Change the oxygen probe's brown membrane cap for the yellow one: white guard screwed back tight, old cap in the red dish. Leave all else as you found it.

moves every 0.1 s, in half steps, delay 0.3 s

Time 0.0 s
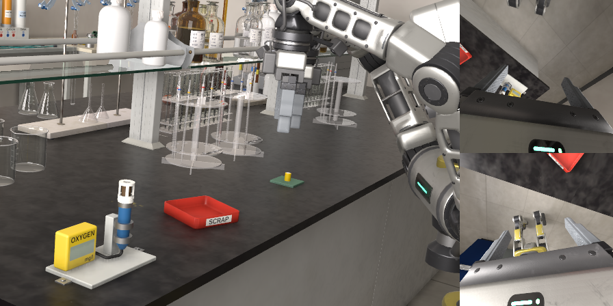C514 R543569632500600500502500600110e592529682 L530556557500600500498500400110e586524517

hold
B504500499
B516500498
B531500496
B544500495
B553500493
B558499492
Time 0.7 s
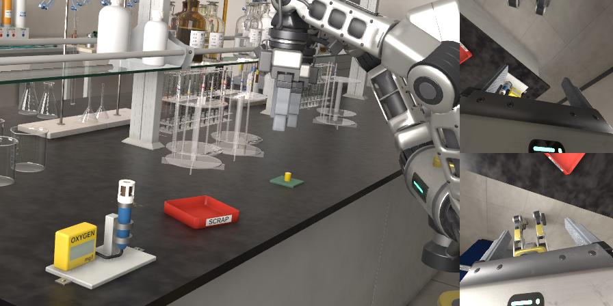C514 R539569633499600500502500600110e590529682 L526556557499600500498500400110e583524517

B558499492
B553500494
B543500495
B530500496
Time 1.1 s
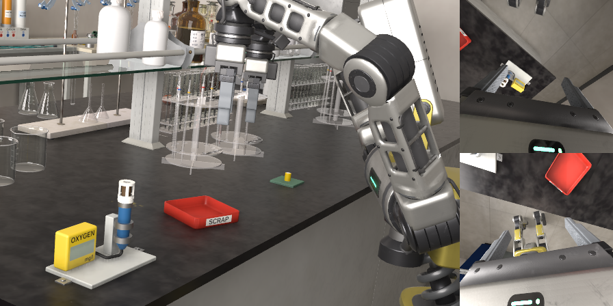C514 R513569636500600500505500600110e564529685 L498557561500600500495500400110e553524520

B515500498
hold
hold
hold
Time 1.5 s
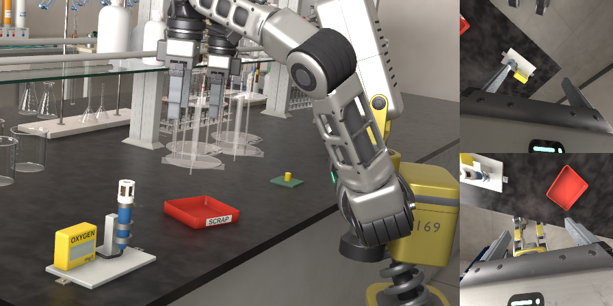C514 R499569638500600500506500600110e551529686 L483557563500600500494500400110e538524521

hold
hold
hold
L496504504500512500460
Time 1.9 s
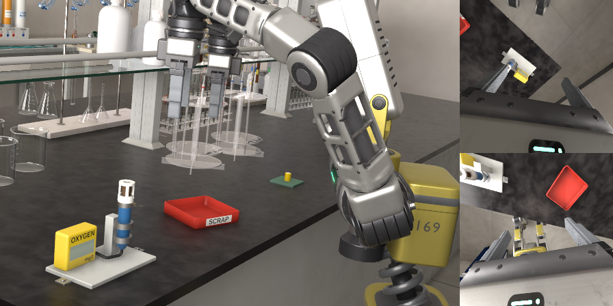C514 R500569638500600500506500600110e551529686 L484557563500600500494500400110e538524521

L493510509500528500460
L487520517500550500460
L482526523500572500500
L476532530500588500500
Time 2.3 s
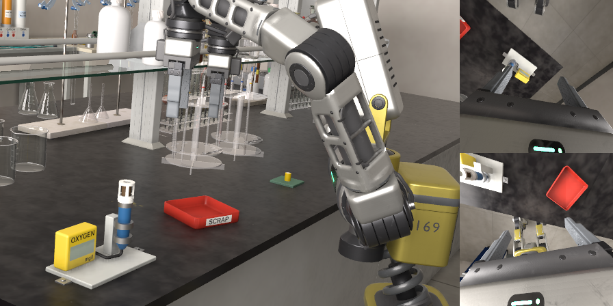C514 R500569638500600500506500600110e551529686 L483558564500600500484500401070e537525521

L474534532500596500500e459526513
L474536534500600500500e463526517
L474536534500600500500e463528517
L472536532500600500500e463530519
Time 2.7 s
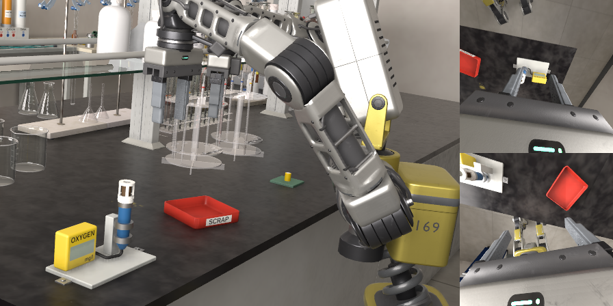C514 R500569637500600500506500600110e551529686 L479563569500600500437500423053e531529521

L472536532500600500500e465530521
L474536532500600500500e468530522
L474536534500600500500e470530524
L474536534500600500500e472532526
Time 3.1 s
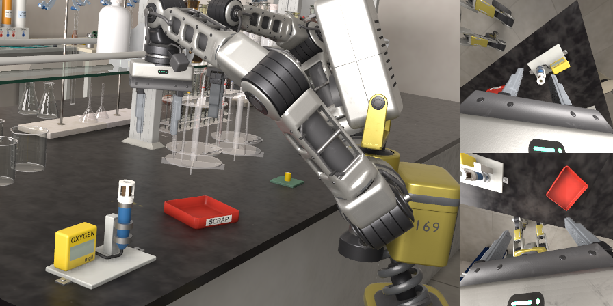C514 R500569637500600500506500600110e551529686 L473572577501600500400501496053e520537527

L474536532500600502500e474532526
L474536532502600502500e474532528
L474536534500600500500e476530534
L474536534500600500500e479530538
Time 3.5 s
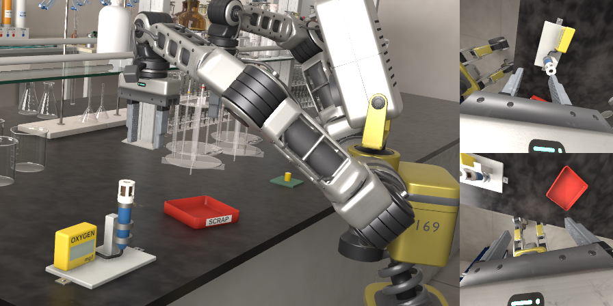C514 R500569638500600500506500600110e551529686 L467580584500600500425500566053e514543533

L474538532500598500500e483532535
L476544528500590500500e482534529
L480550526500576500500e484534523
L487542515500548500500e491524509
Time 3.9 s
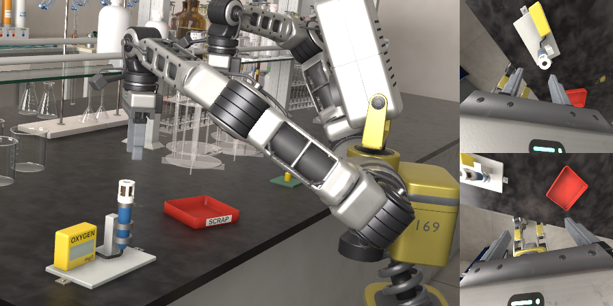C514 R500569638500600500506500600110e551529686 L462587591501600500480500598053e510549539

L494530506500522502500
L498516502
L500508500
hold
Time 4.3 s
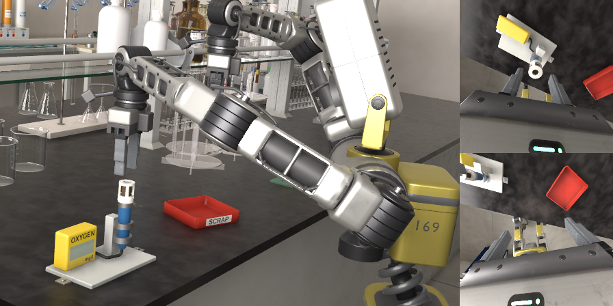C514 R500569638500600500506500600110e551529686 L459597595500600499527501596053e507556543

hold
L500500500
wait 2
L502500498500508498500
L504504498500518498500
L506516496500522500500
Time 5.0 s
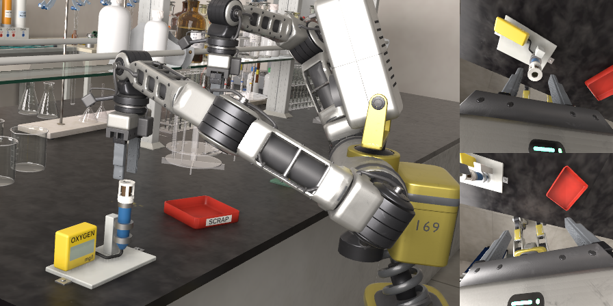C514 R500569638500600500506500600110e551529686 L458598595500600500528501596053e507556543

L506528496500524500500
L504542498502516500500
L502548500
L500540500e495510492
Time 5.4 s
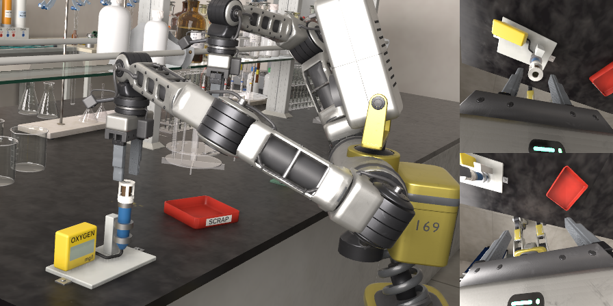C514 R500569638500600500506500600110e551529686 L459600594500600499540501592053e506558540

L500526500
L500510500
hold
hold
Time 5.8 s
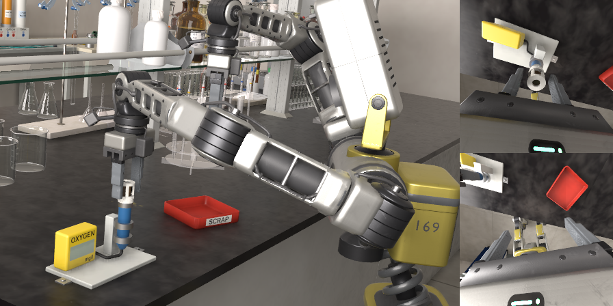C514 R500569637500600500506500600110e551530686 L460609594500600500544500590053e505561538

L500500500500500500472
hold
hold
hold
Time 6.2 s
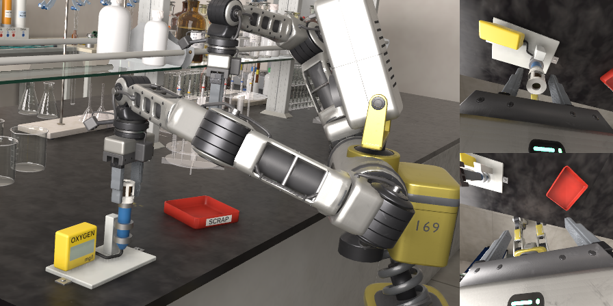C514 R500569638500600500506500600110e551529686 L460610594500600500544500590050e504561538

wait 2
L500500500500454500490
L500500500498406500500
L500500500500388500500e504486504
L500500500500388500500
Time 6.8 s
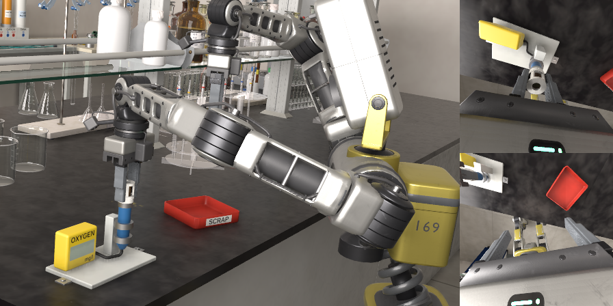C514 R500569638500600500506500600110e551529686 L460610594500600500544500590031e504561538

L500500500498388500500e506486506
L500500500500388500500
L500500500500388500500e506486506
L500500500500388500500
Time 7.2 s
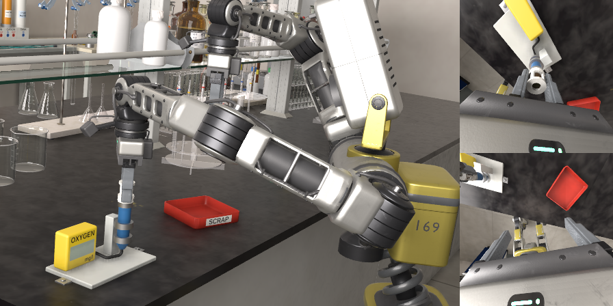C514 R500569638500600500506500600110e551529686 L460610594500600500471500596031e505559538

L500500500500388500500e507484508
L500500500500390500500
L500500500500390500500
L500500500500388500500e507484510
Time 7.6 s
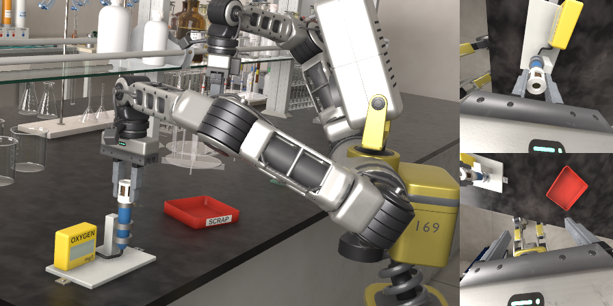C514 R500569638500600500506500600110e551530686 L460610594500600500405500532031e507555539

L500500500500388500500
L500500500500388500500e509484511
L500500500500388500500
L498500500500388500500
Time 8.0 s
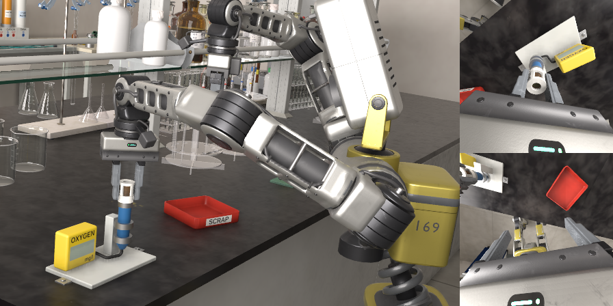C514 R500569637500600500506500600110e551529686 L460610594500600500408500461031e508553540

L498500500500388500500e500500500
L498500500500388500500
L500500500500388500500e500502498
L500500500500388500500
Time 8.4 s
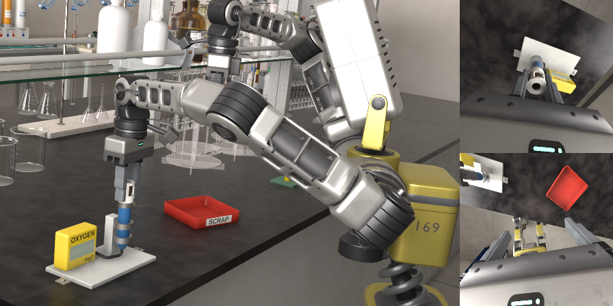C514 R500569638500600500506500600110e551530686 L460610594500600500467500406031e510550542

L498500500500390500500
L498500500500390500500e498502498
L498500500500388500500
L500500500500388500500e498504496
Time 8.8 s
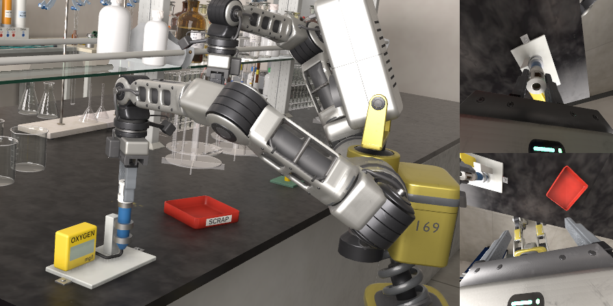C514 R500569638500600500506500600110e551530686 L460609594500600500548500412031e510550542

L500500500500388500500
L500500500500396500500
L498500500500434500500
L498500500500476500500
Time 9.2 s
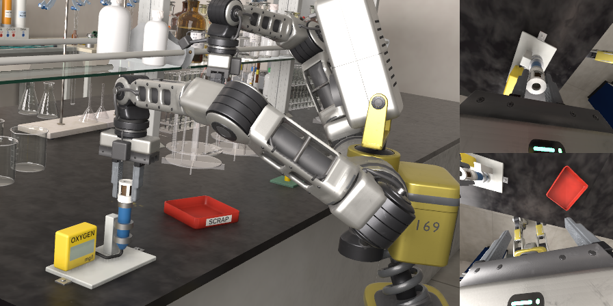C514 R500569637500600500506500600110e551529686 L460609594500600500597500476031e509551542

hold
hold
L500500500500500500510
L500500500500500500509
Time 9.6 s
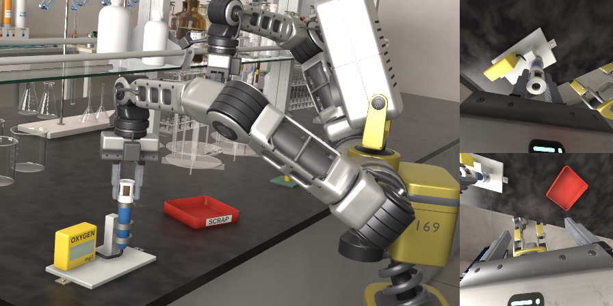C514 R500569637500600500506500600110e551529686 L460609594500600500596500526031e510550543

hold
hold
L500500500500526500500
L500500500500570500500e496506494
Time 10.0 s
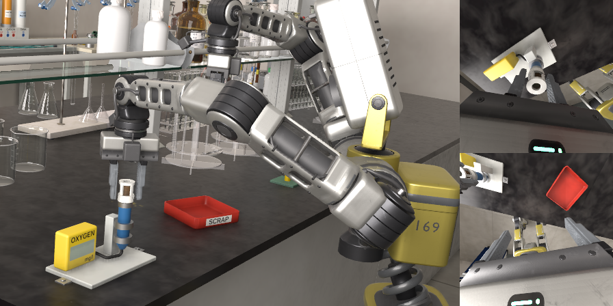C514 R500569638500600500506500600110e551529686 L460609594500600500596500527040e510550543

L500500498500600500500
L500500500500610500500
L500502500500612500500e493514492
L500500500500612500500
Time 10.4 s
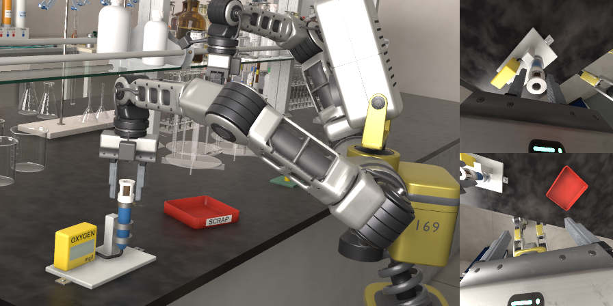C514 R500569637500600500506500600110e551529686 L460609594500600500600500493040e509551542

L500500500500612500500
L498500500500610500500e494514494
L500500500500610500500
L500500500500612500500e496510496
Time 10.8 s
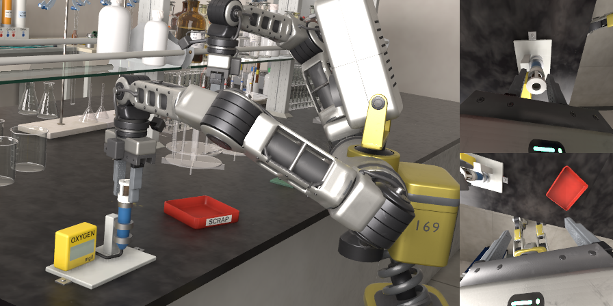C514 R500569638500600500506500600110e551529686 L460609594500600500553500415040e507555540

L500502500500612500500
L500500500500612500500
L500500500500612500500e496510496
L500500500500612500500
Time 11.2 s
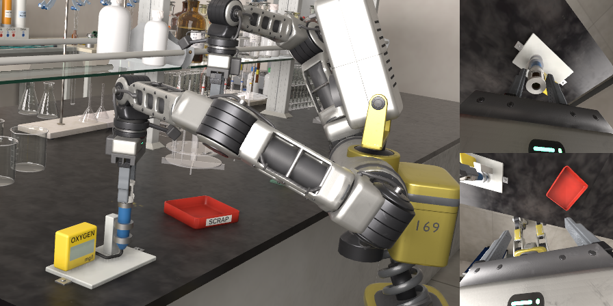C514 R500569638500600500506500600110e551530686 L460609594500600500473500404040e506558539

L500500500500610500500
L500500500500610500500e496510500
L500500500498612500500
L500500500498612500500
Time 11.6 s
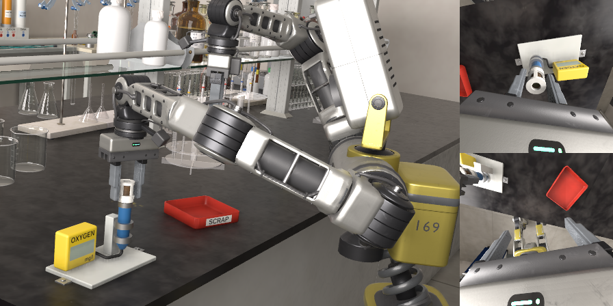C514 R500569637500600500506500600110e551529686 L460609594500600501415500447040e505559538

L500500500500612500500e496508498
L500500500500612500500
L500500502500612500500
L500502500500612500500e498508500
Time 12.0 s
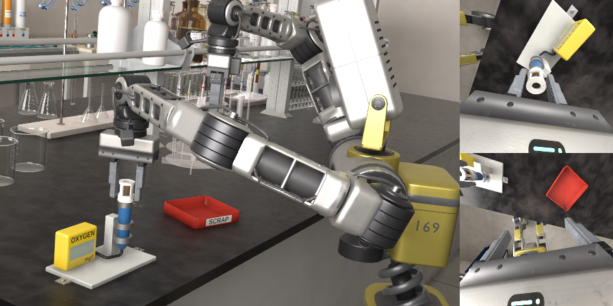C514 R500569637500600500506500600110e551529686 L460609594500600500407500537040e504563538

L500500500500610500500
L500498500500610500500
L500500500500586500500e498504500
L500502500500542500500
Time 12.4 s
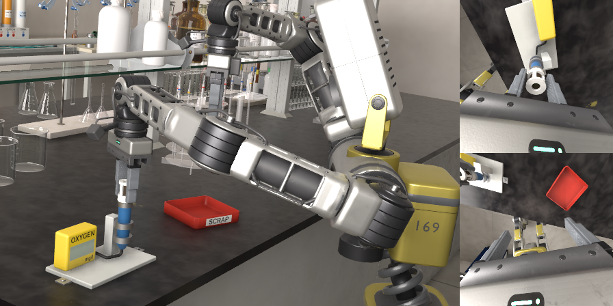C514 R500569638500600500506500600110e551530686 L460609594500600500465500594040e503565538

L500500500500512500500
hold
L500500500500500500484
hold
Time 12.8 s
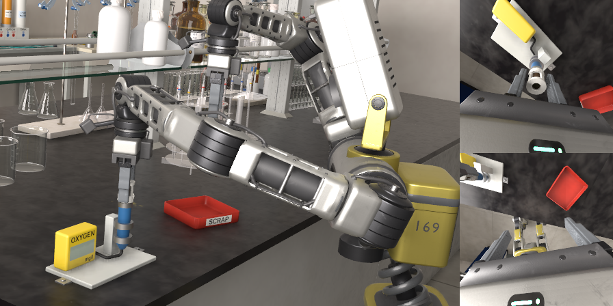C514 R500569637500600500506500600110e551530686 L460609594500600500504500600040e503565538

hold
hold
L500500500500474500500
L500500500500430500500
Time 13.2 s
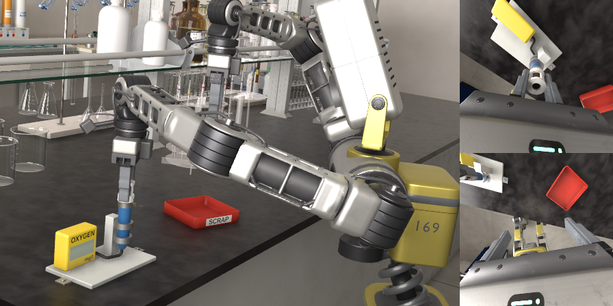C514 R500569637500600500506500600110e551530686 L460609594500600500504500600031e503565538

L500500500500400500490e502490500
L500500500500390500500
L500500500500388500500
L500500500500388500500e504488502
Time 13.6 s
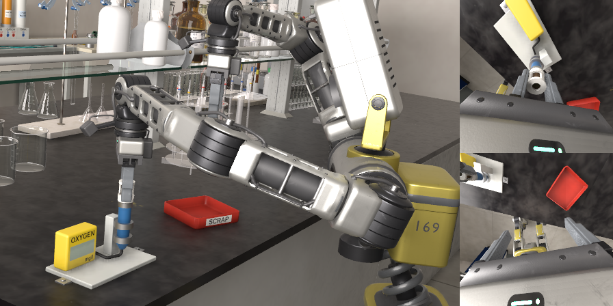C514 R500569637500600500506500600110e551530686 L460609594500600500471500596031e503565538

L500500500500388500500
L500500500500388500500
L500500500500388500500e504488502
L500500500500388500500
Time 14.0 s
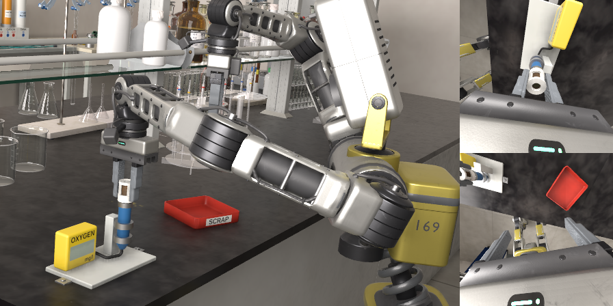C514 R500569638500600500506500600110e551529686 L460609594500600500406500533031e504562538

L498500500500388500500
L498500500500388500500e504486506
L498500500500388500500
L498500500500388500500
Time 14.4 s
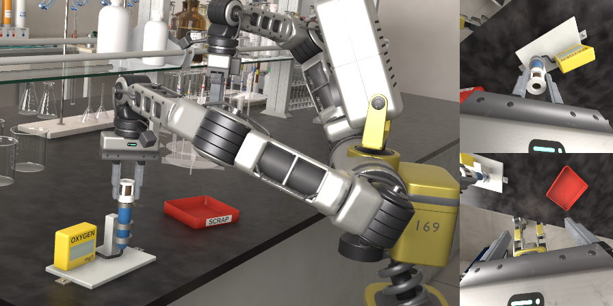C514 R500569637500600500506500600110e551529686 L460609594500600500412500452031e505560538

L498500500500388500500e506486506
L498500500500388500500
L498500500500388500500
L498500500500390500500e507486508
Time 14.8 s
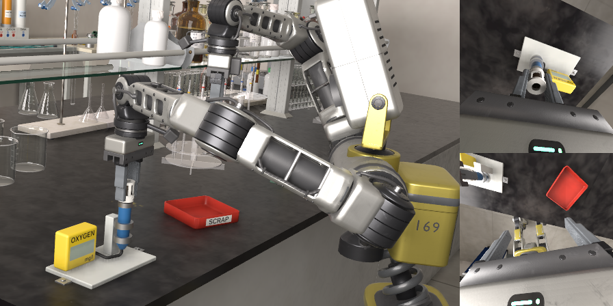C514 R500569637500600500506500600110e551529686 L460609594500600500467500406031e505558538

L498500500500390500500
L498500498500388500500
L498500498500388500500e507484510
L498500498500388500500
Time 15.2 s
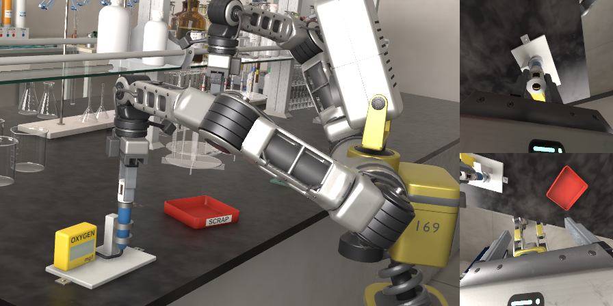C514 R500569638500600500506500600110e551530686 L460609594500600500556500417031e507555540

L498500498500388500500
L498500498500388500500e509484511
L500500498500412500500
L500500498500458500500
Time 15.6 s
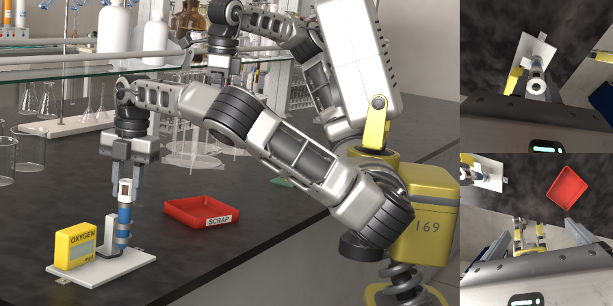C514 R500569638500600500506500600110e551529686 L460609594500600500597500476031e509552541

L500500498500490500500
hold
hold
L500500498500500500510
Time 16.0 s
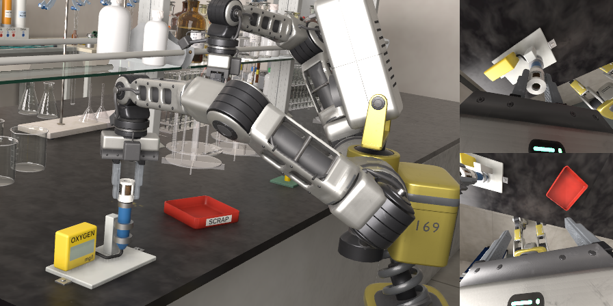C514 R500569638500600500506500600110e551529686 L460609594500600500597500526031e510550543

hold
hold
hold
L500500502500524500500
L500500500500570500500
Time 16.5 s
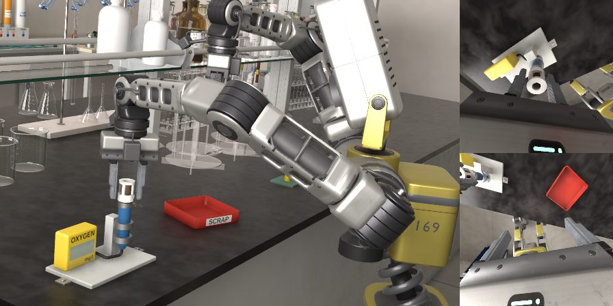C514 R500569637500600500506500600110e551529686 L460609594500600500596500526041e510550542

L500500500500600500500e493512492
L500500500500610500500
L500500502500612500500
L500500500500612500500e492512495
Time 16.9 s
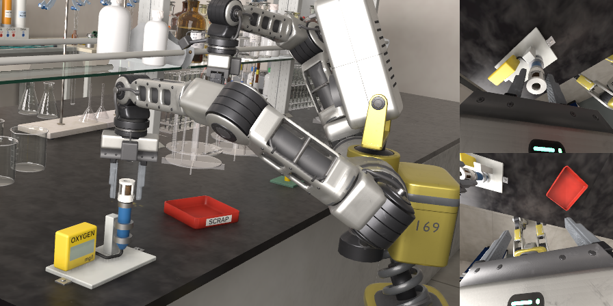C514 R500569638500600500506500600110e551529686 L460609594500600500600500503041e509551542

L498500500500612500500
L500500500500612500500
L500502500500610500500e494512496
L500500500498610500500
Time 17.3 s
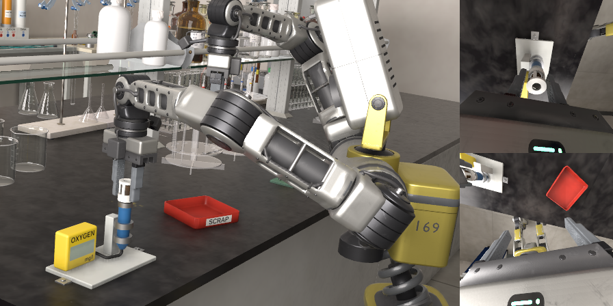C514 R500569637500600500506500600110e551530686 L460609594500600500569500428041e508554540

L500498500498612500500
L500500500500612500500e494512496
L500500500500612500500
L500500500500612500500
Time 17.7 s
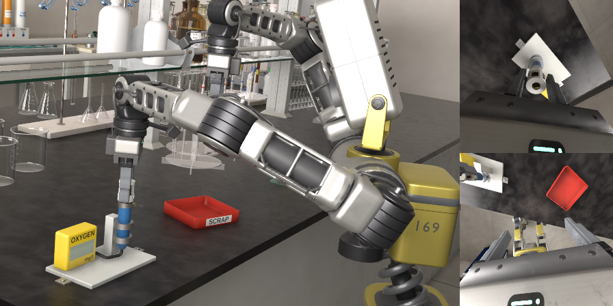C514 R500569638500600500506500600110e551530686 L460609594500600500483500401041e506558539

L500502500500610498500e496510500
L500502500500610500500
L502500502500612500500
L500500500500612500500e496508500
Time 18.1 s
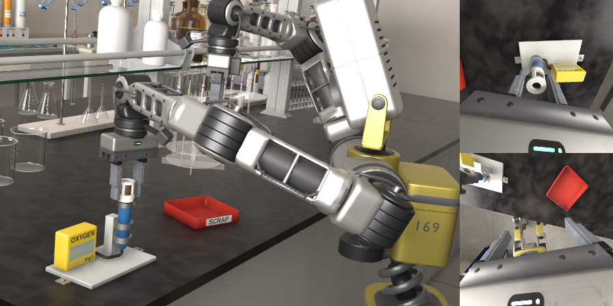C514 R500569638500600500506500600110e551529686 L460609594500600500421500438041e505560538

L500500500500612500500
L500500500500612500500
L500500500500612500500e498508500
L500500500500610500500
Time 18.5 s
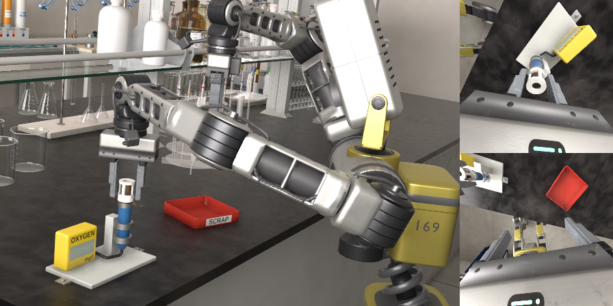C514 R500569637500600500506500600110e551529686 L460609594500600500404500527041e504562538

L500500500500610500500
L500500500500612500500e498506500
L500500500500588500500
L500500500500542500500
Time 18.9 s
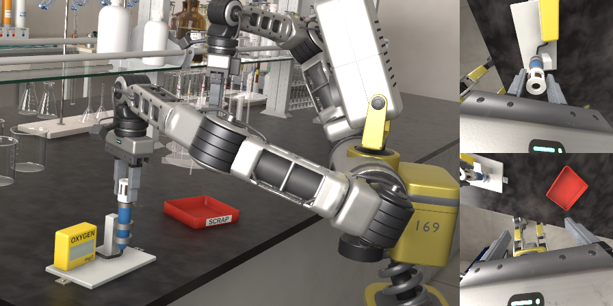C514 R500569638500600500506500600110e551529686 L460609594501600500455500589041e503565538

L500500500500510500500
hold
L500500500500500500484
hold
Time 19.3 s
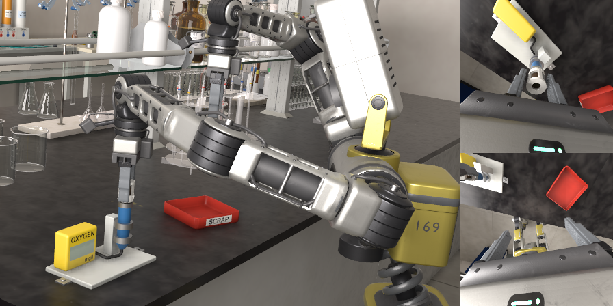C514 R500569638500600500506500600110e551529686 L460609594501600500504500600041e503565538

hold
hold
L500500500500474500500
L500500500500430500490
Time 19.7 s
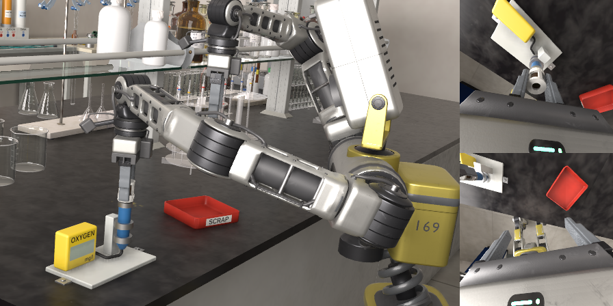C514 R500569638500600500506500600110e551529686 L460609594501600500504500600032e503565538

L500500500500400502500e502490500
L500500500500390500500
L500500500500388500500e504488500
L500500500500388500500
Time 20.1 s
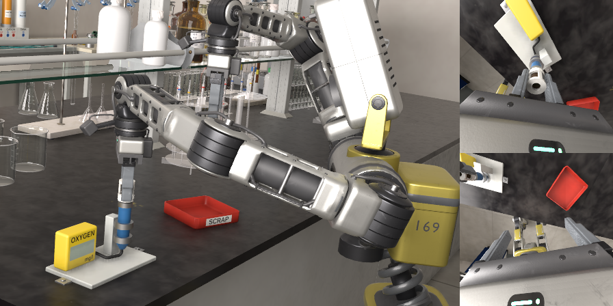C514 R500569637500600500506500600110e551529686 L460609594500600500461500592032e503565538

L500500500500388500500
L500500500498388500500e506488502
L500500500500388500500
L500500500500390500500
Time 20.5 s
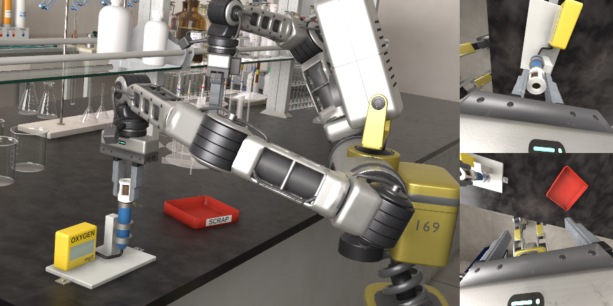C514 R500569637500600500506500600110e551529686 L460609594500600500405500533031e504563538

L498500500498390500500e506486506
L498500500500388500500
L498500500500388500500
L498500500498388500500e506486506
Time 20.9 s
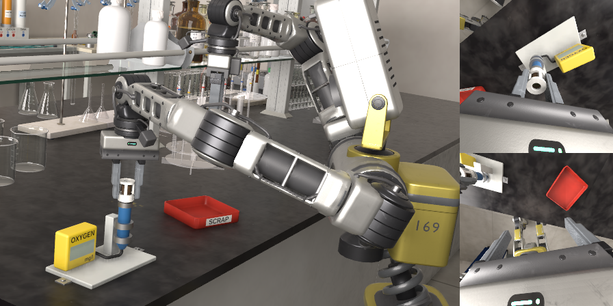C514 R500569637500600500506500600110e551529686 L460609594500600500408500462031e504561538

L498500500500388500500
L498500500500388500500
L498500500500388500500e507486508
L498500500500388500500
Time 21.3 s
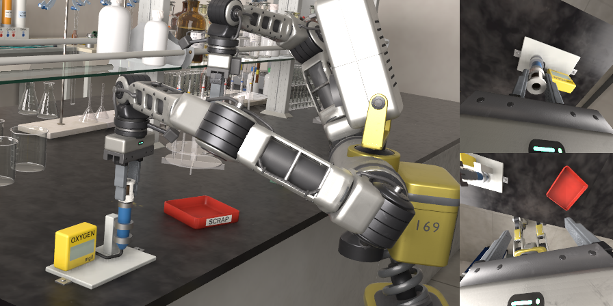C514 R500569637500600500506500600110e551529686 L460609594500600500477500403031e506557538

L498500500500388500500e509484507
L498500500500388500500
L498500500500388500500
L498500498500388500500e509484507
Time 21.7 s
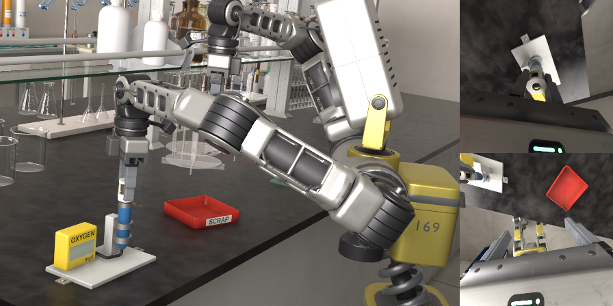C514 R500569638500600500506500600110e551529686 L460609594500600500557500418031e507554540

L498500498500388500500
L500500498500388500500
L500500500500414500500e509488507
L500500500500458500500
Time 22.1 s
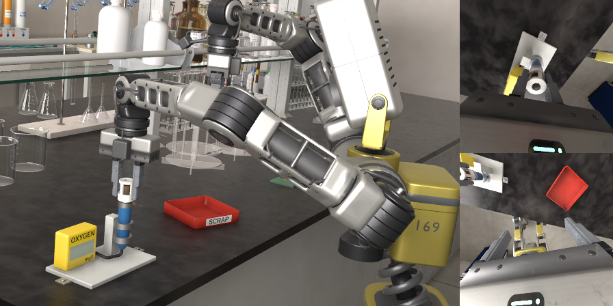C514 R500569638500600500506500600110e551529686 L460609594500600500599500487031e509551541

hold
hold
L500500498500500500510
L500500498500500500509
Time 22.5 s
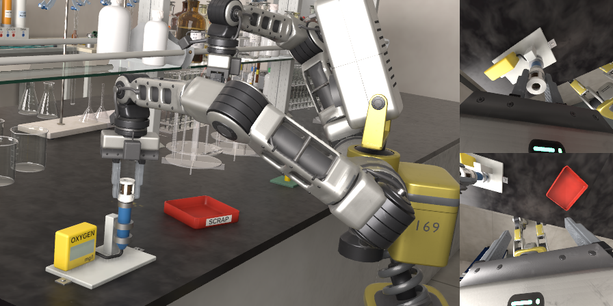C514 R500569638500600500506500600110e551529686 L460609594500600500597500526031e510550543

hold
hold
L500500502500508500500
L500500502500546500500
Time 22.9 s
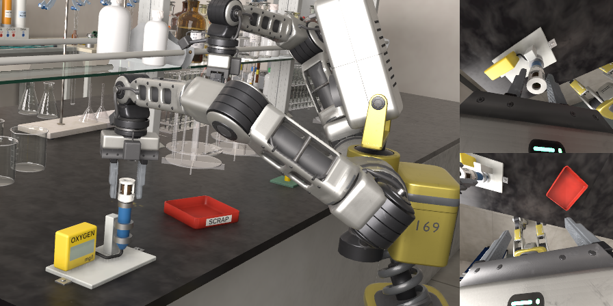C514 R500569637500600500506500600110e551529686 L460609594500600500596500526040e510550542

L500500500500588500500
L500500498500608500500e491512493
L500500500500612500500
L500500502500612500500e494512494
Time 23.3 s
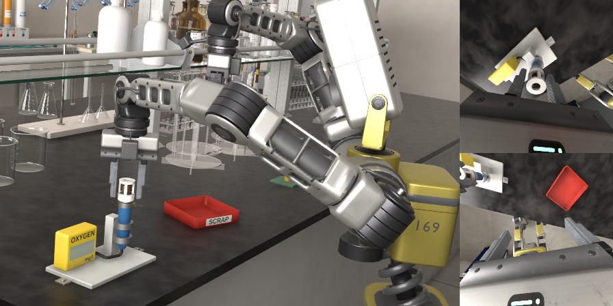C514 R500569638500600500506500600110e551529686 L460609594500600500600500493040e509552541

L500502500500610498500
L500500498500610500500
L500500500500612500500e494512494
L500500500500612500500
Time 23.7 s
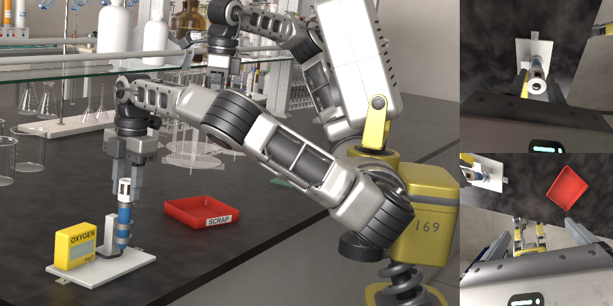C514 R500569637500600500506500600110e551529686 L460609594500600500569500428040e508554540

L500500502500612500500e496512496
L500502500500612500500
L500500500500612500500e496510498
L500500500500610500500
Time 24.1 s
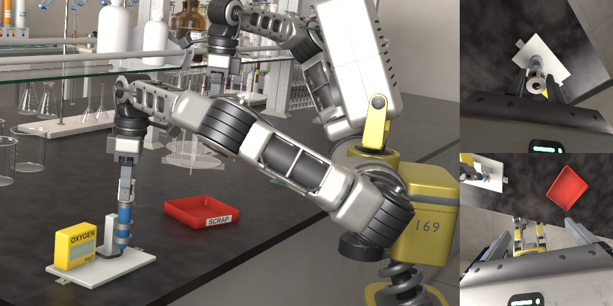C514 R500569638500600500506500600110e551529686 L460609594500600500493500400040e506557539

L500500500500610500500
L500500500500612500500e496510498
L500500500500612500500
L500500500498612500500
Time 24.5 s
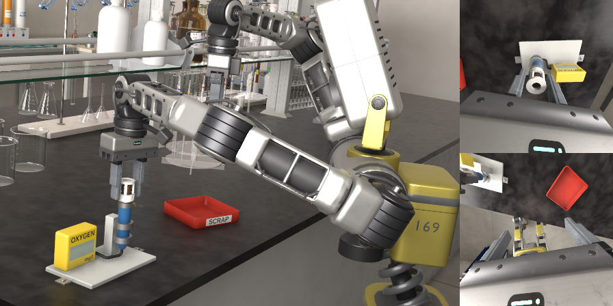C514 R500569638500600500506500600110e551529686 L460609594500600501422500438040e505559538

L500500500500612500500e498508500
L500500500500612500500
L500500500500610500500
L500502500500610500500e498506498
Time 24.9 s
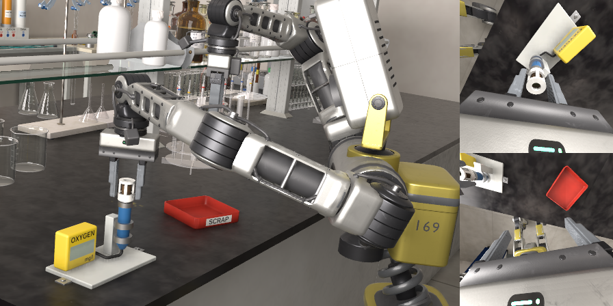C514 R500569638500600500506500600110e551530686 L460609594500600500404500527040e504562538

L500500500500612500500
L500500500500612500500
L500500500500604500500
L500500500500564500500e500500500
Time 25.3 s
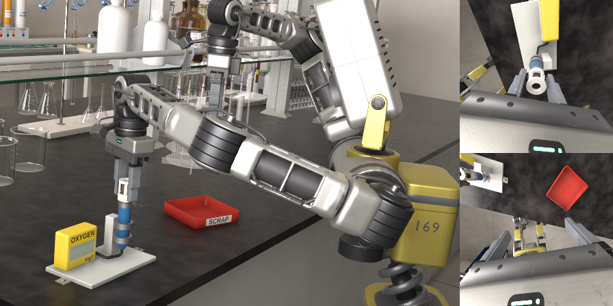C514 R500569637500600500506500600110e551529686 L460609594500600500456500590040e503564538

L500500500500524500500
hold
L500500500500500500484
hold
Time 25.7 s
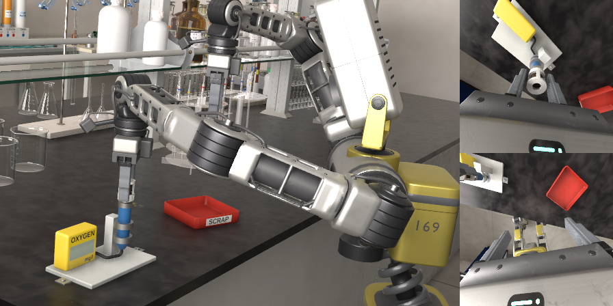C514 R500569637500600500506500600110e551529686 L460609594500600500503500600040e503565538

hold
hold
L500500500500492500500
L500500500500452500500
L500500500500412500490
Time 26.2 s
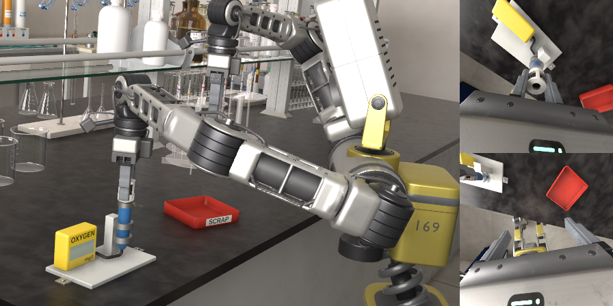C514 R500569638500600500506500600110e551529686 L460609594500600500504500600031e503565538

L500500500500392500500e504490500
L500500500500388500500
L500500500500388500500
L500500500500388500500e504488500
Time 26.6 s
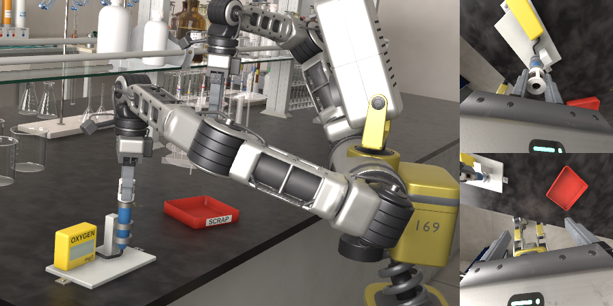C514 R500569637500600500506500600110e551529686 L460609594501600500461500592031e503564538

L500500500500388500500
L500500500500390500500
L498500500500390500500e504488502
L498500500498388500500
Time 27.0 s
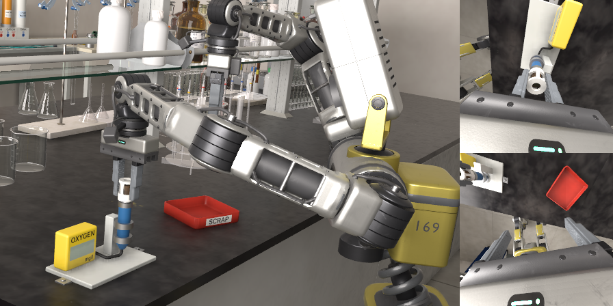C514 R500569637500600500506500600110e551529686 L460609594500600500405500532031e504562538

L498500500498388500500
L498500500500388500500e506486504
L498500500500388500500
L498500500498388500500
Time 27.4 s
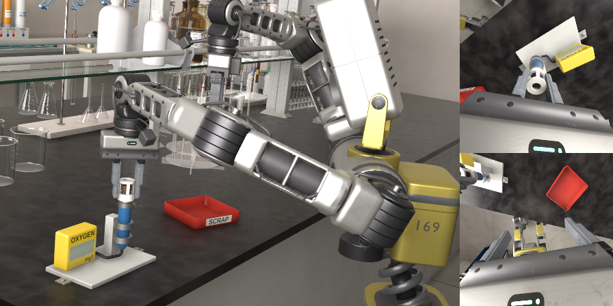C514 R500569637500600500506500600110e551529686 L460609594500600500408500461031e505560538

L498500500500388500500e506486504
L498500500500388500500
L498500500500388500500
L498500500500388500500e506486506
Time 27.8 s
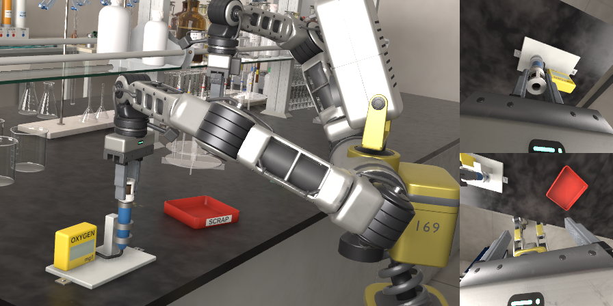C514 R500569637500600500506500600110e551529686 L460609594500600500477500403031e506557539

L498500500500388500500
L498500498500388500500
L498500498500388500500e509484509
L498500498498388500500
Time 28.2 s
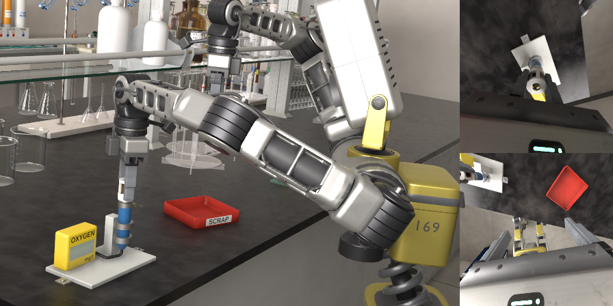C514 R500569637500600500506500600110e551529686 L460609594500600500557500418031e507554540

L498500498500388500500
L500500498500396500500e509482509
L500500498500436500500
L500500498500476500500
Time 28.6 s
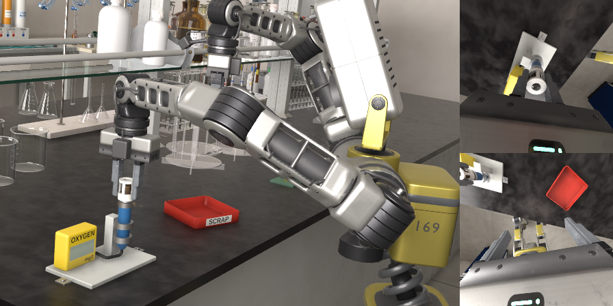C514 R500569638500600500506500600110e551530686 L460609594500600500597500477031e509552541

hold
hold
L500500498500500500510
hold
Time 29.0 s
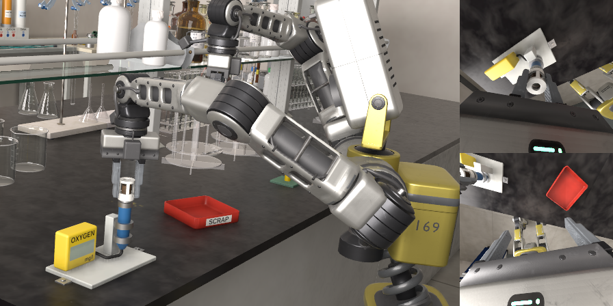C514 R500569638500600500506500600110e551529686 L460609594500600500596500527031e510550542

hold
hold
L500500502500508500500
L500500502500548500500
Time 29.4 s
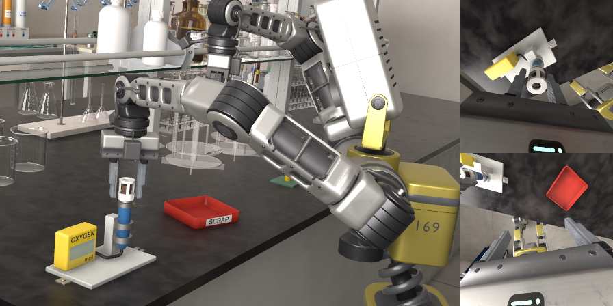C514 R500569637500600500506500600110e551529686 L460609594500600500596500527041e510550542

L500500500500590500500
L498500500500608500500e492514495
L500500500498610500500
L500500500498610500500
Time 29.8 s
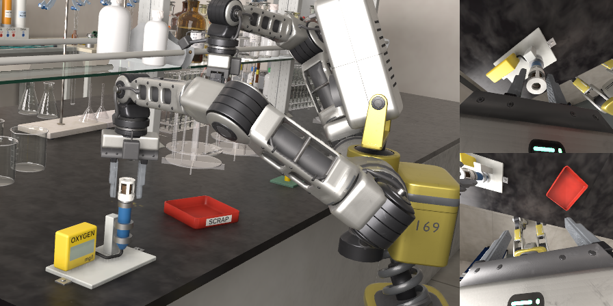C514 R500569638500600500506500600110e551529686 L460608594500600500600500503041e509552541

L500500500500612500500e492514495
L500500500500612500500
L502500500500612500500
L500502500500612498500e496512496
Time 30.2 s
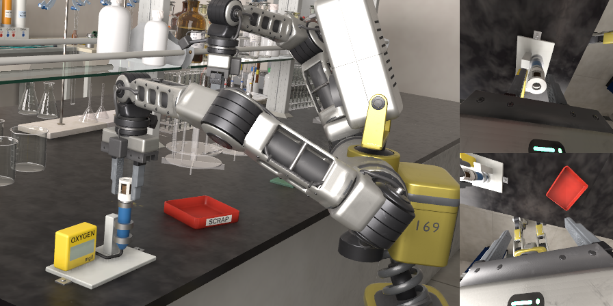C514 R500569638500600500506500600110e551529686 L460608594500600500577500436041e508554540

L500500500500612498500
L500500502500610500500
L500500500500610500500e496510496
L500500500500612500500
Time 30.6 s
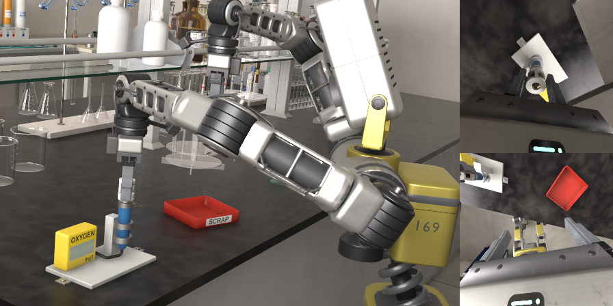C514 R500569637500600500506500600110e551529686 L460608594500600500493500400041e506557539

L500500500500612500500
L500500500500612500500e496510500
L500500500500612500500
L500500500500610500500
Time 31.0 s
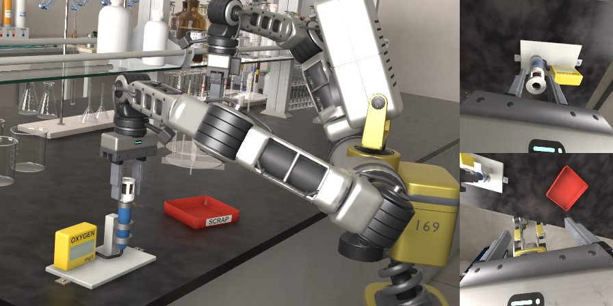C514 R500569637500600500506500600110e551529686 L460608594500600500428500430041e505559538

L500500500500610500500e498508498
L500500500500612500500
L500500500500612500500
L500502500500612500500e498506498
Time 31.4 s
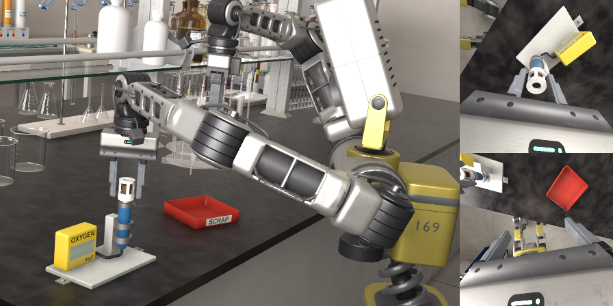C514 R500569638500600500506500600110e551529686 L460608594500600500400500506041e504562538

L498500500500612500500
L500498500500612500500
L500502500500604500500e500506498
L500500500500564500500
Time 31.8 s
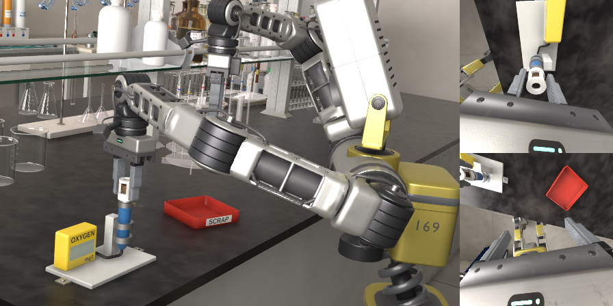C514 R500569637500600500506500600110e551529686 L460609594501600500438500578041e503564538

L500498500500522500500
hold
L500500500500500500483
hold
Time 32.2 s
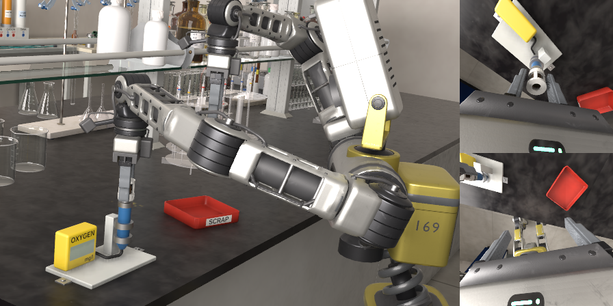C514 R500569638500600500506500600110e551529686 L460608594500600500504500600041e503565538

hold
hold
L500500500500492500500
L500500500500454500500
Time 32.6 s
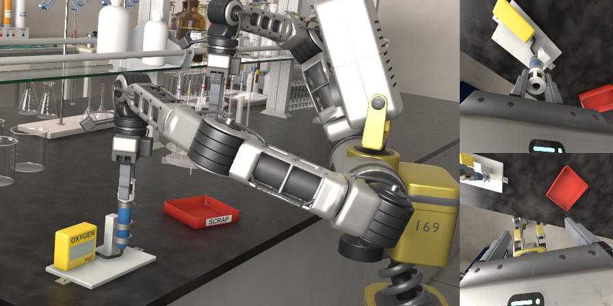C514 R500569638500600500506500600110e551529686 L460608594500600500504500600031e503565538

L500500500500412500490
L500500500500392500500e504490498
L500500500500388500500
L500500500500388500500
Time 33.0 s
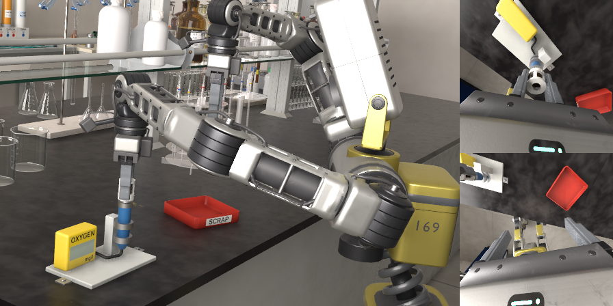C514 R500569637500600500506500600110e551529686 L460608594500600500481500598031e503565538

L500500500500388500500e504490500
L500500500500388500500
L500500500498390500500
L500500500500390500500e504488502
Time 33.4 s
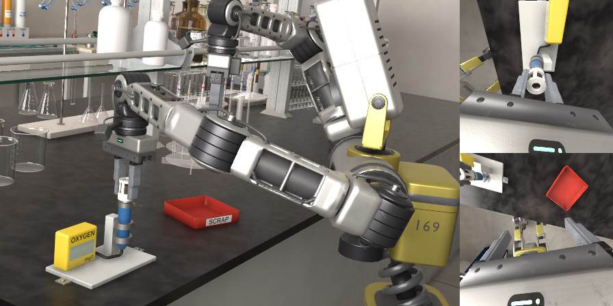C514 R500569637500600500506500600110e551529686 L460608594501600500414500552031e504563538

L498500500500388500500
L498500500498388500500
L498500500500388500500e504486504
L498500500500388500500
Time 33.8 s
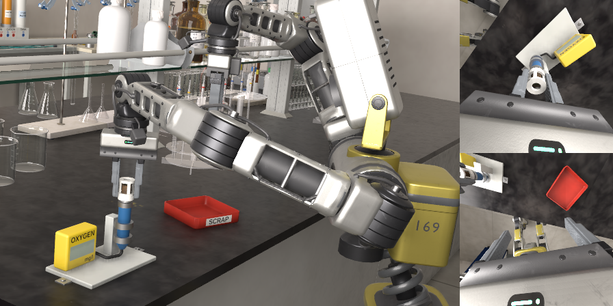C514 R500569637500600500506500600110e551530686 L460608594500600501404500471031e505561538

L498500500498388500500
L498500500500388500500e506486506
L498500500500388500500
L498500500498388500500
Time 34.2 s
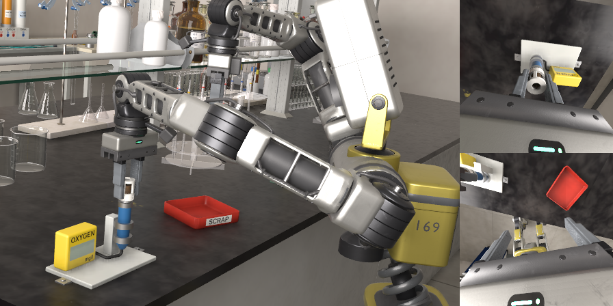C514 R500569637500600500506500600110e551529686 L460608594500600500457500410031e505558538

L498500500500388500500e506486506
L498500498500388500500
L498498498500388500500
L498498498500388500500e509482509
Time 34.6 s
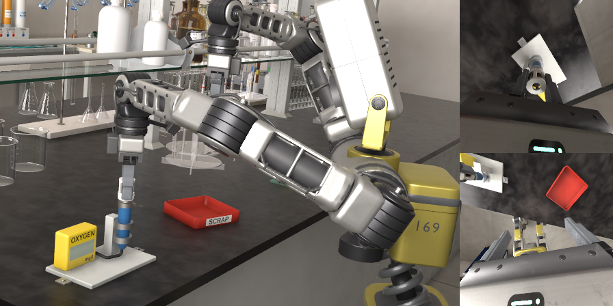C514 R500569637500600500506500600110e551529686 L460608594500600500538500408031e507555539

L498498498500388500500
L498496498500388500500
L498496498500396500500e509484509
L500496498500436500500
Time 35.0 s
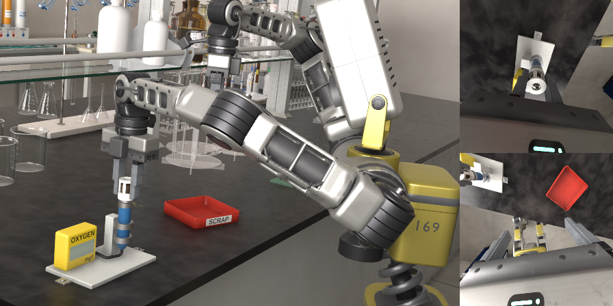C514 R500569638500600500506500600110e551529686 L460608594500600500594500467031e509552541

L500496498498476500500
hold
hold
hold
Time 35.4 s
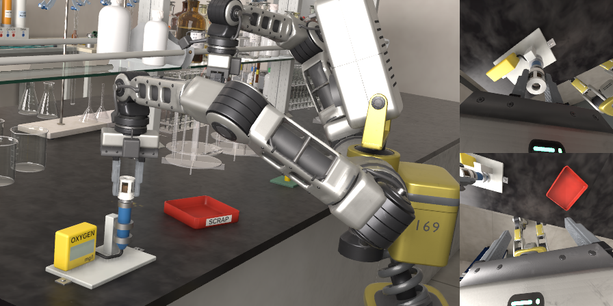C514 R500569638500600500506500600110e551529686 L460607594500600500597500526031e510550542

L500488500
R498500498500500500460 L500474500
R493504492500502500460 L500454500
R485510483500506500460 L500442496
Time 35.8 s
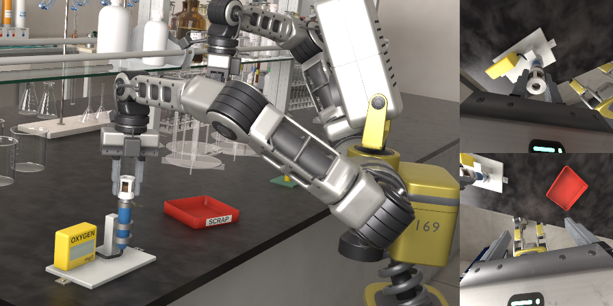C514 R500569638500600500506500600110e551529686 L460607594500600500596500526031e510550543

R469518466500512500472 L496446476500496500500
R454526449500518500500 L490456453500492500500
R443532436500522500500 L482470425500488500500e511484459
R437536430500522500500 L479482407500484500500
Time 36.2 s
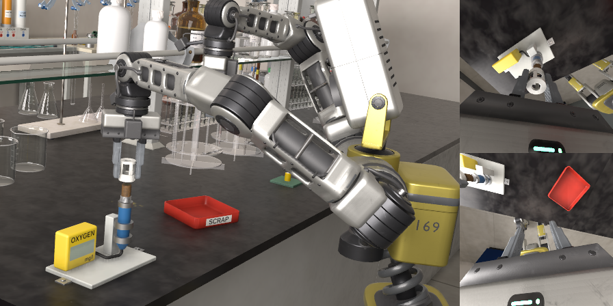C514 R496571634500600500511500599042e548529682 L459595592500600499596500527031e512547543

R435536429500524500500e448508422 L481486401500482500500
R435536429500524502500e452514417 L481488401500482500500
R437536428500524502500e452524417 L481488401500482500500
R437536430500524500500e450536417 L479486401500484500500
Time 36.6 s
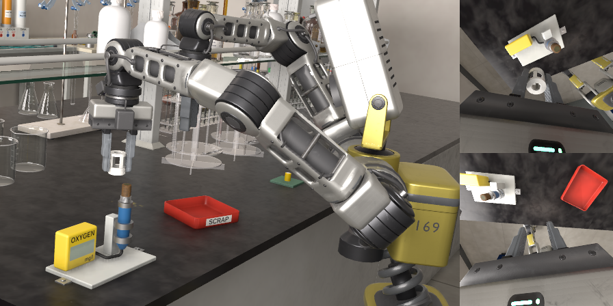C514 R483579619501600500528500596042e536530667 L455590574500600500592500538031e513544532

R435536431500524500500e451544413 L479488409500486500500
R437538432498522502500e455552411 L484490421498486500500
R448542442498518502500e462558427 L490494445498490500500
R463546457500514502500e468556450 L494494466500494500500
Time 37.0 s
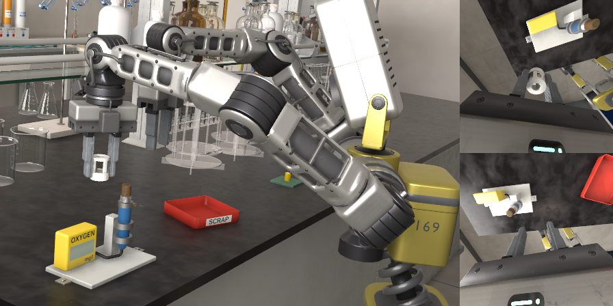C514 R468586604501600500545499590042e525538648 L451588553500600501587500549031e515545522

R478538478500508502500 L497498484
R489526493
R498514500 L500500502
R500508500500500500500
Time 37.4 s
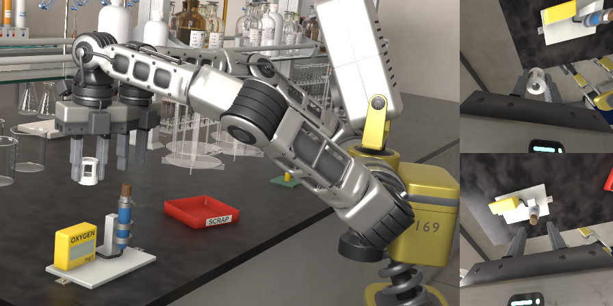C514 R460596594500600500554500584042e518549636 L449586544500600500584500554031e515546519

hold
hold
hold
R500508500
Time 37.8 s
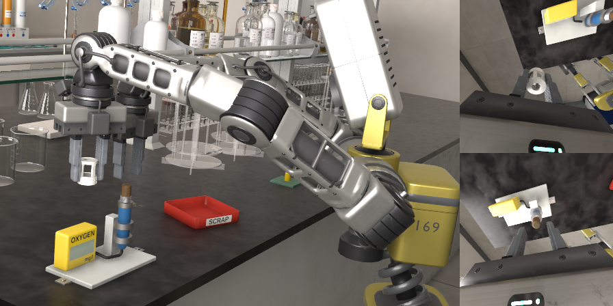C514 R459598594500600500554500584042e518549637 L449586544500600500584500554031e515546519

R500518500
R502532500
R502540498
R500536498
R500524500
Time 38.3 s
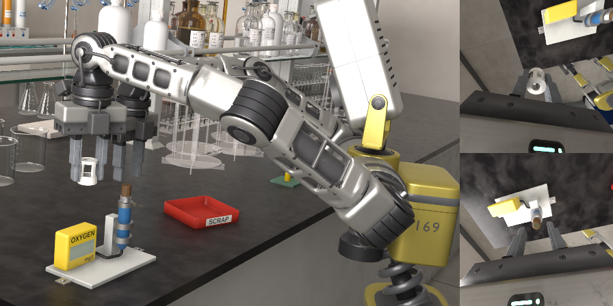C514 R459600594500600500554500584042e517550637 L449586544500600500584500554031e515546519

R500512500
hold
hold
R500500500500500500472
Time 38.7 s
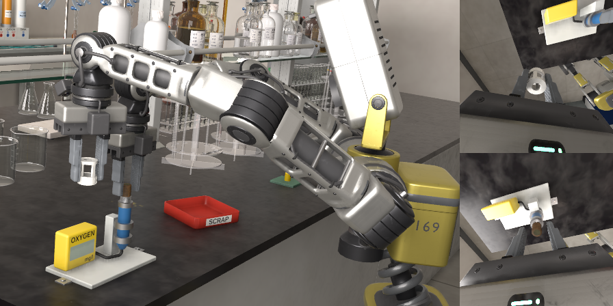C514 R460607594500600500554500584042e516551639 L449586544500600500584500554031e515546519

hold
hold
hold
hold
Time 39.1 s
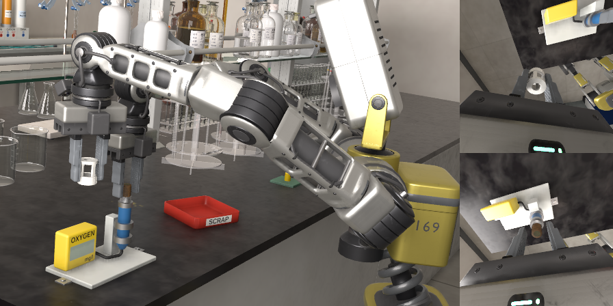C514 R460607594500600500554500584019e516551639 L449586544500600500584500554031e515546519

R500498500500500500493
R500498500500500500504
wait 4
R500488500
R500474500
R502454502
R507444512
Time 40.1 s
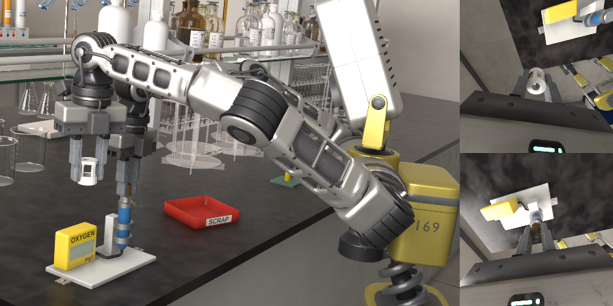C514 R460607594500600500554500584019e516551639 L449586544500600500584500554031e515546519

R519454539500502500500
R529472570500504500500
R537486590e533452594
R541492595500504498500e539458595
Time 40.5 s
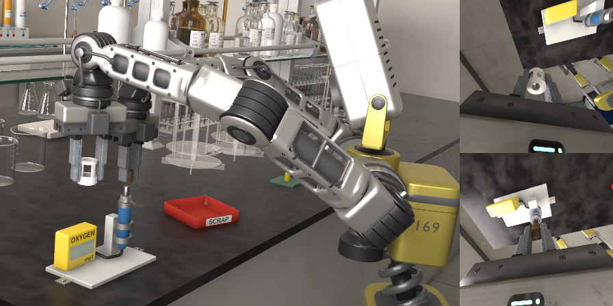C514 R461597596500600500554500584019e519546642 L449586544500600500584500554031e515546519

R543500595500504498500e541470595
R543508595500504498500e537490600
R543518595500504500500e534506602
R541526593502504500500e537510594
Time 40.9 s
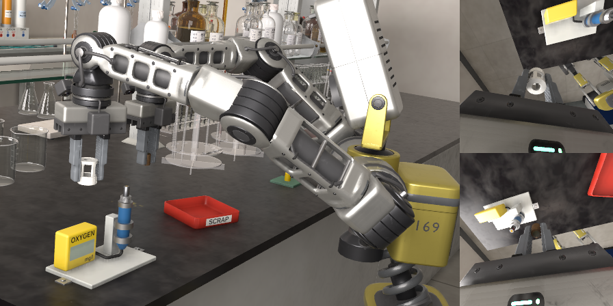C514 R469594615500600500557500582019e527537663 L449586544500600500584500554031e515546519

R539536589e535522590
R538544585500504498500e533536588
R536550586e533548588
R536552586e536552582
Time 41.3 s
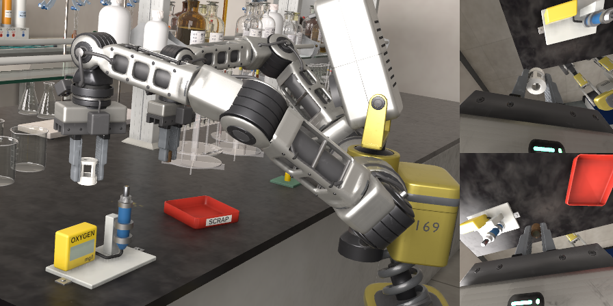C514 R478599635499600500559500581019e535540684 L449586544500600500584500554031e515546519

R536554584502504500500e540558577
R536554584e543562571
R536552584500504500500e549566567
R536552580e552568558
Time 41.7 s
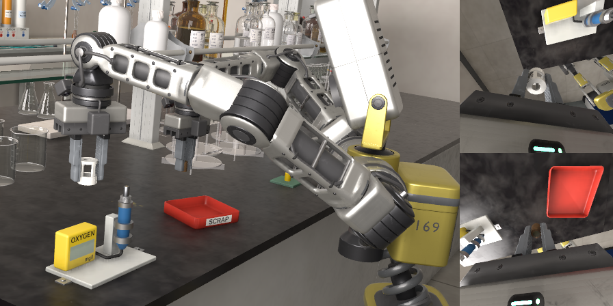C514 R487609654500600499560501580019e543551702 L449586544500600500584500554031e515546519

R531556568502502500500
R522556551502502498500
R512546527e517538519
R505534512
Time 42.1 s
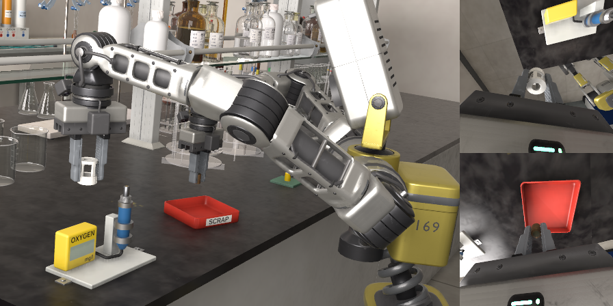C514 R495621671499600499562501578019e554565715 L449586544500600500584500554031e515546519

R500516504
hold
hold
R500512500
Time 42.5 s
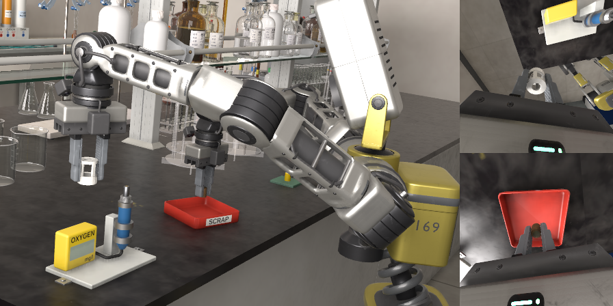C514 R497630677500600500563500578019e556571717 L449586544500600500584500554031e515546519

R500526500
R500540500
R500546500
R500540500
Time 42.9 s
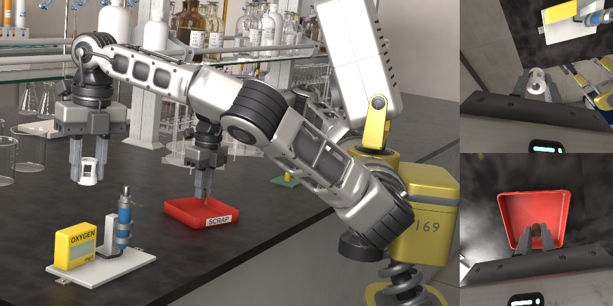C514 R497632677500600500563500578019e556572717 L449586544500600500584500554031e515546519

R500526498500500502524
R500512500
hold
R500500500
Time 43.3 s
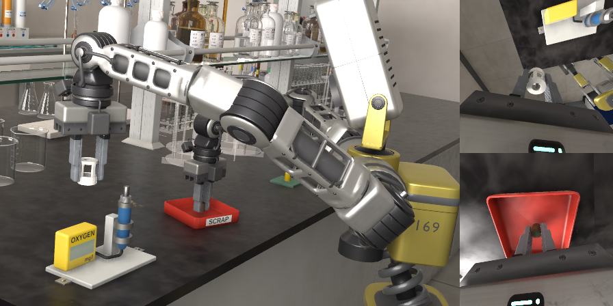C514 R497641677500600500563500578019e555574718 L449586544500600500584500554031e515546519

hold
hold
R500488500
R500472500
R500452500
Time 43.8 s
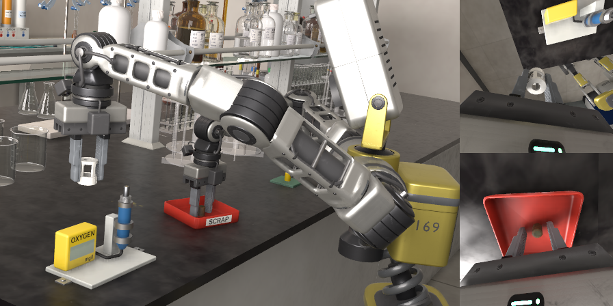C514 R497642677500600500563500578043e555574718 L449586544500600500584500554031e515546519

R502438502500502500500
R511440517500508498500
R521452537500514498500
R535472562500524500500
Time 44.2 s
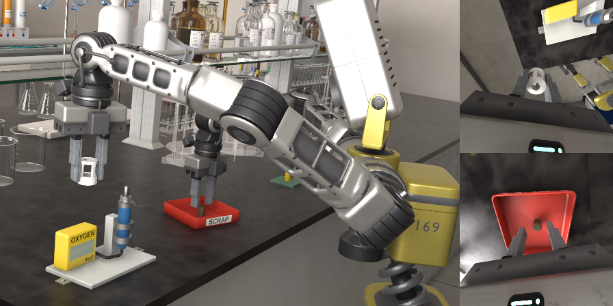C514 R497634677499600500563500577043e556573718 L449586544500600500584500554031e515546519

R548490581500534500500
R555500590500538500500
R555502592500538500500
R555500592500538500500
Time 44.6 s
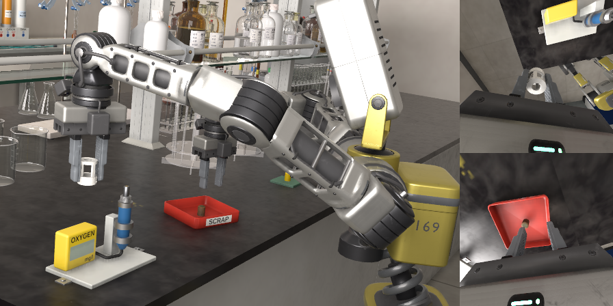C514 R504625689500600500576500565043e569578722 L449586544500600500584500554031e515546519

R555500592502538500500
R555500592502538498500e554554494
R555500592500540498500e548544492
R553500592500538500500e547528490
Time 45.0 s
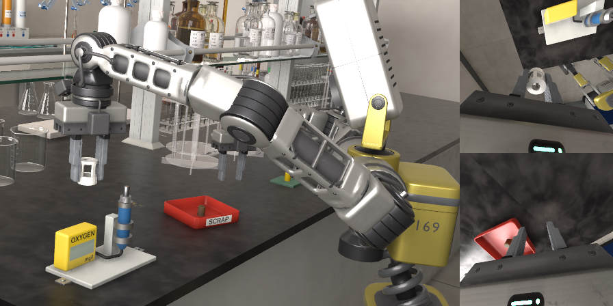C514 R515625707499600499590501544043e582587723 L449586544500600500584500554031e515546519

R555500592502538498500e547510490
R555500592502538498500e540494493
R555500592502538498500e540486493
R553498592502538500500e534482494
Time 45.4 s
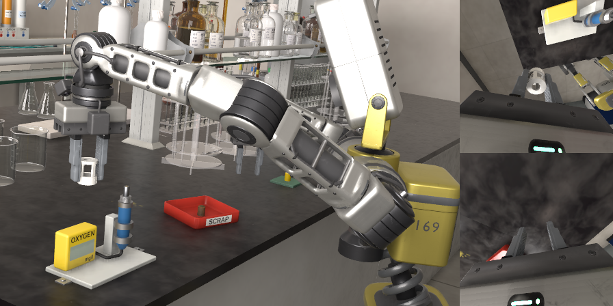C514 R529625729499600499599501513043e596597721 L449586544500600500584500554031e515545519

R553498592502538500500e524474496
R553500592502538500500e520472497
R553500592502538500500e512468499
R555500592502538500500
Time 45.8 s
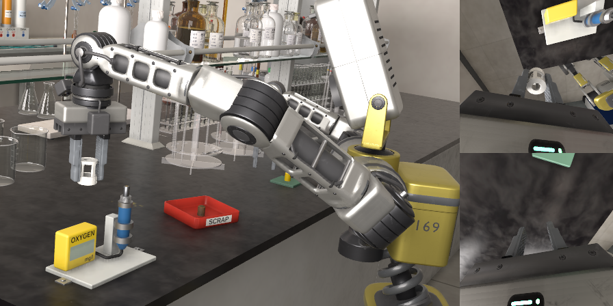C514 R541625749500600499599500484043e603593720 L449586544500600500584500554031e515546519

R553502590500538500500
R544512581500534500500
R537522565502526500500
R521526539502516500500
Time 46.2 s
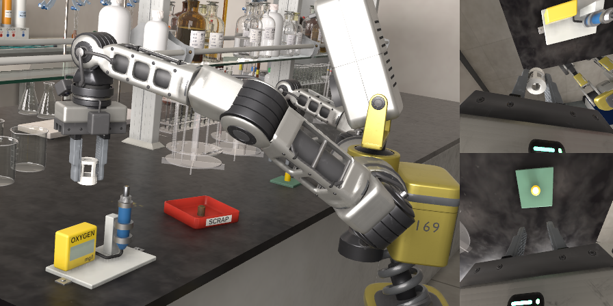C514 R552625766500600500591500459043e604588720 L449586544500600500584500554031e515546519

R507524516
R500518504
hold
R498504500
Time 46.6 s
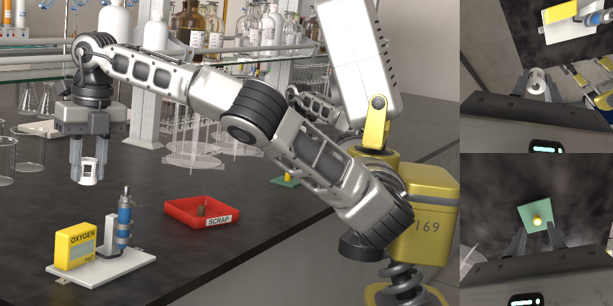C514 R559630778500600500583500444043e600587721 L449586544500600500584500554031e515546519

hold
hold
hold
R500508500
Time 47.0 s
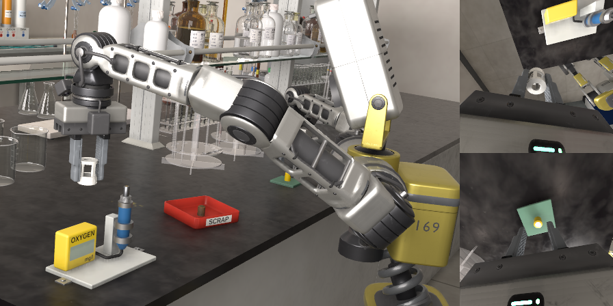C514 R559631778500600500583500445043e601587721 L449586544500600500584500554031e515546519

R500518498
R502530498
R502540496
R502536496e508510495
R502524498
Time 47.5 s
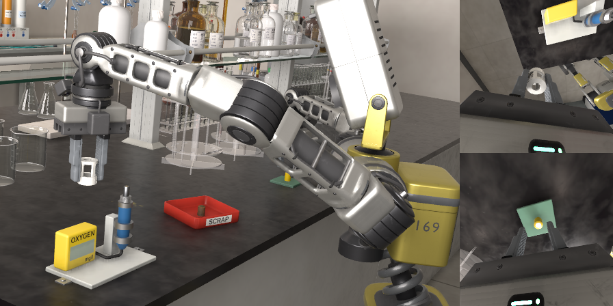C514 R559634778500600500583500445043e601588720 L449586544500600500584500554031e515546519

hold
hold
R500500500
R500500500500500500472
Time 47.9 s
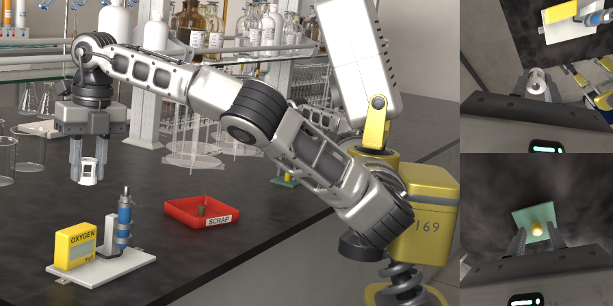C514 R559641777500600500583500445043e602589720 L449586544500600500584500554031e515546519

hold
R500500500
R500500500500500500493
hold
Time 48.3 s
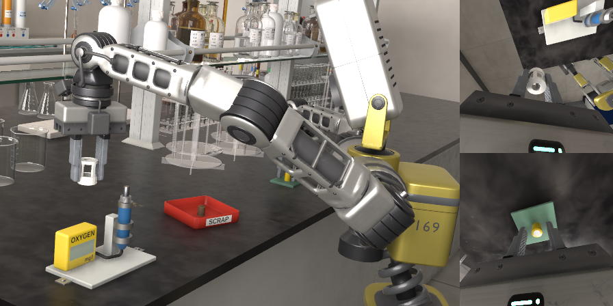C514 R559641777500600500583500445019e603589720 L449586544500600500584500554031e515546519

hold
R500488500500500500504
R500472498
R495454490500498500500
R488446477500494500500
R472454450500486500500
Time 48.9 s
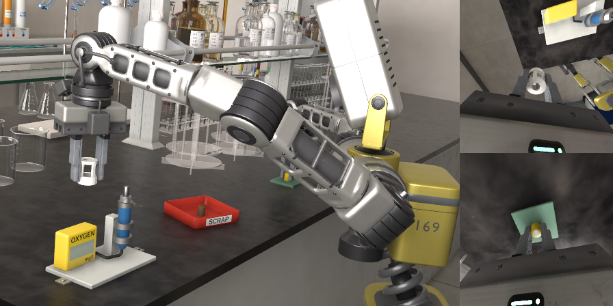C514 R559640777500600500583500445018e603589720 L449586544500600500584500554031e515546519

R458468425500480500500e516504495
R453476409500476498500
R451478405498474500500
R451478405498474500500e506482498 Le502500500
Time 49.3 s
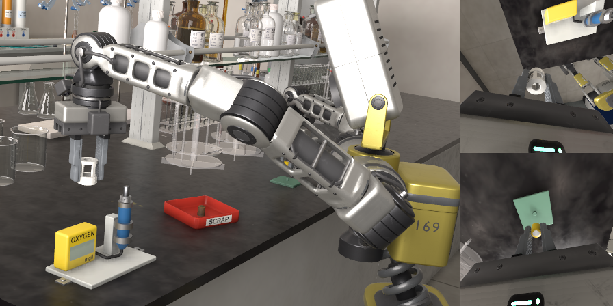C514 R554629770500600501587500451019e605588719 L449586544500600500584500554031e515546519

R451476405498474500500e496476500
R449478406498474500500
R449478406498474500500
R449478406498476500500
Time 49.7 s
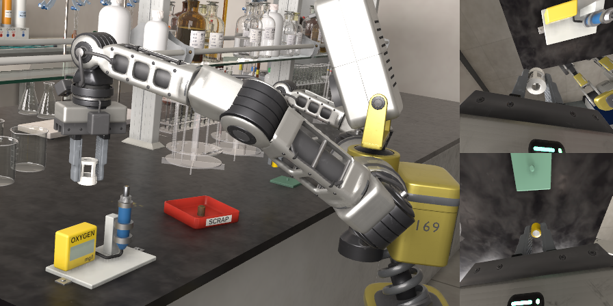C514 R545624752500600501594500466019e607587719 L449587544500600500584500554031e515546519

R449478406498476500500
R449478406498474500500
R451478405500474500500
R451478407500474500500
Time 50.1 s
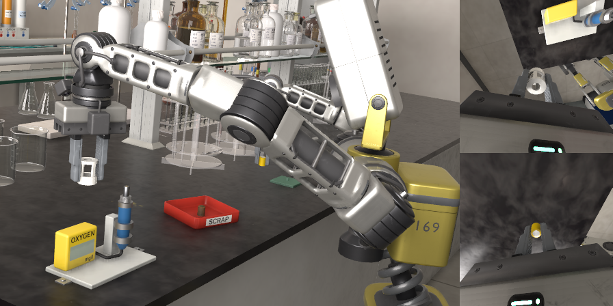C514 R534619732500600501599500485019e602585720 L449586544500600500584500554031e515546519

R449476408498474500500
R449476406498476500500
R451478407500476500500
R451478407500474500500e409490489
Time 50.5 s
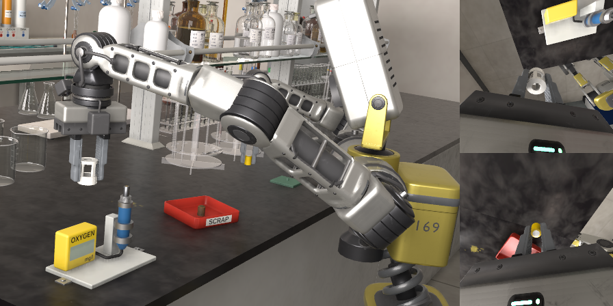C514 R522614709500600501600500507019e585585723 L449586544500600500584500554031e515546519

R449476408498474500500e406484483
R449476406498474500500e404482475
R451478405500476500500e409472469
R451478407500476500500e419454462
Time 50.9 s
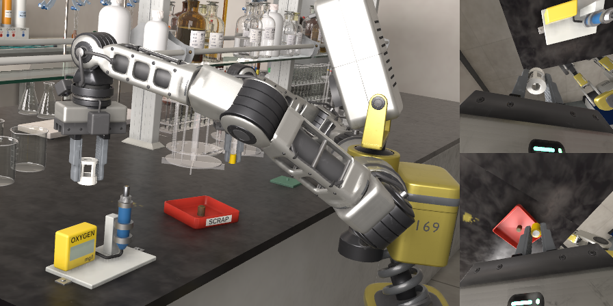C514 R512609691500600501597500523019e569584722 L449586544500600500584500554031e515545519

R451476407498474502500e427446455
R451478407498474502500e432438447
R451478407500476500500e435440441
R451476407500474500500e439442432
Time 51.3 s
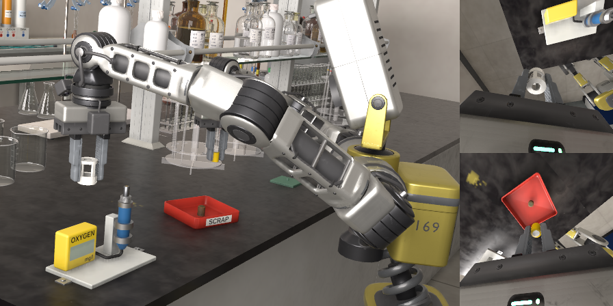C514 R501604670501600501591499541019e549577716 L449586544500600500584500554031e515546519

R449476406498474502500e441454428
R449478408498476502500e440468422
R451480407500476500500
R451482405500474500500
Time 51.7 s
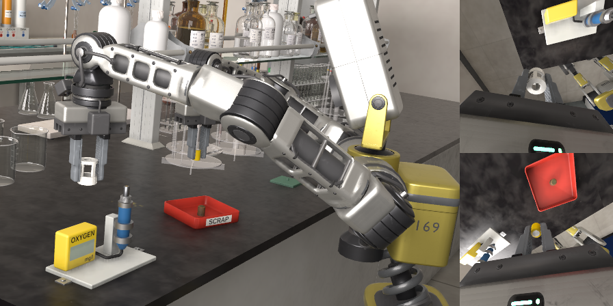C514 R489598647501600501580499560019e531562698 L449587544500600500584500554031e515546519

R449484406498474502500
R449488406498474502500
R449490406500474502500
R449494406500474500500
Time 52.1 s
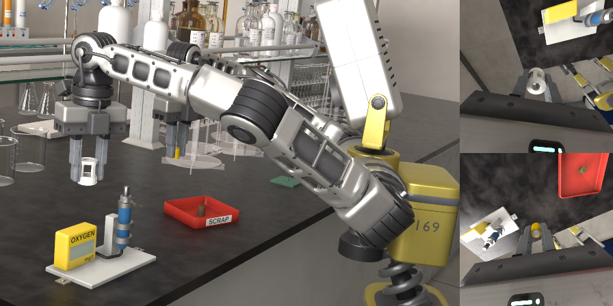C514 R478594627501600500567499574019e519558679 L449586544500600500584500554031e515546519

R451498407500474500500
R456508417500478502500
R461518431498482502500
R475524460498488502500
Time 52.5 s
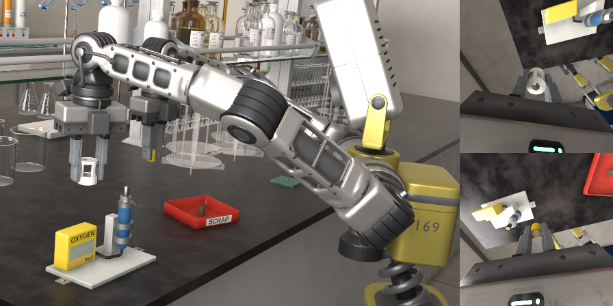C514 R468592609501600500554499584019e513558661 L449586544500600500584500554031e515546519

R489524485
R496516498
R500508500500500500500
R500504500
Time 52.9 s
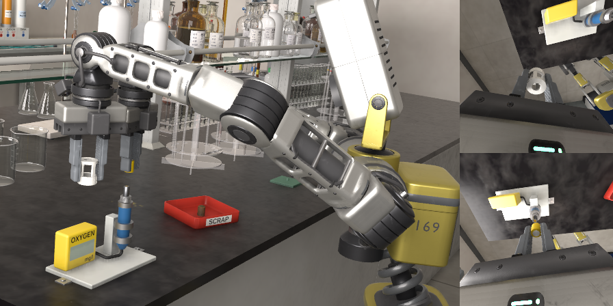C514 R460596594500600500541500591019e511561640 L449587544500600500584500554031e515546519

hold
hold
hold
hold
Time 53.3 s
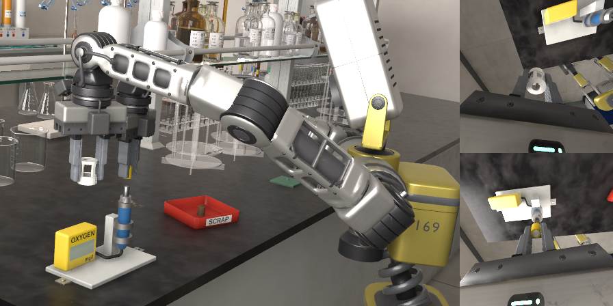C514 R460598594500600500541500591019e511561641 L449586544500600500584500554031e515546519

R502508502
R502516502
R502524502
R502528500
R500530500
R500528500
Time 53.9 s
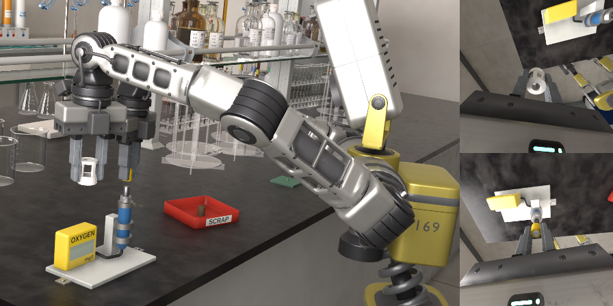C514 R460600594500600500541500591019e510563643 L449586544500600500584500554031e515546519

R500522500
R500514500
hold
hold
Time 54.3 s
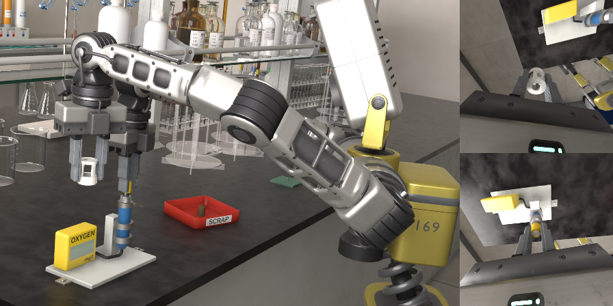C514 R460606594500600500541500591019e510565644 L449586544500600500584500554031e515546519

R500502500500500500524
hold
hold
hold
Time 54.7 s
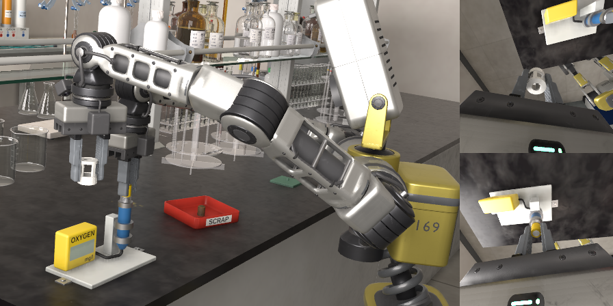C514 R460607594500600500541500591024e509566645 L449586544500600500584500554031e515546519

R500498500
R500488500
R500476500
R500458500
R500444506 L500500502
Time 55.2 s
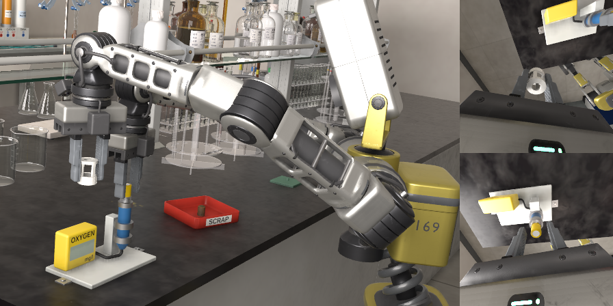C514 R460606594500600500541500591043e509566645 L449586544500600500584500554031e515546519

R506448528500502500500 L503500510
R512460551 L506502524500504500500
R516474577500504500500 L510502549500508500500
R517482591500506500500e513486593 L513504569500512500500
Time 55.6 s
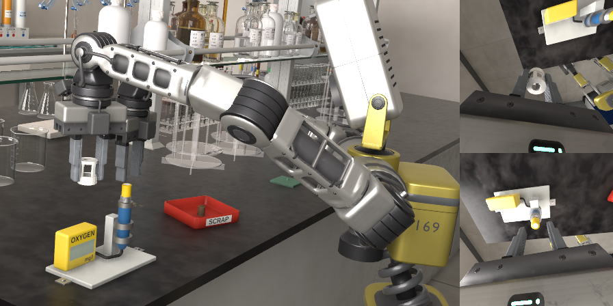C514 R461596596500600500542500591043e511561644 L449587545500600500584500554031e515545519

R519488599500506500500e519486597 L516506585500514500500
R519488597500506500500e529482590 L519508595500516500500
R519488597500506498500e532484582 L521508599500518500500
R519488597500506498500 L521508599500518500500
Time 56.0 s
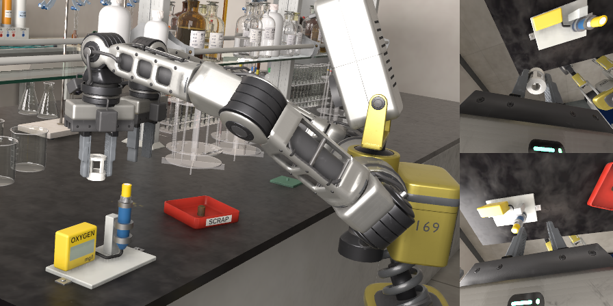C514 R464592615499600500545500589043e514558664 L452587559500600500589500546031e514545525

R519488597502506500500e537492571 L519506597500516500500
R519488595502506500500e543486565 L519508595500516500500
R518488587500506498500e540492557 L518520581502514500500
R516490577500506498500 L513530563502512500500
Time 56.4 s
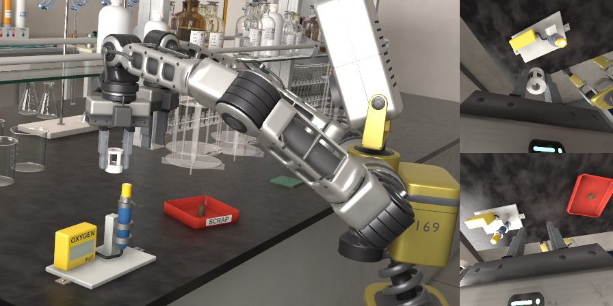C514 R468590633500600500548501587043e519556677 L456589577500600500593500536031e513544533

R510494553 L507530536
R506496534 L503522514
R503498514 L500514500
L500508498
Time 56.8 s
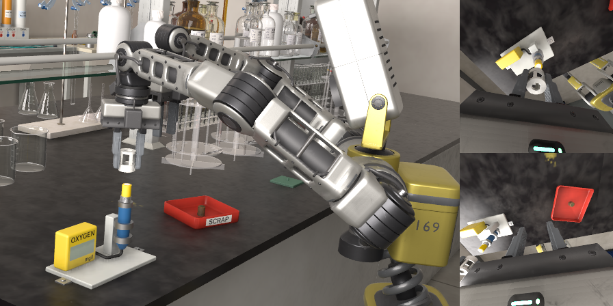C514 R472587652500600500552500585043e529555691 L460594594500600500596500526031e512547545

hold
R500500500500502500500
hold
hold
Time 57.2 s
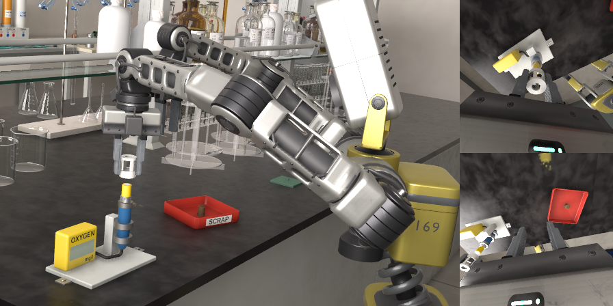C514 R473587654500600500552500585043e529555692 L460597594500600500596500526031e511548544

L498510500
L498520500
L500530500e498502498
L500532500
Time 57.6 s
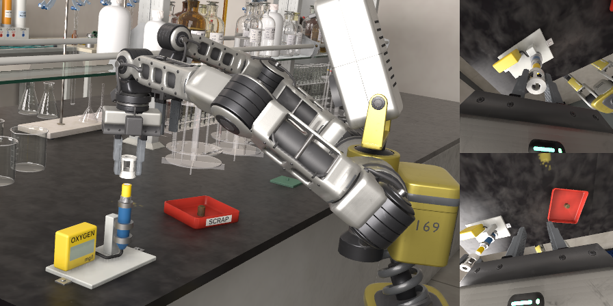C514 R473587654500600500553500585043e529555692 L460597594500600500596500526031e511548544

L500534500
L500534500
L500528500
L500518500
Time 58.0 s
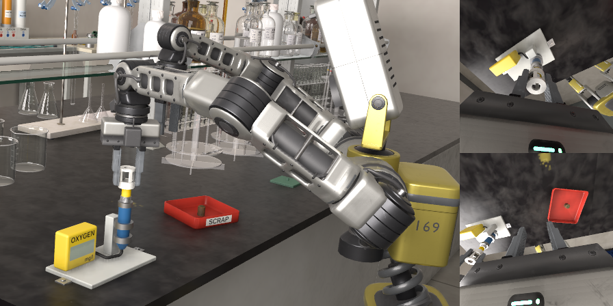C514 R473587654500600500553500585043e529555692 L459603594500600500596500527031e511549543

hold
L498502498
hold
hold
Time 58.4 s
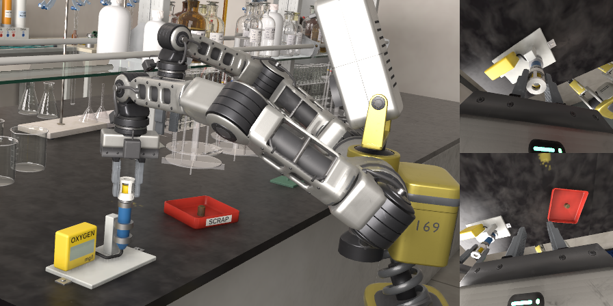C514 R473587654500600500553500585043e529555692 L460608594500600500596500526031e509550542

L498502498500546500500
L498502498500590500500e494510494
L498502498500606500500
L498502498500608500500
L498502498500610500500e493514492
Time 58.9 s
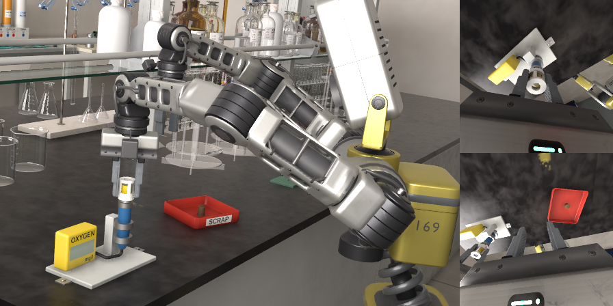C514 R473587654500600500553500585043e529555692 L460608594500600500600500504031e509551542

L498502498500610500500
L498502498500608500500
L498502498500608500500e494512494
L498502498500610500500
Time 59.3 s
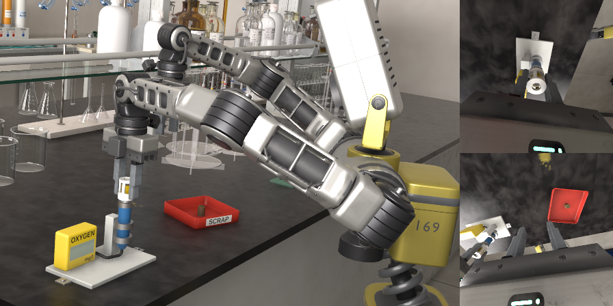C514 R473587654500600500553500585043e529555692 L460608594500600500572500431031e508554540

L498502500500610500500
L498502500500608500500e496510498
L498502500500608500500
L498502500500610500500
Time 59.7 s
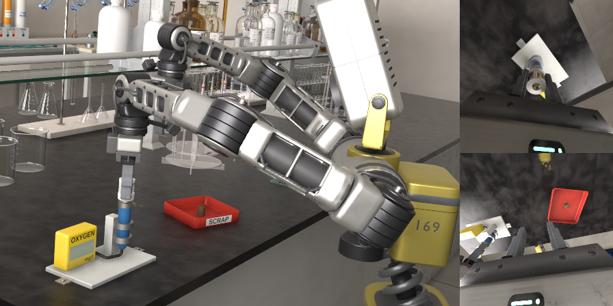C514 R473587654500600500553500585043e529555692 L460608594500600500490500401031e506558539

L498502500500610500500e496512498
L498502500500608500500
L498502500500608500500
L498502500500610500500e496508500
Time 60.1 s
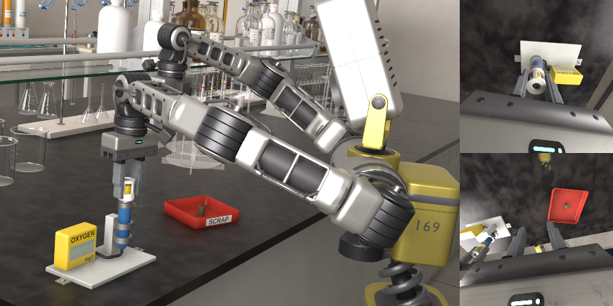C514 R473587654500600500553500585043e529555692 L460608594500600500428500431031e505560538

L498502500500610500500
L498502500500608500500
L498502500500608500500e498508500
L498502500500608500500
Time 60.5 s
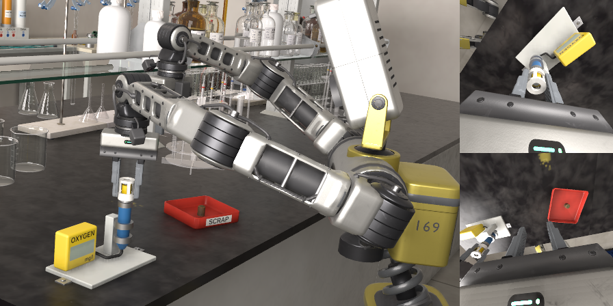C514 R473587654500600500553500585043e529555692 L460608594500600500401500516031e504562538

L498502500500608500500
L500502500500608500500e496506500
L500502500500608500500
L500502500500608500500
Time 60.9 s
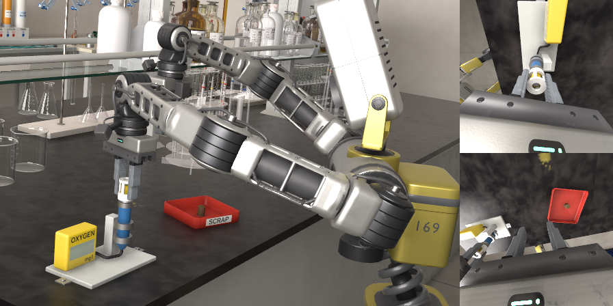C514 R473587654500600500553500585043e529555692 L460608594500600500435500576031e504564538

L500502500500600500500e498506500
L500502500500562500500
L500502500498524500500
hold
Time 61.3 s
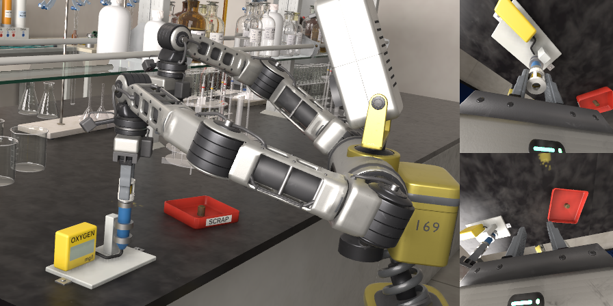C514 R473587654500600500553500585043e529555692 L460608594500600500509500600031e503566537

hold
L500502500500500500510
L500500500500492500509
L500500500498452500500
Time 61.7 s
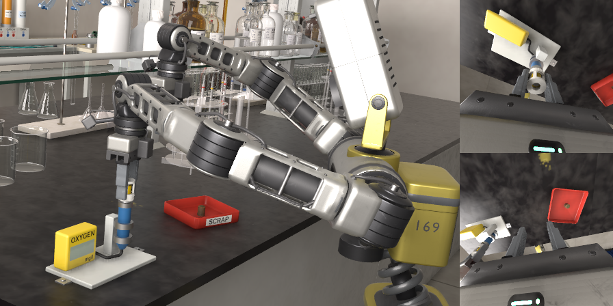C514 R473587654500600500553500585043e529555692 L460608594500600500528500596031e503566538

L500498500498412500500
L500498500500392500500e504488502
L500500500500388500500
L500500500500388500500
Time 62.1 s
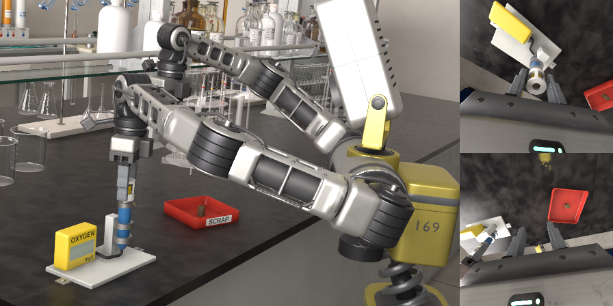C514 R473587654500600500553500585043e529555692 L460608594500600500494500600040e503566538

L500500500500390500500e504488500
L500500498500388500500
L500498500500388500500
L498500500500388500500e504490502
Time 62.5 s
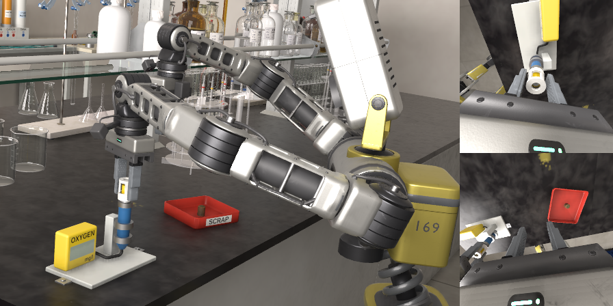C514 R473587654500600500553500585043e529555692 L460609594500600500422500563040e504563538

L500500500500388500500
L500500500500390500500
L500500500500390500500e504488502
L500500500500388500500
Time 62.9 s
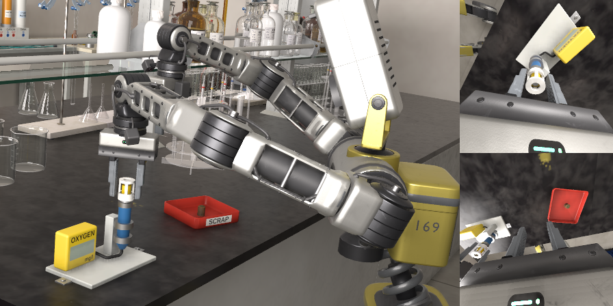C514 R473587654500600500553500585043e529555692 L459608594500600500401500484040e504561538

L500500500500388500500
L500500500500388500500e506488504
L500500500500388500500
L500498500500388500500
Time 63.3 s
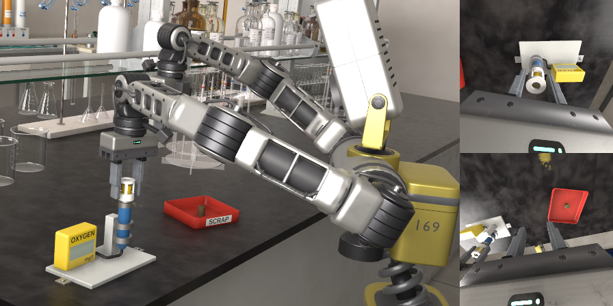C514 R473587654500600500553500585043e529555692 L460608594500600500437500422040e505559538

L500500500500390500500e506484504
L500500500500390500500
L500500500500388500500
L500500500500388500500e509484507
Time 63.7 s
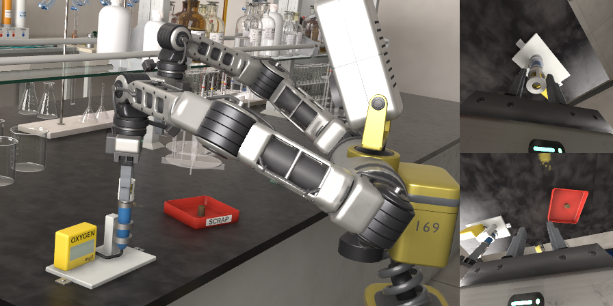C514 R473587654500600500553500585043e529555692 L459608594500600500516500401040e506558539

L500500500500388500500
L500500500500388500500
L500500500500396500500
L500500500500436500500e506488506
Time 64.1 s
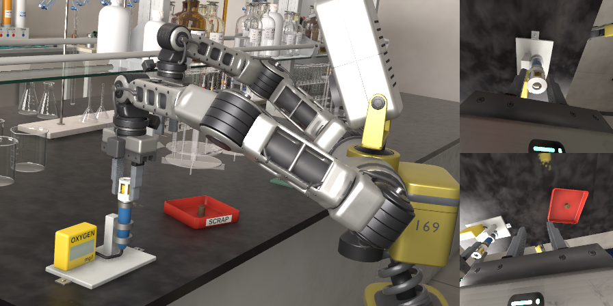C514 R473587654500600500553500585043e529555692 L459608594500600500584500445040e507554540

L500500500500478500500
hold
L500500500500500500484
hold
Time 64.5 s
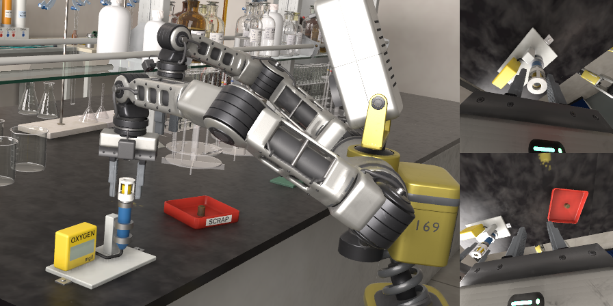C514 R473587654500600500553500585043e529555692 L459608594500600500600500502040e509551542

hold
hold
L498500500500508502500
L498500500500546502490
L498500500500588500500
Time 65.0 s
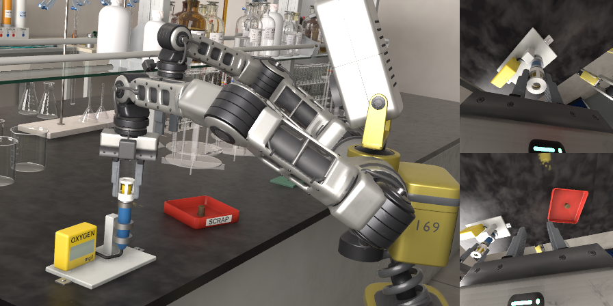C514 R473587654500600500553500585043e529555692 L460608594500600500600500503031e509551542

L498500500500608500500e494514494
L498500500500612500500
L498500500500612500500
L498500500500612500500e494512496
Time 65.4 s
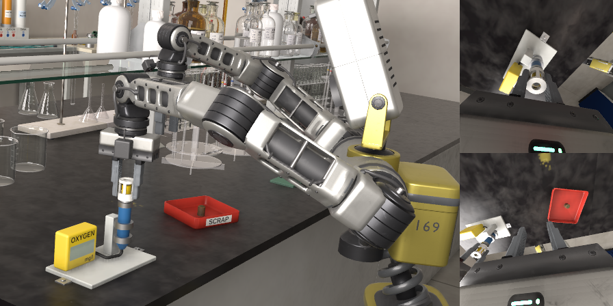C514 R473587654500600500553500585043e529555692 L460608594500600500591500460031e508554540

L498500500500612500500
L498500500500610500500
L500500500500610500500e496510496
L500500500500612500500
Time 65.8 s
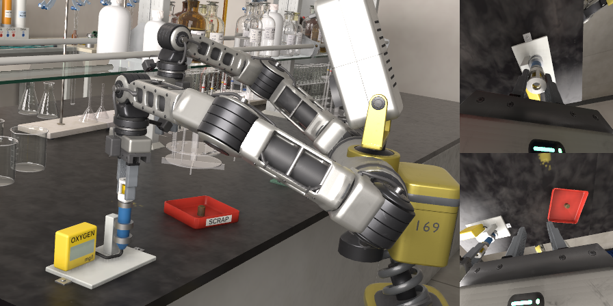C514 R473587654500600500553500585043e529555692 L460608594500600500531500405031e506557539

L500500500500612500500
L500500500500612500500e496510498
L500500500500612500500
L498500500500612500500e496508500
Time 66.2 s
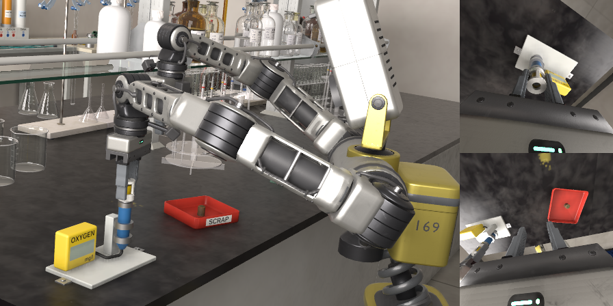C514 R473587654500600500553500585043e529555692 L460609594500600500451500413031e505560538

L498500498500612500500
L498500498500612500500
L498500498500612500500e496508500
L498500498500610500500
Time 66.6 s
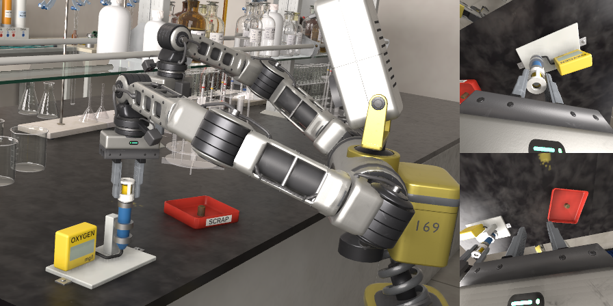C514 R473587654500600500553500585043e529555692 L460609594500600500405500469031e504561538

L498500498500610500500
L498500498500612500500e496506502
L498500498500612500500
L498500498498612500500
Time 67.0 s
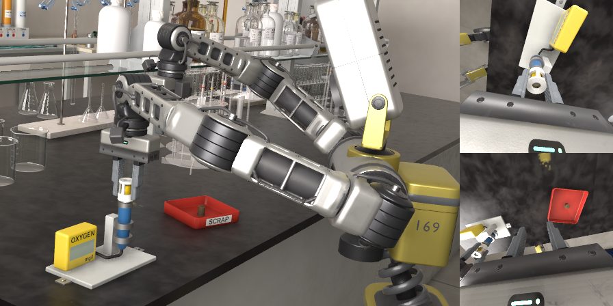C514 R473587654500600500553500585043e529555692 L460609594500600500413500549031e504563538

L498500498498612500500e498504504
L498500500500604500500
L498500500500564500500
L498500500498524500500
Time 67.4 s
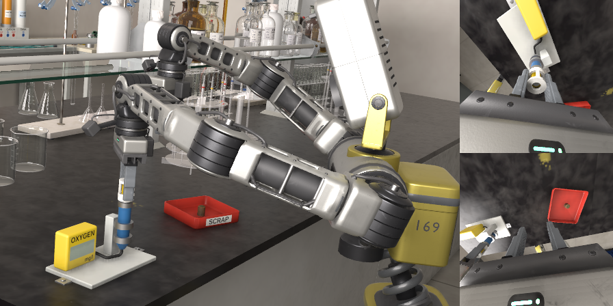C514 R473587654500600500553500585043e529555692 L460609594500600500478500598031e503566537

hold
hold
L498500500500498500510
hold
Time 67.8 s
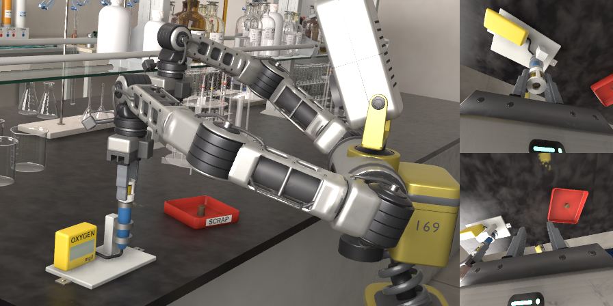C514 R473587654500600500553500585043e529555692 L460609594500600500528500596031e503566538

hold
hold
L500500500498492500500
L500500500498454500500
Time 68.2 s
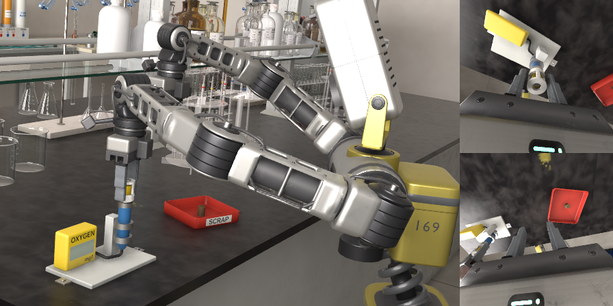C514 R473587654500600500553500585043e529555692 L459609594500600500528499596041e503566538

L500500500500412500500e502490502
L500500500500392500500
L500500500500388500500
L500500500500388500500e504490498
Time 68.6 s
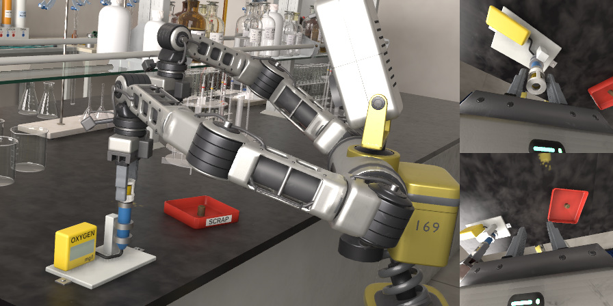C514 R473587654500600500553500585043e529555692 L460609594500600500514500599041e503566538

L500500498500388500500
L500498500500390500500
L500500500500390500500e504488502
L500500500500388500500
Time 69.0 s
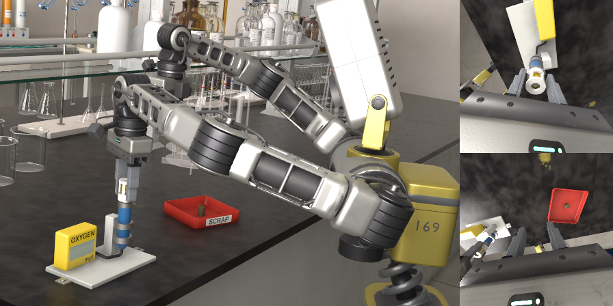C514 R473587654500600500553500585043e529555692 L459609594500600500429500570041e503564538

L500500500500388500500
L500500500500388500500e504490502
L500500500500388500500
L502500500500388500500
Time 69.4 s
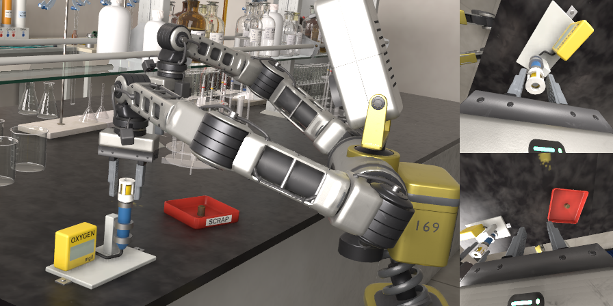C514 R473587654500600500553500585043e529555692 L459609594500600500400500505041e504562538

L500500500500390500500e504486504
L500500500500390500500
L500500500500388500500
L500500500500388500500e506486504
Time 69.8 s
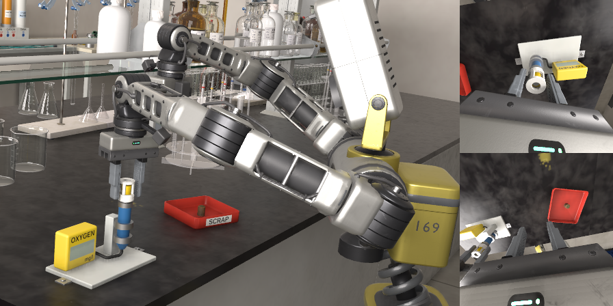C514 R473587654500600500553500585043e529555692 L460609594500600500437500422041e505559538

L500500500500388500500
L500500500500388500500
L500500500500390500500e506486506
L500500500500390500500
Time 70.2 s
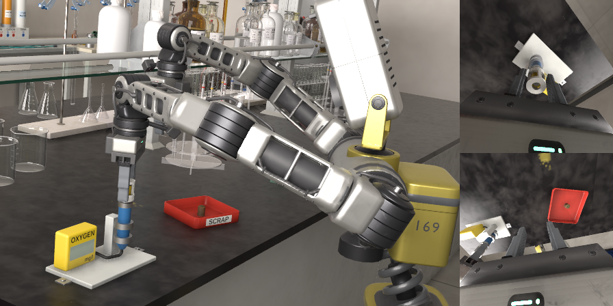C514 R473587654500600500553500585043e529555692 L459609594500600500515500401041e506557539

L500500500500388500500
L500500500500388500500e509484507
L500500500500396500500
L500498500500434500500
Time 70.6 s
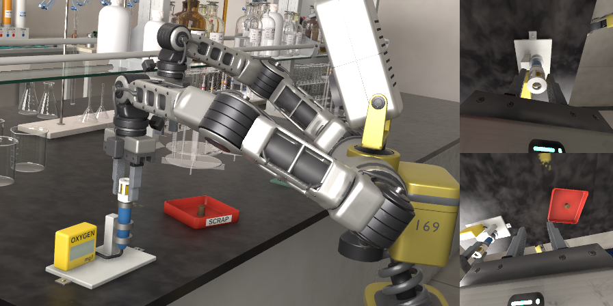C514 R473587654500600500553500585043e529555692 L460609594500600500577500436041e507555540

hold
hold
L500500500500500500483
hold
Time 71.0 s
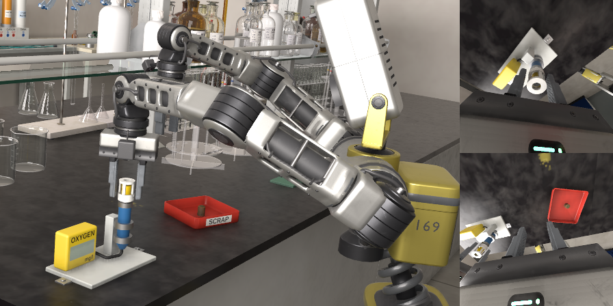C514 R473587654500600500553500585043e529555692 L459609594500600500600500502041e508552541

L498500500500500502500
hold
L498500500500508500500
L498500500500546500490
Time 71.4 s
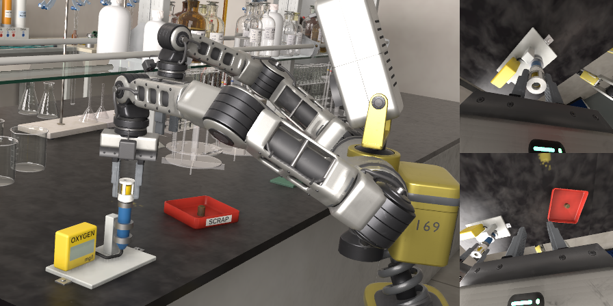C514 R473587654500600500553500585043e529555692 L460609594500600500600500503032e508552541

L498500500500588502500e496508494
L498500500500608500500
L498502500500612500500e496512494
L498502500500612500500
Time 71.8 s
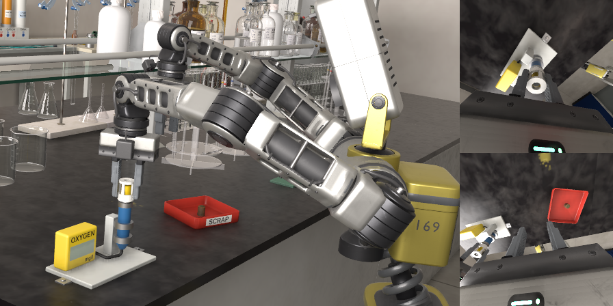C514 R473587654500600500553500585043e529555692 L460609594500600500595500470032e508553541

L498502500500612500500
L498502500500612500500e494514494
L498502500500612500500
L498502500500612500500e496510496
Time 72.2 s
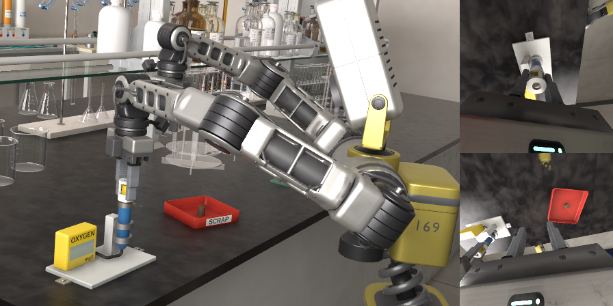C514 R473587654500600500553500585043e529555692 L460609594500600500551500414032e507555540

L500502500500612500500
L500502500500612500500
L500502500500612500500e496510498
L498502500500612500500
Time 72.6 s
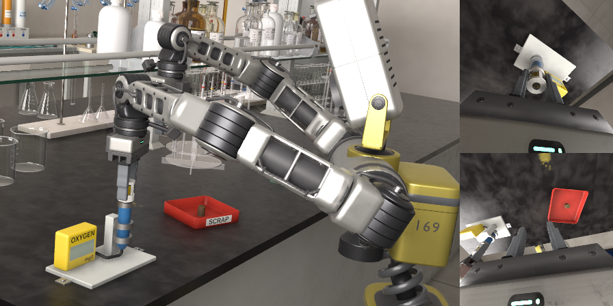C514 R473587654500600500553500585043e529555692 L460609594500600500460500408032e505559538

L498502500500612500500
L498502498500612500500e496508498
L498502498500612500500
L498502498500610500500
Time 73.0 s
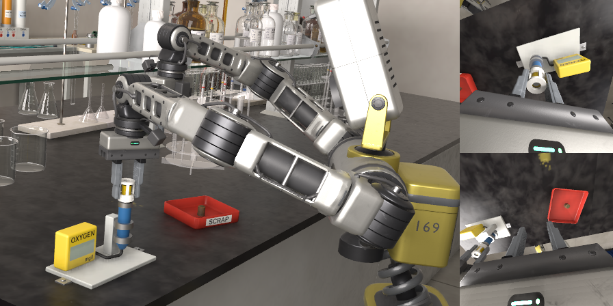C514 R473587654500600500553500585043e529555692 L460609594500600500409500459031e505561538

L498502498500610500500e496508500
L498502498500612500500
L498502498498612500500
L498500498498612500500e498508502
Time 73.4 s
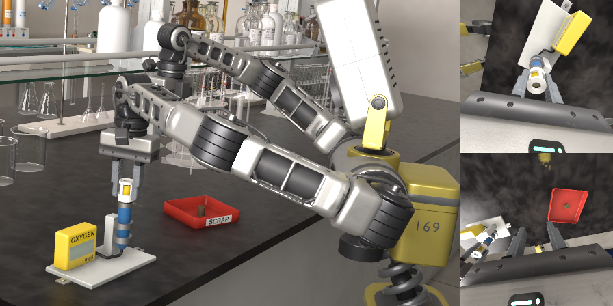C514 R473587654500600500553500585043e529555692 L460609594500600500408500540031e504563538

L498500498500612500500
L498500498500612500500
L498500500500604500500e498502504
L498500500500564500500
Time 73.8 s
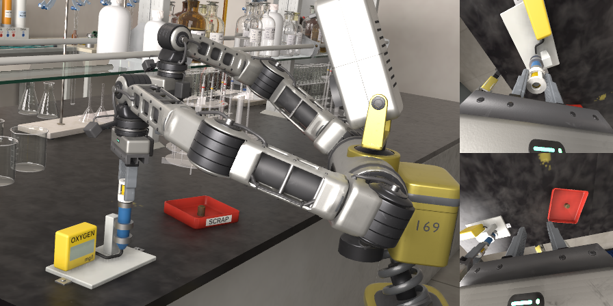C514 R473587654500600500553500585043e529555692 L460609594500600500478500598031e503566537

L498500500500524500500
hold
hold
L498500500500498500510
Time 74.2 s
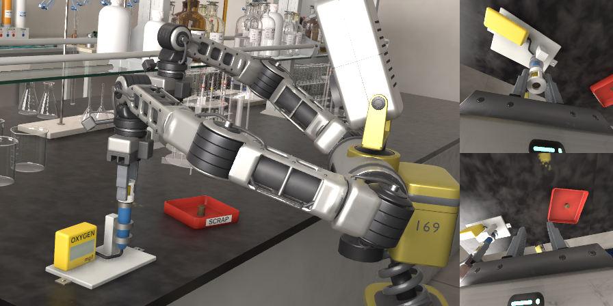C514 R473587654500600500553500585043e529555692 L460609594500600500527500596031e503566538

L498500500500498500509
hold
hold
L500500500498492500500
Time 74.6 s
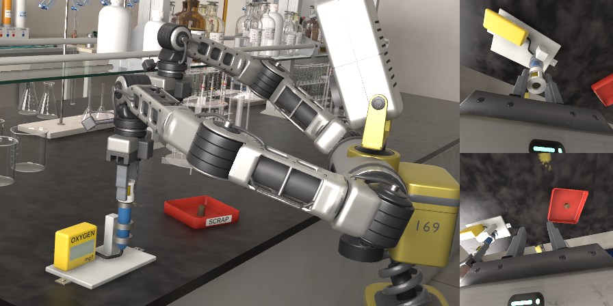C514 R473587654500600500553500585043e529555692 L459609594500600500528500596041e503566538

L500500500500454500500
L500500500500412500500
L500500500500392500500e502490502
L500500500500388500500
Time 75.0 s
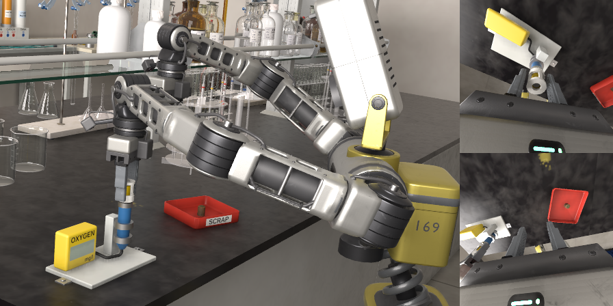C514 R473587654500600500553500585043e529555692 L459609594500600500514500599040e503566538

L500500500500388500500
L500500500500388500500e504490500
L500500500500390500500
L500500500500390500500
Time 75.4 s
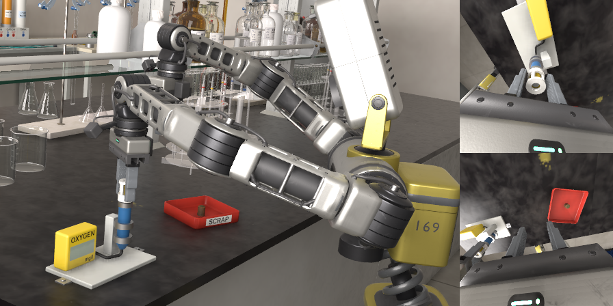C514 R473587654500600500553500585043e529555692 L459609594500600500445500584040e503565538

L500500500500388500500e504488500
L500500500500388500500
L502500500500388500500
L500500500500388500500e504488504
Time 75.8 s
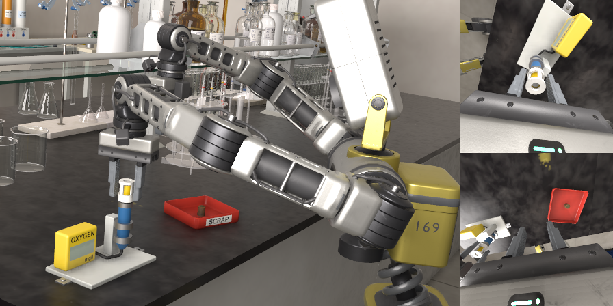C514 R473587654500600500553500585043e529555692 L459609594500600501401500516040e504564538

L500500500500388500500
L500498500500390500500
L500500500500390498500e504488506
L500500500500388500500
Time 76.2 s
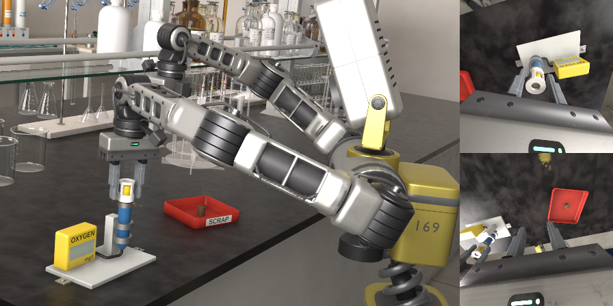C514 R473587654500600500553500585043e529555692 L459609594500600500422500437040e504561538

L500500500500388500500
L500500500500388500500e506486504
L500500500500388500500
L500500500500388500500
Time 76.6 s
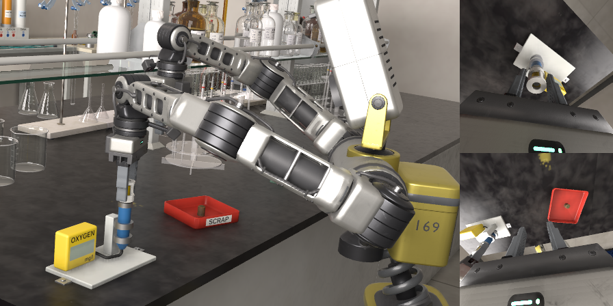C514 R473587654500600500553500585043e529555692 L460609594500600500494500400040e505558539

L500502500500390500500e508486505
L500500500500390500500
L500498500500388502500
L500500500500396500500e508486505
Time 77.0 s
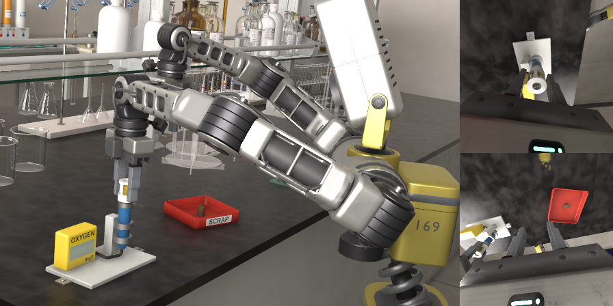C514 R473587654500600500553500585043e529555692 L459609594500600500577500437040e507555540

L500500500500436500500
L500498500500476500500
L500500500
L500500500500500500484
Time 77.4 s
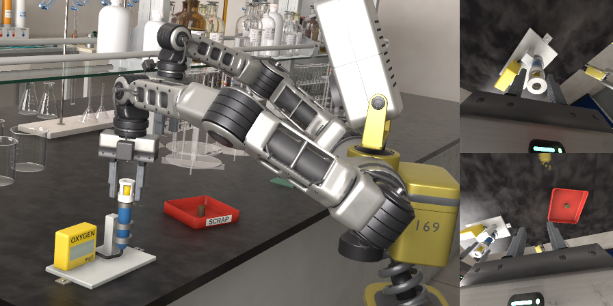C514 R473587654500600500553500585043e529555692 L459609594500600500600500501040e508552541

hold
hold
hold
L498500500500508500500
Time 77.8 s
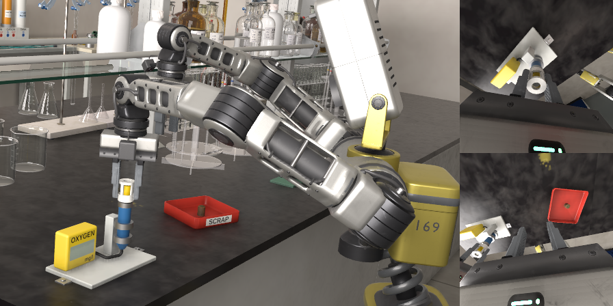C514 R473587654500600500553500585043e529555692 L460609594500600500600500503031e508552541

L498500500500546500490
L498500500500588500500
L498500500500608500500e495512492
L498500500500614500500
L498500500500614500500
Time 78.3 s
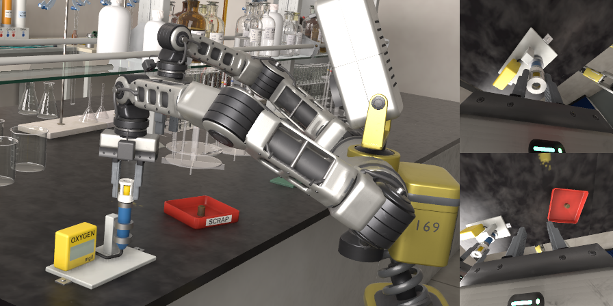C514 R473587654500600500553500585043e529555692 L460609594500600500599500489031e508553541

L498500500500612500500e496512494
L498500500500612500500
L500500500500612500500
L500500500500612500500e496510496
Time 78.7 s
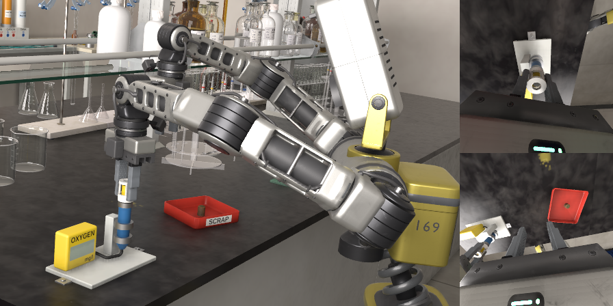C514 R473587654500600500553500585043e529555692 L460609594500600500550500414031e506557539

L500500500500612500500
L500500500500612500500
L500500500500612498500e496510500
L500500500500610498500
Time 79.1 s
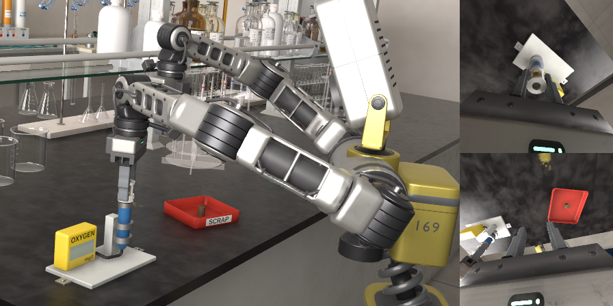C514 R473587654500600500553500585043e529555692 L460609594500600500469500405031e505559538

L500500498500610500500
L500500498500612500500e496506500
L498500498498612500500
L498500498500612500500
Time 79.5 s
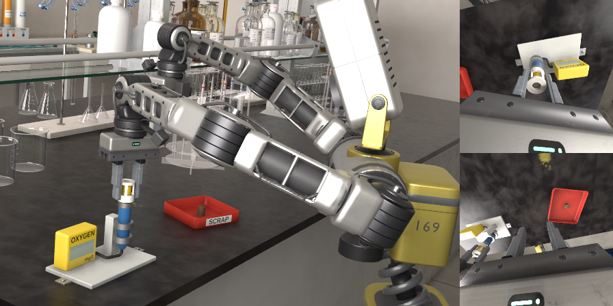C514 R473587654500600500553500585043e529555692 L460609594500600500409500458031e504562537

L498500498500612500500e496508500
L498500498498612500500
L498500498498612500500
L498500498500610500500e498506502
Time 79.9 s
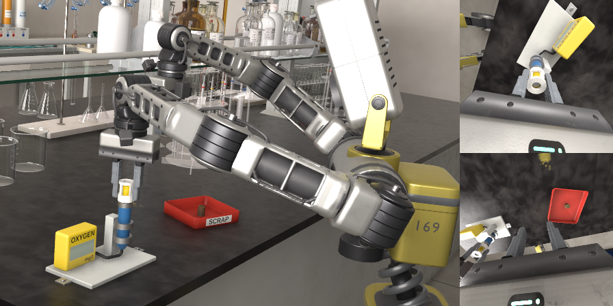C514 R473587654500600500553500585043e529555692 L460609594500600501408500540031e503564537

L498500498500610500500
L498500498498612500500
L498500500500604500500e498504502
L498500500500566500500
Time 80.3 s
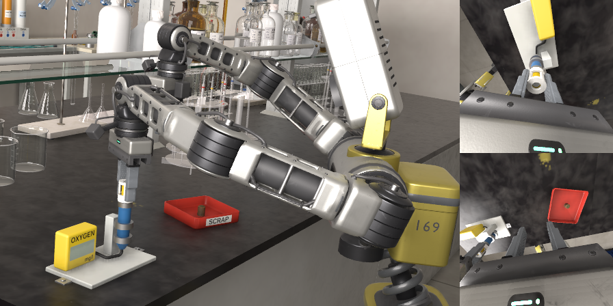C514 R473587654500600500553500585043e529555692 L460609594500600500468500595031e503566537

hold
hold
hold
L498500500500500502510
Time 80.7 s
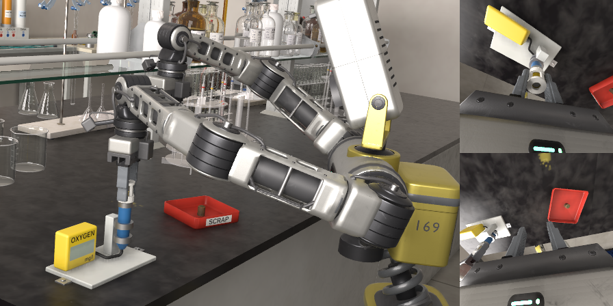C514 R473587654500600500553500585043e529555692 L460609594501600500528500596031e503566537

hold
hold
L500500500
L500500500498474500500
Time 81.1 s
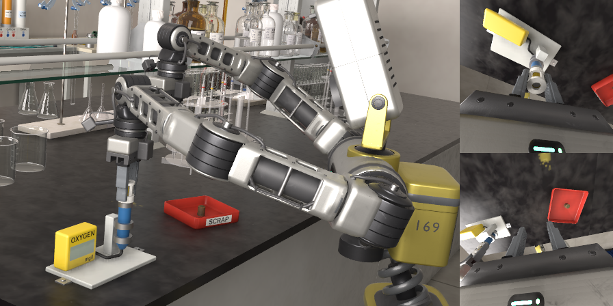C514 R473587654500600500553500585043e529555692 L460609594500600500528500596040e503566537

L500500500500430500500
L500500500500400500500e502492502
L500500500500390500500
L500500502500388500500
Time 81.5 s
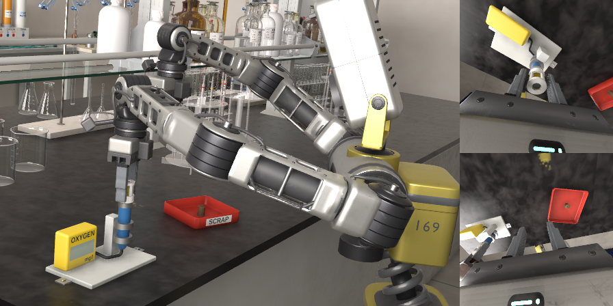C514 R473587654500600500553500585043e529555692 L459609594500600500514500599041e503566537

L500500500500388500500e504490500
L500500500500388500500
L500500500500388500500
L500502500500388500500e504490500
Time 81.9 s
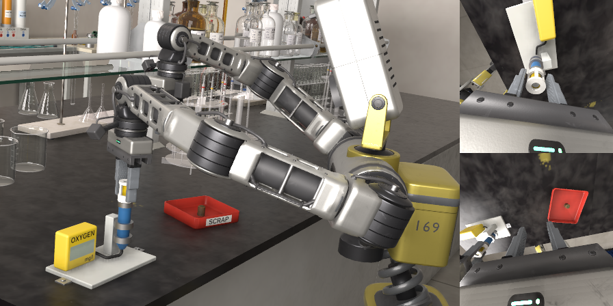C514 R473587654500600500553500585043e529555692 L459609594500600500429500571041e503565538

L500500500500388500500
L500498500500390500500
L500500500502390500500e504488500
L500500500502388500500
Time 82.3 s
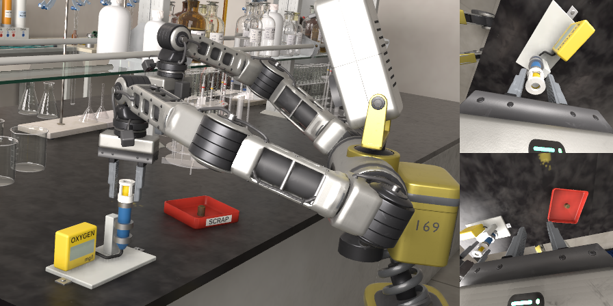C514 R473587654500600500553500585043e529555692 L459609594500600500400500505041e504563538

L500500500500388500500
L500500500500388500500e504488504
L500500500500388500500
L500500500500388500500
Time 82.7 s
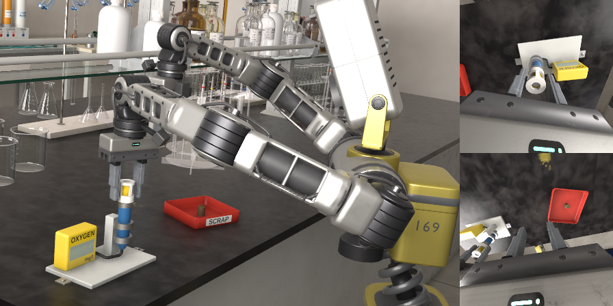C514 R473587654500600500553500585043e529555692 L459609594500600500437500422041e505561538

L500500500500390500500e506484504
L500500500500390500500
L502500500500388500500
L500500500500388500500e506486506
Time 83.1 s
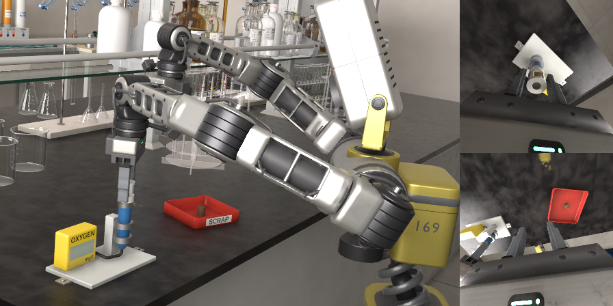C514 R473587654500600500553500585043e529555692 L459609594500600500515500401041e506558539

L500500500500388500500
L500500500500388500500
L500500500500390500500e509484507
L500500500500414500500
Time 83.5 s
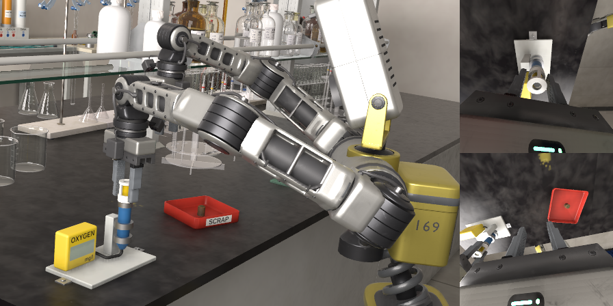C514 R473587654500600500553500585043e529555692 L459609594500600500584500445041e507555540

L500498500500458500500
hold
hold
L500500500500500500484
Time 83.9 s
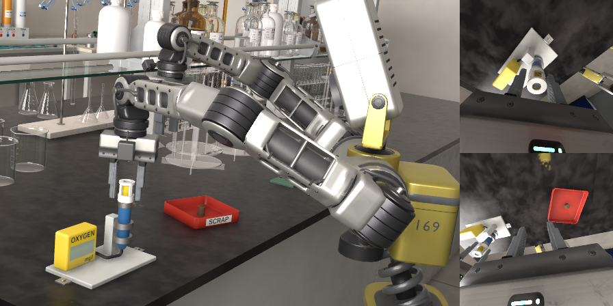C514 R473587654500600500553500585043e529555692 L460609594500600500600500502041e508553541

hold
hold
hold
L498500500500524502500
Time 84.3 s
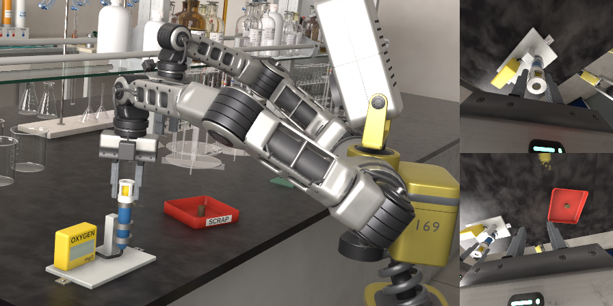C514 R473587654500600500553500585043e529555692 L460609594500600500600500502031e508553541

L498500500500568502500
L498502500500598500490e496512494
L498502500500606500500
L498502500500608500500
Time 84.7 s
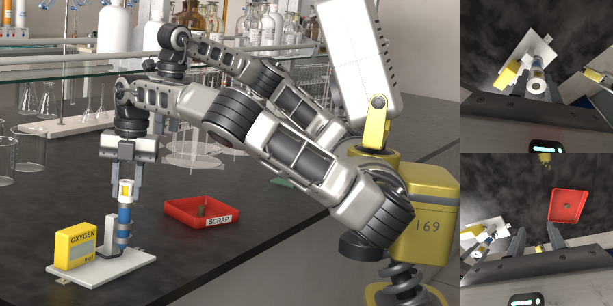C514 R473587654500600500553500585043e529555692 L460609594500600500598500480032e508554540

L498502500500610500500e495512492
L498502500500610500500
L498502500500608500500
L498502500500608500500e496510496
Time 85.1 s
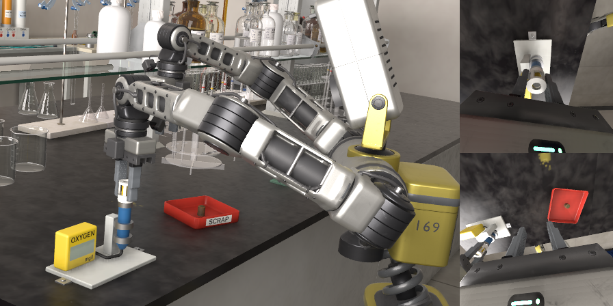C514 R473587654500600500553500585043e529555692 L460609594500600500553500415031e506556539

L498502500500608500500
L498502500500610500500
L498502500500610500500e496512498
L498502500500608500500
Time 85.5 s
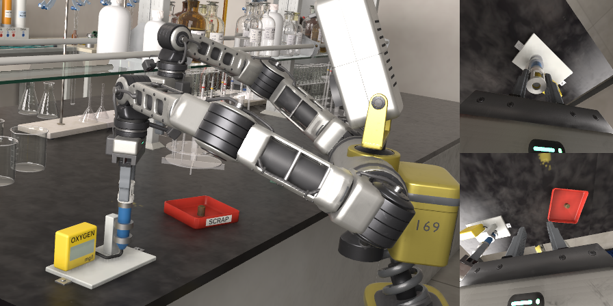C514 R473587654500600500553500585043e529555692 L460609594500600500476500403031e505559538

L498502500500608500500
L498502500500608500500e496508500
L498502500500608500500
L498502500500610500500
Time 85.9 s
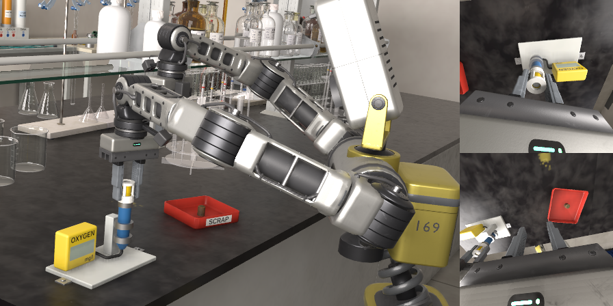C514 R473587654500600500553500585043e529555692 L460609594500600500418500442031e504561538

L498502500500610500500e498508500
L498502500500608500500
L498502500498608500500
L498502500500610500500e496508500
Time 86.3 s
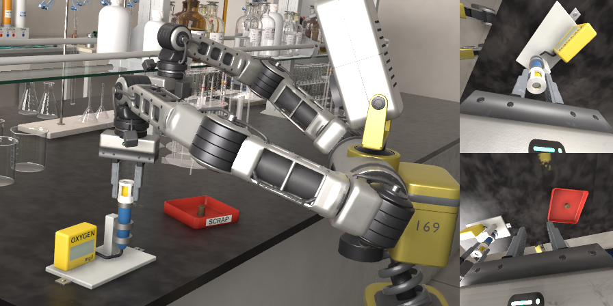C514 R473587654500600500553500585043e529555692 L460609594500600501404500529031e504564537

L498502500500610500500
L498502500500600500500
L498502500500588500500
L498500500500572500500e500500502
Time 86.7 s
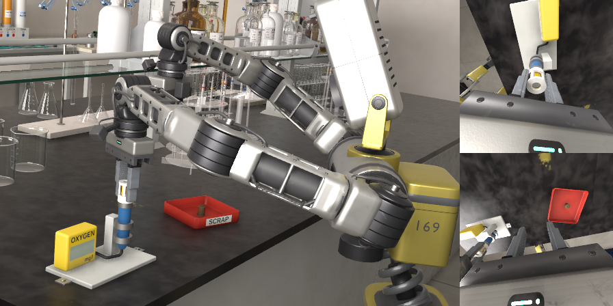C514 R473587654500600500553500585043e529555692 L460609594500600500456500590031e503565537

L498502500500558500500
L498502500500544500500
L498500500500532500500
L500500500500524500500
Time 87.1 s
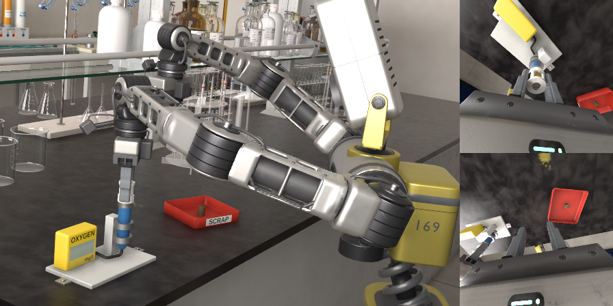C514 R473587654500600500553500585043e529555692 L460609594500600500509500600031e503566537

L500500500500516500500
L500500500500510500500
hold
hold
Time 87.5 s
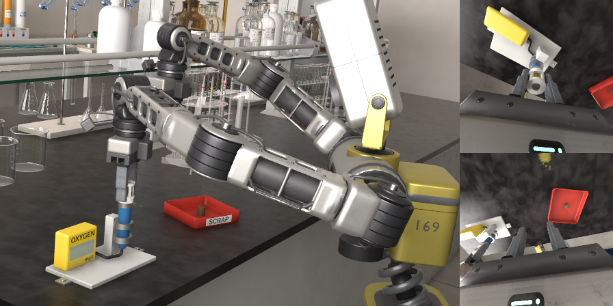C514 R473587654500600500553500585043e529555692 L459609594500600500525500597032e502567538

hold
hold
L502500498
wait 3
L502500500500502500521
hold
L502500500
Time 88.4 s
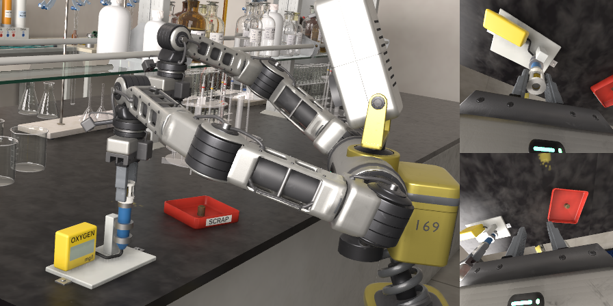C514 R473587654500600500553500585043e529555692 L459609594500600500527500596031e502567538

hold
L500496500500500500508
L500486500
L500468500
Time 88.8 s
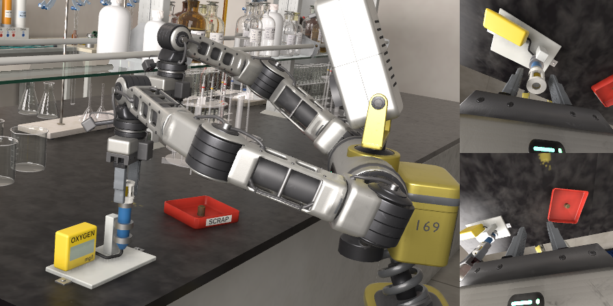C514 R473587654500600500553500585043e529555692 L460609594500600500527500596052e502567537

L500446500
L510436493500504500500e512464505
L527434482500508500500
L546444469500512500500
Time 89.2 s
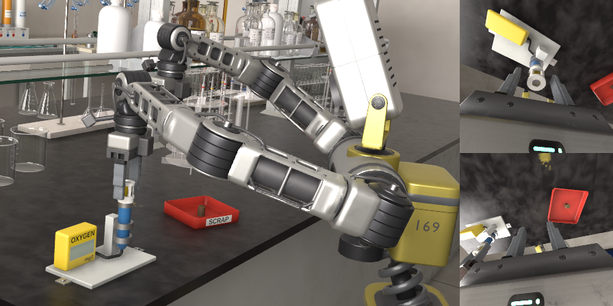C514 R473587654500600500553500585043e529555692 L460605594500600500527500596060e503564539

L563458457500518500500
L573468451500522500500e524468422
L577470450500522500500e530466424
L575474452500520498500e527478434
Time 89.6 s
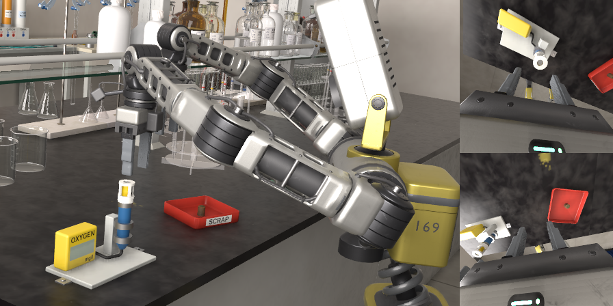C514 R473587654500600500553500585043e529555692 L467592589500600500534500594060e506558530

L565478457500518498500e530478444
L550482468500514498500e529476458
L535488479500510498500e520486474
L517494489
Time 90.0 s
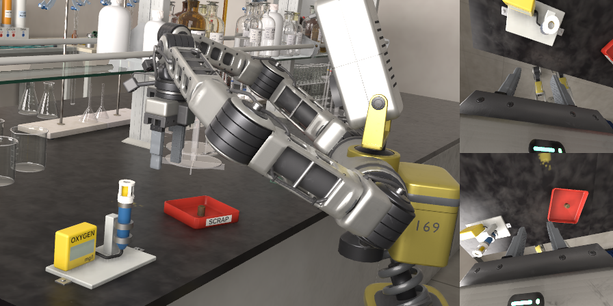C514 R473587654500600500553500585043e529555692 L483585579500600500549500587060e513552515

L506498496498502500500
hold
L500500500
hold
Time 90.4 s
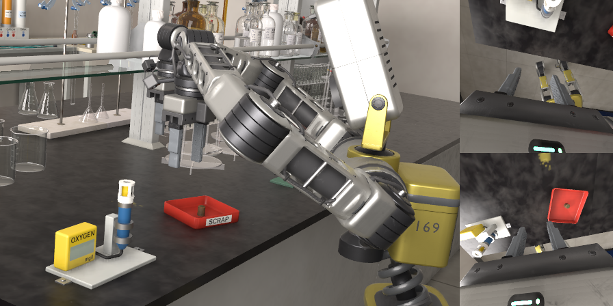C514 R473587654500600500553500585043e529555692 L489583575500600500554500584060e516550511

hold
hold
hold
hold
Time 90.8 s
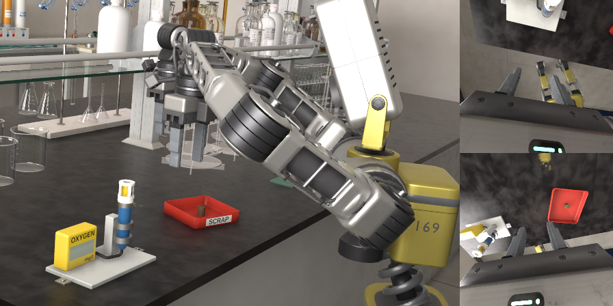C514 R473587654500600500553500585043e529555692 L489583575500600499554501584060e516550511

hold
hold
hold
hold
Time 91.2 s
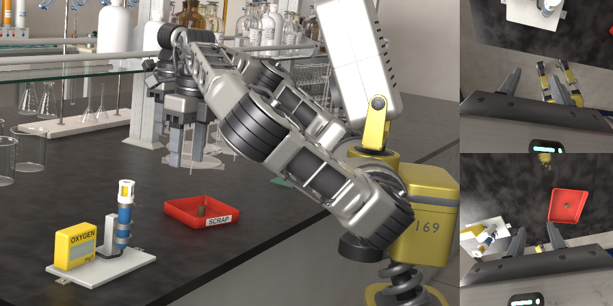C514 R473587654500600500553500585043e529555692 L489583575500600499554501584060e516550511

hold
hold
hold
hold
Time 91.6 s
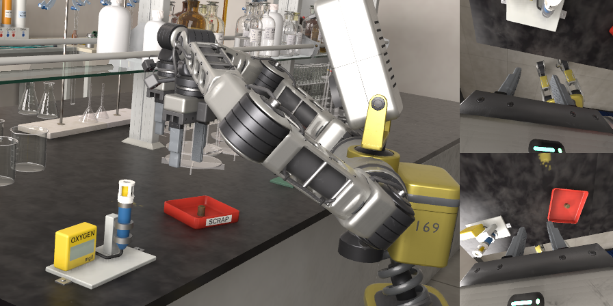C514 R473587654500600500553500585043e529555692 L489583575500600499554501584060e516550511

done
